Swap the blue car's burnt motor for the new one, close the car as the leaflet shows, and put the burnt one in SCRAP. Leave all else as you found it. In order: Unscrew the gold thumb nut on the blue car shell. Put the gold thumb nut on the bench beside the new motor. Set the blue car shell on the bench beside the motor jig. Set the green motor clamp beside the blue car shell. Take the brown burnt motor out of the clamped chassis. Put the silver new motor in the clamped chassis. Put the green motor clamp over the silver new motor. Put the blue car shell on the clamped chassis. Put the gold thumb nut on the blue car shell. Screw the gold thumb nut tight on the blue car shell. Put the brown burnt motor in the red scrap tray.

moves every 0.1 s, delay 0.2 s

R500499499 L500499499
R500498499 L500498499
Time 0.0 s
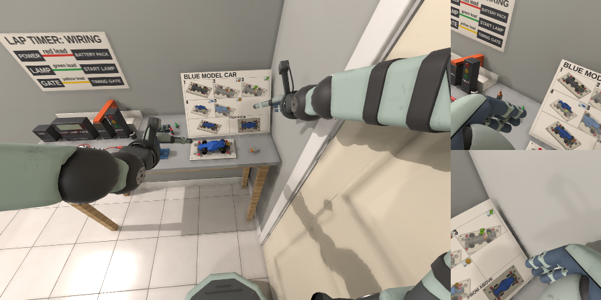C547 R534571365438552558577526559081t513490603i518589604m503590605r489590602e553505261 L467578335562545564575489435081t513510603i518411604m503411605r489410602e417513256

R500493499e500494502 L501493499e500494501
R500487499e500487502 L501487499e501487502
R501481499e500481502 L501481498e501481502
R501477498e500479501 L500477498e499479500
R500472498e500478499 L500472499e498478497
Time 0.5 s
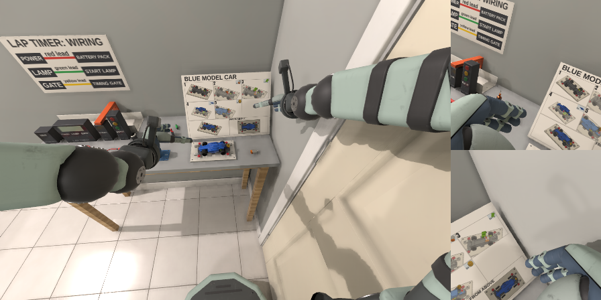C547 R534571365438552558577526559081t513490603i518589604m503590605r489590602e553505261 L467577335562545564575489435081t513510603i518411604m503411605r489410602e417513256

R500473499e500479499 L500473499e498479498
R500477499e500480501 L500478498e500480501
R501480499e500480502 L500480499e500480502
R500480499e500480502 L501480500e500480502
R500478499e500480501 L501478499e500480501
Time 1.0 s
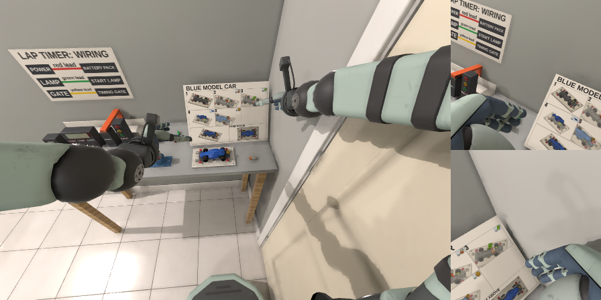C547 R534570365438552558577526559081t513490603i518589604m503590605r489590602e553505260 L467576335562545564575489435081t513510603i518411604m503411605r489410602e416513255

R500479499e500480502 L501479498e500480502
R501479498e500480502 L500479498e500480502
R501480498e499480502 L500479499e500480502
R500478499e499480501 L500478499e500480501
R500479499e500480502 L500480499e500480502
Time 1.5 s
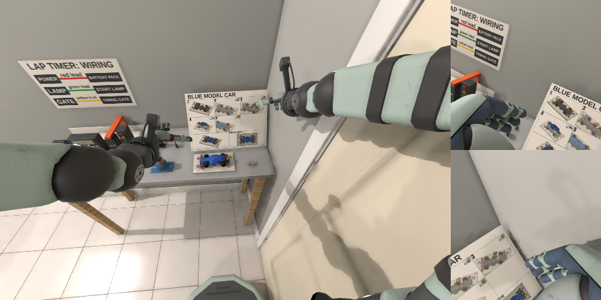C547 R534570365438552558577526559081t513490603i518589604m503590605r489590602e553505260 L467576335562545564575489435081t513510603i518411604m503411605r489410602e416513255

R500478499e500479502 L500479499e500479502
R500479499e500479502 L501479499e500479502
R500479499e500479502 L501479498e500479502
R501483498e500480504 L500483498e501480505
R501489498e499485505 L500488499e501485505
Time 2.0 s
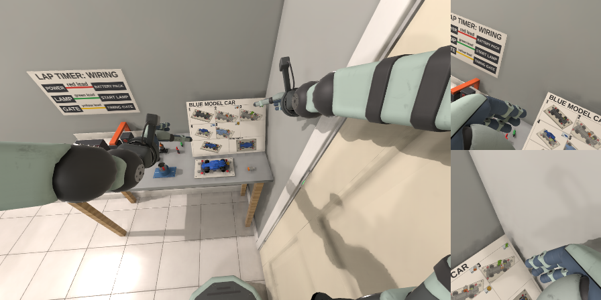C547 R534570365438552558577526559081t513490603i518589604m503590605r489590602e553505260 L467576335562545564575489435081t513510603i518411604m503411605r489410602e416513255

hold
hold
hold
hold
hold
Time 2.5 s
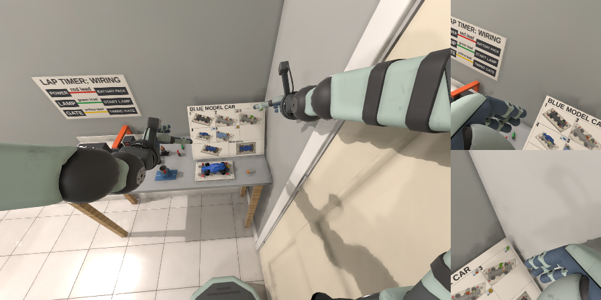C547 R534572365438552558577526559081t513490603i518589604m503590605r489590602e553505261 L467578335562545564575489435081t513510603i518411604m503411605r489410602e417513256

hold
B503504500
B508511500
B514519500
B520526501
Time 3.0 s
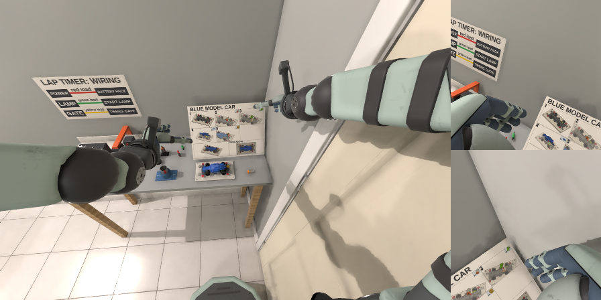C547 R533571365437551559576526559081t513490603i518589604m503590605r489590602e551505262 L466577336562545564576489435081t513510603i518411604m503411605r489410602e415513257

B526534501
B530540501
B534545501
B537549501
R500498498 B540553501
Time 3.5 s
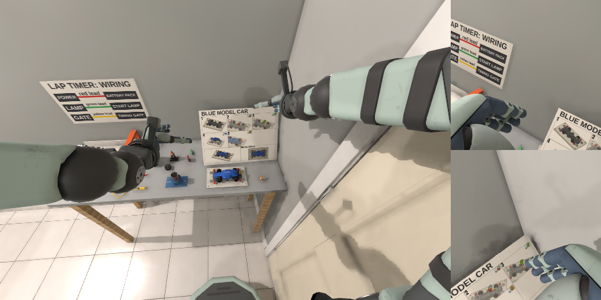C547 R533572365438552558577526559081t513490603i518589604m503590605r489590602e552505262 L466578336562545564576488435081t513510603i518411604m503411605r489410602e416513256

B541555501
B542555501
B542555501
B541554501
B539552501
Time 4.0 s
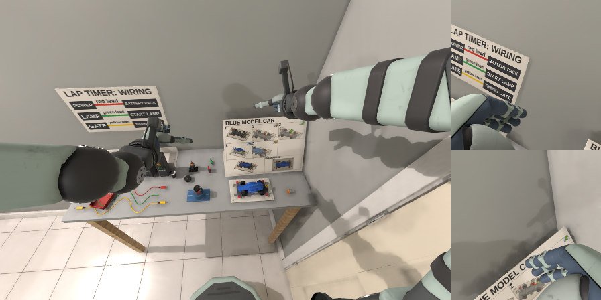C547 R534571365438552558577526559081t513490603i518589604m503590605r489590602e553505261 L467578335562545564575488435081t513510603i518411604m503411605r489410602e417513256

B536548501
B533544501
B529538501
B524532501
B518524500
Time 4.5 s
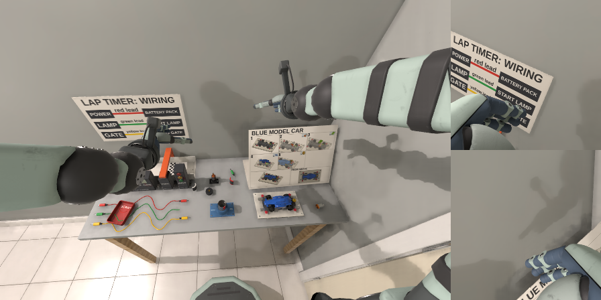C547 R534571365438552558577526559081t513490603i518589604m503590605r489590602e554505260 L467578335562545564575488435081t513510603i518411604m503411605r489410602e418513255

B513517500
B507509500
hold
hold
hold
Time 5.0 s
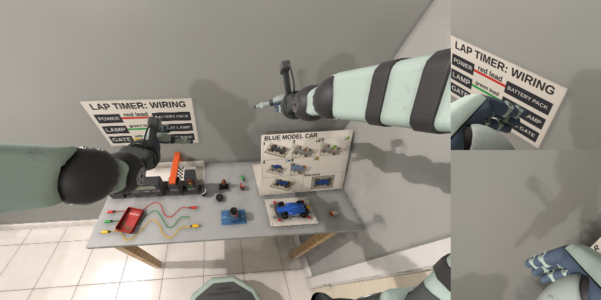C547 R534571364438552558577526559081t513490603i518589604m503590605r489590602e554505260 L467578335562545564575488435081t513510603i518411604m503411605r489410602e418513255

Ri499500500m500494500r500499500
Ri497500500m500472495r500483501
Ri496500500m501453477r501456489
Ri496500500m502457464r502447464
Rm502477467r502465456
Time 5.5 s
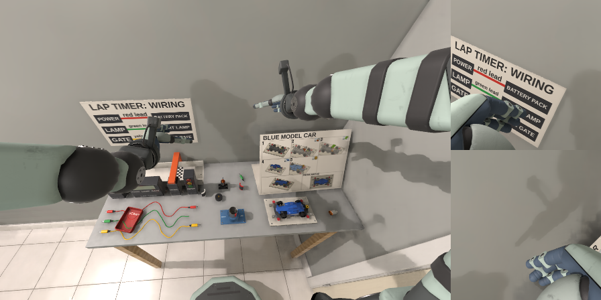C547 R534571365438552558577526559072t513490603i515589604m503560599r490569602e553505261 L467578335562545564575488435081t513510603i518411604m503411605r489410602e417513256

Rm501493481r501488466
Rm500498493r500500487
Rm500499495r500500495
R500502500500499500500t500501500i500494501
R501512502498495500500t500505501i500491501
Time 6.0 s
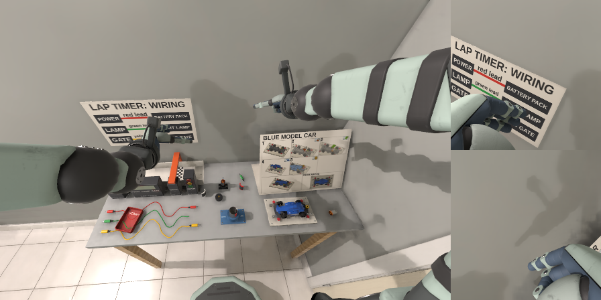C547 R534571365438552558577526559061t513489603i513589604m505536565r491534557e552505261 L467577335562545564575489435081t513510603i518411604m503411605r489410602e416513256

R503524504496490500500t500508501i500489501
R507535506495486500500t500510501i500490500
R511543506496485501500t500511500i500489500
R515547505497484501500t500511500i500489500
R518549503499485501500t500511500i500489500
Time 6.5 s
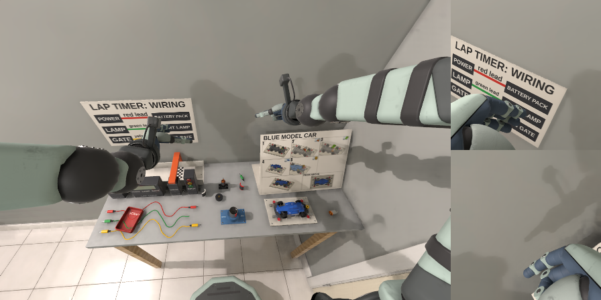C547 R536586367428555543565530570041t513501605i513573605m505536562r491534556e563510272 L467578335562545564575489435081t513510603i518411604m503411605r489410602e417513256

R521548499501487500500t500511500i500489500
R524547496502489500500t500510500i500489500
R526545494503491499500t500509500i500496500
R528545492503493498500t500509500i500496500
R528544490504495498500t500503499i500494499
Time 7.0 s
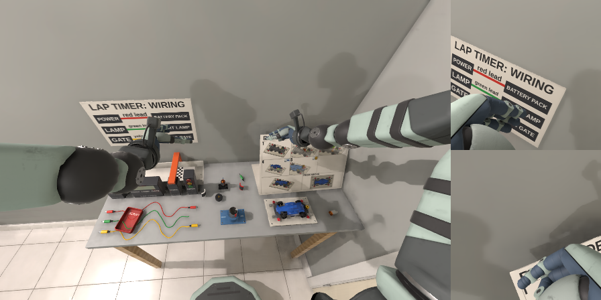C547 R547612367421555526547529583018t513516605i513558605m505536562r491534556e580527287 L467577335562545564575489435081t513510603i518411604m503411605r489410602e416513255

R529542488504496497500t501517495i503479493m500500498r500500498
R530541485504497496500t500501500i500499500m500501500r500500499
R530540483504498496500t500501500i500501500m500500501
R530539480504499495500t501512496i501492497m500500499r500500499
R530537478504500494500t500498501i499506501m500500501r500500501
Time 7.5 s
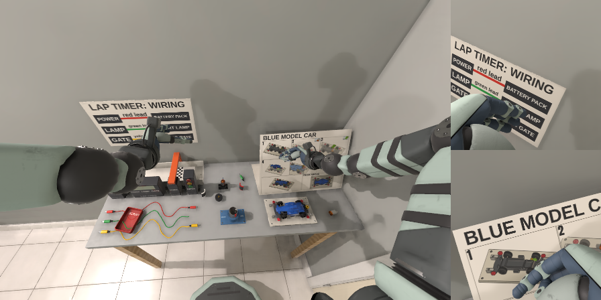C547 R563635360422559524543521588005t513525603i514550604m505537562r491534555e593544292 L467577335562545564575489435081t513510603i518411604m503411605r489410602e416513255

R530535476503500493500
R530534474503500493500m500500501
R530531473502501493500i499504501
R529528473502501493500
R526525474502501492500
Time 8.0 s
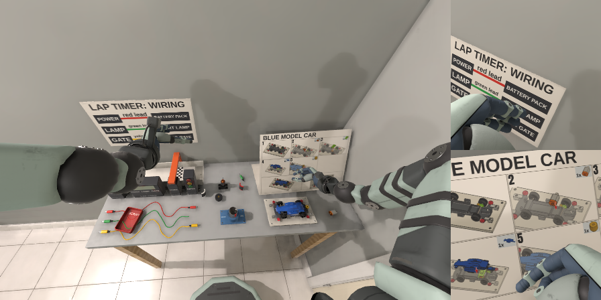C547 R579655348430566527545511589009t513524604i513555605m505537563r491534555e603559291 L467577335562545564575489435081t513510603i518411604m503411605r489410602e416513255

R522522476501501493500
R513513484
R504504494500500498500
hold
hold
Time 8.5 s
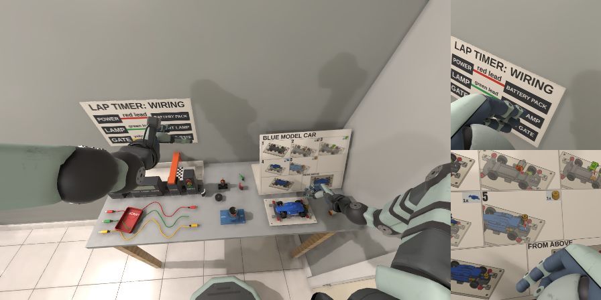C547 R589664339437572529546505589010t513523604i513555605m505537563r491534555e607566288 L466577335562545564575489435081t513510603i518411604m503411605r489410602e416513256

hold
hold
R498498498
R497498498
hold
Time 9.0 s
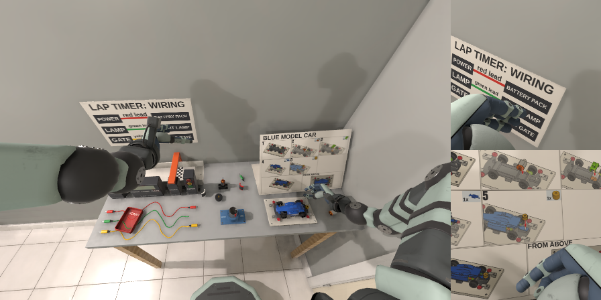C547 R589664338437572529546505589010t513523604i513555605m505537563r491534555e607566288 L467577335562545564575489435081t513510603i518411604m503411605r489410602e416513256

hold
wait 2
R500499498
R503502495501500499500
R508507490501500497500e513508486
R512512485500501496500e521512476
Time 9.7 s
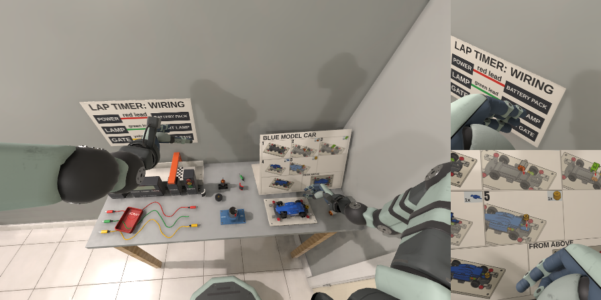C547 R589664338437572529546505589010t513523604i513555605m505537563r491534555e608566288 L467577335562545564575489435081t513510603i518411604m503411605r489410602e416513256

R514514481500501495500e523514471
R513512482500500495500e519512473
R510509486500500496500e515510476
R505504493e508506486
R501501497500500499500
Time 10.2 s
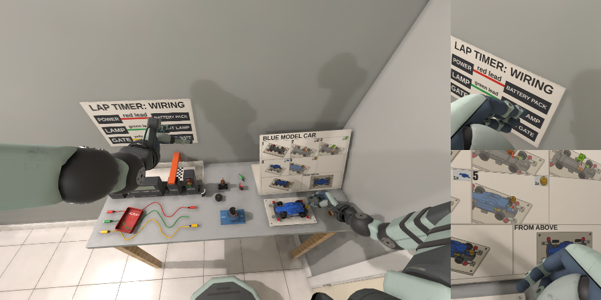C547 R595671331443577529547501588010t513523604i513555605m505537563r491534555e618572274 L466578335562545564575489435081t513510603i518411604m503411605r489410602e416513256

hold
hold
hold
R495507496
R491514494501501500500
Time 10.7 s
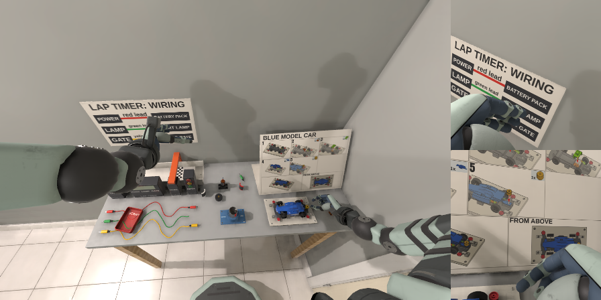C547 R597672329444578529547500588010t513523604i513555605m505537563r491534555e619573273 L466577335562545564575489435081t513510603i518411604m503411605r489410602e416513256

R490516495
R491513499
R494507500
hold
hold
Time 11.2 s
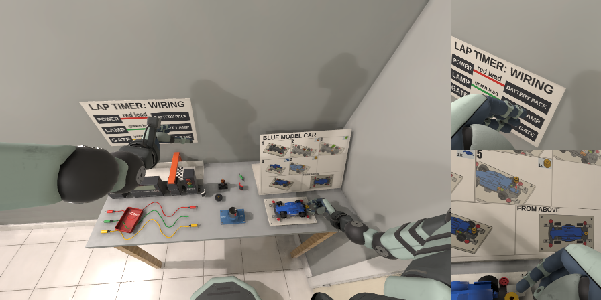C547 R593678328445577530548500588010t513523604i513555605m505537563r491534555e617580276 L466577335562545564575489435081t513510603i518411604m503411605r489410602e416513256

hold
R499499499
R499499500499500499500t500502500i500499500
R499500500t500505500i501496500
hold
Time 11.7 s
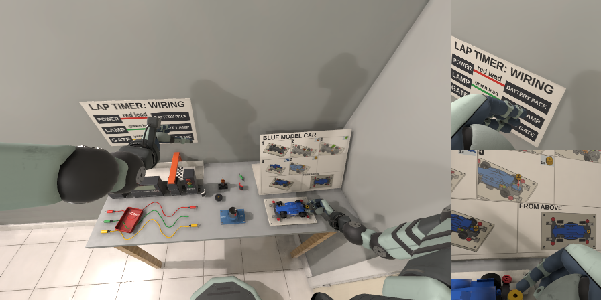C547 R593679328445578530548500588010t513523604i513555605m505537563r491534555e617579276 L466577335562545564575489435081t513510603i518411604m503411605r489410602e416513256

Rt499504500i500496500
R500499499501499500500t499500500i499500500
R500499500500493500500t501517494i502484494m500500499r500500499
R500499500500486500500t504532483i506470483m500500497r500500497
R500499501500481500500t507540474i509462473
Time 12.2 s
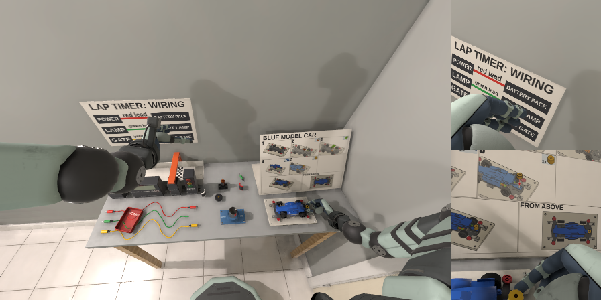C547 R593679329445578529546500589005t513527605i513552605m505537562r491534555e617579276 L466577335562545564575489435081t513510603i518411604m503411605r489410602e416513256

R500499501500481500500m500500497
R500499501500481500500t507539474m500500497r500500498
R500499501500481500500t505537477i508465476r500500498
R499499502501481500500t503531483i507470483m500500497r500500498
R499498501501483500500t501524489i504477489r500500498
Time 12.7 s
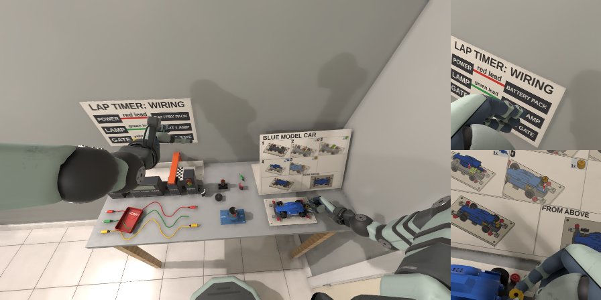C547 R593679329438578509515500599001t514530604i513550604m505537558r491534552e614581280 L466577335562545564575489435081t513510603i518411604m503411605r489410602e416513256

R499499500500489500500t500517494i503484494m500500497r500501498
Rt499515495i502486495r500501498
Rt499515495i501487495m500500498r500501498
Rm500501498r500501498
R499499499t500511496i502490497
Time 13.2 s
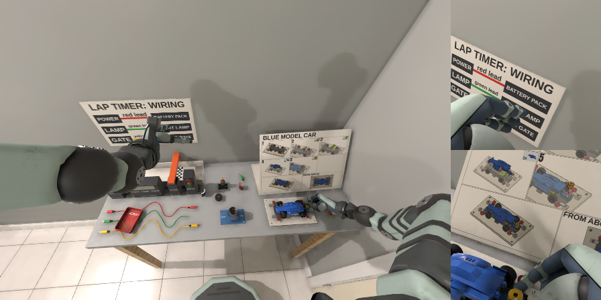C547 R593679329437578496494500600002t514528604i513550605m505537554r491535549e613584282 L466577335562545564575489435081t513510603i518411604m503411605r489410602e416513256

Rt500504499i500497499m500500501r500500501
R500498498t500499500i500501500
R502499493500505500500
R502499489500510500500t500499500i500501500
R497500492500508500500t500498500
R492500498i500497499
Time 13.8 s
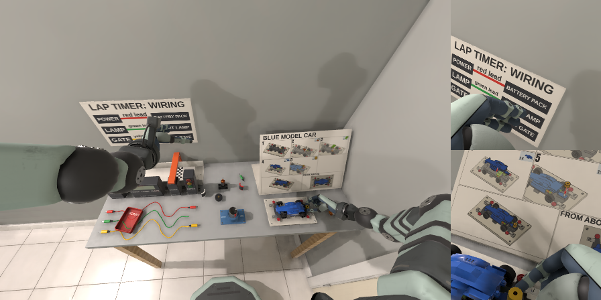C547 R593679327437578501502500600007t513527604i513556606m505537554r491535549e614582280 L466577335562545564575489435081t513510603i518411604m503411605r489410602e416513255

R493500506t500498500
R497499511i501495498
R504499510m500500501r500499501
R509499507t500499500i500499500m500499503r500499503
R512499507
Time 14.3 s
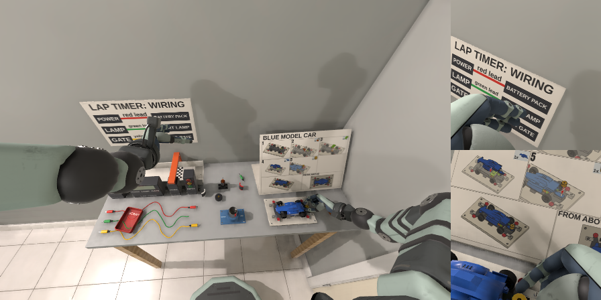C547 R592679331437578502504500600010t514522605i513553604m505537554r491535549e613583281 L466577335562545564575489435081t513510603i518411604m503411605r489410602e416513256

R512499506t497504499m500500502
R507498488t498508498
R499498470t499507498
R493498477t500502499m500500502r500500501
R490498496t500500501i500501500r500500502
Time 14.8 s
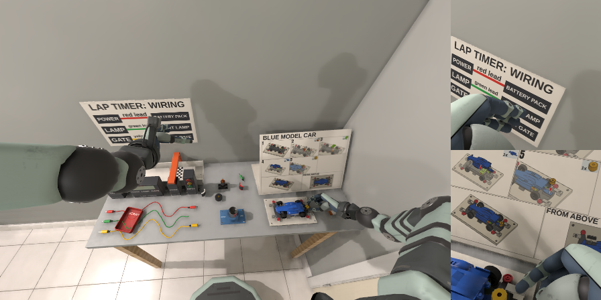C547 R596679326437578503504500600008t513525604i513553605m505536557r491534552e614583278 L466578335562545564575489435081t513510603i518411604m503411605r489410602e416513255

R486499506500500500500t500499501r500500502
R482498509i500500501m500500502
R482498512
R484497515i499504502m500500502
R497500510
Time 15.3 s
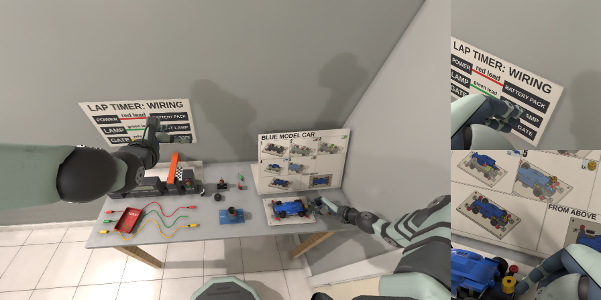C547 R591679329437578504506500600008t513524605i513555606m506536560r491534554e612581281 L466577336562545564576489435081t513510603i518411604m503411605r489410602e413514256

R509499506r500500501
R515499506
R515499505t499505499
R508499489t499508498
R499499471t500508499
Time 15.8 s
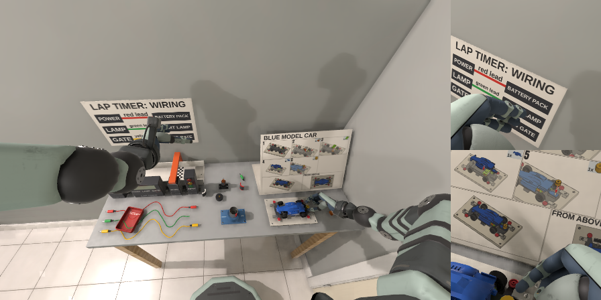C547 R596679333437578503505500600013t513520605i513555606m506536561r491534554e613584282 L467577335562545564575489435081t513510603i518411604m503411605r489410602e416513256

R493498478t500502500m500500501
R489498496t500499500
R487498506r500500501
R485498508
R488499509i501495499
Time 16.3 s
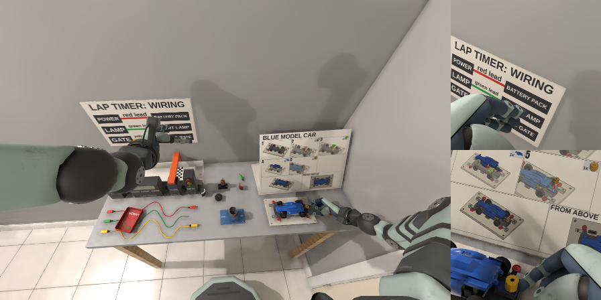C547 R594679327438578504506500600010t513525604i512559606m506536562r491534555e614582280 L466577335562545564575489435081t513510603i518411604m503411605r489410602e415513256

R496499511i501495498
R505499509i500498499
R510499506
R513499507i500501501
R512499506t499506500
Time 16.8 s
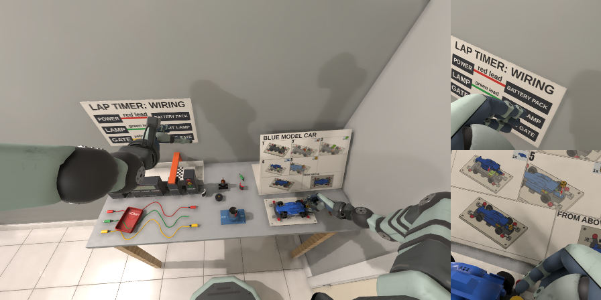C547 R594679331437578503505500600012t514520605i513553605m506536562r491534555e613583282 L467577335562545564575489435081t513510603i518411604m503411605r489410602e416513256

R505499488t499507499
R499499470t500506499
R494498477t500501500
R490498496t500499500
R486498507
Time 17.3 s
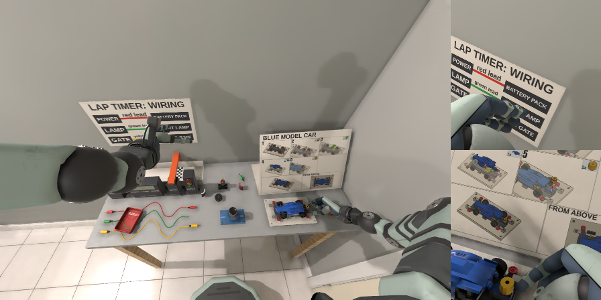C547 R596679325438578503505500600007t512526604i513555606m506536562r491534555e615582278 L466577335562545564575489435081t513510603i518411604m503411605r489410602e416513256

R484498509
R487499510
R495499511i500495499
R504498509i500498499
R510499506
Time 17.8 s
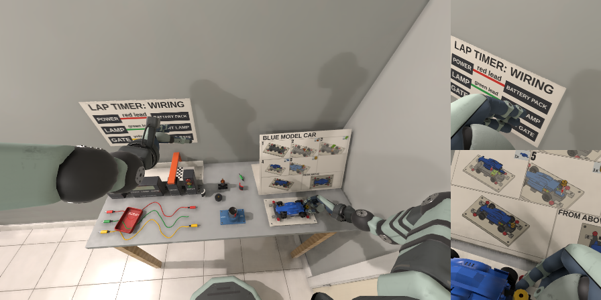C547 R592679330438578503505500600008t512524604i513554606m506536562r491534555e613582281 L466578335562545564575488435081t513510603i518411604m503411605r489410602e416513255

R513499507i500501500
R512499506t499506499
R506498489t499507499
R499499470t501506499
R493498477t500501500
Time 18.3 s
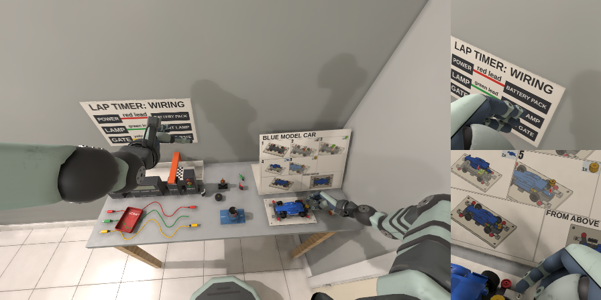C547 R596679330437578503505500600009t512524604i513554605m506536562r491534555e613584280 L466577335562545564575489435081t513510603i518411604m503411605r489410602e416513256

R490498496
R487498506t500499500
R485498508t500499500
R489499506i501496499
R498499505i501495499
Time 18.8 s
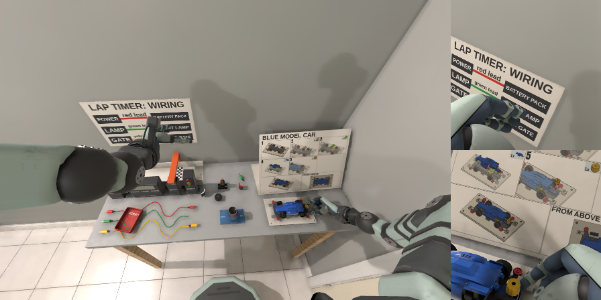C547 R592679327437578503505500600010t512525604i512558606m506536562r491534555e613581280 L466577335562545564575489435081t513510603i518411604m503411605r489410602e415513256

Ri500497500
Ri500499500
R500499500i499500500
Ri500501500
hold
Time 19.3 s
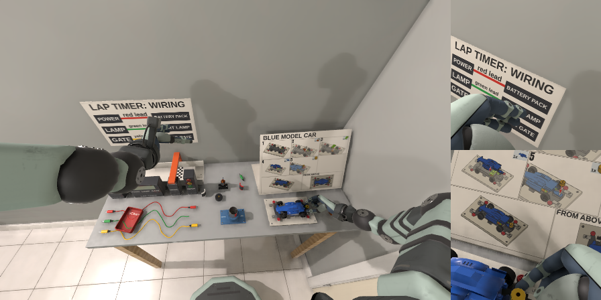C547 R592679329437578503505500600008t512524604i513554605m506536562r491534555e613582281 L466577335562545564575489435081t513510603i518411604m503411605r489410602e416513256

hold
R502499494
R504499490
R499499494
R493500500
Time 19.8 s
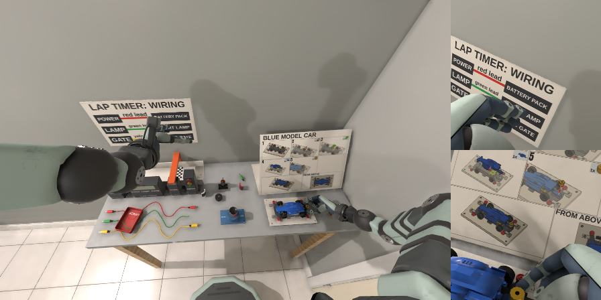C547 R593679327437578503505500600010t512524604i513557606m506536562r491534555e614582280 L466577335562545564575489435081t513510603i518411604m503411605r489410602e416513256

R493500507i500495499
R497499511
R504498510i500498500
R509499507
R512499507i500501500
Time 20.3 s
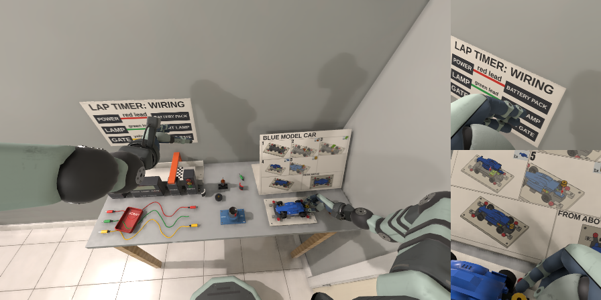C547 R592679331437578503505500600011t513521605i513554605m506536562r491534555e613583282 L466577335562545564575489435081t513510603i518411604m503411605r489410602e416513256

R511499506t499507499
R506498488t500508499
R499499470t501507499
R494498477t500501500
R490498496t500499500
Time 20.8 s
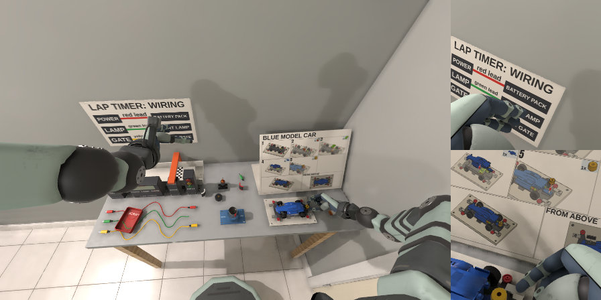C547 R596679326437578503505500600007t513526604i513555605m506536562r491534555e614583279 L466578335562545564575489435081t513510603i518411604m503411605r489410602e416513255

R487498506
R485498509
R488499510i501496500
R496499511i500495500
R504499509i500498500
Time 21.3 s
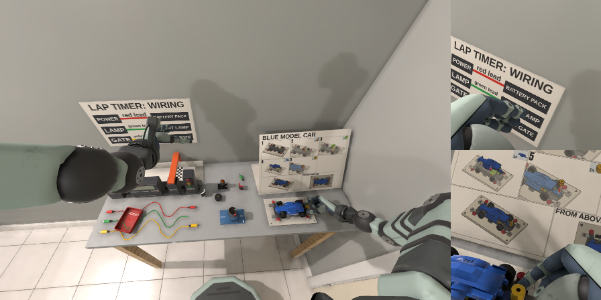C547 R591679328437578503505500600008t512525604i513556605m506536562r491534555e613582281 L466578335562545564575489435081t513510603i518411604m503411605r489410602e415513255

R510499506
R513499507i500501500
R512499506t499506499
R506498489t499508499
R499499470
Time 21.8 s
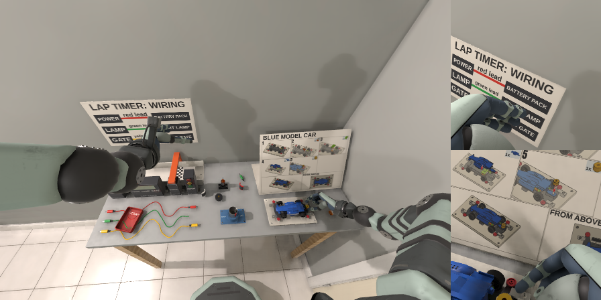C547 R596679333437578503505500600012t512521605i513554605m506536562r491534555e612584282 L466577335562545564575489435081t513510603i518411604m503411605r489410602e416513256

R493498477t500501500
R490498496t500499500
R487499506
R485499508
R487499510i501497499
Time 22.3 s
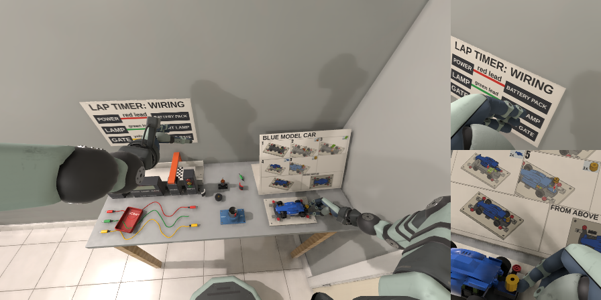C547 R594679327438578504506500600009t512525604i512557606m506536562r491534555e613582280 L466577335562545564575489435081t513510603i518411604m503411605r489410602e415513256

R495498511i501496499
R504498509
R510499506
R513499508
R512499507
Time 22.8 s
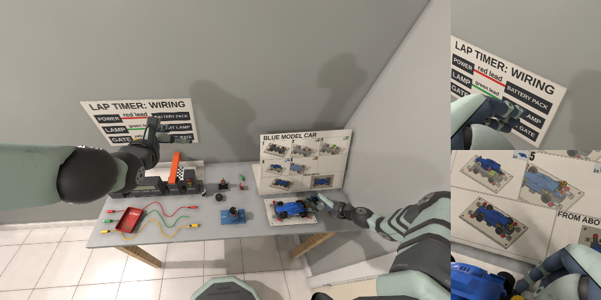C547 R593679331437578503505500600013t513520605i513554605m506536562r491534555e613583282 L467577335562545564575489435081t513510603i518411604m503411605r489410602e416513256

R506499489t500508499
R499499470t501507499
R494498477t500502500
R490498496t500499500e501498499
R487499506
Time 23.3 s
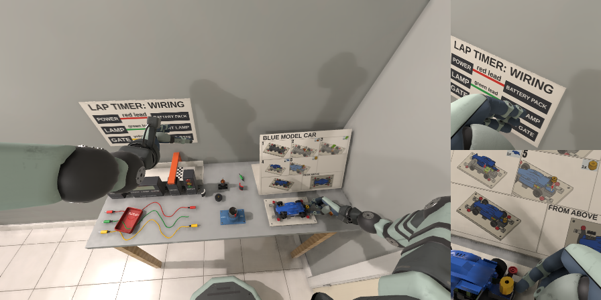C547 R596679325438578503505500600006t513526604i513554605m506536562r491534555e615582279 L466577335562545564575489435081t513510603i518411604m503411605r489410602e416513255

R485498507
R489499506i500498500
R499499505i500497500
hold
R502499500
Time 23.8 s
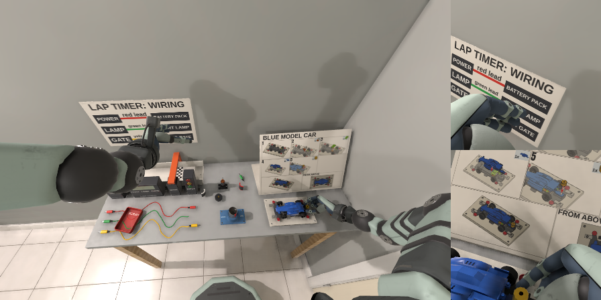C547 R592679328438578503505500600008t512525604i513555605m506536562r491534555e614582280 L466577335562545564575488435081t513510603i518411604m503411605r489410602e416513255

hold
R499499500
hold
hold
hold
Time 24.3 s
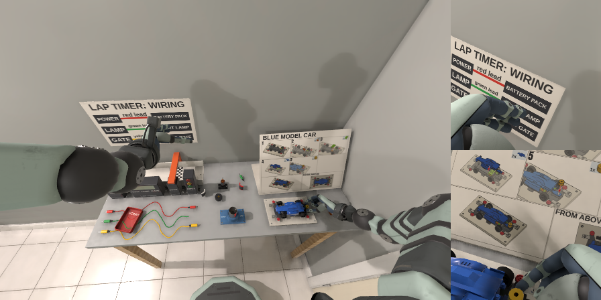C547 R592679329437578503505500600008t512525604i513554606m506536562r491534555e613582281 L466577335562545564575489435081t513510603i518411604m503411605r489410602e416513256

R499499499
hold
hold
hold
R498497499500500496500t500499500
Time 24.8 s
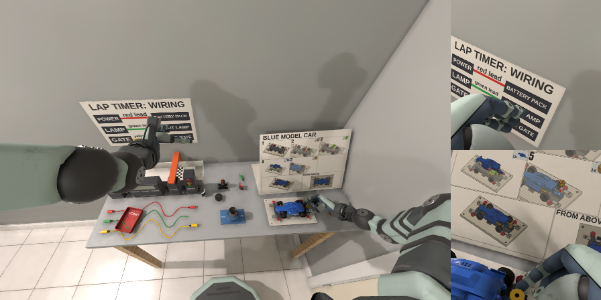C547 R592679329437578503505500600008t512525604i513554606m506536562r491534555e613582281 L466577335562545564575489435081t513510603i518411604m503411605r489410602e416513256

R498496499500500492500
R498496499500500490500
R499497499500500490500t500501500i500497500
R500498499500500493500t500505500i500494500
hold
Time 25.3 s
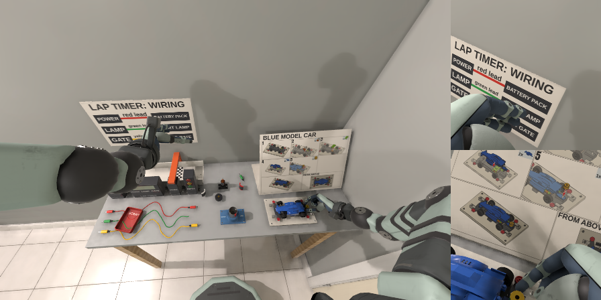C547 R592678329448585503505500600008t512524604i513554606m506536562r491534555e612576283 L466577335562545564575489435081t513510603i518411604m503411605r489410602e416513256

Rt500505500i501494500
Rt501503499i501495498
R499500499t501507498i502491497m500500499r500500498
Rt501511496i502488495m500500497
R499498499t501512496r500500498
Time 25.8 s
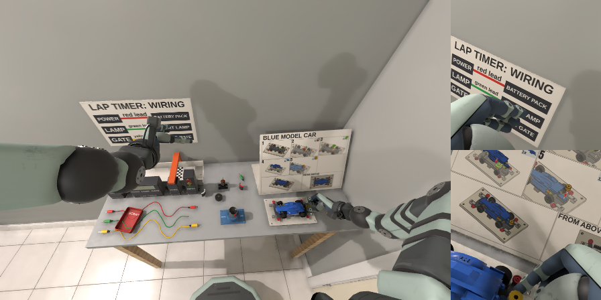C547 R593678329450587503505499600004t513526605i513550606m506536562r491534555e612575284 L467577335562545564575489435081t513510603i518411604m503411605r489410602e416513256

R499497499t501512496i502488496m500500497r500500498
R499496499m500500497r500500498
R499495499r500500498
hold
Rm500500497r500500498
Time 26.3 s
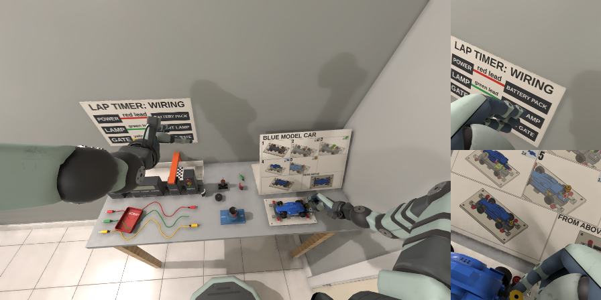C547 R593677329450587503505500600003t513527604i514549606m506536557r491534552e612574283 L466577335562545564575489435081t513510603i518411604m503411605r489410602e416513256

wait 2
Rm500501498r500501498
hold
R500499498
Rr500501498
hold
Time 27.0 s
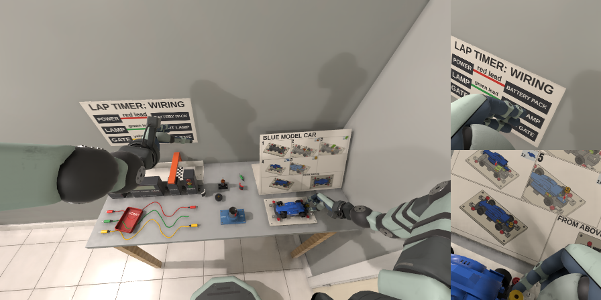C547 R593677329450586503505500600003t513527604i514549606m506537553r491535548e612574283 L466577335562545564575489435081t513510603i518411604m503411605r489410602e416513256

hold
R501490497500501500500
R505483494500504500500
R513483486500509500500
R520489478500513500500t503511497
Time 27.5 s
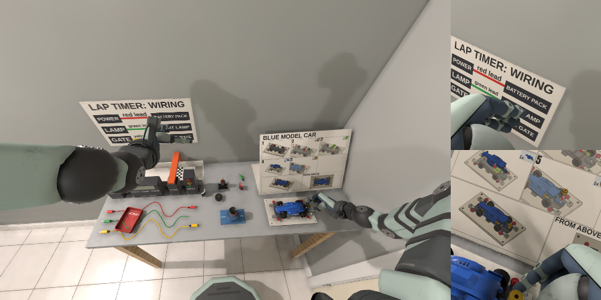C547 R594674328450586504507500600003t513527604i514549606m506537553r491536547e613570282 L466577335562545564575489435081t513510603i518411604m503411605r489410602e416513255

R524496475500516500500
R524504475500517500500
R519514480500517500500
R513522485500515500500
R506523491499510500500
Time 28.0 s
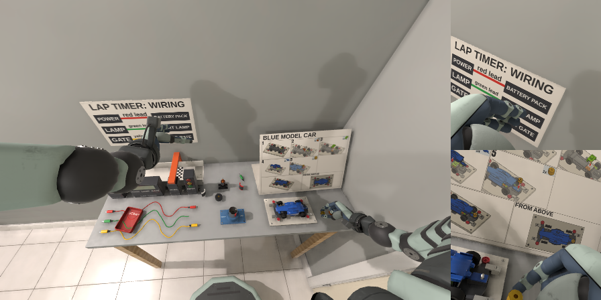C547 R605674318453586518535500594004t514527604i514549606m506537553r491536547e619569272 L466577335562545564575489435081t513510603i518411604m503411605r489410602e416513256

R502521496500506500500
R500516499
R500511498
R499504499
R499501499t501509498i501491497
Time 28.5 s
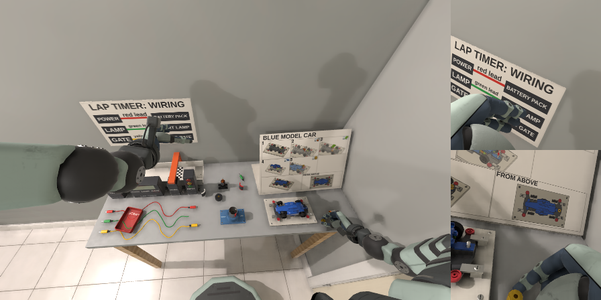C547 R607684315455586523545500589004t514527604i514549606m506537553r491536547e621579268 L466577335562545564575489435081t513510603i518411604m503411605r489410602e416513256

R499499499t500503499i500497499
R499498499t500499500i500501500
hold
Rt500499500i500501500
hold
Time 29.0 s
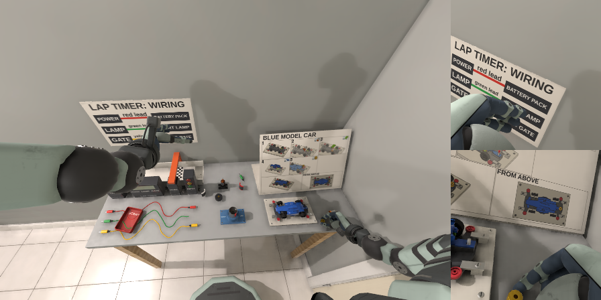C547 R607685315455586523545500590006t514525605i514551606m506537553r491536547e621580268 L466577335562545564575489435081t513510603i518411604m503411605r489410602e416513256

Rt500497500i500503500
Rt500495500i500506500m500499503r500499502
Rt499496500i499505500m500500505r500499504
Rt499499500m500500505r500499504
R499497499i499501499m500500505r500499505
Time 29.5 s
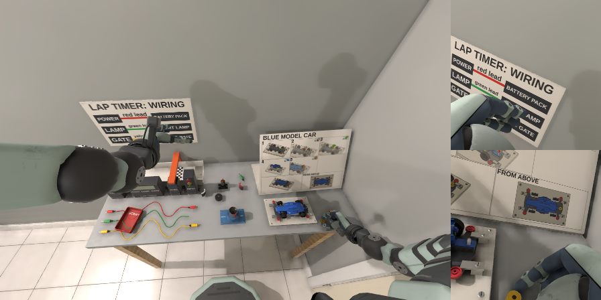C547 R607685315455586523545500590013t514521605i514556606m506537556r491535549e621580268 L466577335562545564575489435081t513510603i518411604m503411605r489410602e416513256

R499489499499500499500m500500505r500499504
R497479500499498498500m500499503r500499504
R490472503498494495500t500497500i500504500m499500502
R483471506496490491500t500493500i500507500
R476479509496488488500t500490500i500510500
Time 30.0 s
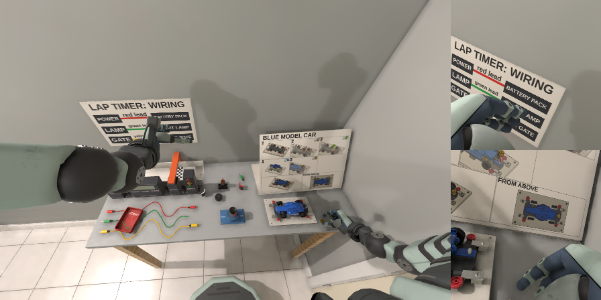C547 R605677316457588519541500591013t513521605i513558605m505536562r491534555e620571270 L466577335562545564575489435081t513510603i518411604m503411605r489410602e415513256

R472488510496487487500t500489500i500511500
R471495510496487487500t500491500
R471497510497487487500i500505500
R470498509498487487500
R469498509498487488500
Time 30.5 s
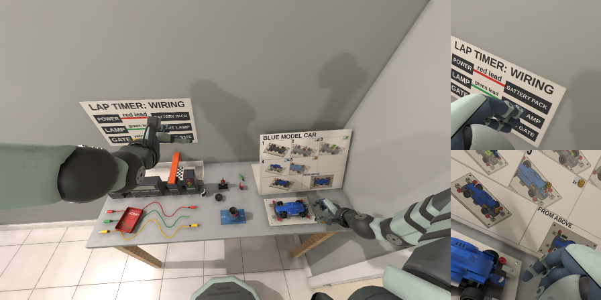C547 R593672321476597505519500598033t513508605i513571605m505537562r491534555e609559284 L467577335562545564575489435081t513510603i518411604m503411605r489410602e416513256

R468498510499487488500
R468498510499488488500e472493522
R471498509500491490500e473495519
R476498507500494493500e476496516
R486499503500496496500
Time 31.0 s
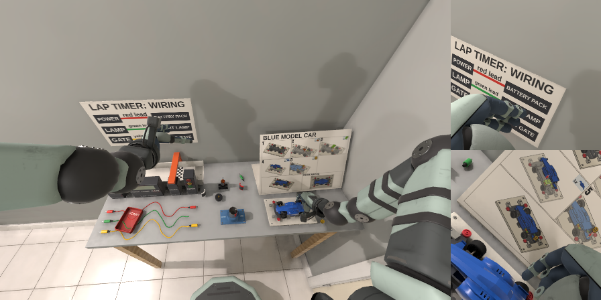C547 R578671327497600500497500600035t513507605i513572605m505537562r491534555e595555296 L467577335562545564575489435081t513510603i518411604m503411605r489410602e416513256

hold
R500499499
hold
hold
hold
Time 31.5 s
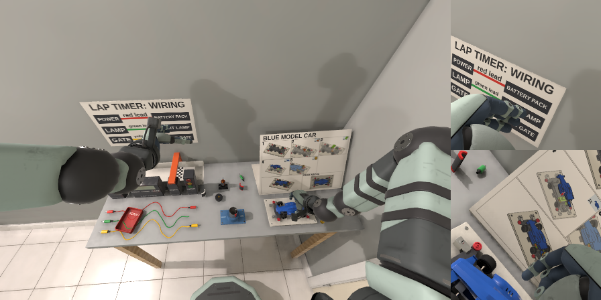C547 R574671328500600500494500600035t513507605i513572605m505537562r491534555e591555299 L467578335562545564575489435081t513510603i518411604m503411605r489410602e416513256

Rt500499500i500501500m500500501
Rt500496500i501505501m500501510
Rt500490500i504510501m499512529
Rt500486499i505512500m500537539
Rt500487498i506511498m501549531
Rm501540513
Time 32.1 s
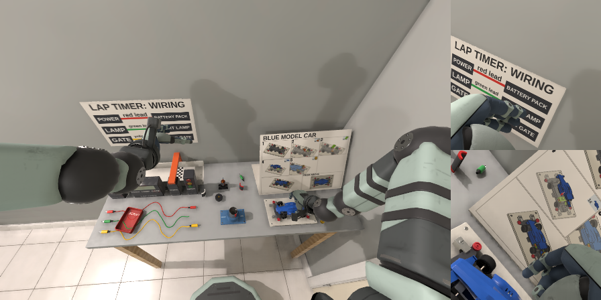C547 R574671328500600500494500600048t513500605i515580606m504541583r491534555e591555299 L467578335562545564575489435081t513510603i518411604m503411605r489410602e416513256

Rt500496499i502503499m501522502
hold
hold
hold
hold
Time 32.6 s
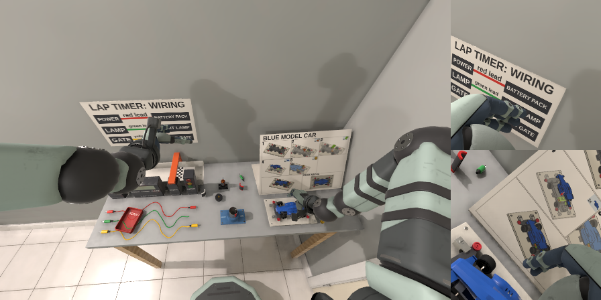C547 R574671328500600500494500600081t512489603i520588605m505589606r491534555e591555299 L467578335562545564575489435081t513510603i518411604m503411605r489410602e416513256

hold
R500509500t500508502i500497501m500497500
R500518500t500510502i500495501m500494500
R500520499t500509501i500495500m500491499
R499517499i500498500m500496500
R499510499t500503500i500501499m500496500
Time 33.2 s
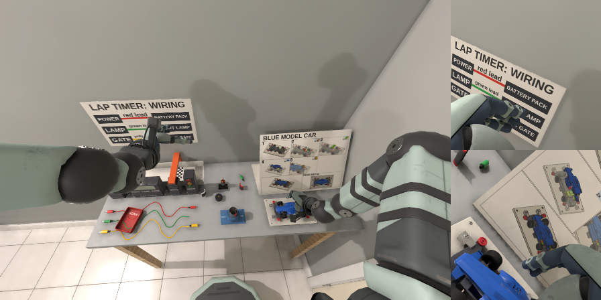C547 R575677328500600500494500600071t513498605i520581607m505584605r491534555e591561301 L467578335562545564575489435081t513510603i518411604m503411605r489410602e416513256

R499504499t500504500i500503498m500495500
Rt500505500i500508498
Rm500495500
Rt500504500m500495500
Rt500504500m500495500
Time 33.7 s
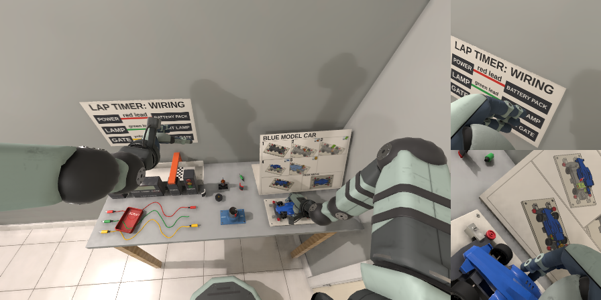C547 R575680328500600500494500600064t513504605i520584606m505577605r491534555e590564301 L467578335562545564575489435081t513510603i518411604m503411605r489410602e416513256

Rt500504500m500495500
Rt500504500m500495500
R499497499t500507500i500497501m500497500
R499496499t502525496i500487503m500488498r500500498
R500495499t504541487i499478503m500480494
R500495500t504544484i499477502m500476493r500500497
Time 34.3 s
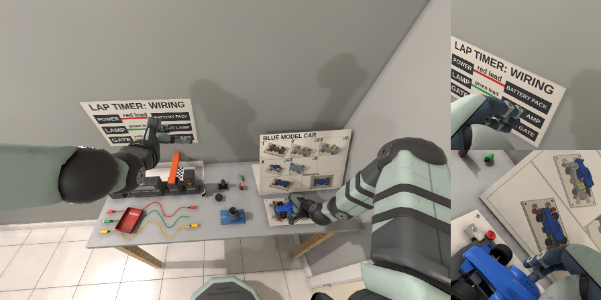C547 R574680328500600500494500600058t513508605i520585606m505572605r491534555e590563301 L467578335562545564575489435081t513510603i518411604m503411605r489410602e416513256

R499495501t504543483i499482500m499471491
R499495501t503543482i499482498m499470490r500500498
R499495499r500500498
R500495498r500500498
R500493498
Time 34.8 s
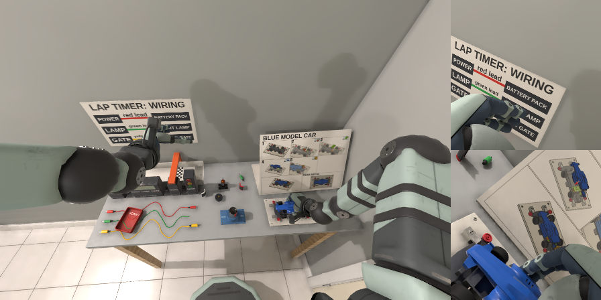C547 R574678328500600500494500600048t514513605i519574608m504573605r491534552e591561301 L467578335562545564575489435081t513510603i518411604m503411605r489410602e416513256

R500492499r500501498
R500492499
R499492499
Rt502542482r500501498
R500498499
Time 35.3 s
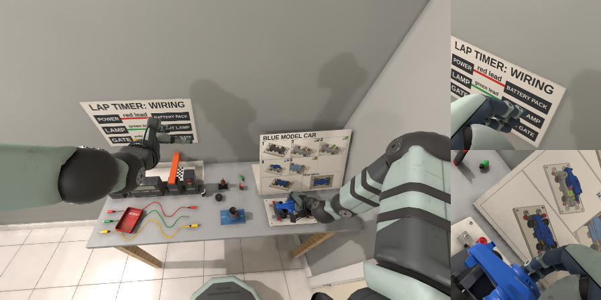C547 R575674328500600500494500600048t514513605i519574607m504573605r491535549e591558300 L467578335562545564575489435081t513510603i518411604m503411605r489410602e416513256

hold
hold
R492495496500495500500
R483492492500488500500
R479493489500484500500
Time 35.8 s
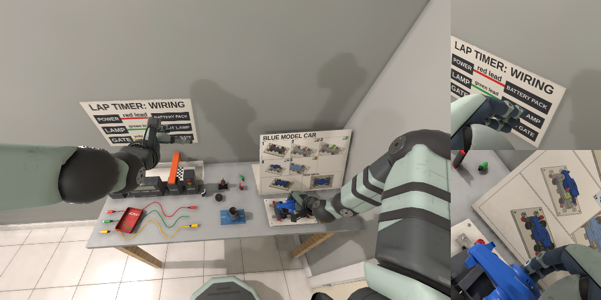C547 R574673328500600500493500600048t514513604i519574607m504573605r491535547e590557300 L467578335562545564575489435081t513510603i518411604m503411605r489410602e416513256

R479497488500482500500
R479499488500481500500
R481500489500481500500
R482499491501481500500
R483499491501480500500t501542482r500501500
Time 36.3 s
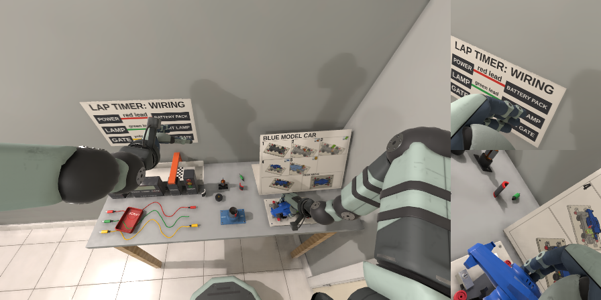C547 R564672323501600500463501593048t514513604i519574607m504573605r491535547e589557301 L467578335562545564575489435081t513510603i518411604m503411605r489410602e416513256

R484499490500480500500
R484499491500481500500
R484499491500481500500
R484500491500481500500
R484500492500481500500
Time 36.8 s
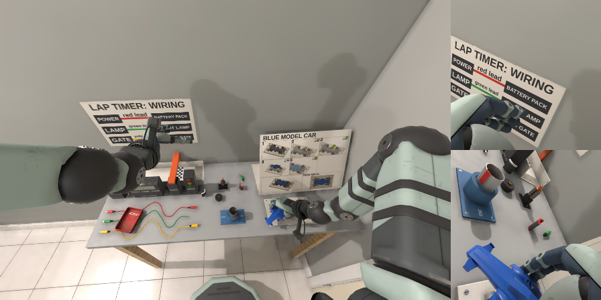C547 R555671318501600501432500574048t511513604i520574607m505573605r491536547e585557303 L467578335562545564575489435081t513510603i518411604m503411605r489410602e416513256

R484499492500481500500
R485499491500481500500
R484499491500481500500
R483500491500481500500
R483501491501481500500
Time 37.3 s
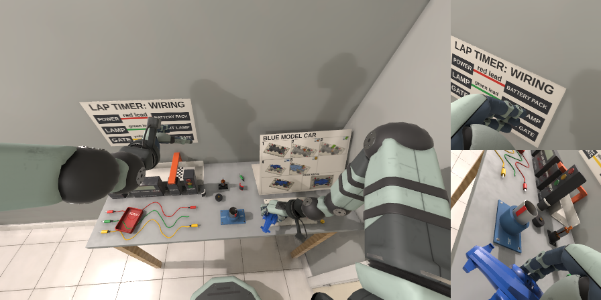C547 R547671314501600501411501546048t511513604i520574607m505573605r491536547e579557305 L467578335562545564575489435081t513510603i518411604m503411605r489410602e416513256

R483503490501481500500
R483506490500480500500t505543482
R485512492500480500500
R488517493500482500500
R492521495500485500500
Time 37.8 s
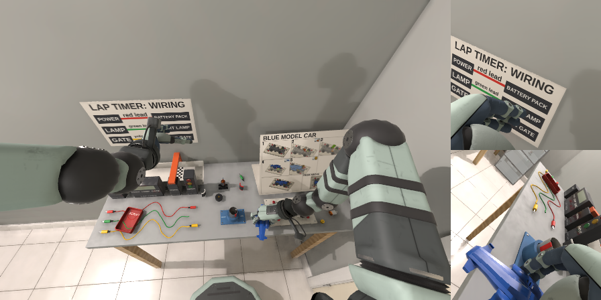C547 R538674310501600502401501511048t511513604i520574607m505573605r491536547e569560309 L467578335562545564575489435081t513510603i518411604m503411605r489410602e416513256

R496522497500488501500
R498519498500493501500
R500513499501498500500t503534490i499487500m500476494
R501506499t501512498i500496500m500492499
Rt500499500i500501500m500500501
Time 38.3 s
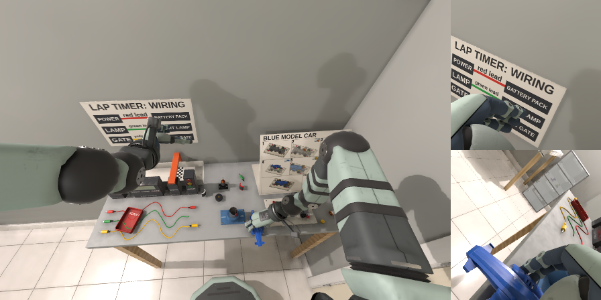C547 R535684308500600501401500489048t511513604i520574607m505573605r491536547e565570311 L467578335562545564575489435081t513510603i518411604m503411605r489410602e416513255

Rm500501500
hold
Rt500501500i500501501m500501500
Rt500498500i500503501m500503500
Rt500494500i500509499m500507500r500499502
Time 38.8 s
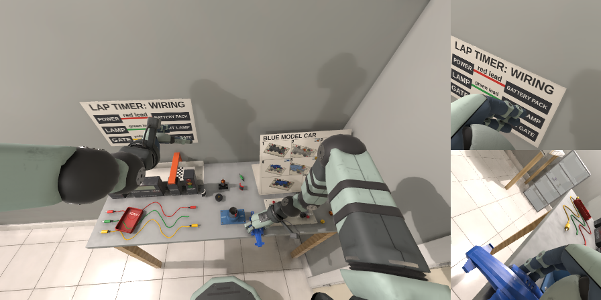C547 R535685308500600502401500489053t511510604i520575607m505575606r491536547e566571311 L467578335562545564575489435081t513510603i518411604m503411605r489410602e417513256

Rt501490500i500512497m500508500r500499504
Rt501490500i500514496m500505500r500499504
Rt501494500i500508498m500500499r500499505
R500496499i500502499m500498499r500499504
R500492499t501500500m500497500r500499504
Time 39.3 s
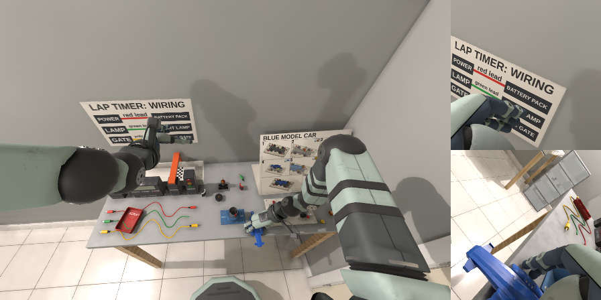C547 R535685308500600502401500490073t512500605i520589604m505583606r491535551e566571311 L467578335562545564575489435081t513510603i518411604m503411605r489410602e416513256

R500487499t500501500
R499484499
R499481499i500502499
R500481498i500502500
R500487499i500501500
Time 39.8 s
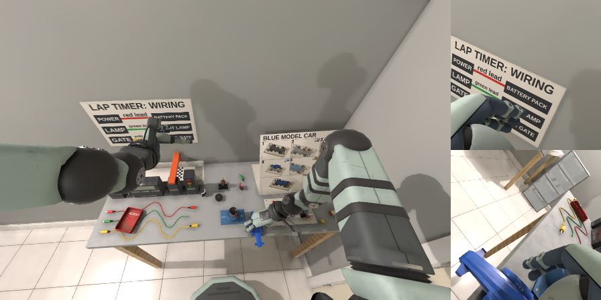C547 R535680308500600502401500490070t513500604i519585605m505580606r492534555e565564311 L467578335562545564575489435081t513510603i518411604m503411605r489410602e416513256

R500495499i501500500
Ri500498500
hold
Ri500498500
Ri500498500
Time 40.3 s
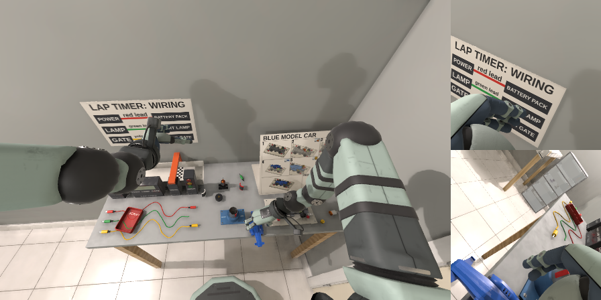C547 R535675308500600502401500490070t513500604i520584606m505580606r492534555e565561310 L467578335562545564575489435081t513510603i518411604m503411605r489410602e416513256

Ri500497500
R501500499i500497500
Ri500498500
Ri500498500
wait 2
Ri500501500m500498500
Rt500497500i498503500m500487497
Rt500494500i496507500m499467484
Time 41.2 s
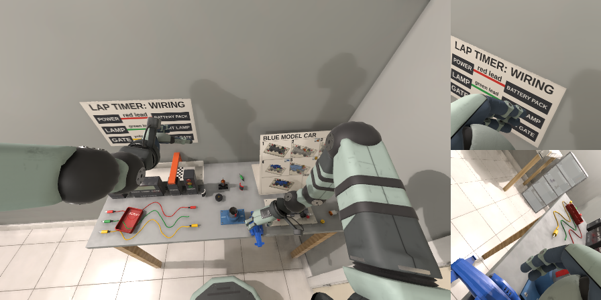C547 R535675308500600502401500490067t512500604i520579606m505579606r492534555e565561310 L467578335562545564575489435081t513510603i518411604m503411605r489410602e416513256

Rt500491499i494508498m500463469
Ri495506498m501474464
Rt500496499m501488476
Rm501497490
Rm500499494
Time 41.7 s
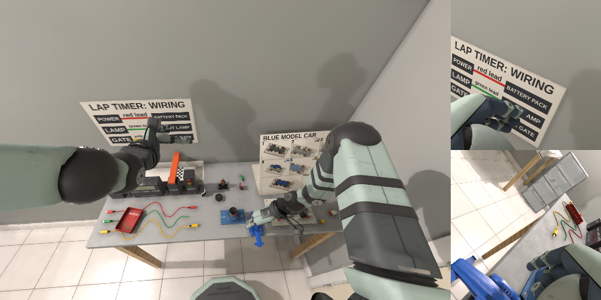C547 R535675308500600502401500490060t512490603i513588604m505538568r492534555e565561310 L467578335562545564575489435081t513510603i518411604m503411605r489410602e416513256

hold
hold
hold
hold
R503492500t500503501i500491499
R508486503t500506501i500487495
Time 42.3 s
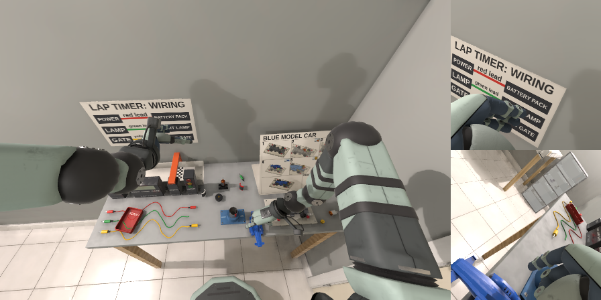C547 R535675308500600502401500490060t512490603i513589604m505537562r492534555e565561310 L467578335562545564575489435081t513510603i518411604m503411605r489410602e416513256

R522490509498500500500t500509499i500486491
R536499515497501500500t500510494i500490488
R546504520496501500500t500511489i500491492
R550505521495502499500t501510488i501491496
R551505521495502499500t500510491i501490499
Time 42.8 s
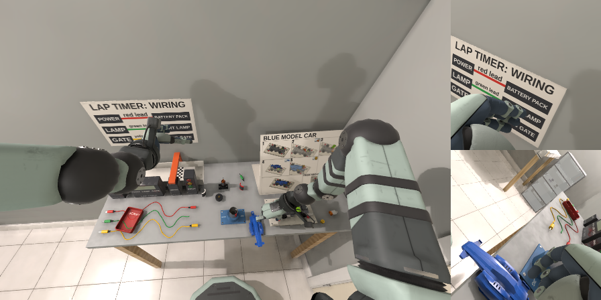C547 R549673315500600498400500491037t513503599i513569592m505537562r492534555e574559308 L467578335562545564575489435081t513510603i518411604m503411605r489410602e417513256

R548505521495502500500t501510495i501495500
R545505519496501500500t501510498i501495500
R540504517497501500500t500504500
R534503514498501499500i500497500
R528502511498501499500t500500501
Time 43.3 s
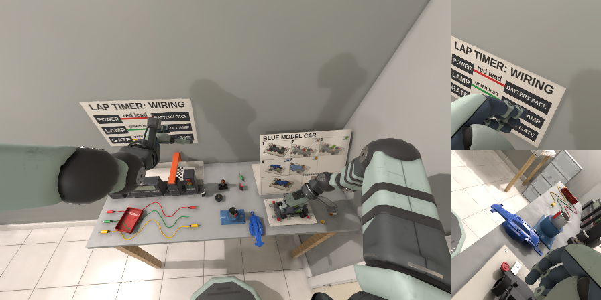C547 R574675325500599490400499493017t514518590i514559591m505537562r492534555e588570304 L467578335562545564575489435081t513510603i518411604m503411605r489410602e416513256

R516500506t501503500
hold
Rt501504499i501495499m500500499r500500499
R498499499t500501499i500500501m500500501r501500500
R499500499t500502500i500499500m500500501r501500500
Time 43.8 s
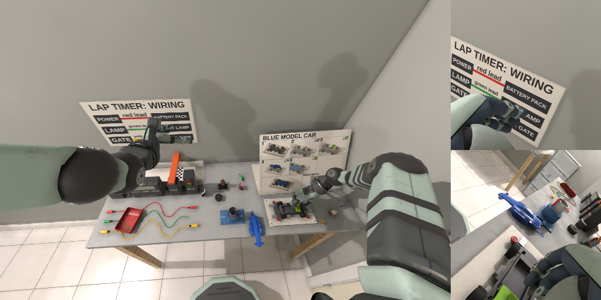C547 R582676328501599488400500494014t514520591i514556591m505537562r492534555e592575301 L466578335562545564575489435081t513510603i518411604m503411605r489410602e416513256

R499506500t500501500i500502500r500500501
R498512500i500501500
R498513499r499500500
R499511499t500501500i500498500
R499507499t500505500i500495500
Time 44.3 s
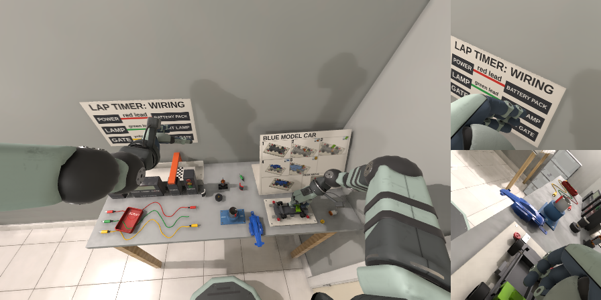C547 R581680328501599487400500494012t514522590i515557591m505537563r492534556e592579301 L467578335562545564575489435081t513510603i518411604m503411605r489410602e416513256

R499503499
Ri500495500
Rt500500499i500498499
Rt500504498i501494497m500500498r500500498
R499499499t501509496i502490495m500500497
R499498499t501510496i502490495r500500497
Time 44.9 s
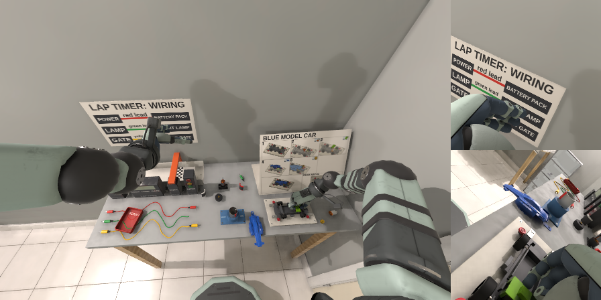C547 R581682329501599488400500494008t514524590i515553591m505537562r491534555e592581301 L467578335562545564575489435081t513510603i518411604m503411605r489410602e416513256

R500497499t501509497i501492497m500500497
R500496499t501506498i501496499r500500498
R500495499t500503499i500498500m500500497r500500498
R499494499t501503498i501497499r500501498
R499495498
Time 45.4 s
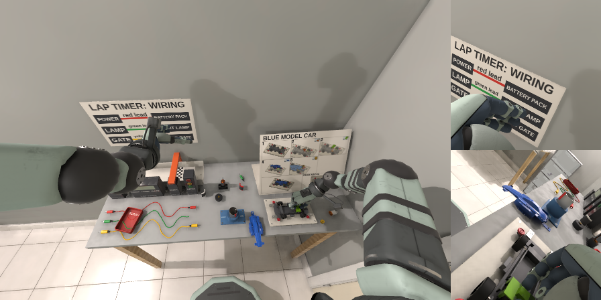C547 R581681329501599488400500494006t514526590i515552591m505537558r491534551e592580301 L467578335562545564575489435081t513510603i518411604m503411605r489410602e416513255

R499495499
R499494499m500500501r500500501
R499493499
R499492499
R499492498
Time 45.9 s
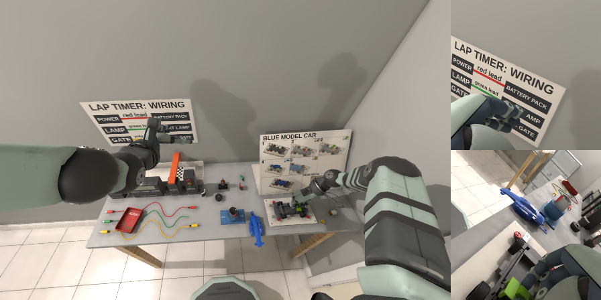C547 R581679329501599488400500494006t514526590i516552592m505537557r491535551e592577301 L467578335562545564575489435081t513510603i518411604m503411605r489410602e416513256

R499492498
R499494499
hold
hold
R491499500
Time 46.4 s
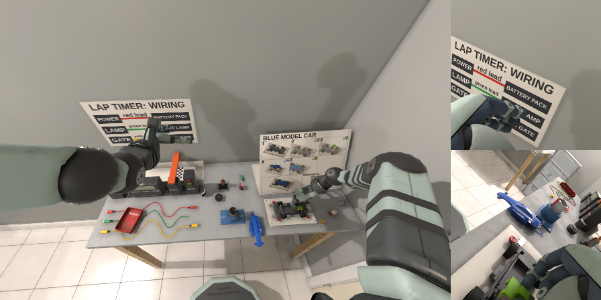C547 R581676329501599488400500494006t515526590i516552592m505537557r491535551e592575302 L467578335562545564575489435081t513510603i518411604m503411605r489410602e416513256

R480499502
R469499504
R461499506
R455499507
R451499507
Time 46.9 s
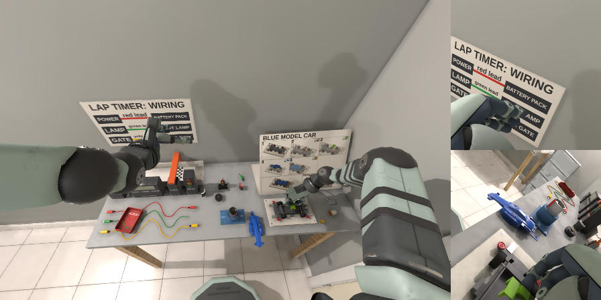C547 R570676331501599488400500494006t515526590i516552592m505537557r491535551e585573305 L467578335562545564575489435081t513510603i518411604m503411605r489410602e416513256

R450499507e476497509
R451500508e478499507
R453500507e478502507
R457502506e477506507
R465509505
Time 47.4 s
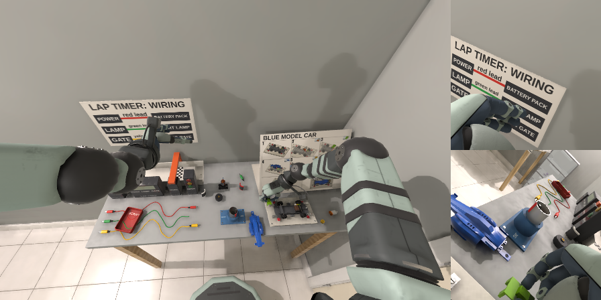C547 R544676335501599488400500494006t515526590i516552592m505537557r491535551e573571310 L467577335562545564575489435081t513510603i518411604m503411605r489410602e416513255

R474515503
R486520501
R494519500
R499515499
R500510499t501502500i500498499
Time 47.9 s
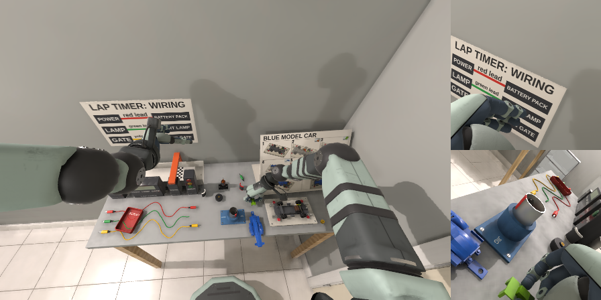C547 R533684337501599488400500494006t515526590i516552592m505537557r491535551e566580311 L467578335562545564575489435081t513510603i518411604m503411605r489410602e417513255

R500506499t500501500i500499500
Rt500499500i500501500
hold
Rt500499500i500502501
Rt500499500i500502501
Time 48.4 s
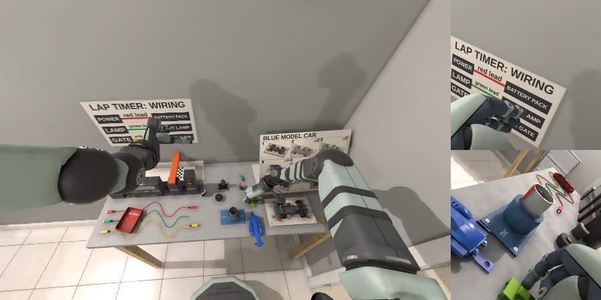C547 R532687338501599488400500494007t515525590i516552591m505537557r491535551e566583311 L467578335562545564575489435081t513510603i518411604m503411605r489410602e417513256

Rt499496501i499504501
Rt499492501i499509500m500500501r500500501
Rt498490500i498510499m500500503r500499503
Rt500495500i499505500m500500504
Rt500499500i499501500r500499503
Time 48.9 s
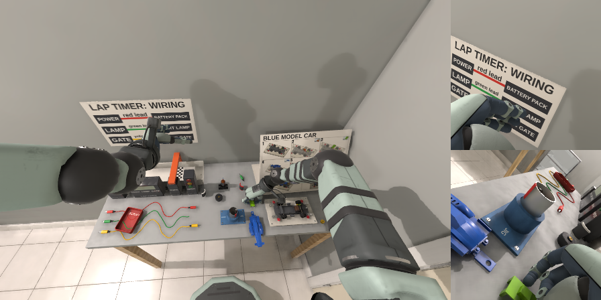C547 R533688337501599488400500494019t514517591i514561592m505537559r491534552e566583311 L467578335562545564575489435081t513510603i518411604m503411605r489410602e416513255

Rt501502500m500500502
R500498499t500502500
R500495499t500501500
R500491499
R500484499
R500478499
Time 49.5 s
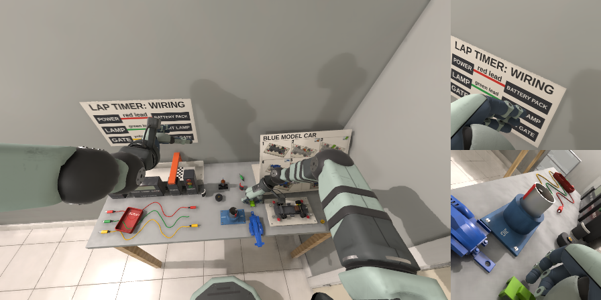C547 R533686337501599488400500494019t514517591i514562592m505537562r491533555e566581311 L467578335562545564575489435081t513510603i518411604m503411605r489410602e416513255

R500475498
R500476498
R500484499
hold
hold
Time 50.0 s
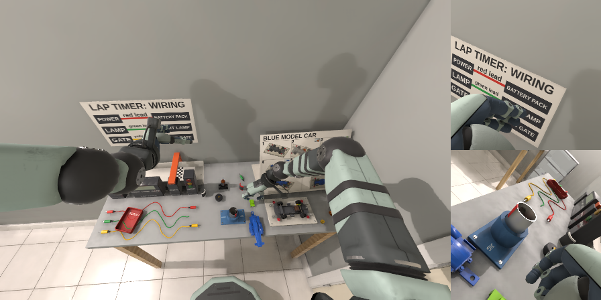C547 R533675337501599488400500494019t514517591i514562592m505537562r491533555e566570311 L467578335562545564575489435081t513510603i518411604m503411605r489410602e417513255

hold
Rt500500501i500501502
Rt500496507i499506508
Rt501486513i499516513
Rt499477512i499521510
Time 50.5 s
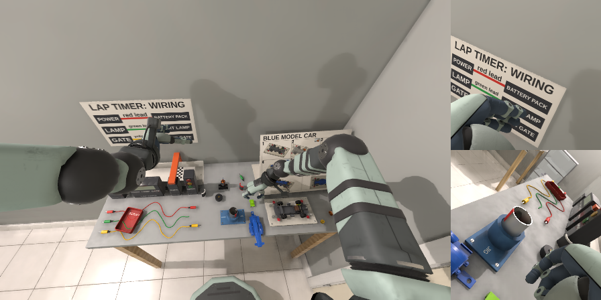C547 R533675337501599488400500494021t514516593i513564595m505537562r491533555e566570311 L467578335562545564575489435081t513510603i518411604m503411605r489410602e417513255

Rt499477505i501516504
Ri501510499
hold
hold
hold
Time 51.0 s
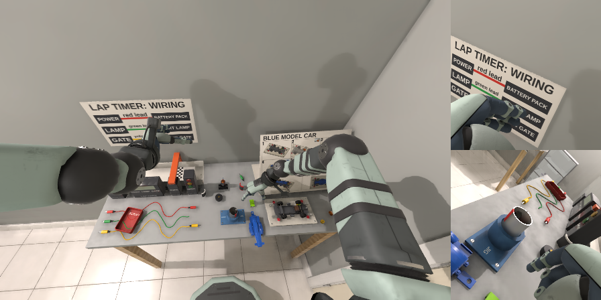C547 R533675337501599488400500494059t513490603i513588604m505537562r491533555e566570311 L467578335562545564575489435081t513510603i518411604m503411605r489410602e417513255

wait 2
R509499497t500504501i500497501
R520499495501500500500t500509501i500491501
R531499494502500500500t500512501i500488501
R539499492503500500500t500512501i500487501
R546500490504500500500t500511500i500489500
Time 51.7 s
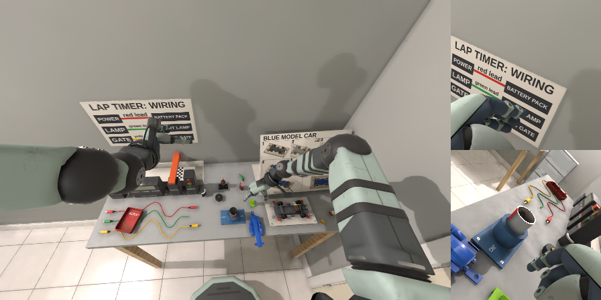C547 R538675336501599489400500494051t513496604i513582605m505537562r491533555e570569310 L467578335562545564575489435081t513510603i518411604m503411605r489410602e417513255

R549499490504500500500t500511500i500489500
R549499490504500500500t500512500i500489500
R548499490504500501500t500511500i500489500
R544500491504500500500t500509500i500495500
R539500491503500500500t500503500i500495500
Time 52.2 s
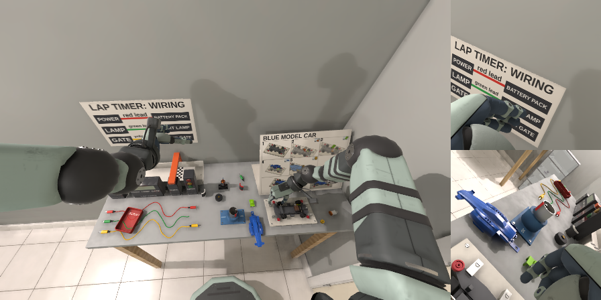C547 R563675332500600496400500494025t513513605i513564605m505537562r491533555e583568306 L467578335562545564575489435081t513510603i518411604m503411605r489410602e416513256

R533499493502500500500t500503500
R526499494502500500500t500503499i500495499
R515500496t501516496i502485496m500500498r500501498
Rt500501500i499500500m500500501r500501500
Rt500508498i500493498m500500499r500500499
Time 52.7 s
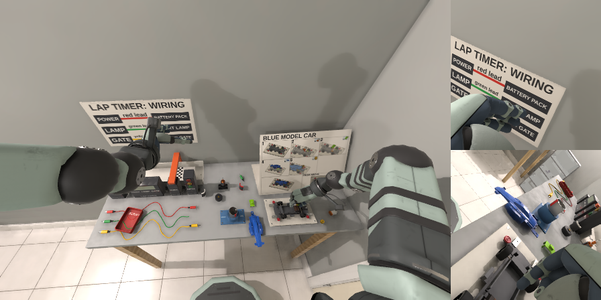C547 R581675329500600500400500494013t513521604i513556605m505537562r491533555e592570301 L467578335562545564575489435081t513510603i518411604m503411605r489410602e416513256

Rt499494502i498508502m500500501r500500501
hold
hold
R499498499t500497500i500502500
hold
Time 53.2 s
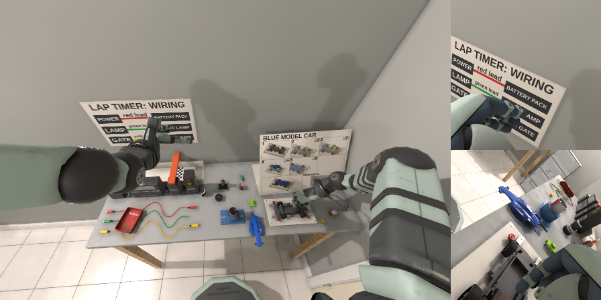C547 R581675328500600500400500494011t513523605i512556605m505537562r491534555e592570301 L467578335562545564575489435081t513510603i518411604m503411605r489410602e416513256

hold
hold
hold
R500505498
R501512498499500500500
R501514498
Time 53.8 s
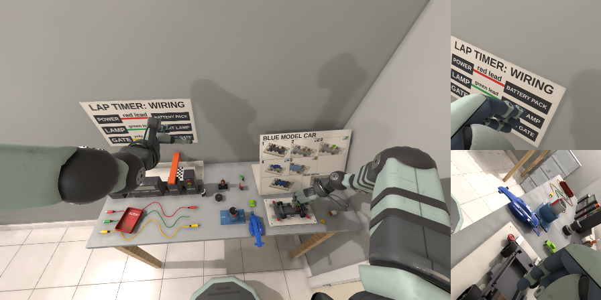C547 R581675329500600501400500494013t513521604i513557605m505537562r491534555e592571301 L467578335562545564575489435081t513510603i518411604m503411605r489410602e416513256

R500512498t500501500i500499500
R499507499t500505500i500496500
hold
R499500499t500504500i500496500
Rt500500499i500499500
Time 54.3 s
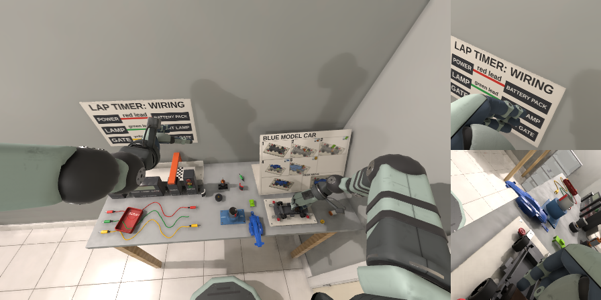C547 R582681328500600499400500494009t513524604i513555605m505536562r491534555e592576301 L467578335562545564575489435081t513510603i518411604m503411605r489410602e416513256

Rt501504499i501495499m500500499
R499499499t501509497i502492497m500500497r500500498
R499498499t501511497i502490497
R499496499m500500497r500500498
R499494499m500500497r500500498
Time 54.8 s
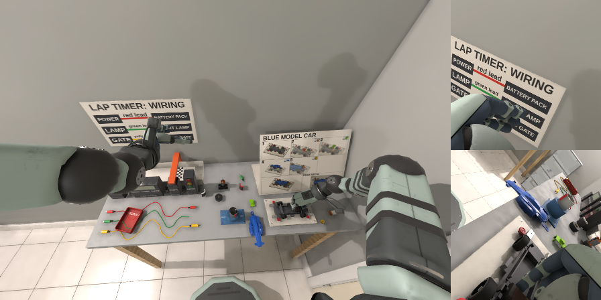C547 R582681328500600500400500494007t513525604i514553605m505537560r491534554e592576301 L467578335562545564575489435081t513510603i518411604m503411605r489410602e416513256

R500493498r500500498
R500492498m500500497r500500498
R499490499
R499488500m500500498r500500498
R499488499m500500498
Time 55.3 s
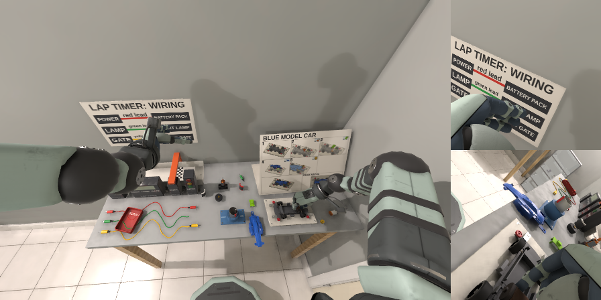C547 R582678328500600500400500494007t513526604i514553605m505537556r491534551e592573301 L467578335562545564575489435081t513510603i518411604m503411605r489410602e416513256

hold
R499497499m500501498r500501498
hold
hold
R507499500500507500500
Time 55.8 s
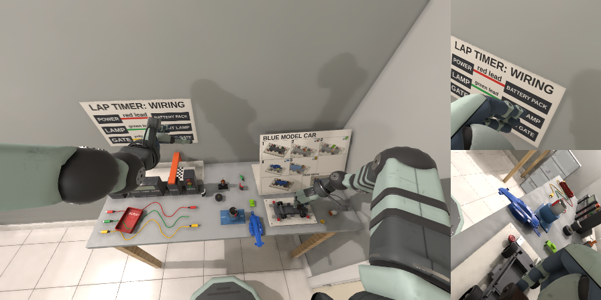C547 R582675328500600499400500494007t513526604i514553605m505537553r491535548e592570301 L467578335562545564575489435081t513510603i518411604m503411605r489410602e416513256

R514499501500514500500r500501499
R516498501500517500500
R515498501501518500500
R513499501500518499500
R511499501500518499500e513496489
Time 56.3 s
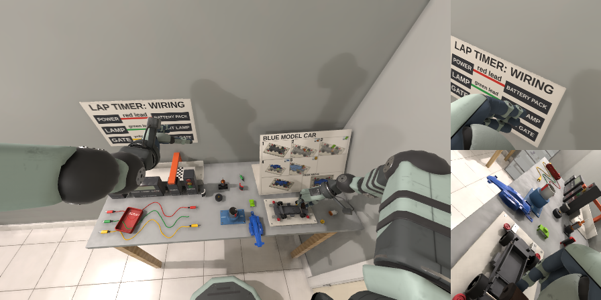C547 R588675329500600500402500517007t513526604i514553605m505538553r491536547e598569297 L467578335562545564575489435081t513510603i518411604m503411605r489410602e416513256

R511498501500518500500
R511498500500519500500
R510498500500519500500
R510498501501518500500
R510499501501518500500t502510498
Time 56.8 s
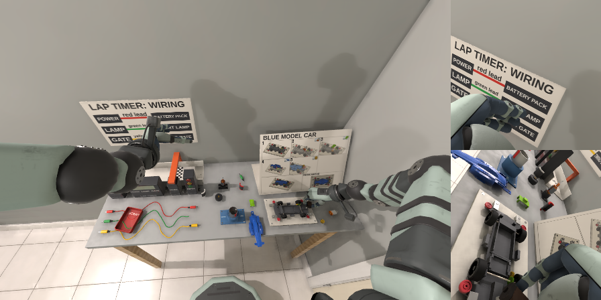C547 R594674330500600499413500550007t513526604i514553605m505538553r491536547e604566292 L467577335562545564575489435081t513510603i518411604m503411605r489410602e416513255

R510499501500518499500
R510499500500518499500
R510498500500518500500
R510499501500518500500
R510499501500518500500
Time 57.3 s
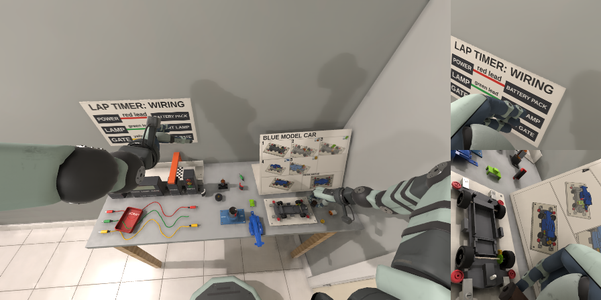C547 R600674331500600500434500576007t514526604i514553605m505538553r491536547e608564287 L466577335562545564575489435081t513510603i518411604m503411605r489410602e416513255

R510500501500518500500
R510500501500518500500
R510502501500518499500
R510504500500518499500
R510507501501518500500
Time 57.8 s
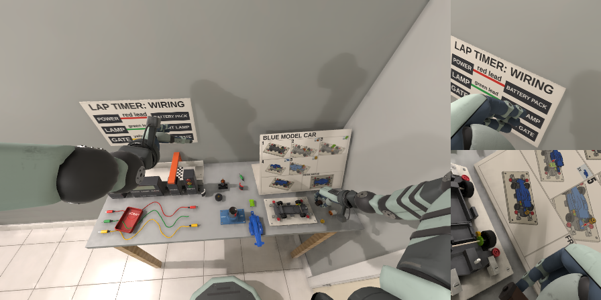C547 R606675332500600499463501593007t514526604i514553605m505538553r491536547e610563284 L466577335562545564575489435081t513510603i518411604m503411605r489410602e416513255

R509510500500518500500
R506514499500516500500
R502516500500513500500
R500514499500507500500
R499510499t501507498i501492498
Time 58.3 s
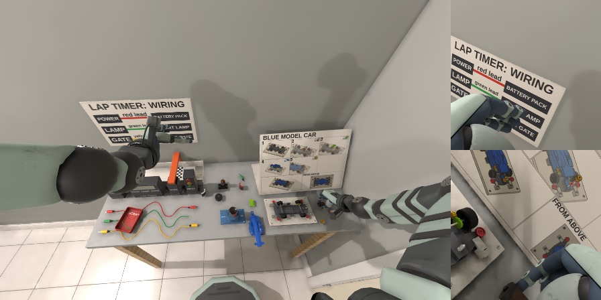C547 R610681332500600500493500600007t514526604i514553605m505538553r491536547e611568284 L466577335562545564575489435081t513510603i518411604m503411605r489410602e416513256

R499505499t500502499i500497499
Rt500499500i500501500
hold
Ri500501500
Rt500499500i500501500
Rt500497500i500503500
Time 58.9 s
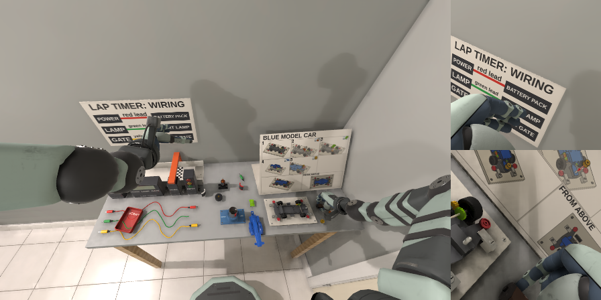C547 R610684332500600500494500600010t514524604i514555605m505538553r491536547e611571285 L466577335562545564575489435081t513510603i518411604m503411605r489410602e416513256

Rt500496500
Rm500499502r500499502
Rm500500505r500499504
Rt499499500i499501500m500500505r500499504
Rm500500505r500499505
Rm500500505r500499504
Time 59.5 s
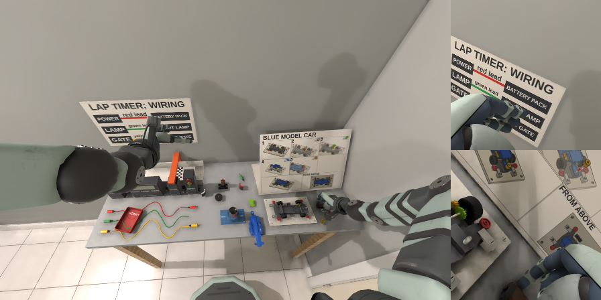C547 R610684332500600500494500600015t513520604i513558605m505537557r491535550e611571285 L466577335562545564575489435081t513510603i518411604m503411605r489410602e416513256

Rm500499503r500499503
Rm500500503r500500502
Rr500500501
hold
R499498499t500499500i500501500
R500490499
R502481498500501500500
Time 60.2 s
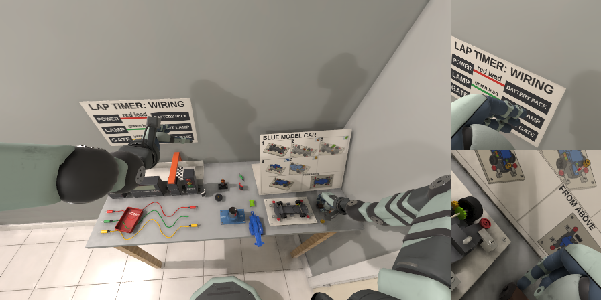C547 R610684332500600500494500600015t513520604i513559605m505537562r491534555e611571285 L466577335562545564575489435081t513510603i518411604m503411605r489410602e416513256

R508475493500502500500t500499500
R517475488500503500500e510480481
R524484483500503499500
R525496482500502500500
R521505485500502500500
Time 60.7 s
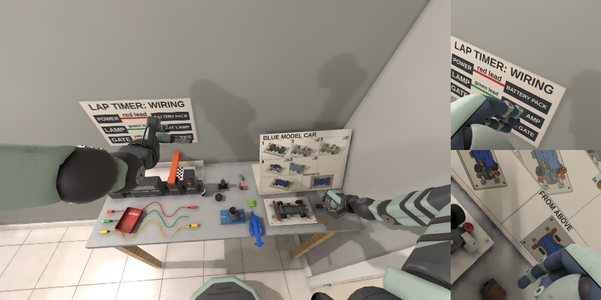C547 R615675329500600500498500600017t513519604i513560605m505537562r491534555e615562278 L467577335562545564575489435081t513510603i518411604m503411605r489410602e416513255

R514509491
R507507495
hold
hold
hold
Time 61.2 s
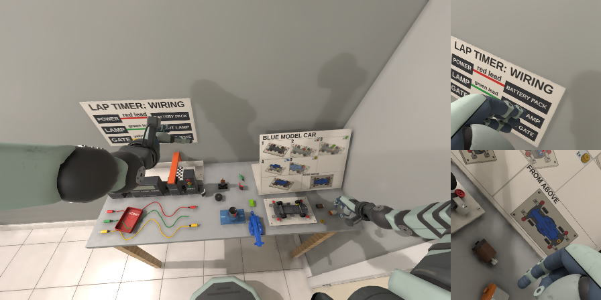C547 R623678324500600499500501600017t513519604i513560605m505537562r491534555e617565275 L466577335562545564575489435081t513510603i518411604m503411605r489410602e415513256

R495506500501500500500
R493514502
R495517501
R497514500t500502500i500499500
R498508499t500505500i500495500
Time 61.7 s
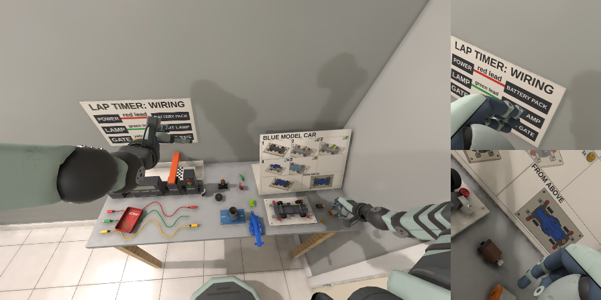C547 R622681325500600500500500600017t513519604i513560605m505537562r491534555e617570276 L466577335562545564575489435081t513510603i518411604m503411605r489410602e416513256

R499503499
Rt500504500i500495500
Rt500504500i500495500
Rt500504500i500495500
Rt500501499i500497499
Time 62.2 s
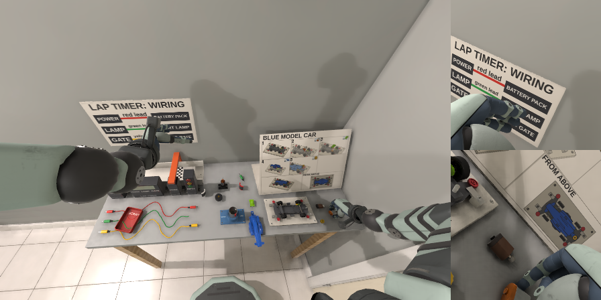C547 R622685325500600500500500600010t513523604i513555605m505537562r491534555e616572277 L466577335562545564575489435081t513510603i518411604m503411605r489410602e416513256

Rt500506498i501494498m500500499r500500499
Rt501510497i502490497m500500497r500500497
R499496499t501511497i502490497
R499493499t501511497i502489497m500500497
R499490499m500500497r500500498
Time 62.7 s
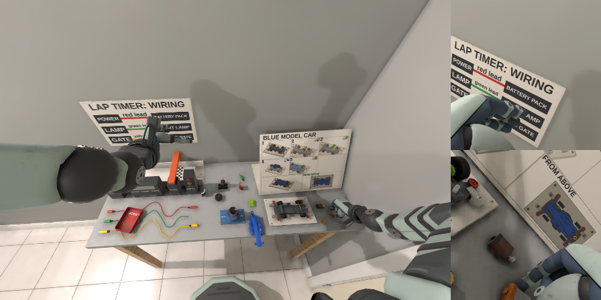C547 R622685325500600500500500600008t513524604i513553605m505537561r491534553e616572277 L466577335562545564575489435081t513510603i518411604m503411605r489410602e416513256

R499488499r500500498
R499491498m500500497r500500498
hold
Rt501511497m500500498r500501498
Rm500500498
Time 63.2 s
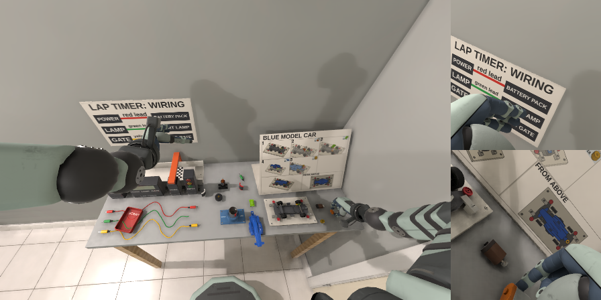C547 R622681324500600500500500600008t513525604i514553605m506537556r491534550e617569276 L466577335562545564575489435081t513510603i518411604m503411605r489410602e416513256

R498497500500499500500
R494489500501493500500m500500498r500501498
R488480500501487500500
R485481500500484500500
R484487500500482499500
R483493500500482499500e496497506
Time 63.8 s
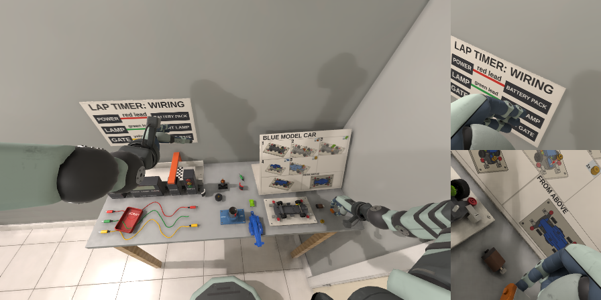C547 R618676325500600501487499599008t513525604i514553605m506537553r491536547e615564276 L466577335562545564575489435081t513510603i518411604m503411605r489410602e416513256

R482496501500481500500e497500505
R482498501500481500500e495503509
R482499500500482500500e494503510
R482499500500482500500
R483499500500482500500
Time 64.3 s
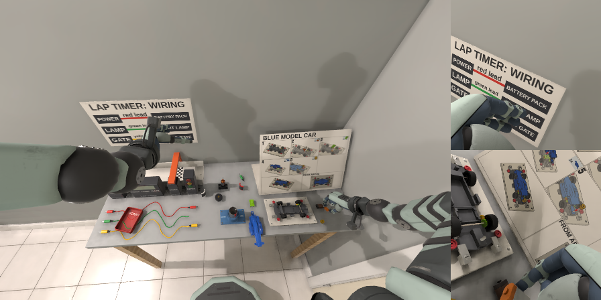C547 R610674326500600501455500589008t513525604i514553605m506537553r491536547e613563280 L466577335562545564575489435081t513510603i518411604m503411605r489410602e416513256

R483498501500481500500
R483499500500482500500
R483499500500482500500
R483499500500482500500
R482498501500481500500
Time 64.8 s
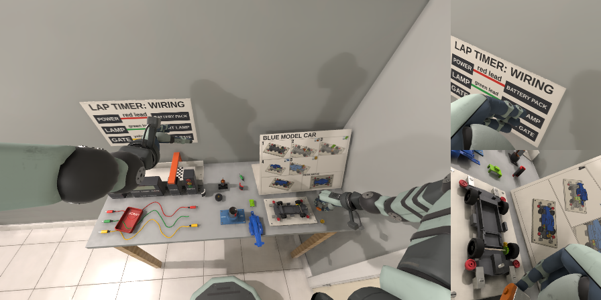C547 R601674326500600500428500569008t513525604i514553605m506537553r491536547e609564286 L466577335562545564575489435081t513510603i518411604m503411605r489410602e416513256

R482499500500482500500
R481499500500482500500
R480499501500482500500
R478500501500481500500t502511497m500501499
R477501501500482500500
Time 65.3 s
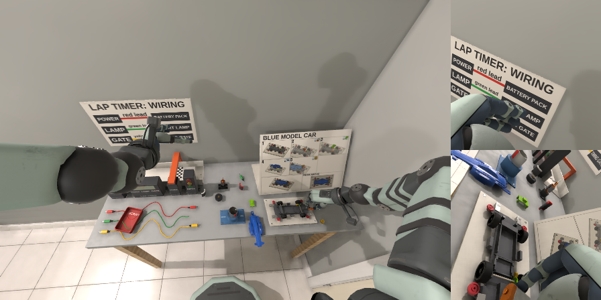C547 R592673327500600500409500540008t513525604i514553605m506537553r491536547e602565293 L466577335562545564575489435081t513510603i518411604m503411605r489410602e416513256

R479505500500485500500
R483508500500489500500
R490506499500494500500
hold
hold
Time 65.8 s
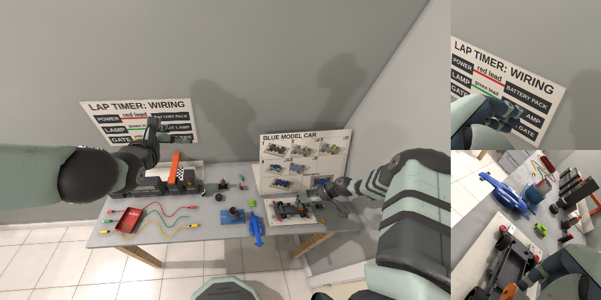C547 R582676328500600500401500515008t514525604i514553605m506538552r491536547e596569299 L467577335562545564575489435081t513510603i518411604m503411605r489410602e416513255

hold
hold
R500504501495496500500
R500508502491493501500
R499508501493495501500
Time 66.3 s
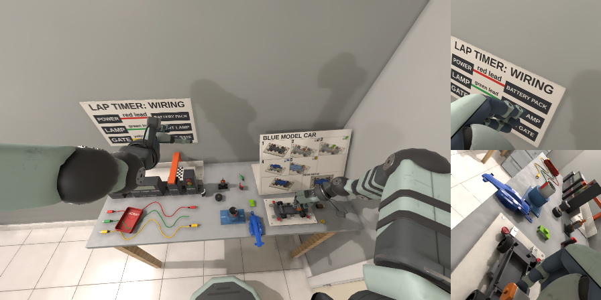C547 R582677328500600499401500514008t514525604i514553605m506538552r491536547e595570299 L467577335562545564575489435081t513510603i518411604m503411605r489410602e416513256

R499505499
R499503498
R499502499
hold
R499499500
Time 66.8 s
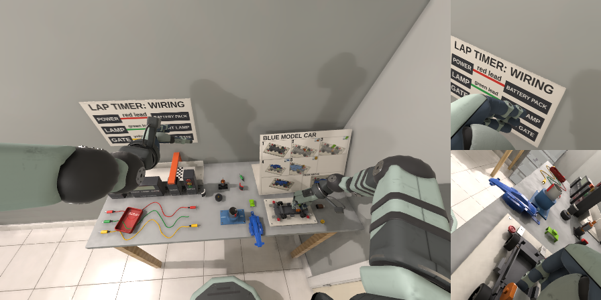C547 R581680328499600491400500508008t514525604i514553605m506538552r491536547e595576300 L467577335562545564575489435081t513510603i518411604m503411605r489410602e416513255

R500500500503500500500
R500501499506500500500
R499501498507500500500
R499501498507500500500
hold
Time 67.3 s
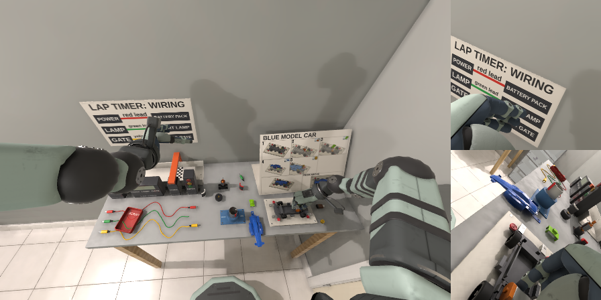C547 R582681329499600496400499508008t514525604i514552605m506538552r491536547e595575299 L467577335562545564575489435081t513510603i518411604m503411605r489410602e416513256

R500502499
hold
Rt500508498i500492498
R500501499t500503499i500497499
R500500499t500499500i501500500
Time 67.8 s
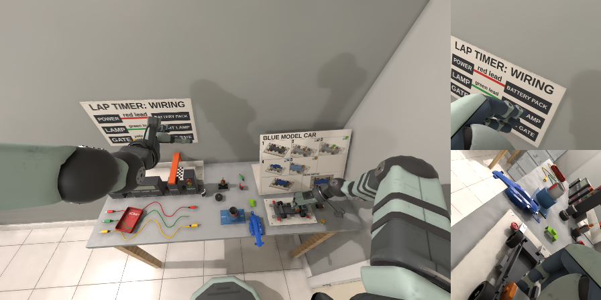C547 R582681329498600501400498507008t514525604i514552605m506538552r491536547e596575300 L467577335562545564575489435081t513510603i518411604m503411605r489410602e416513256

Ri501500500
R500499499t500499500i500501500
R500496498
R500492499t500498500i500502500
R501487501i500502500
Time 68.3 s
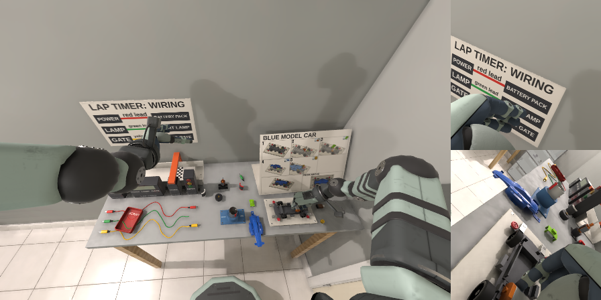C547 R582681329499600501400499508011t514522604i514554606m506538552r491536547e595574299 L467577335562545564575489435081t513510603i518411604m503411605r489410602e416513255

R502484502t500499500i500502500m500500501r500500501
R501488501t499500500i499502500m500499505r500499504
hold
Rm500500505r500499505
Rt499500500m500500505r500499504
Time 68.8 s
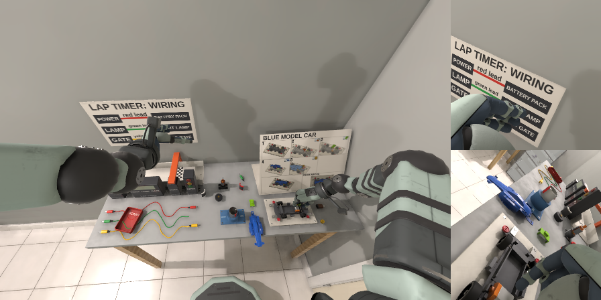C547 R582676330499600501400499508013t514521604i513557606m506537555r491535549e596570299 L467577335562545564575489435081t513510603i518411604m503411605r489410602e416513255

R497499500t499502500i499498500m500499505r500499504
R489499501t500501500i500498500
R478499503500499500500t501512497i502487496m500500501r500500501
R466498504500497500500t500501500i500498500m500500501r500500501
R457498506500496499500t500501500i500498500
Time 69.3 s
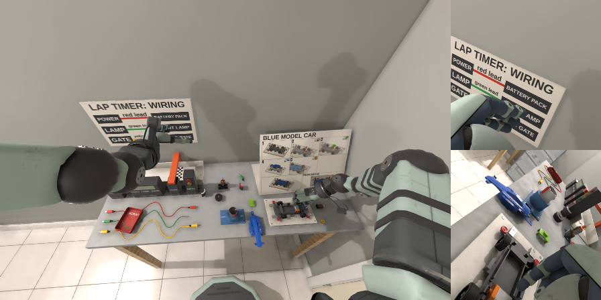C547 R580676330499600501400499507011t513523604i513556605m506536562r491534555e593569300 L466577335562545564575489435081t513510603i518411604m503411605r489410602e416513256

R450498508500496499500t501511496i502489496m500500499r500500499
R447498508500496499500t500498501i500502501m499500500r501500500
R448498508500495499500t499497501i499505501
R451498507500495500500m500500501r500500501
R455498506500496500500e476502508
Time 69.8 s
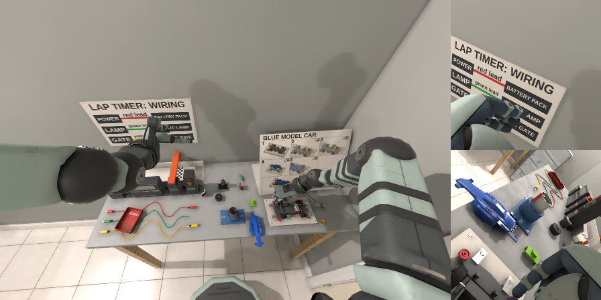C547 R556675334500600501400500500000t513530603i514548604m505536562r492534555e578567307 L467577335562545564575489435081t513510603i518411604m503411605r489410602e416513255

R462499505e481501505
R470501504500499500500
R479503503500499500500
R488502501
hold
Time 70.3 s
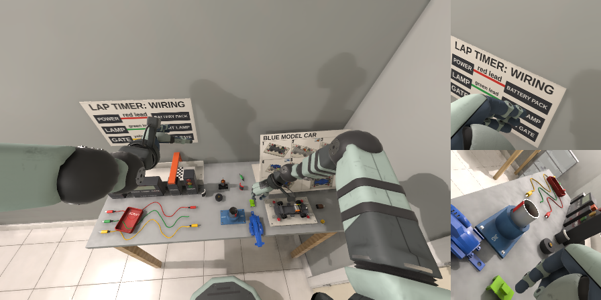C547 R535675338500600501400500495007t512525604i513553605m505536563r492534556e568568311 L467577335562545564575489435081t513510603i518411604m503411605r489410602e417513255

hold
hold
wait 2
R501500499
hold
hold
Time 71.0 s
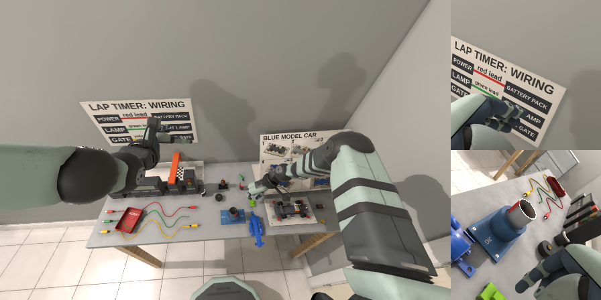C547 R534676338500600501400500495007t512525604i513553605m505536563r492534556e568568311 L467577335562545564575489435081t513510603i518411604m503411605r489410602e416513255

hold
R498506496500499500500
R497512494499498500500
R497515495
R499513498t500501500
R500509499t500504500i500496500
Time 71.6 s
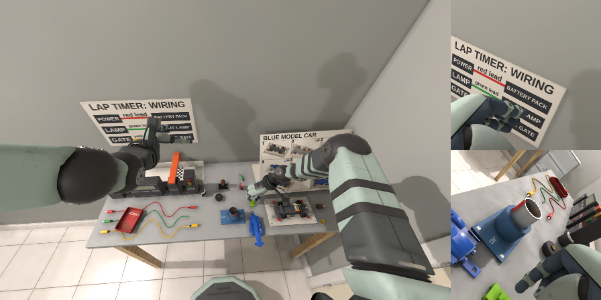C547 R533680337500600499400500493007t512525604i513553605m505536563r492534556e567572311 L467577335562545564575489435081t513510603i518411604m503411605r489410602e416513255

hold
Rt500504500i500496500
Rt500504500i500495500
R500500499
Rt500499500i501495500
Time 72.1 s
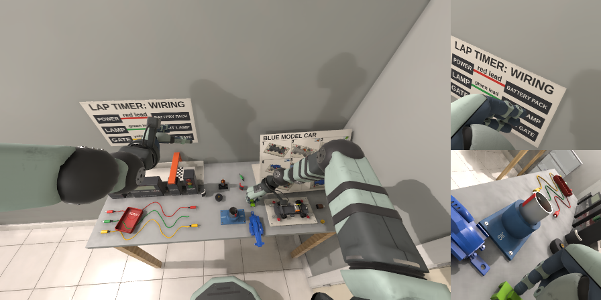C547 R533683337500600500400500493002t512529604i513550605m505536563r492534556e567574311 L467577335562545564575489435081t513510603i518411604m503411605r489410602e416513255

R500498499t501503499i501496499
R501496499t501508497i501493497m500500498r500500498
R501491499t501513496i501490496m500500497
R500488499i502490496r500500497
R499491499m500500497
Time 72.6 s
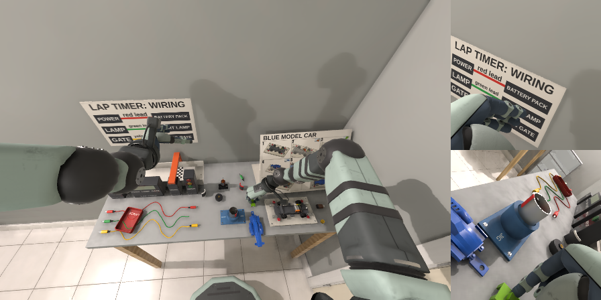C547 R533682337500600499400500493000t513530604i513547605m505536562r492534555e567573311 L467578335562545564575489435081t513510603i518411604m503411605r489410602e416513255

Ri502489496m500500497r500500498
R500499499r500500498
Rt502510497m500500497r500500498
R501498499
R507488498m500500497r500500498
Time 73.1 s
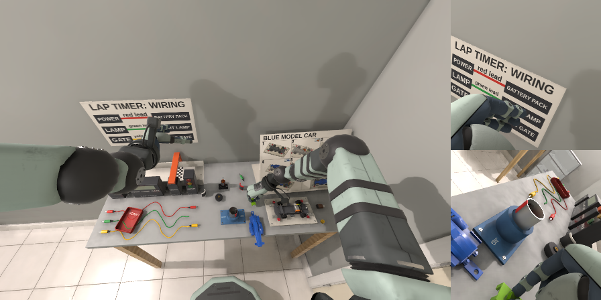C547 R533679337500600499400500493000t512531604i514547605m506537557r492534551e567571311 L467577335562545564575489435081t513510603i518411604m503411605r489410602e416513255

R516479496
R531482493
R544490491m500501499r500501498
R553496490500501500500
R554499491
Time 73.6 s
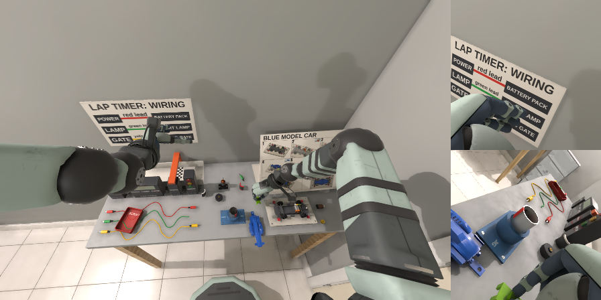C547 R543673335500600500400500493000t512531604i514547605m506537554r492534549e574564309 L467577335562545564575489435081t513510603i518411604m503411605r489410602e417513255

R552500490
R549500490t503511496m500500499r500501499
R544499491
R538500492500500500500
R530501494
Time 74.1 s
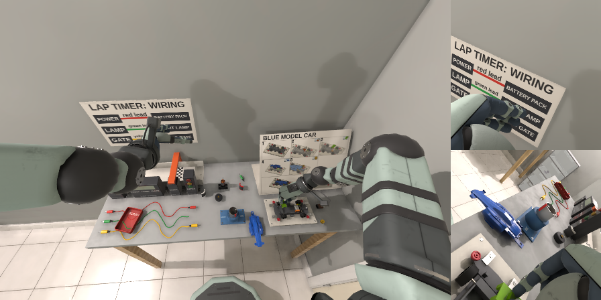C547 R570672331500600500400500494000t513531604i514547605m506538553r492535547e588565303 L467577335562545564575489435081t513510603i518411604m503411605r489410602e416513255

R521503496
R511502497
hold
hold
hold
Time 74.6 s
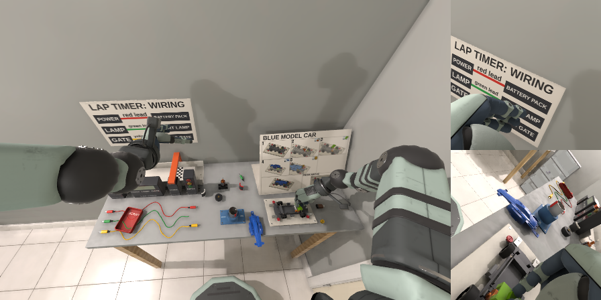C547 R582673328500600500400500494000t513531604i514547605m506538553r492536547e593568300 L466577335562545564575489435081t513510603i518411604m503411605r489410602e416513255

hold
hold
R498499499
hold
hold
hold
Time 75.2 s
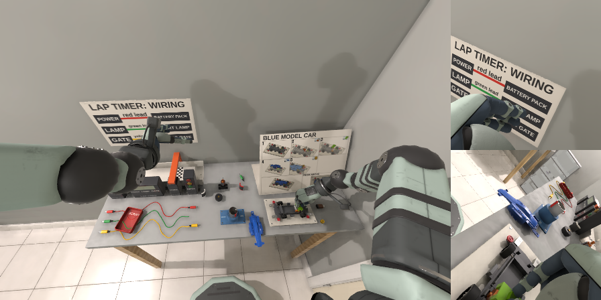C547 R582673328500600500400500494000t513531604i514547605m506538553r492536547e593568300 L467577335562545564575489435081t513510603i518411604m503411605r489410602e416513255

R499502499502505506500
R500505500503508510500
R501507499502506508500
R500506499
R499504499
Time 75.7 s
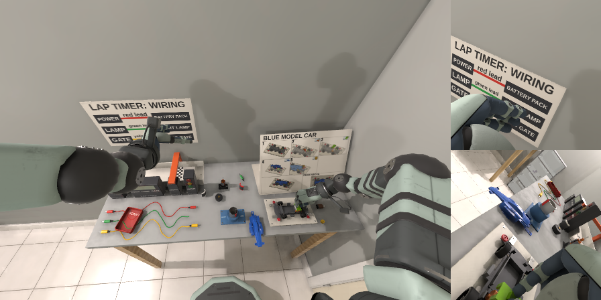C547 R581675329490600502400490501000t513531604i514547605m506538553r492536547e598574297 L467577335562545564575489435081t513510603i518411604m503411605r489410602e416513256

R499503499
R499503499
R499503499
R499503499
R499505499
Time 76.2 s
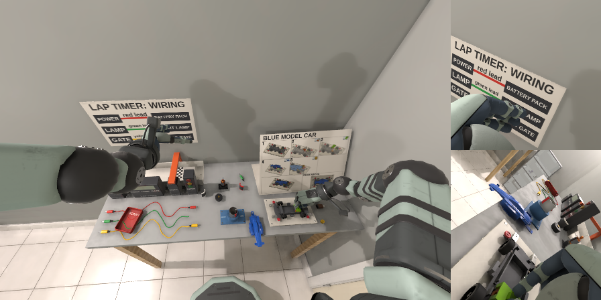C547 R582677329490599503401490501000t513531604i514547605m506538553r492536547e599576297 L467577335562545564575489435081t513510603i518411604m503411605r489410602e416513256

R499507499
R499509499
Rt501511497r500501500
hold
hold
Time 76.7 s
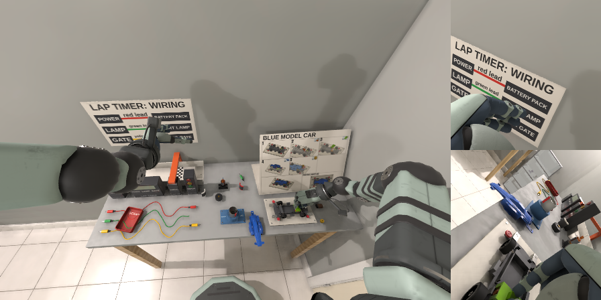C547 R582678330490599503401490501000t513530604i514547605m506538553r492536547e599577298 L467578336562545564575489435081t513510603i518411604m503411605r489410602e416513257

hold
R499506499
R499503499
R499500499
R499498499
hold
R498498499
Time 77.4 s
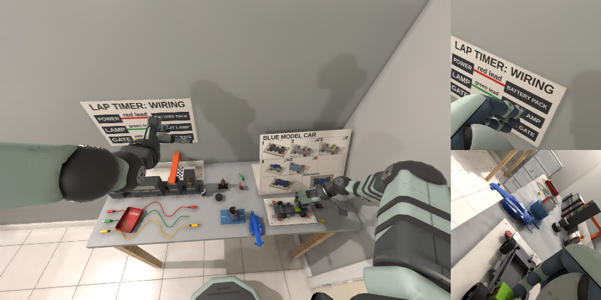C547 R582677329490599502400490502000t513531604i514547605m506538553r492537547e599576297 L467578336562545564575489435081t513510603i518411604m503411605r489410602e416513256

hold
hold
R499499500t501509497i501492497
R499500500t500503499i500497499
Rt500499500i500501500
R499499499
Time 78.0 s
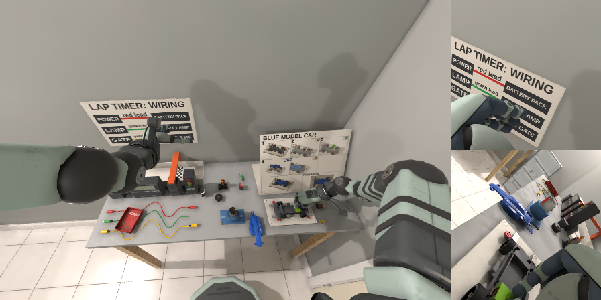C547 R581677329490599503401490501000t513530604i514547605m506538553r492537547e598576297 L467577335562545564575489435081t513510603i518411604m503411605r489410602e416513256

R499496499t500499500i500501500
R499492499t500499500i500501500
R501486501t500497500i500503500
R502483502t500496500i500504500m500500502r500499503
R501488500t500497500i499504500m500499506r500499504
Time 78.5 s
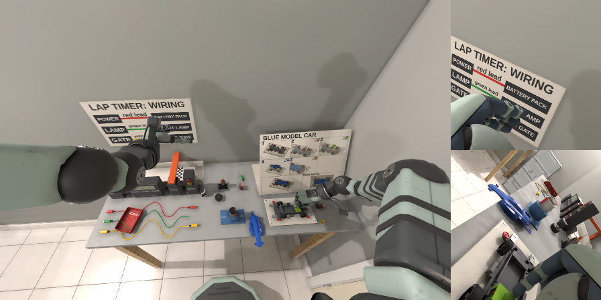C547 R581675329490599503401490501002t513528605i514549606m506538553r492537547e599573297 L467577335562545564575489435081t513510603i518411604m503411605r489410602e416513255

R500495499m500500505r500499504
Rm500500503r500499504
Rm500499503r500499504
Rm500499503r500499504
Rm500499503
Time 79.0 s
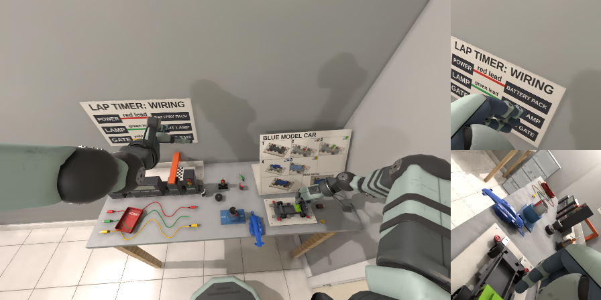C547 R582672330490599503401490501008t513525605i513554606m506537558r492535552e599571296 L467577335562545564575489435081t513510603i518411604m503411605r489410602e416513256

R494499496t500497500i500503500
R484500493500500499500t500494500i500506500m500500502e495492503
R472501488500499498500t500491500i500509500e488488508
R461501483500498498500t500489500i500511500m499501501e480485512
R454501480499498497500t500488500i500511500e472485516
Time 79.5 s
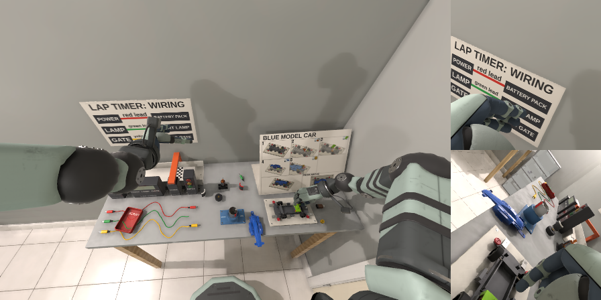C547 R578672328491600503400491501013t513521605i513558606m506536562r492534555e596568298 L466577335562545564575489435081t513510603i518411604m503411605r489410602e416513255

R450502478499498496500t500488500i500511500
R449502478499498496500t500488500i500511500
R450502478499498497500t500490500i500509500
R454502479499497497500t500494500
R459503481
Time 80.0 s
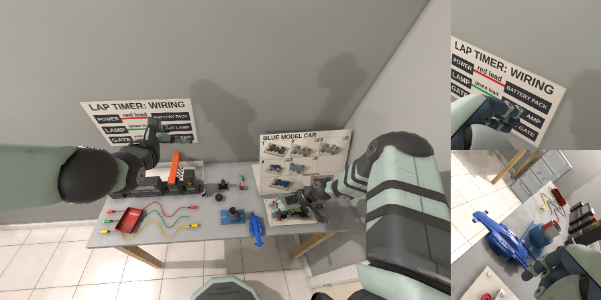C547 R554673318497600501400497498039t513504605i513575606m505537562r492534555e580561306 L467578335562545564575489435081t513510603i518411604m503411605r489410602e416513256

R467504485500499498500
R476507489
R485507492
R494504496
hold
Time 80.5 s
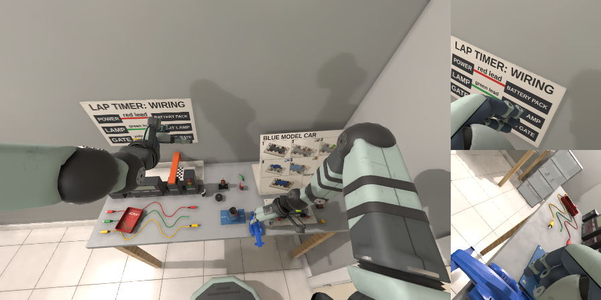C547 R536676310500600500400500495045t513499605i513578606m505537562r492534555e570562309 L467578335562545564575489435081t513510603i518411604m503411605r489410602e417513256

hold
hold
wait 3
R501500500
hold
hold
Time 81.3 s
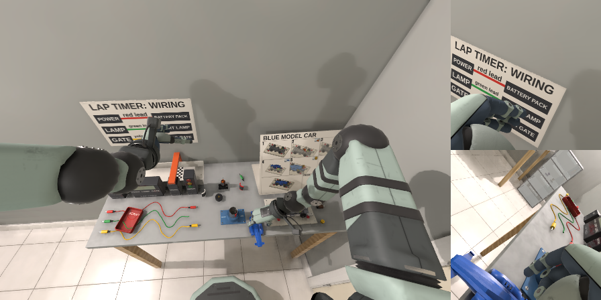C547 R535677310500600500400500495045t513499605i513578606m505537562r492534555e570562309 L467578335562545564575489435081t513510603i518411604m503411605r489410602e416513256

hold
Ri500501500m500500501
Rt500498500i502504500m500501510
Rt500494500i504507500m499512529
Rt500492499i506508499m500537539
Rt500493499i505506499m501548531
Rt500496499m501540513
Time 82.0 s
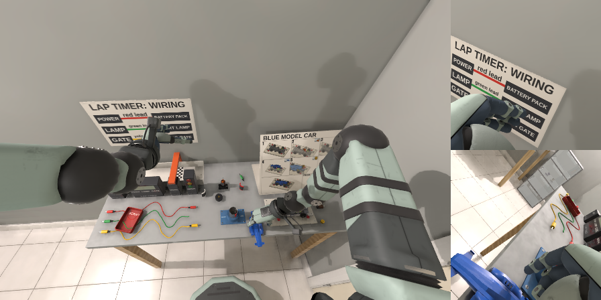C547 R536677310500600500400500495055t513495605i516584605m504541583r492534555e570562309 L467578335562545564575489435081t513510603i518411604m503411605r489410602e416513256

Rm501522501
hold
Rm500503500
R498504497500498500500t500503501i500497501m500495500
R496512495500495500500t500506501i500495501
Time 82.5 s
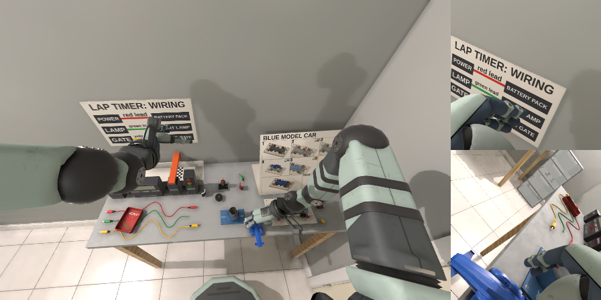C547 R536677310500600500400500495081t513490603i520589604m505589605r492534555e570562309 L467578335562545564575489435081t513510603i518411604m503411605r489410602e416513256

R495517495500494500500t500509501m500495500
R497518497t500504500i500496500m500495500
R499513498t500504500i500496500m500495500
R500507498500500500500t500504500i500496500m500495500
Rt500505500i500496500m500495500
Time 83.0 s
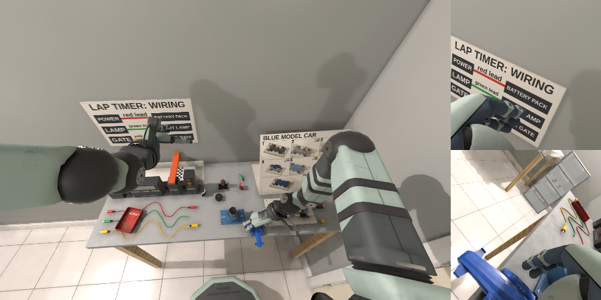C547 R534684308500600500401500489071t513498605i519582606m505582605r492534555e568570311 L467578335562545564575489435081t513510603i518411604m503411605r489410602e417513255

Rt500505500i500496500m500495500
Rt500505500i501496500m500495500
R500500500t500505500i501496500m500495500
Rt500505500i500496500m500495500
Rt500505500i500496500m500495500
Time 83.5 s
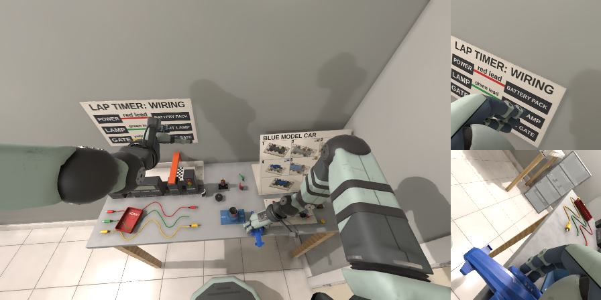C547 R534685308500600500401500489059t513504604i520576606m505575605r492534555e567571311 L467578335562545564575489435081t513510603i518411604m503411605r489410602e416513256

R500499499t500505500i500496500m500495500
R500496499t499500500i500496500m501500500
R500492499i500496500m500501500
R500489499t500509500m500496500
R500490498t502529496i499489499m500487498r500500498
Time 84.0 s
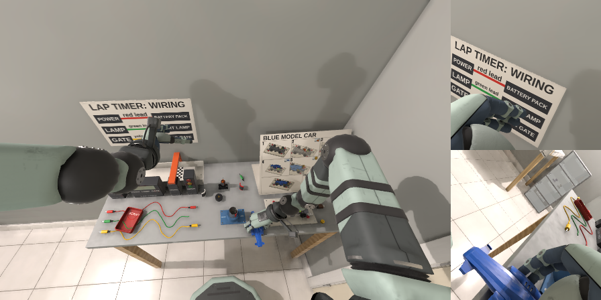C547 R534684308500600500401500489052t513506604i520570606m505571605r492534555e567569311 L467578335562545564575489435081t513510603i518411604m503411605r489410602e416513255

Rt504544486i498481496m499479494
Rt505546483i498477495m499477493r500500498
Rt505546481i498474493m499474491r500500498
Ri498473493m500474491r500500498
R500492500500503500500r500500498
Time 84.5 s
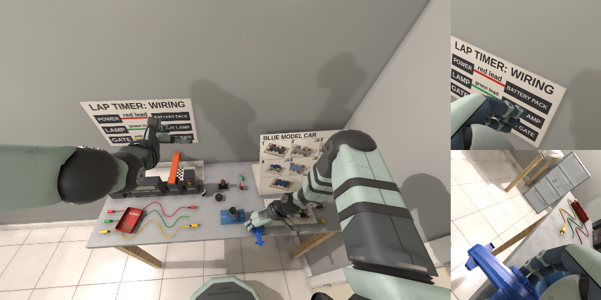C547 R534681308500600500401500489042t513514604i520568605m505568605r492534553e567567311 L467578335562545564575489435081t513510603i518411604m503411605r489410602e416513256

R500479500500509500500i498476494r500500498
R502471500500515500500
R506471501500518500500r500500498
R510475504500519500500
R515482507500519500500r500501498
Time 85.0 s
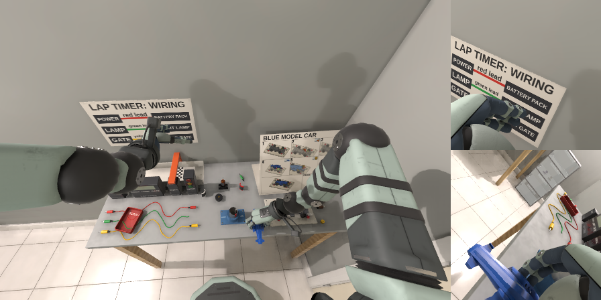C547 R535673309500600500400500504040t513514604i520566605m506566605r492534550e572557308 L467578335562545564575489435081t513510603i518411604m503411605r489410602e417513255

R518489508500520500500
R519494508500520500500
R520497509500519500500r500501499
R519499509500519500500
R518500508500519500500
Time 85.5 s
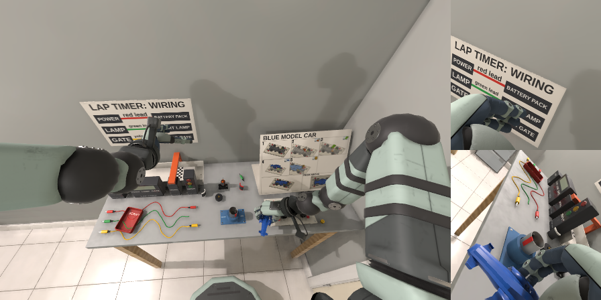C547 R543666313500600500408500540040t513514604i520566605m506566605r492535548e581552303 L467578335562545564575489435081t513510603i518411604m503411605r489410602e416513256

R518499507500519500500
R518499508500519500500
R518499508500520499500
R519500508500520499500
R519500508500519500500
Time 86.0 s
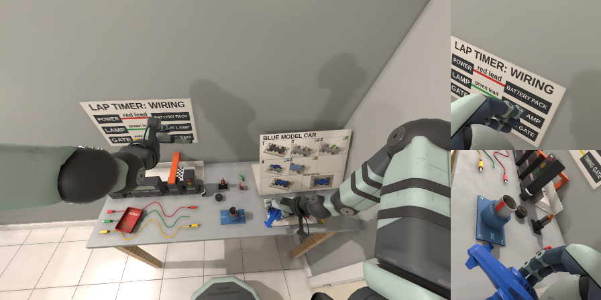C547 R553666318500600500428500569040t513514604i520566605m506566605r492536547e588552299 L467578335562545564575489435081t513510603i518411604m503411605r489410602e416513256

R519499509500519500500
R519499509501519500500
R520500509501520500500
R522501509500520500500
R522504510500519499500e504503498
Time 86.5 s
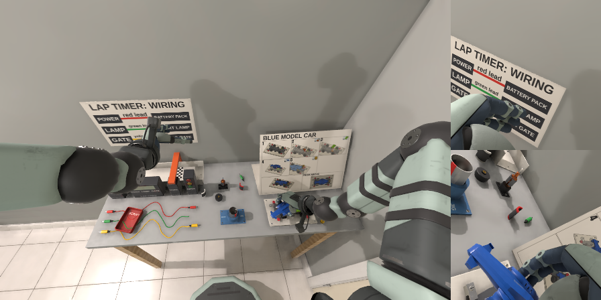C547 R564666323499600500457500590040t513514604i520566605m506566605r492536547e592551297 L467578335562545564575489435081t513510603i518411604m503411605r489410602e416513256

R521511510500519499500e504509501
R516517507500517500500e500516506
R510521504500513500500
R504518501500508500500
hold
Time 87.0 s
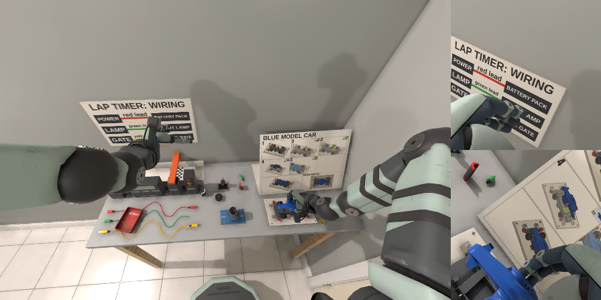C547 R574672328500600500490500599040t513514604i520566605m506566605r492536547e593557298 L467577335562545564575489435081t513510603i518411604m503411605r489410602e416513256

hold
hold
hold
R498502499501498496500
R497504500501497493500
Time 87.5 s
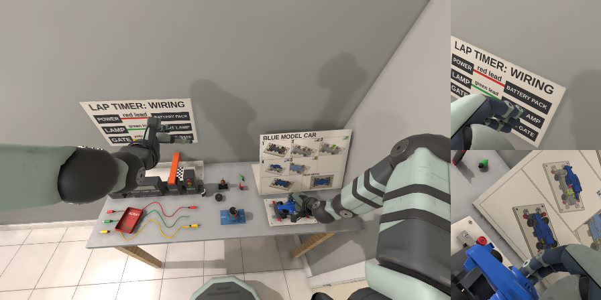C547 R575675328499600500494500600041t513512604i520566605m506566605r492536547e593559299 L467577335562545564575489435081t513510603i518411604m503411605r489410602e416513256

R497505499500498494500t505546480m499477492r500500499
R498505499
R500505499
R500504499
R500503498
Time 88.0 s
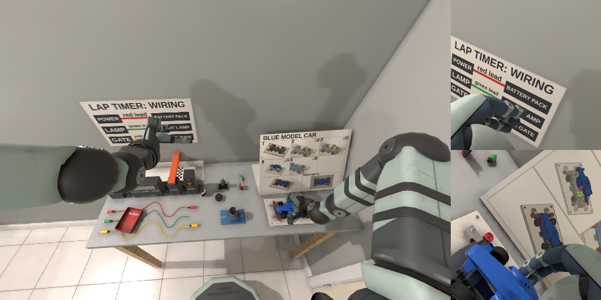C547 R574678328507600500492500600044t513511604i520567605m505567605r492536547e589561302 L467578335562545564575489435081t513510603i518411604m503411605r489410602e416513255

R500503499
R500505498
R500506498
R500509498
R500511498
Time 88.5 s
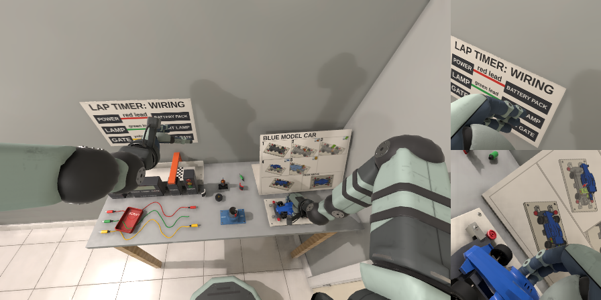C547 R575679329507600501492499600046t513509604i521568605m505568605r492536547e589563302 L467577335562545564575489435081t513510603i518411604m503411605r489410602e417513256

hold
R501510497
hold
hold
R501507497
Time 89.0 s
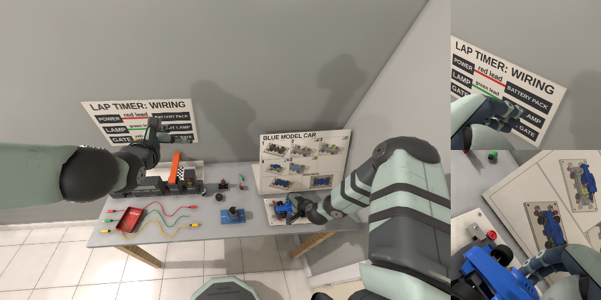C547 R575680330507600502492499600047t512508604i520567605m505567604r492536547e589564304 L467578336562545564575489435081t513510603i518411604m503411605r489410602e417513257

R501503497
R501500497
R501498497
R500498497
hold
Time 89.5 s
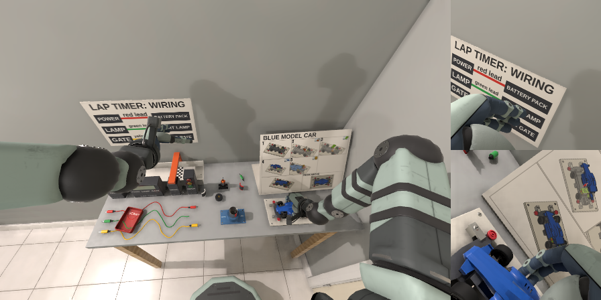C547 R574679328507600501492500600047t513508604i521568605m505568605r492536547e589563302 L467578335562545564575489435081t513510603i518411604m503411605r489410602e416513255

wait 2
R500500498t503540489i498481496m499480494
Rt500514499i499493500m500493499
Rt500499500i500501500m500500501
Rm500501500
hold
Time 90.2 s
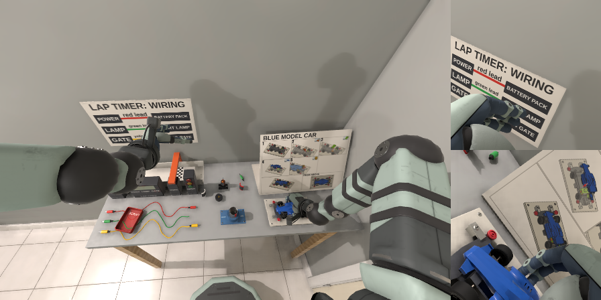C547 R574679328507600501492500600050t513506604i521569606m505569606r492536547e589563302 L467577335562545564575489435081t513510603i518411604m503411605r489410602e416513255

Rt500500499i500500499m500500499
R500497498t500498500i500502500m500502500
R500493498t500494499i500506500m500506500r500499503
R500488499t500493500i499510500m500510500r500499504
R499484500t500495500m500509500r500499504
R499483499t500499501i499503500m500504500r500499505
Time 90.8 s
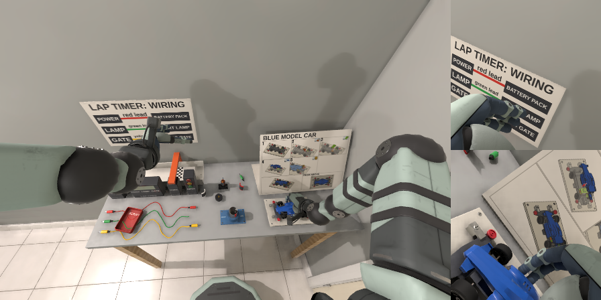C547 R574678328507600500492500600060t513502604i521575605m505575605r492535548e589560301 L467577335562545564575489435081t513510603i518411604m503411605r489410602e416513255

R500484499t500501501i500499500m500499500r500499504
R500490499i500497500m500497500r500499504
Rt500502500i500497500m500497500
hold
hold
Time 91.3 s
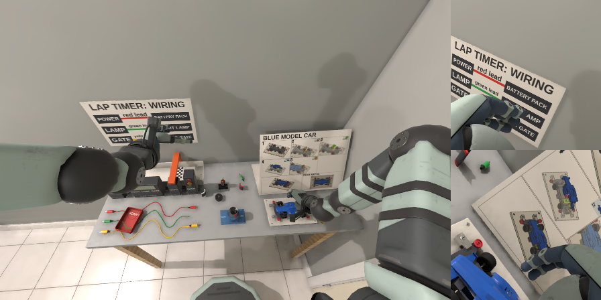C547 R574671328507600500492500600066t513500605i520579605m505579605r492534555e589555300 L467577335562545564575489435081t513510603i518411604m503411605r489410602e416513256

Rm500499500
R499499499t499498500i499502500m500494499
Rt500495500i497506500m499478492
Rt500491500i495509500m499466477
Rt500490499i494509499m500469465
Rm501481467
Rm501493481
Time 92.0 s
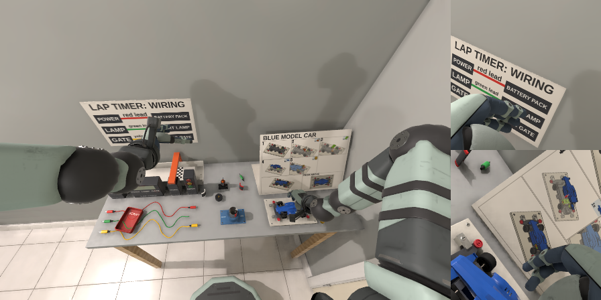C547 R574671328507600500492500600060t513494605i516586605m504549590r492533555e589554300 L467578335562545564575489435081t513510603i518411604m503411605r489410602e416513256

Rm501498492
hold
R501499498500501501500t500501501i500498501
R509499495500503503500t500504501i500495501
R518500491500505506500t500508501i500492501
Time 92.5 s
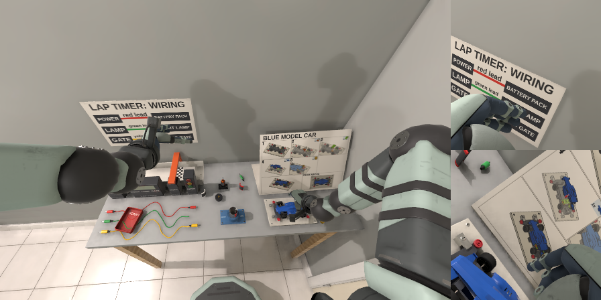C547 R574671328507600500492500600060t513490603i513588604m506537563r492533555e589554299 L467577335562545564575489435081t513510603i518411604m503411605r489410602e416513256

R526500487500509509500t500510501i500490500
R530500485501511512500t500510501i500490500
R529500486501512514500t500507500i500490500
R528500487501513514500t500506499i500490500
R525500488502513513500t500507499i500489500
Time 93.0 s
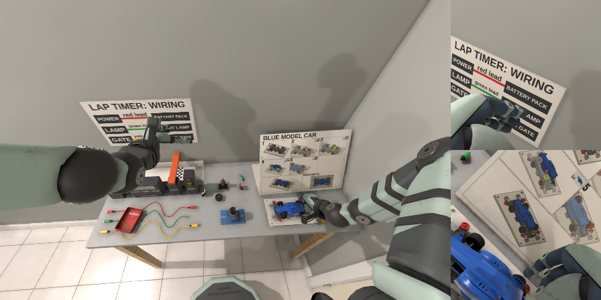C547 R585671322491600501506500600041t513502606i513574605m506537563r492533555e604557289 L467577335562545564575489435081t513510603i518411604m503411605r489410602e416513256

R524500487503513513500t500508499i500489500
R525500487504513513500t500509500i500495500
R526501486504513513500t500510500i500495500
R527503485504512513500t500510500i500496500
R527507485505511512500t500503499i500493499m500500499
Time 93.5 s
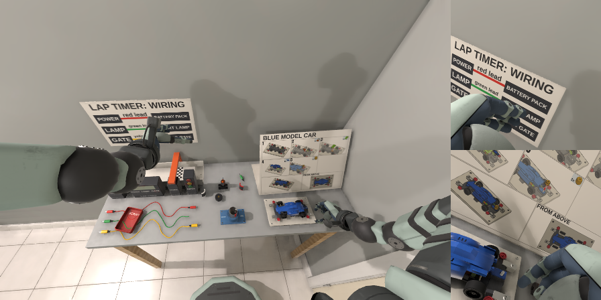C547 R599672316468594510530500595023t513513605i513560606m506537563r492533555e616562275 L467578335562545564575489435081t513510603i518411604m503411605r489410602e416513256

R520513488504509509500t501517495i503479493m500500497r500501498e517524469
R511516493503506505500t500501500i499500500m499500500r500501500
R504510497502503502500t500502500i499500500
R501503498t499496502i498511503m500500501r500500501
hold
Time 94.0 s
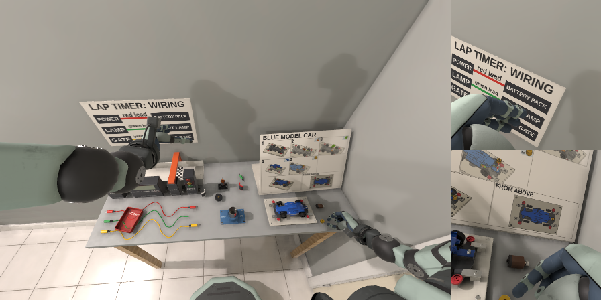C547 R608678311455587522545500590005t513525603i514549604m505537562r492534555e623573262 L466577335562545564575489435081t513510603i518411604m503411605r489410602e415513256

hold
hold
hold
hold
hold
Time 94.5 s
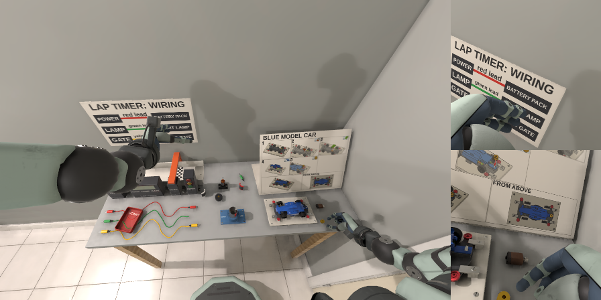C547 R609678311455587522545500589011t513523604i513556605m505537562r492534555e623573262 L466577335562545564575489435081t513510603i518411604m503411605r489410602e416513256

hold
R495505505
R491511511
R494514508500501500500
R498514503t500502500i500498500
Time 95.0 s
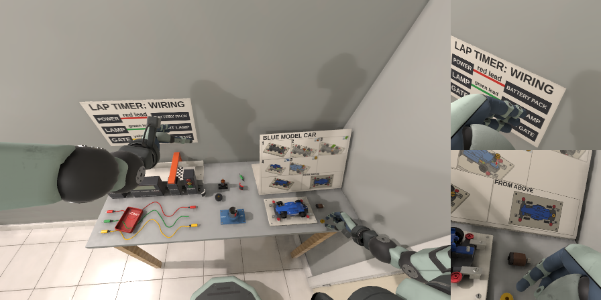C547 R607680314455587522545500589011t513523604i513556605m505537562r492534555e624576259 L466577335562545564575489435081t513510603i518411604m503411605r489410602e416513256

R499510500t500506500i500495500
hold
R499499500t500505500i500495500
Rt500501500i500497500
Rt501504498i501495498
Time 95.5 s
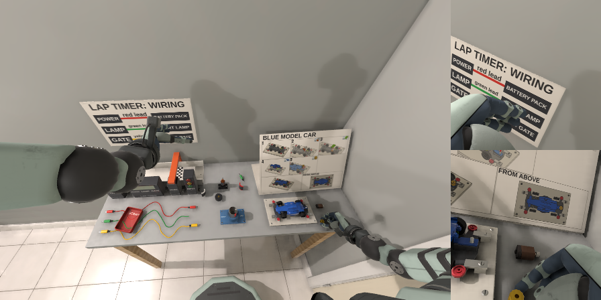C547 R606685315456587523545500589005t513527605i513552606m505537562r492534555e624581259 L466577335562545564575489435081t513510603i518411604m503411605r489410602e416513256

Rt501509497i502491497m500500497r500500498
R500496499t501512496i502489496
R499494500r500500498
R496492499500500501500m500500497r500500498e499492507
R498489498r500500498e495486521
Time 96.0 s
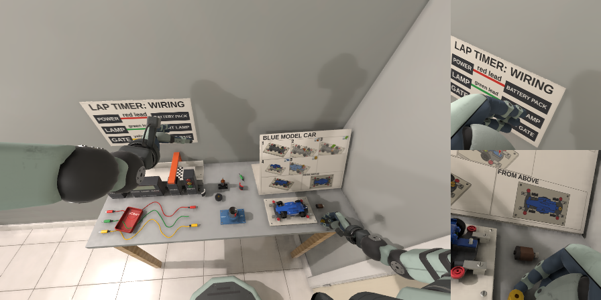C547 R607684315456587523546500589003t513528604i513551605m505537560r492534553e624580257 L466577335562545564575489435081t513510603i518411604m503411605r489410602e416513256

R501490500m500500497r500500498e496487518
R501495500500500499500e498495507
Rm500500498r500500498
hold
R499497499500499500500m500500498r500500498
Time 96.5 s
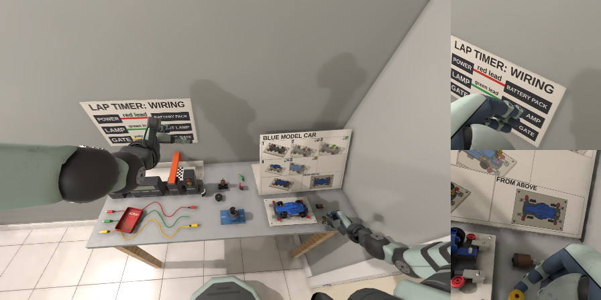C547 R607681315455587523545500589003t513528604i513551605m506537556r492534551e623576262 L466578335562545564575489435081t513510603i518411604m503411605r489410602e416513256

R497488501500495500500
R495478504500490500500m500500498r500501498
R491476508500486500500
R487480512500484500500
R483488515500483500500
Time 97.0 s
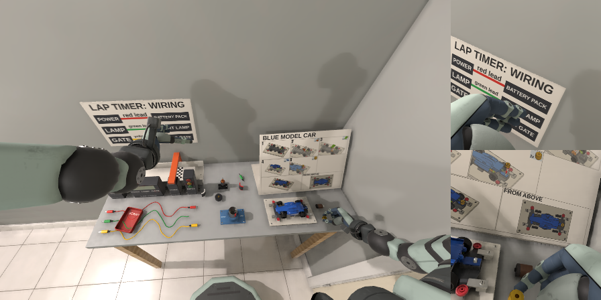C547 R604674317453587516534500594003t513528604i513551605m506537553r492535548e621569268 L466578336562545564575489435081t513510603i518411604m503411605r489410602e416513256

R481494517500482500500t502511497m500501499r500501499
R480500518500482500500
R481503519501483500500
R484509514500487500500
R489513508500492500500
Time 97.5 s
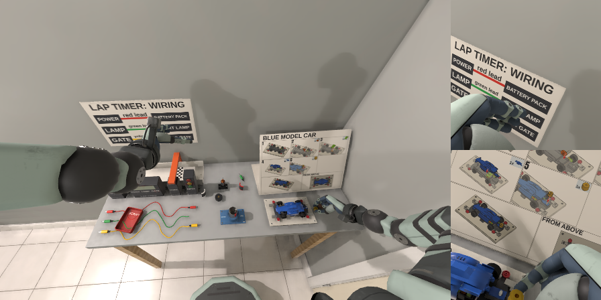C547 R595672326450587501502500600003t513528604i513551605m506538552r492536547e616569277 L466578335562545564575489435081t513510603i518411604m503411605r489410602e416513256

R494509503
hold
hold
hold
R499500499
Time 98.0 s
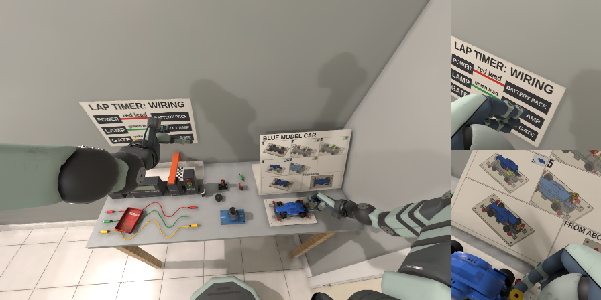C547 R592676328450586497495500600003t513528604i513551605m506538552r492536547e614573280 L466578335562545564575489435081t513510603i518411604m503411605r489410602e416513256

R499502500
R499502500500499500500
R499501500
R499501500
R499501500
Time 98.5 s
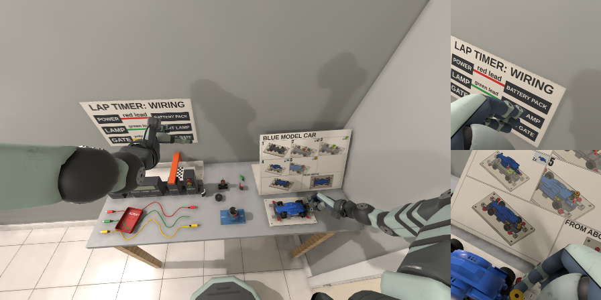C547 R592677328450586497494500600003t513528604i513551605m506538552r492536547e614574280 L466578335562545564575489435081t513510603i518411604m503411605r489410602e416513256

R499501499
hold
R499500499
R499501499
R499502499
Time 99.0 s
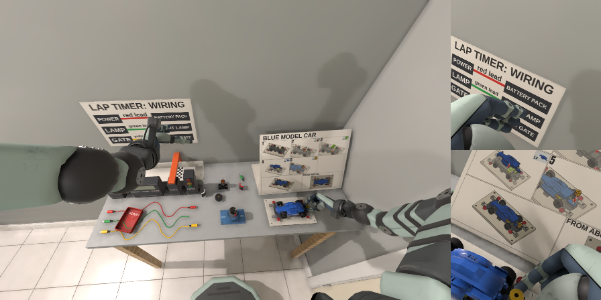C547 R592678329450586497494500600003t513528604i513551605m506538552r492536547e614575281 L466578335562545564575489435081t513510603i518411604m503411605r489410602e416513256

hold
hold
hold
R499499498
hold
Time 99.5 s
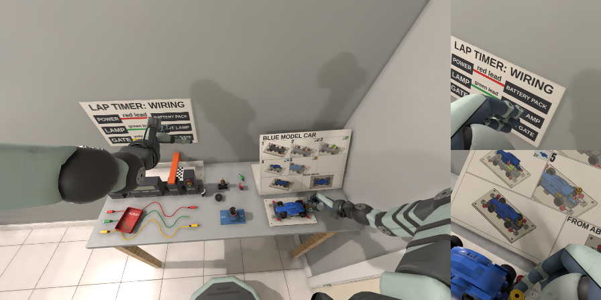C547 R592679329450586497494500600003t513529604i513551605m506538552r492536547e614576281 L466578335562545564575489435081t513510603i518411604m503411605r489410602e416513256

R499499498500501500500t501507498i501492498
R499500498500504501500t500502499i500497499
R499500498500508501500t500500501i500499500
R499500498500513500500t500501500
R499500497500517500500t500501500
R499499497500519500500
R499499498500519500500
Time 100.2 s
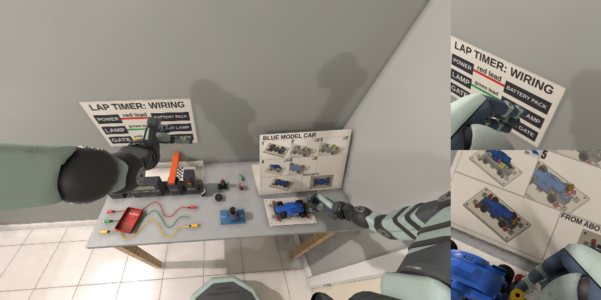C547 R592679328449586504509500600005t513528605i513553606m506538552r492536547e615575279 L466578335562545564575489435081t513510603i518411604m503411605r489410602e416513256

R500499498500519499500
R500499498500518499500t501500499
R500498498500511500500t501497499i500501499e503501494
R501499499i500502499
R501499499501495502500t500497500i500502499
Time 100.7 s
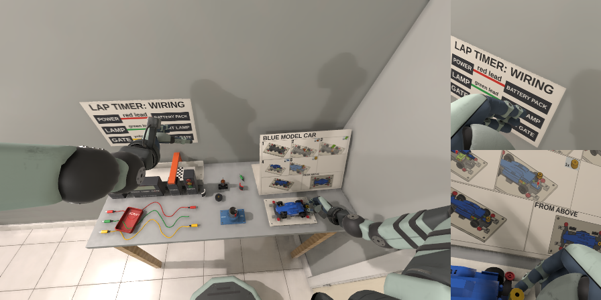C547 R593679328454586520541500591006t513527604i513553606m506538552r492536547e617575275 L467578335562545564575489435081t513510603i518411604m503411605r489410602e416513256

R501499500503488505500m500500501
R501500500503484506500m500499504r500499504
R501500502502482507500t499500501m500499510r500498509
R502500507502481507500t499503500i500498500r500498508
R502500510501482506500t500511497i501491498m500500504r500499503
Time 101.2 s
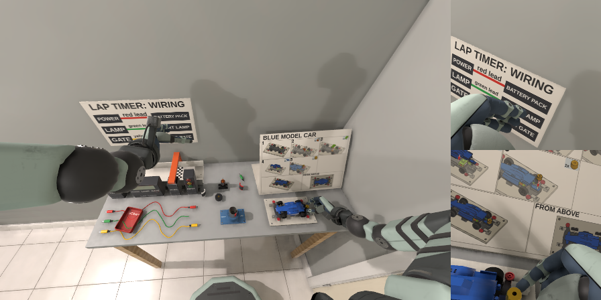C547 R593679329445582515526500597009t513524604i513555605m506537555r492535549e617578276 L466577335562545564575489435081t513510603i518411604m503411605r489410602e416513256

R497499505501489504500t500501500i500500501m499500502r500500501
R491498499r500500501
R491498494
R495499489
R503499488
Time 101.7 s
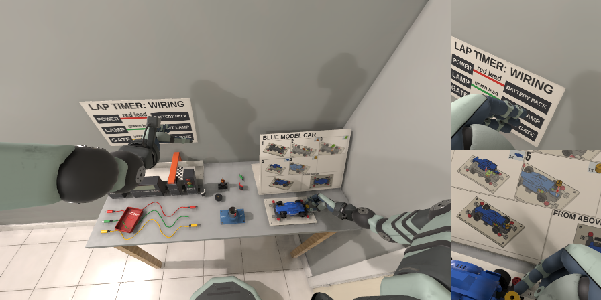C547 R592679330437577503505500600009t512523605i513554606m505537562r492534555e615582278 L466577335562545564575489435081t513510603i518411604m503411605r489410602e415513256

R508499490
R512499489
R511500490i500495499
R507500509i500492498
R502499528i500493498
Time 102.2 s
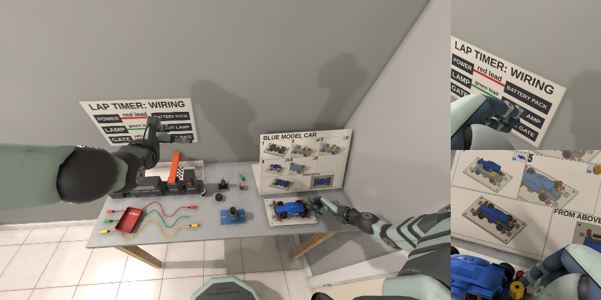C547 R595679325437577504505499600011t513524605i513560607m505537563r492534556e617582274 L467577335562545564575489435081t513510603i518411604m503411605r489410602e416513255

R495499522i500498499
R490499503i500501500
R487498493500500500500t501500500
R486498491
R487499490
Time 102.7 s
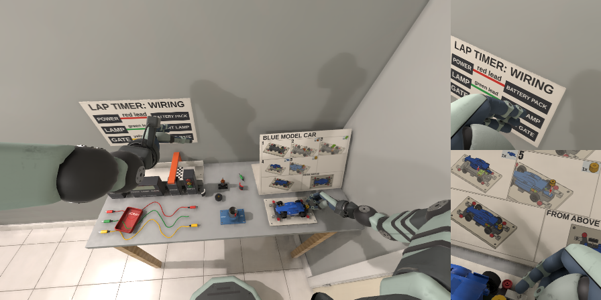C547 R595679331437578503505500600007t509525604i513554605m505537562r492534556e615583277 L466577335562545564575489435081t513510603i518411604m503411605r489410602e416513255

R493499488t505501500
R503499488t502501500
R509499490t500501500
R513500489i500498500
R512500490
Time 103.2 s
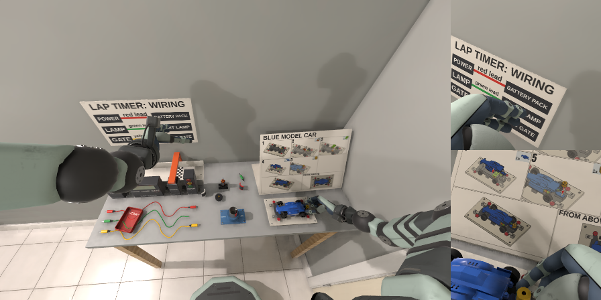C547 R593678327437577504505500600010t514524605i513557606m505537563r492534556e617582276 L467577335562545564575488435081t513510603i518411604m503411605r489410602e416513255

R508500509i500492499
R502499528i500493499
R494499522i500498500
R489499503i500501500
R487498493
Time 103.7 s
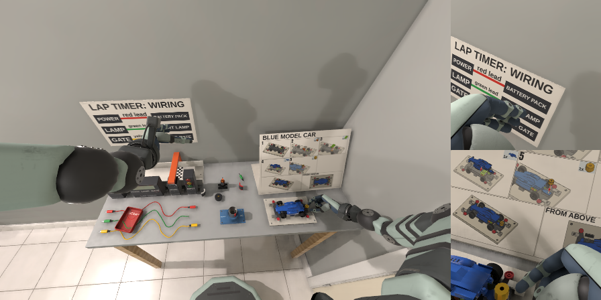C547 R596679333437577503505500600008t513524605i513553605m505537562r492534556e615584279 L466577335562545564575489435081t513510603i518411604m503411605r489410602e415513256

R486498491
R488498490t506499500
R494499488
R502499488t502501499
R509499490t500501500
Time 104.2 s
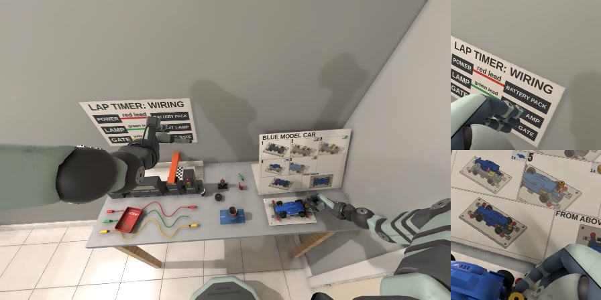C547 R591679329437577503505500600009t513524605i513554605m505537563r492534556e615582278 L466577335562545564575489435081t513510603i518411604m503411605r489410602e415513256

R512500489t499500500
R512501490
R508500508t499500500i500493499
R502499528i500493499
R494499522i500498500
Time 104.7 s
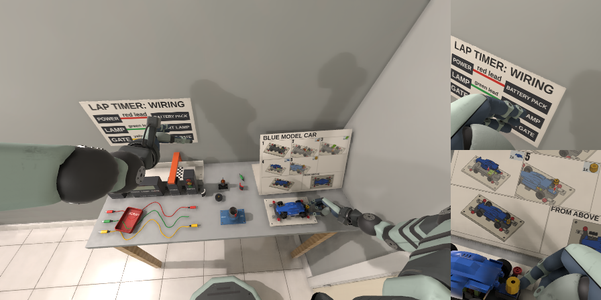C547 R596679325437577503505500600010t513524604i513557606m505537562r492534556e617583275 L466577335562545564575489435081t513510603i518411604m503411605r489410602e416513255

R489499503
R488498493i500501500
R487498492t504500501i500501500
R490498493
R497499493t505502500
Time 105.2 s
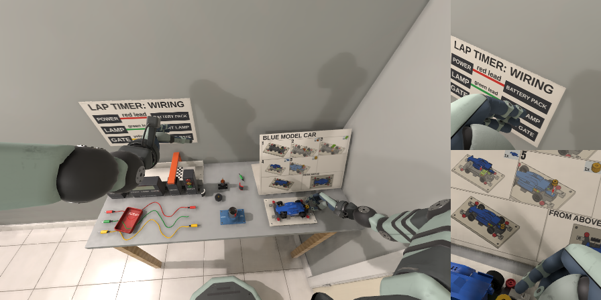C547 R593679331437577503505500600009t509523604i513553605m505537562r492534556e615582278 L466577335562545564575489435081t513510603i518411604m503411605r489410602e415513255

hold
Rt500501500
Rt499500500
hold
hold
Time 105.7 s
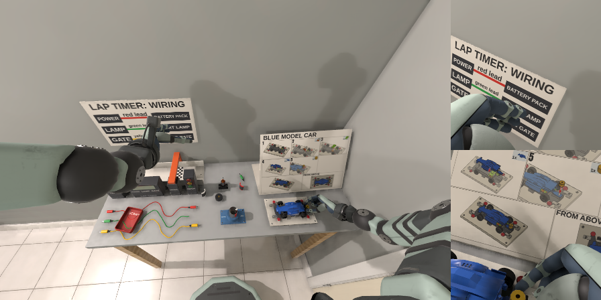C547 R593679329437577503505500600008t514524605i513554605m505537563r492534556e616582277 L467577335562545564575489435081t513510603i518411604m503411605r489410602e416513255

R502498504
R504498508500500499500
R499499504
R493499498t499503499
R493499492
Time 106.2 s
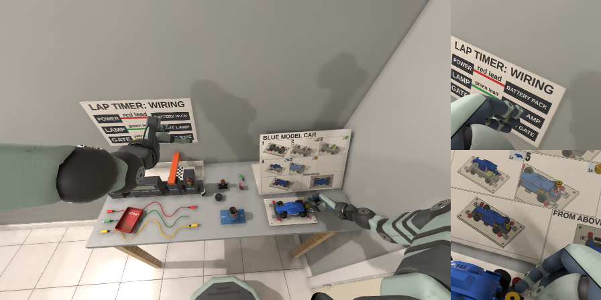C547 R594679331437578503505500600012t513520605i513554605m505537563r492534556e615582278 L466577335562545564575489435081t513510603i518411604m503411605r489410602e416513256

R496499488t500505499
R503499487t500502500
R508499489
R512499489t500499500
R512500491i500494499
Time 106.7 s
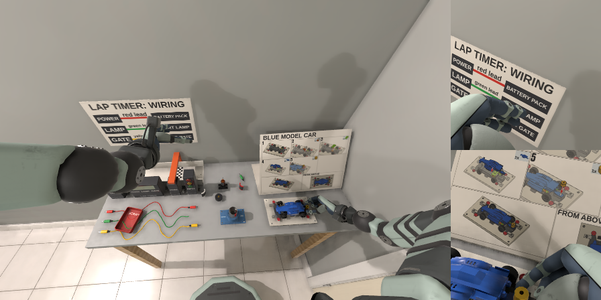C547 R593678327437578504505500600010t513525604i513558606m505537563r492534556e616581276 L466577335562545564575489435081t513510603i518411604m503411605r489410602e416513255

R507500509i500492498
R501499528i500495499
R494499522i500499500
R490499503i500501500
R488499493
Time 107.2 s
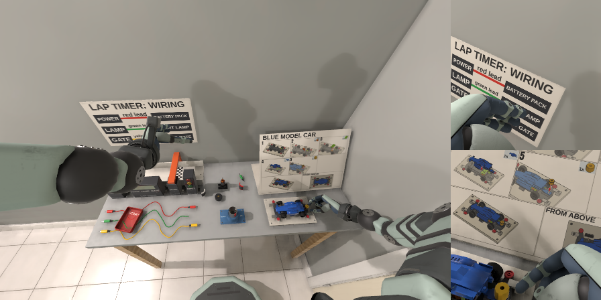C547 R596679332437578503505500600008t512524604i513553605m505537562r492534556e615584279 L466577335562545564575489435081t513510603i518411604m503411605r489410602e415513256

R487498492i500501500
R488498489t505501501
R494498488
R503499488t502501500
R509499491t500501500
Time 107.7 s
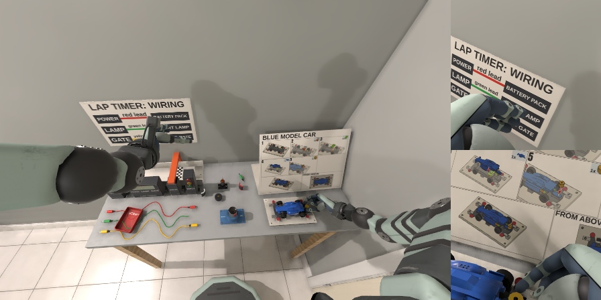C547 R591679329437578503505500600009t513524605i513554605m505537563r492534556e615581278 L466577335562545564575489435081t513510603i518411604m503411605r489410602e416513256

R512500489t499500500
R512500490i500495499
R508500508i500493499
R502499528i500495499
R494499522i500499500
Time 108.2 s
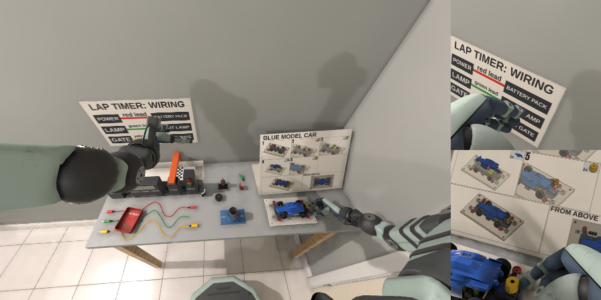C547 R596679325437578503505500600009t513524605i513556605m505537562r492534556e616582276 L466577335562545564575489435081t513510603i518411604m503411605r489410602e416513255

R490499503i500501500
R487499493e502497498
R486498491t503500500
R488498489t505501500
R495498488
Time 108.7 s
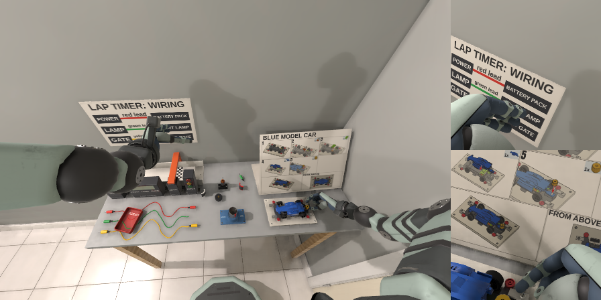C547 R593679330437578503505500600010t509523605i513554605m505537562r492534556e615582277 L466577335562545564575489435081t513510603i518411604m503411605r489410602e415513255

R503499489
R509499491t500501500
R512500489t499500500
R512500490i500495499
R507500509i500493499
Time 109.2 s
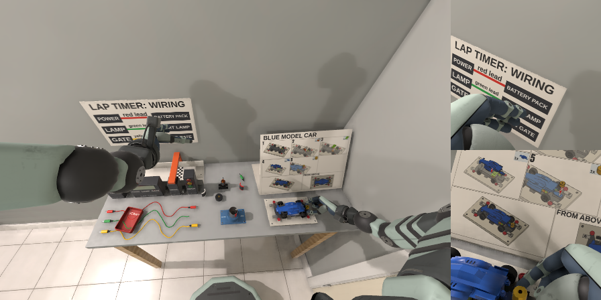C547 R594678326437578504505500600011t513524605i512559606m505537563r492534556e618582274 L467577335562545564575489435081t513510603i518411604m503411605r489410602e416513255

R502499528
R494499522i500499500
R489499503i500501500
R487498493
R487498491t503500500
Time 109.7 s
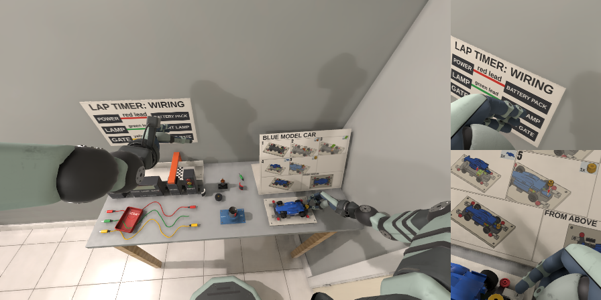C547 R596679332437578503505500600009t511524605i513553605m505537562r492534556e615583277 L466577335562545564575489435081t513510603i518411604m503411605r489410602e416513255

R489498489t505501500
R494499488t505502500
R503499489t502501500
R509499490t500501500
R512500489t499500500
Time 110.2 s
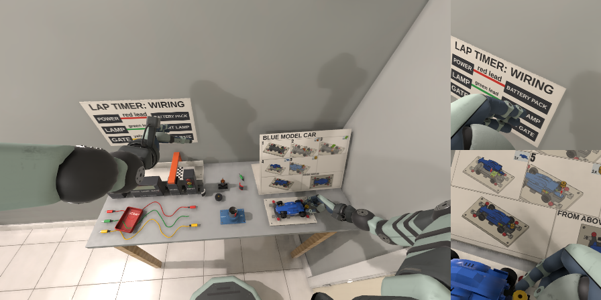C547 R592679328437578503505500600009t514524605i513555605m505537563r492534556e617581276 L466577335562545564575489435081t513510603i518411604m503411605r489410602e416513256

R511500490i500495499
R507499509i500493499
R502499528i500494499
R495499522i500499500
R490499503
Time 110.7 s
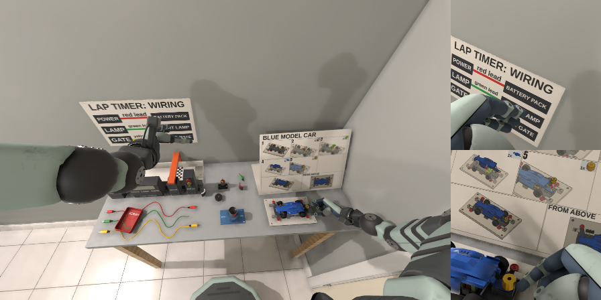C547 R596679329437578503505500600008t513524605i513554605m505537562r492534556e615583277 L466577335562545564575489435081t513510603i518411604m503411605r489410602e415513256

R487498493
R487498492i500501500
R491498493t504501500
R497499494t505502500
R500500495
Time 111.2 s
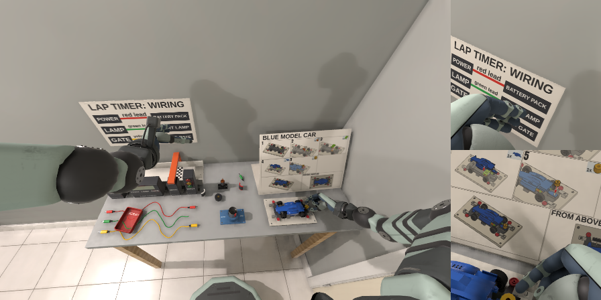C547 R592679330437578503505500600010t511522605i513554605m505537562r492534556e615582278 L466577335562545564575489435081t513510603i518411604m503411605r489410602e415513256

Rt500501500
hold
hold
R500497499t499499500i500501500
R500497499500499500500t500501500i500499500
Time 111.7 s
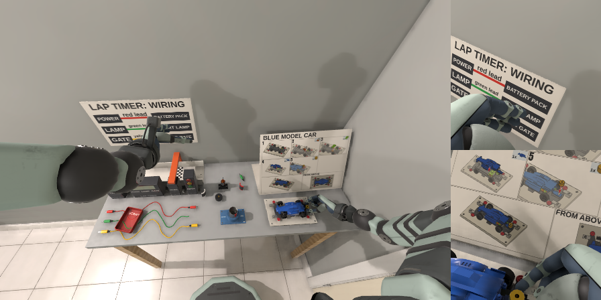C547 R593679329437578503505500600008t513524604i513554605m505537563r492534556e616582277 L466577335562545564575489435081t513510603i518411604m503411605r489410602e416513256

Rt499505500i500496500
R499500499t500505500
Rt500505500i500496500
R499499499500502500500t501508497i501492497m500500499r500500499
R499499498500508500500t503524489i505476489m500500497r500500498
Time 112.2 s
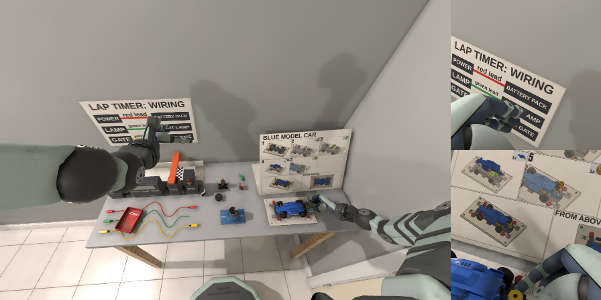C547 R593679329437578503504500600005t513527605i513552605m505537563r492534556e616582277 L466577335562545564575489435081t513510603i518411604m503411605r489410602e416513256

R499499497500516500500t505536478i508466478r500500497
R499499497500519500500t505537477i508465477m500500497
R499498497500520500500t506538476i509464475m500500497r500500498
R500498498500520500500r500500498
R500499498500519500500t505529485i506471484
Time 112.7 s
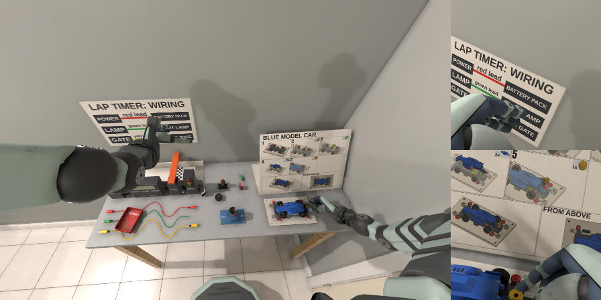C547 R593679328439578516527500596001t512530604i513550605m505537559r492534553e618580273 L466577335562545564575489435081t513510603i518411604m503411605r489410602e416513256

R501499498500512500500t502510496i502489496m500500501r500500501
R501498499501503500500t501500500i500501500
R501498500501492499500t501500500
R501499500500484499500t501500500i500501500
R500499501500481500500i500501500
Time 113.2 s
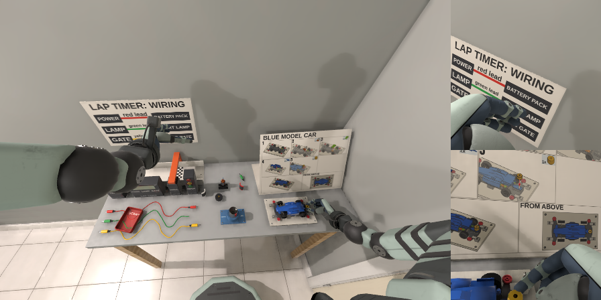C547 R593678328444577529545500589004t511528604i514552605m505537559r492534553e619580272 L467577335562545564575489435081t513510603i518411604m503411605r489410602e416513256

R499499501500480500500t500499499i499502500
R499498501500480500500
R499498501500481500500t501499500i499499500m500500504r500500503
R499499500500488500500t501498501i500496500
R498501499t501497501m500500503
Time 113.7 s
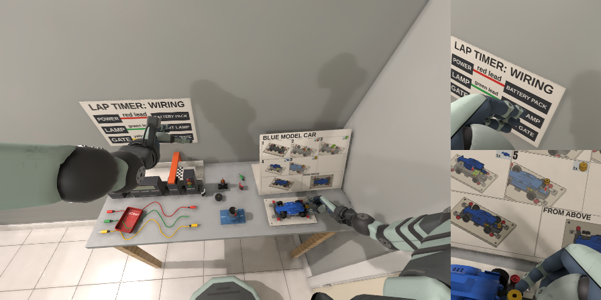C547 R593678329437578507512500599006t512526603i513554605m505537559r492534553e616581277 L466577335562545564575489435081t513510603i518411604m503411605r489410602e416513256

R499500499t500499501i500499500
R499499498500501500500t502516495i503484494m500500499r500500499
R499499498500508500500t504532485i506470483m500500497r500500497
R499499497500516500500t506540475i509462472
R499498497500520500500t507538476m500500497e507495488
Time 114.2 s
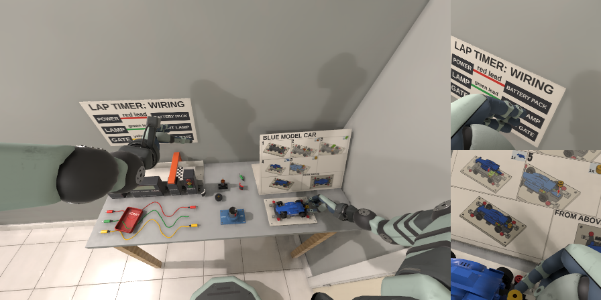C547 R593679329437578504506500600003t513528604i513550605m505537562r492534555e616581277 L466577335562545564575489435081t513510603i518411604m503411605r489410602e416513255

R498498497500520500500i508463473m500500497r500500498
R498498497501520500500i509463473r500500498
R498499498500519500500t508531483i507467479m500500497r500500498
R498499499500512500500t509523489i505473486r500500498
R499499499t509516494i503480491m500500498r500500498
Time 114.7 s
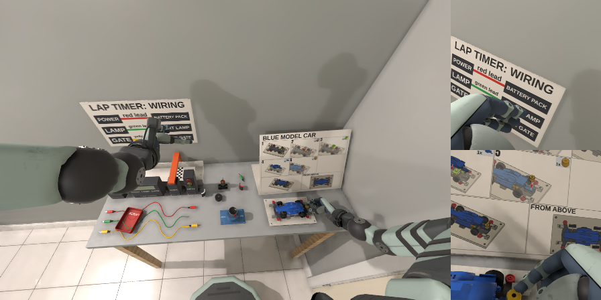C547 R593679328442577526541500591000t508532602i514550605m505537557r492534551e619581272 L466578335562545564575489435081t513510603i518411604m503411605r489410602e416513256

Rt509515494m500500498r500500498
Rt509518493i504477489m500500498r500501498
Rt506515495i501481492
R499498499t502506499i501494498m500500501r500500501
R499497499t499500500i499501500
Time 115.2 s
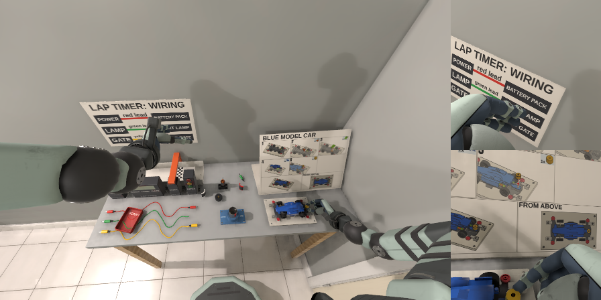C547 R593679328444578529547500588001t510530603i514550605m505537554r492535548e619581271 L466578335562545564575489435081t513510603i518411604m503411605r489410602e416513256

R500497499t499500499i494504500
R502497498t501500499
R504492497t501500499i499502500
R504488497500499499500t501498500i499503500
R507486499499496496500t501492501i498507500m500500502r500499502
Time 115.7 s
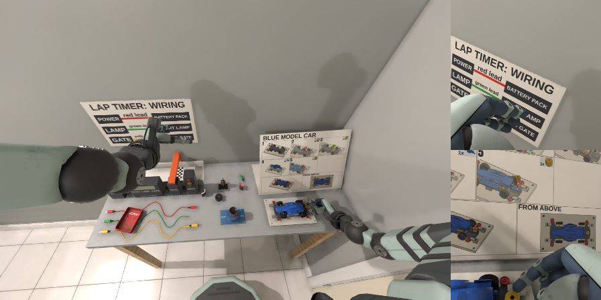C547 R594678328444578529547500588003t509528603i516552605m505537555r492534549e621579269 L466578335562545564575489435081t513510603i518411604m503411605r489410602e416513256

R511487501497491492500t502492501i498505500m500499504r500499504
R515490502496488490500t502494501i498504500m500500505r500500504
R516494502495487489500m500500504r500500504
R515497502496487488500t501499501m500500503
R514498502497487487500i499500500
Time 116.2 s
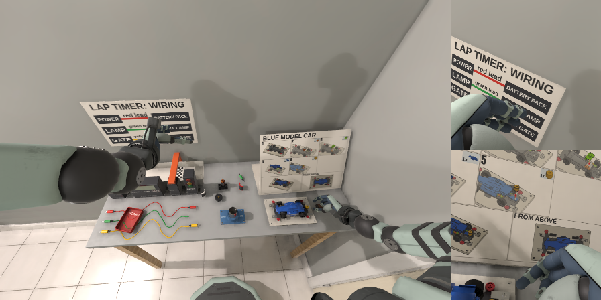C547 R600673328450585519535500594014t512521604i514558605m505537560r492534553e620570269 L466578335562545564575489435081t513510603i518411604m503411605r489410602e416513256

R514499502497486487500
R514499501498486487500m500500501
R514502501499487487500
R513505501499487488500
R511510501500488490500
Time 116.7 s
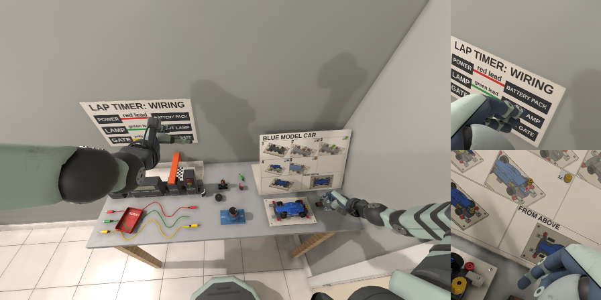C547 R609673329468595504510500599015t512520605i513559605m505536562r492533555e616565276 L466578335562545564575489435081t513510603i518411604m503411605r489410602e416513256

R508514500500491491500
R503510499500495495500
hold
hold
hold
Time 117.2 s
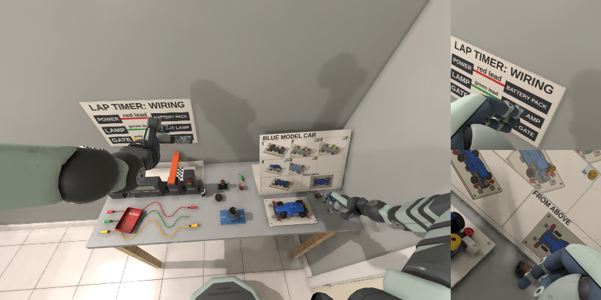C547 R614678329482598499494500600015t512520605i513559605m505536562r492533555e614569279 L466578335562545564575489435081t513510603i518411604m503411605r489410602e416513256

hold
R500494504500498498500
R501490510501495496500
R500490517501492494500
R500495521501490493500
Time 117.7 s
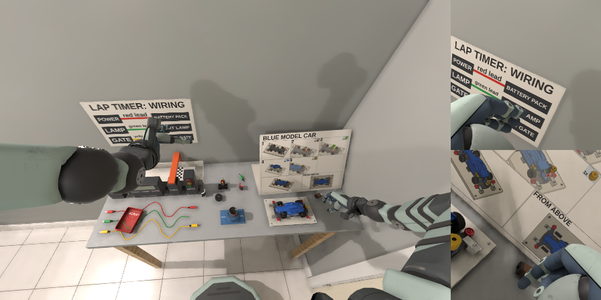C547 R614677331484599499492500600015t512520605i513559605m505536562r492533555e613567281 L466578335562545564575489435081t513510603i518411604m503411605r489410602e416513256

R500498523501489492500
R500502522502489492500
R500506518502491493500
R500509511501493495500
R499505505
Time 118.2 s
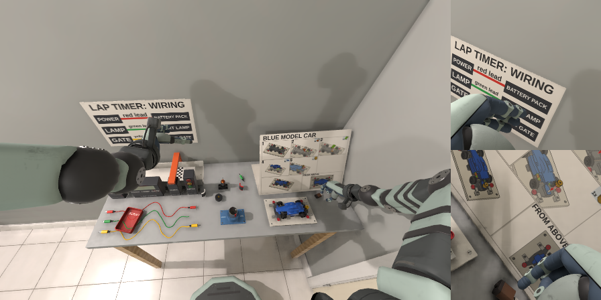C547 R615676342497600499473500596015t512520605i513559605m505536562r492533555e608570288 L466578335562545564575489435081t513510603i518411604m503411605r489410602e416513256

R499501501
hold
hold
R496506501501497500500
R494513502501495500500
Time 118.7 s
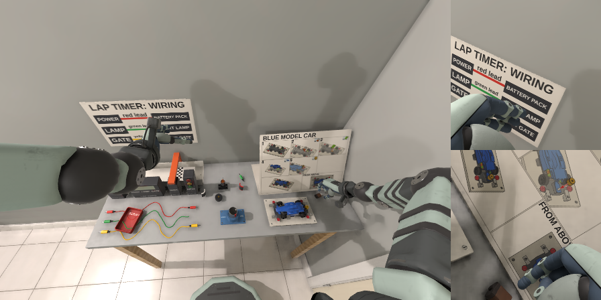C547 R615678345500600500469500595015t512520605i513559605m505536562r492533555e607573289 L466578335562545564575489435081t513510603i518411604m503411605r489410602e416513256

R495515502500496500500
R498513500t500502500i500499500
R499508499t500506500i500496500
R499503499
Rt500505500i500496500
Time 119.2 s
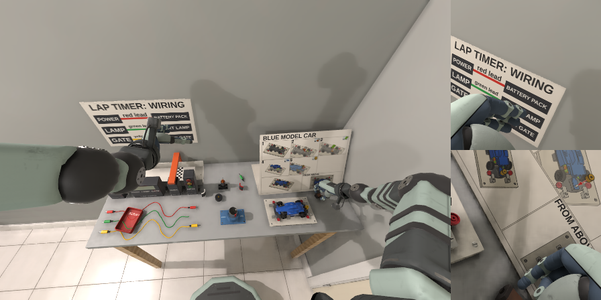C547 R614685346500600500464500593014t512521605i513559605m505536562r492533555e605580290 L466578335562545564575489435081t513510603i518411604m503411605r489410602e416513256

Rt500505500i500496500
Rt500501500i500499500
Rt501505498i501495499m500500499
R500497499t501510497i501491498m500500497r500500498
R499494499t502512496i502489497
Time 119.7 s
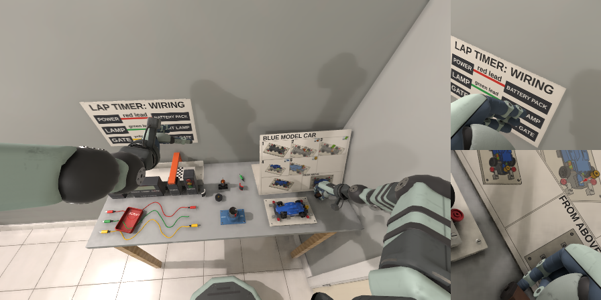C547 R614685346500600500464500593008t512525605i513555605m505536562r492533555e605581291 L466578335562545564575489435081t513510603i518411604m503411605r489410602e416513256

R499489498t501511497m500500497r500500497
R499486498t501512497i502488497m500500497
R499484499r500500498
R499484499m500500497r500500498
R499489499
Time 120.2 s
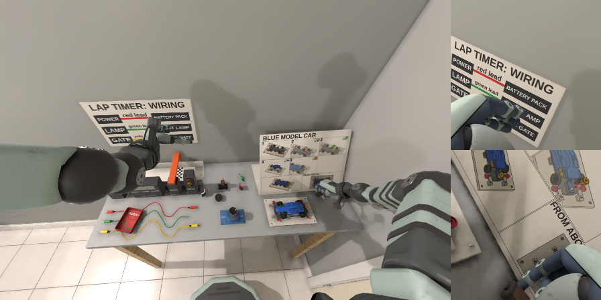C547 R614680346500600500464500593006t512527605i513554606m505536557r492534552e606575290 L466578335562545564575489435081t513510603i518411604m503411605r489410602e416513256

Rm500500497r500500498
hold
Ri501488496r500501498
R499496499m500501499
R498485499e503488496
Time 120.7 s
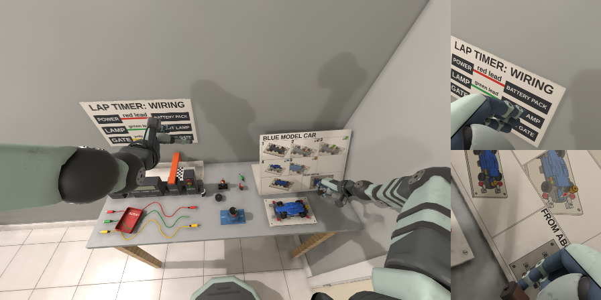C547 R614678346500600500464500593006t512527605i513554606m505537554r492534549e606573290 L466578335562545564575489435081t513510603i518411604m503411605r489410602e416513256

R495473498500499500500i502489496m500501499r500501499
R482469494
R467472490500499500500
R456483488500498500500r499501499
R451493487
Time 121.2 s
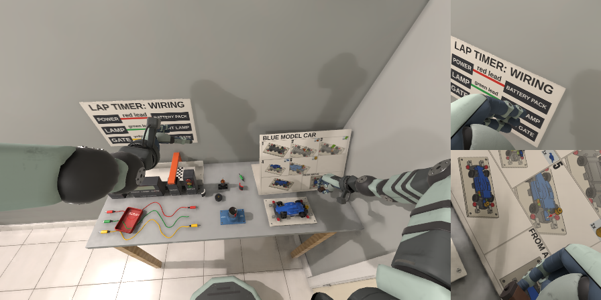C547 R606666344500600500463499593007t512526605i513554605m505538553r492535548e605559288 L466578335562545564575489435081t513510603i518411604m503411605r489410602e416513256

R449499486500498500500
R448499486500498500500
R448499486500497500500
R448499486500497500500
R448500485500497500500
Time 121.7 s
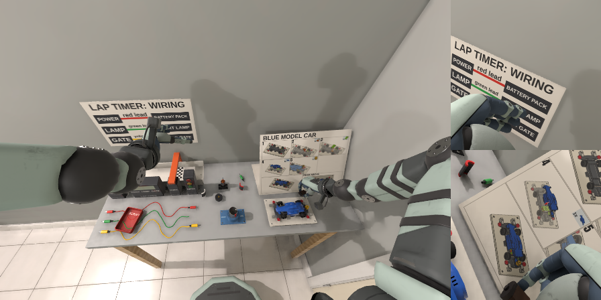C547 R580665337500600501460499592007t512526605i513554605m505538553r491536547e597552293 L467578335562545564575489435081t513510603i518411604m503411605r489410602e416513256

R448499486500498500500
R449499486499498500500
R449499485500497500500
R449500485500497500500e473502514
R449500486500497500500
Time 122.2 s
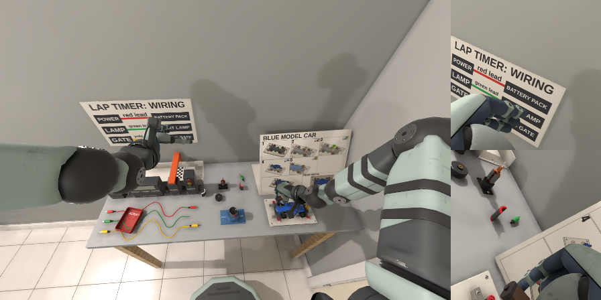C547 R553665330500600500455500589007t512526605i513554605m505538553r491536547e584550301 L467578335562545564575489435081t513510603i518411604m503411605r489410602e416513256

R449499486500497500500
R449499486
R449500485500498500500
R449500485500497500500
R449499485500497500500
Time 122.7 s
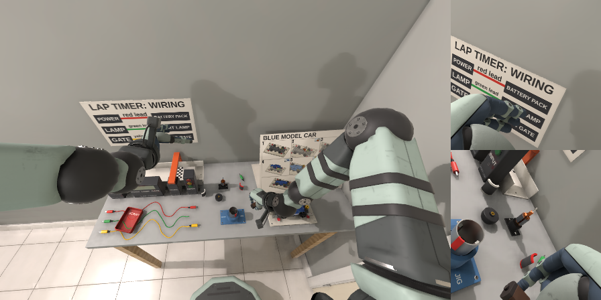C547 R526665324500600501451500587007t512526605i513554605m505538553r491536547e564551307 L467577335562545564575489435081t513510603i518411604m503411605r489410602e416513255

R450499486500498500500
R450499486500498500500
R450500486500498500500
R450500486500498500500
R452500487e469513495
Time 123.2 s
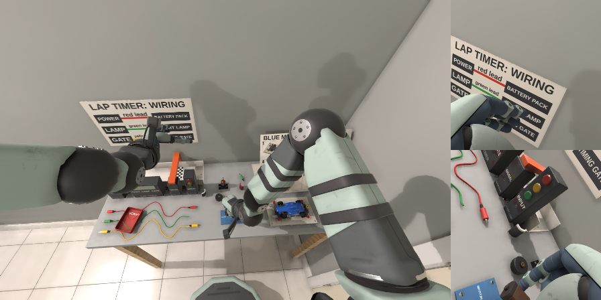C547 R499665317500600501447500585007t512526605i513554605m505538553r491536547e538552307 L467577335562545564575489435081t513510603i518411604m503411605r489410602e417513255

R456499488500499500500e483519500
R461499489500499500500e491523503
R468499491e494522503
R475500492500499500500e493518501
R485499495e495510500
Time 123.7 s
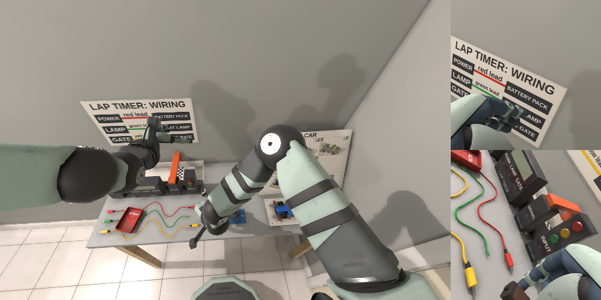C547 R476665311501600500446500584007t512526605i513554605m505538553r491536547e527562306 L467577335562545564575489435081t513510603i518411604m503411605r489410602e417513256

hold
hold
hold
hold
hold
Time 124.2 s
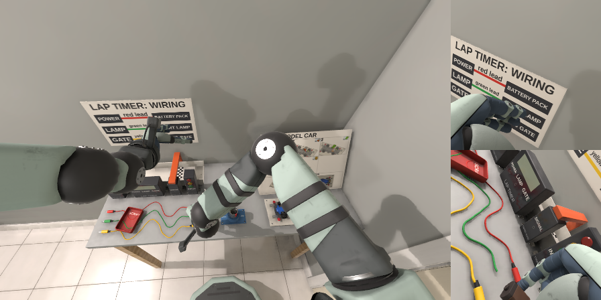C547 R472665310501600500445500584007t512526605i513554605m505538553r491536547e526564306 L467578335562545564575489435081t513510603i518411604m503411605r489410602e417513256

R502500499
R502500500
hold
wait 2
B501503500
B501510500
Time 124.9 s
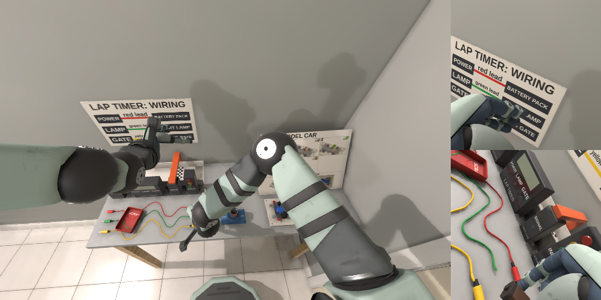C547 R473665310501600500445500584007t512526605i513554605m505538553r491536547e526564306 L467578335562545564575489435081t513510603i518411604m503411605r489410602e417513256

B500520500
B500530500
B501540500
B501548500
B501553500
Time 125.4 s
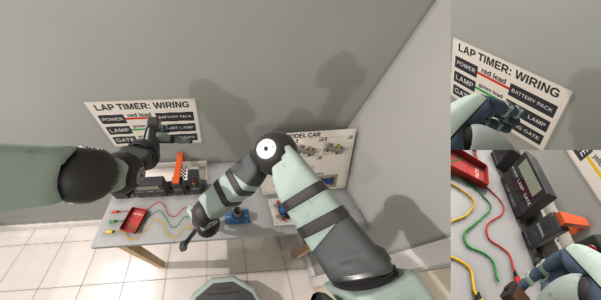C547 R472665310500600500445500584007t512526605i513554605m505538553r491536547e522564306 L466577335562545564576489435081t513510603i518411604m503411605r489410602e412513255

B501556500
B501559500
B501559501
B501558501
B501554500
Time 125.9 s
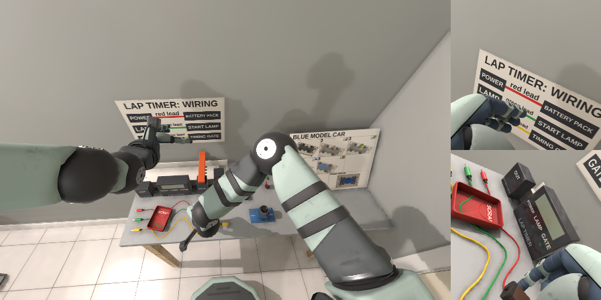C547 R473665310501600500445500584007t512526605i513554605m505538553r491536547e523564306 L467578335562545564575489435081t513510603i518411604m503411605r489410602e413513255

B501548500
Rt502512496i501490497 B501540500
B501532500
R504499499 B500522500
B500511500
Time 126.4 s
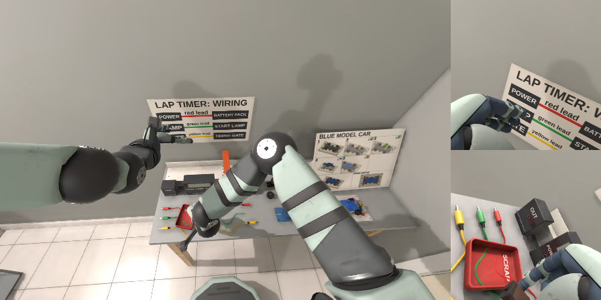C547 R474665310501600500445500584007t513527605i513554605m505538553r491536547e527564306 L468578335562545564575488435081t513510603i518411604m503411605r489410602e418513256

hold
hold
hold
hold
hold
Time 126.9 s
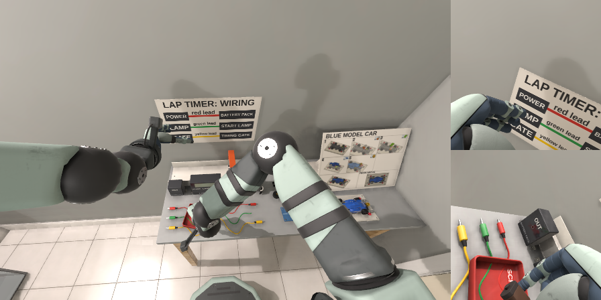C547 R473665310500600500445500584007t513527604i513554605m505538553r491536547e526564306 L467577335562545564575489435081t513510603i518411604m503411605r489410602e417513256

hold
hold
hold
R501500500
R498504505
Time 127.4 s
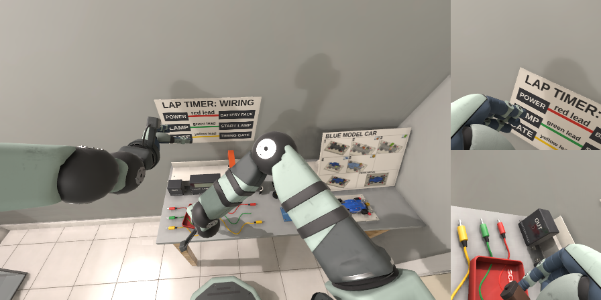C547 R473665310501600500445500584007t513527604i513554605m505538553r491536547e526564306 L467578335562545564575488435081t513510603i518411604m503411605r489410602e417513256

R494510511e505515504
R491516518e508524506
R490520523500500501500e505525505
R490522522
R492521517
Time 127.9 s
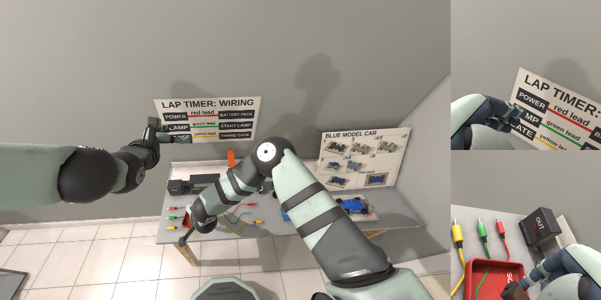C547 R470670316501600500445500584007t513527604i513554605m505538553r491536547e528572308 L467577335562545564575488435081t513510603i518411604m503411605r489410602e417513256

R496520509 L501499498
R498518502e501519500
R500515499t500512497i502489497e505519501
R501510500e504515500
R502505500e502507500
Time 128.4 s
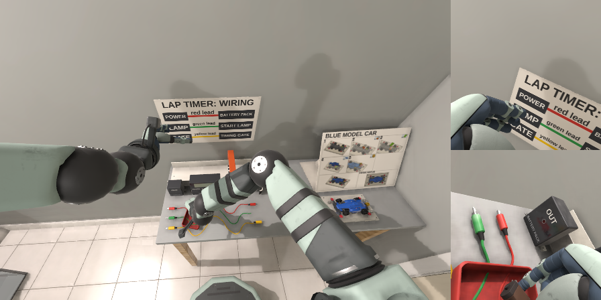C547 R467682323500600500445500584007t513527604i513554605m505538553r491536547e527582307 L467577335562545564575489435081t513510603i518411604m503411605r489410602e417513256

Rt500509497i501491498e502504500
Rt500503499i500497499
Rt501499500i500500499
R501498499t501499500i500501500
hold
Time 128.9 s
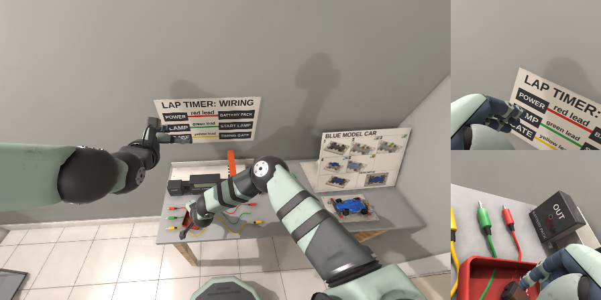C547 R467684323500600500445500584008t512526605i513555605m505538553r491536547e528584307 L467578335562545564575489435081t513510603i518411604m503411605r489410602e417513256

Rt500499500i500501500
Rt500497500i500502500
Rt500498500
Rt500497500m500499502r500499502
Rm500499506r500498505
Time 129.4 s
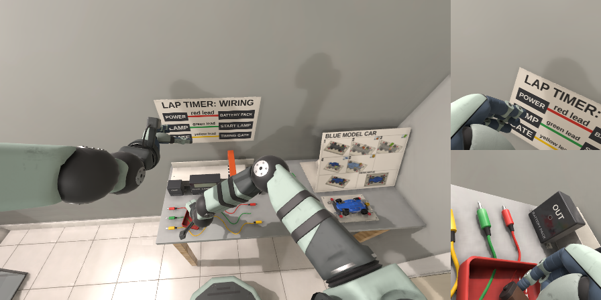C547 R467684323500600500445500584011t512523605i513557605m505538553r491536547e528584307 L467578335562545564575489435081t513510603i518411604m503411605r489410602e417513256

Ri500499500m500498506r501498506
Rm500500505r501499505
R501499498m500500504r500500504
Rm500501503
Rm500500502
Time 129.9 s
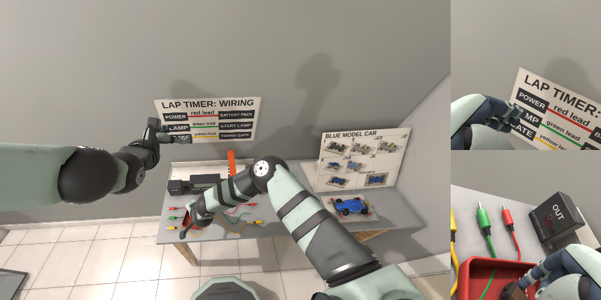C547 R467684323500600500445500584013t512521605i513558605m506536559r492534553e528584307 L467578335562545564575489435081t513510603i518411604m503411605r489410602e417513256

hold
hold
R501490499t500497500i500503500
R501479499t500493500i500507500
R502467498499500502500t500490500i500510500
R503460494497500504500t500489500i500511500
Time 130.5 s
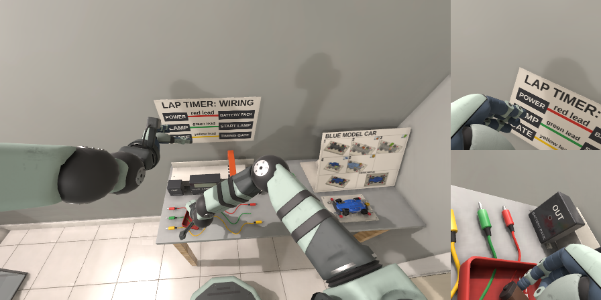C547 R467681322500600500445500584015t512520605i513559605m506536562r491534555e529581308 L467578335562545564575488435081t513510603i518411604m503411605r489410602e417513256

R503460487495500508500t500489500i500511500
R503464481493500511500t500490500i500509500
R503469480492500511500
R503474482493500509500
R503480486496500507500
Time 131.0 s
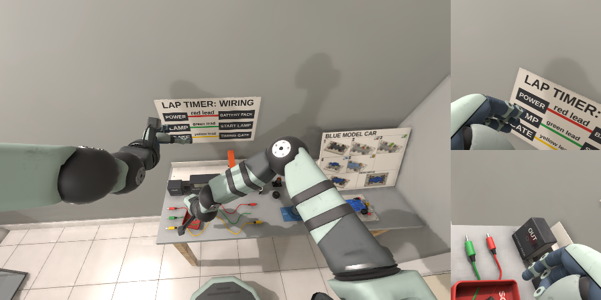C547 R467662316487599492445500584038t512504605i513575605m506536562r491534555e540568311 L467578335562545564575489435081t513510603i518411604m503411605r489410602e417513256

R502484490497500505500
R501491494
hold
hold
hold
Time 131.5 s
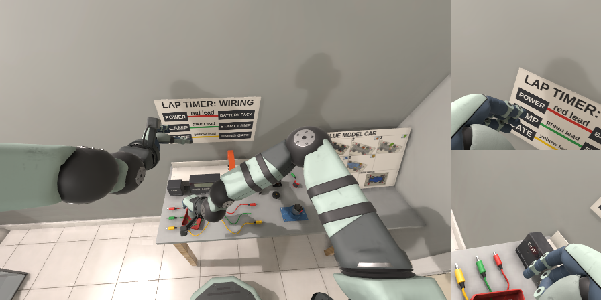C547 R467654311478596486445500584041t512502605i513576605m506536562r491534555e545565311 L467578335562545564575489435081t513510603i518411604m503411605r489410602e417513256

R501499499
hold
hold
hold
hold
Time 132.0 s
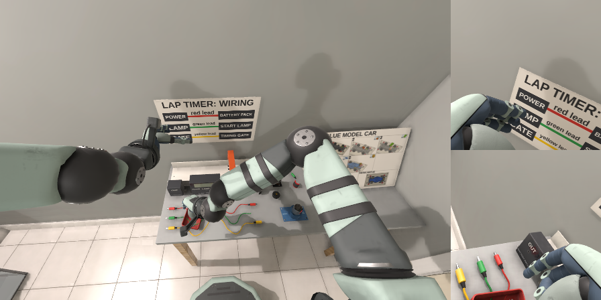C547 R467654311478597486445500584041t512502605i513576605m506536562r491534555e545565311 L467578335562545564575489435081t513510603i518411604m503411605r489410602e417513256

hold
hold
hold
hold
hold
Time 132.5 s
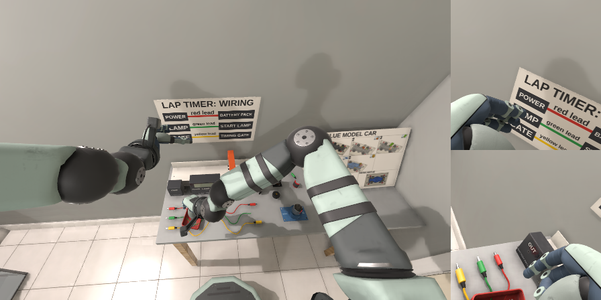C547 R467654311478597486445500584041t512502605i513576605m506536562r491534555e545565311 L467578335562545564575489435081t513510603i518411604m503411605r489410602e417513256

done
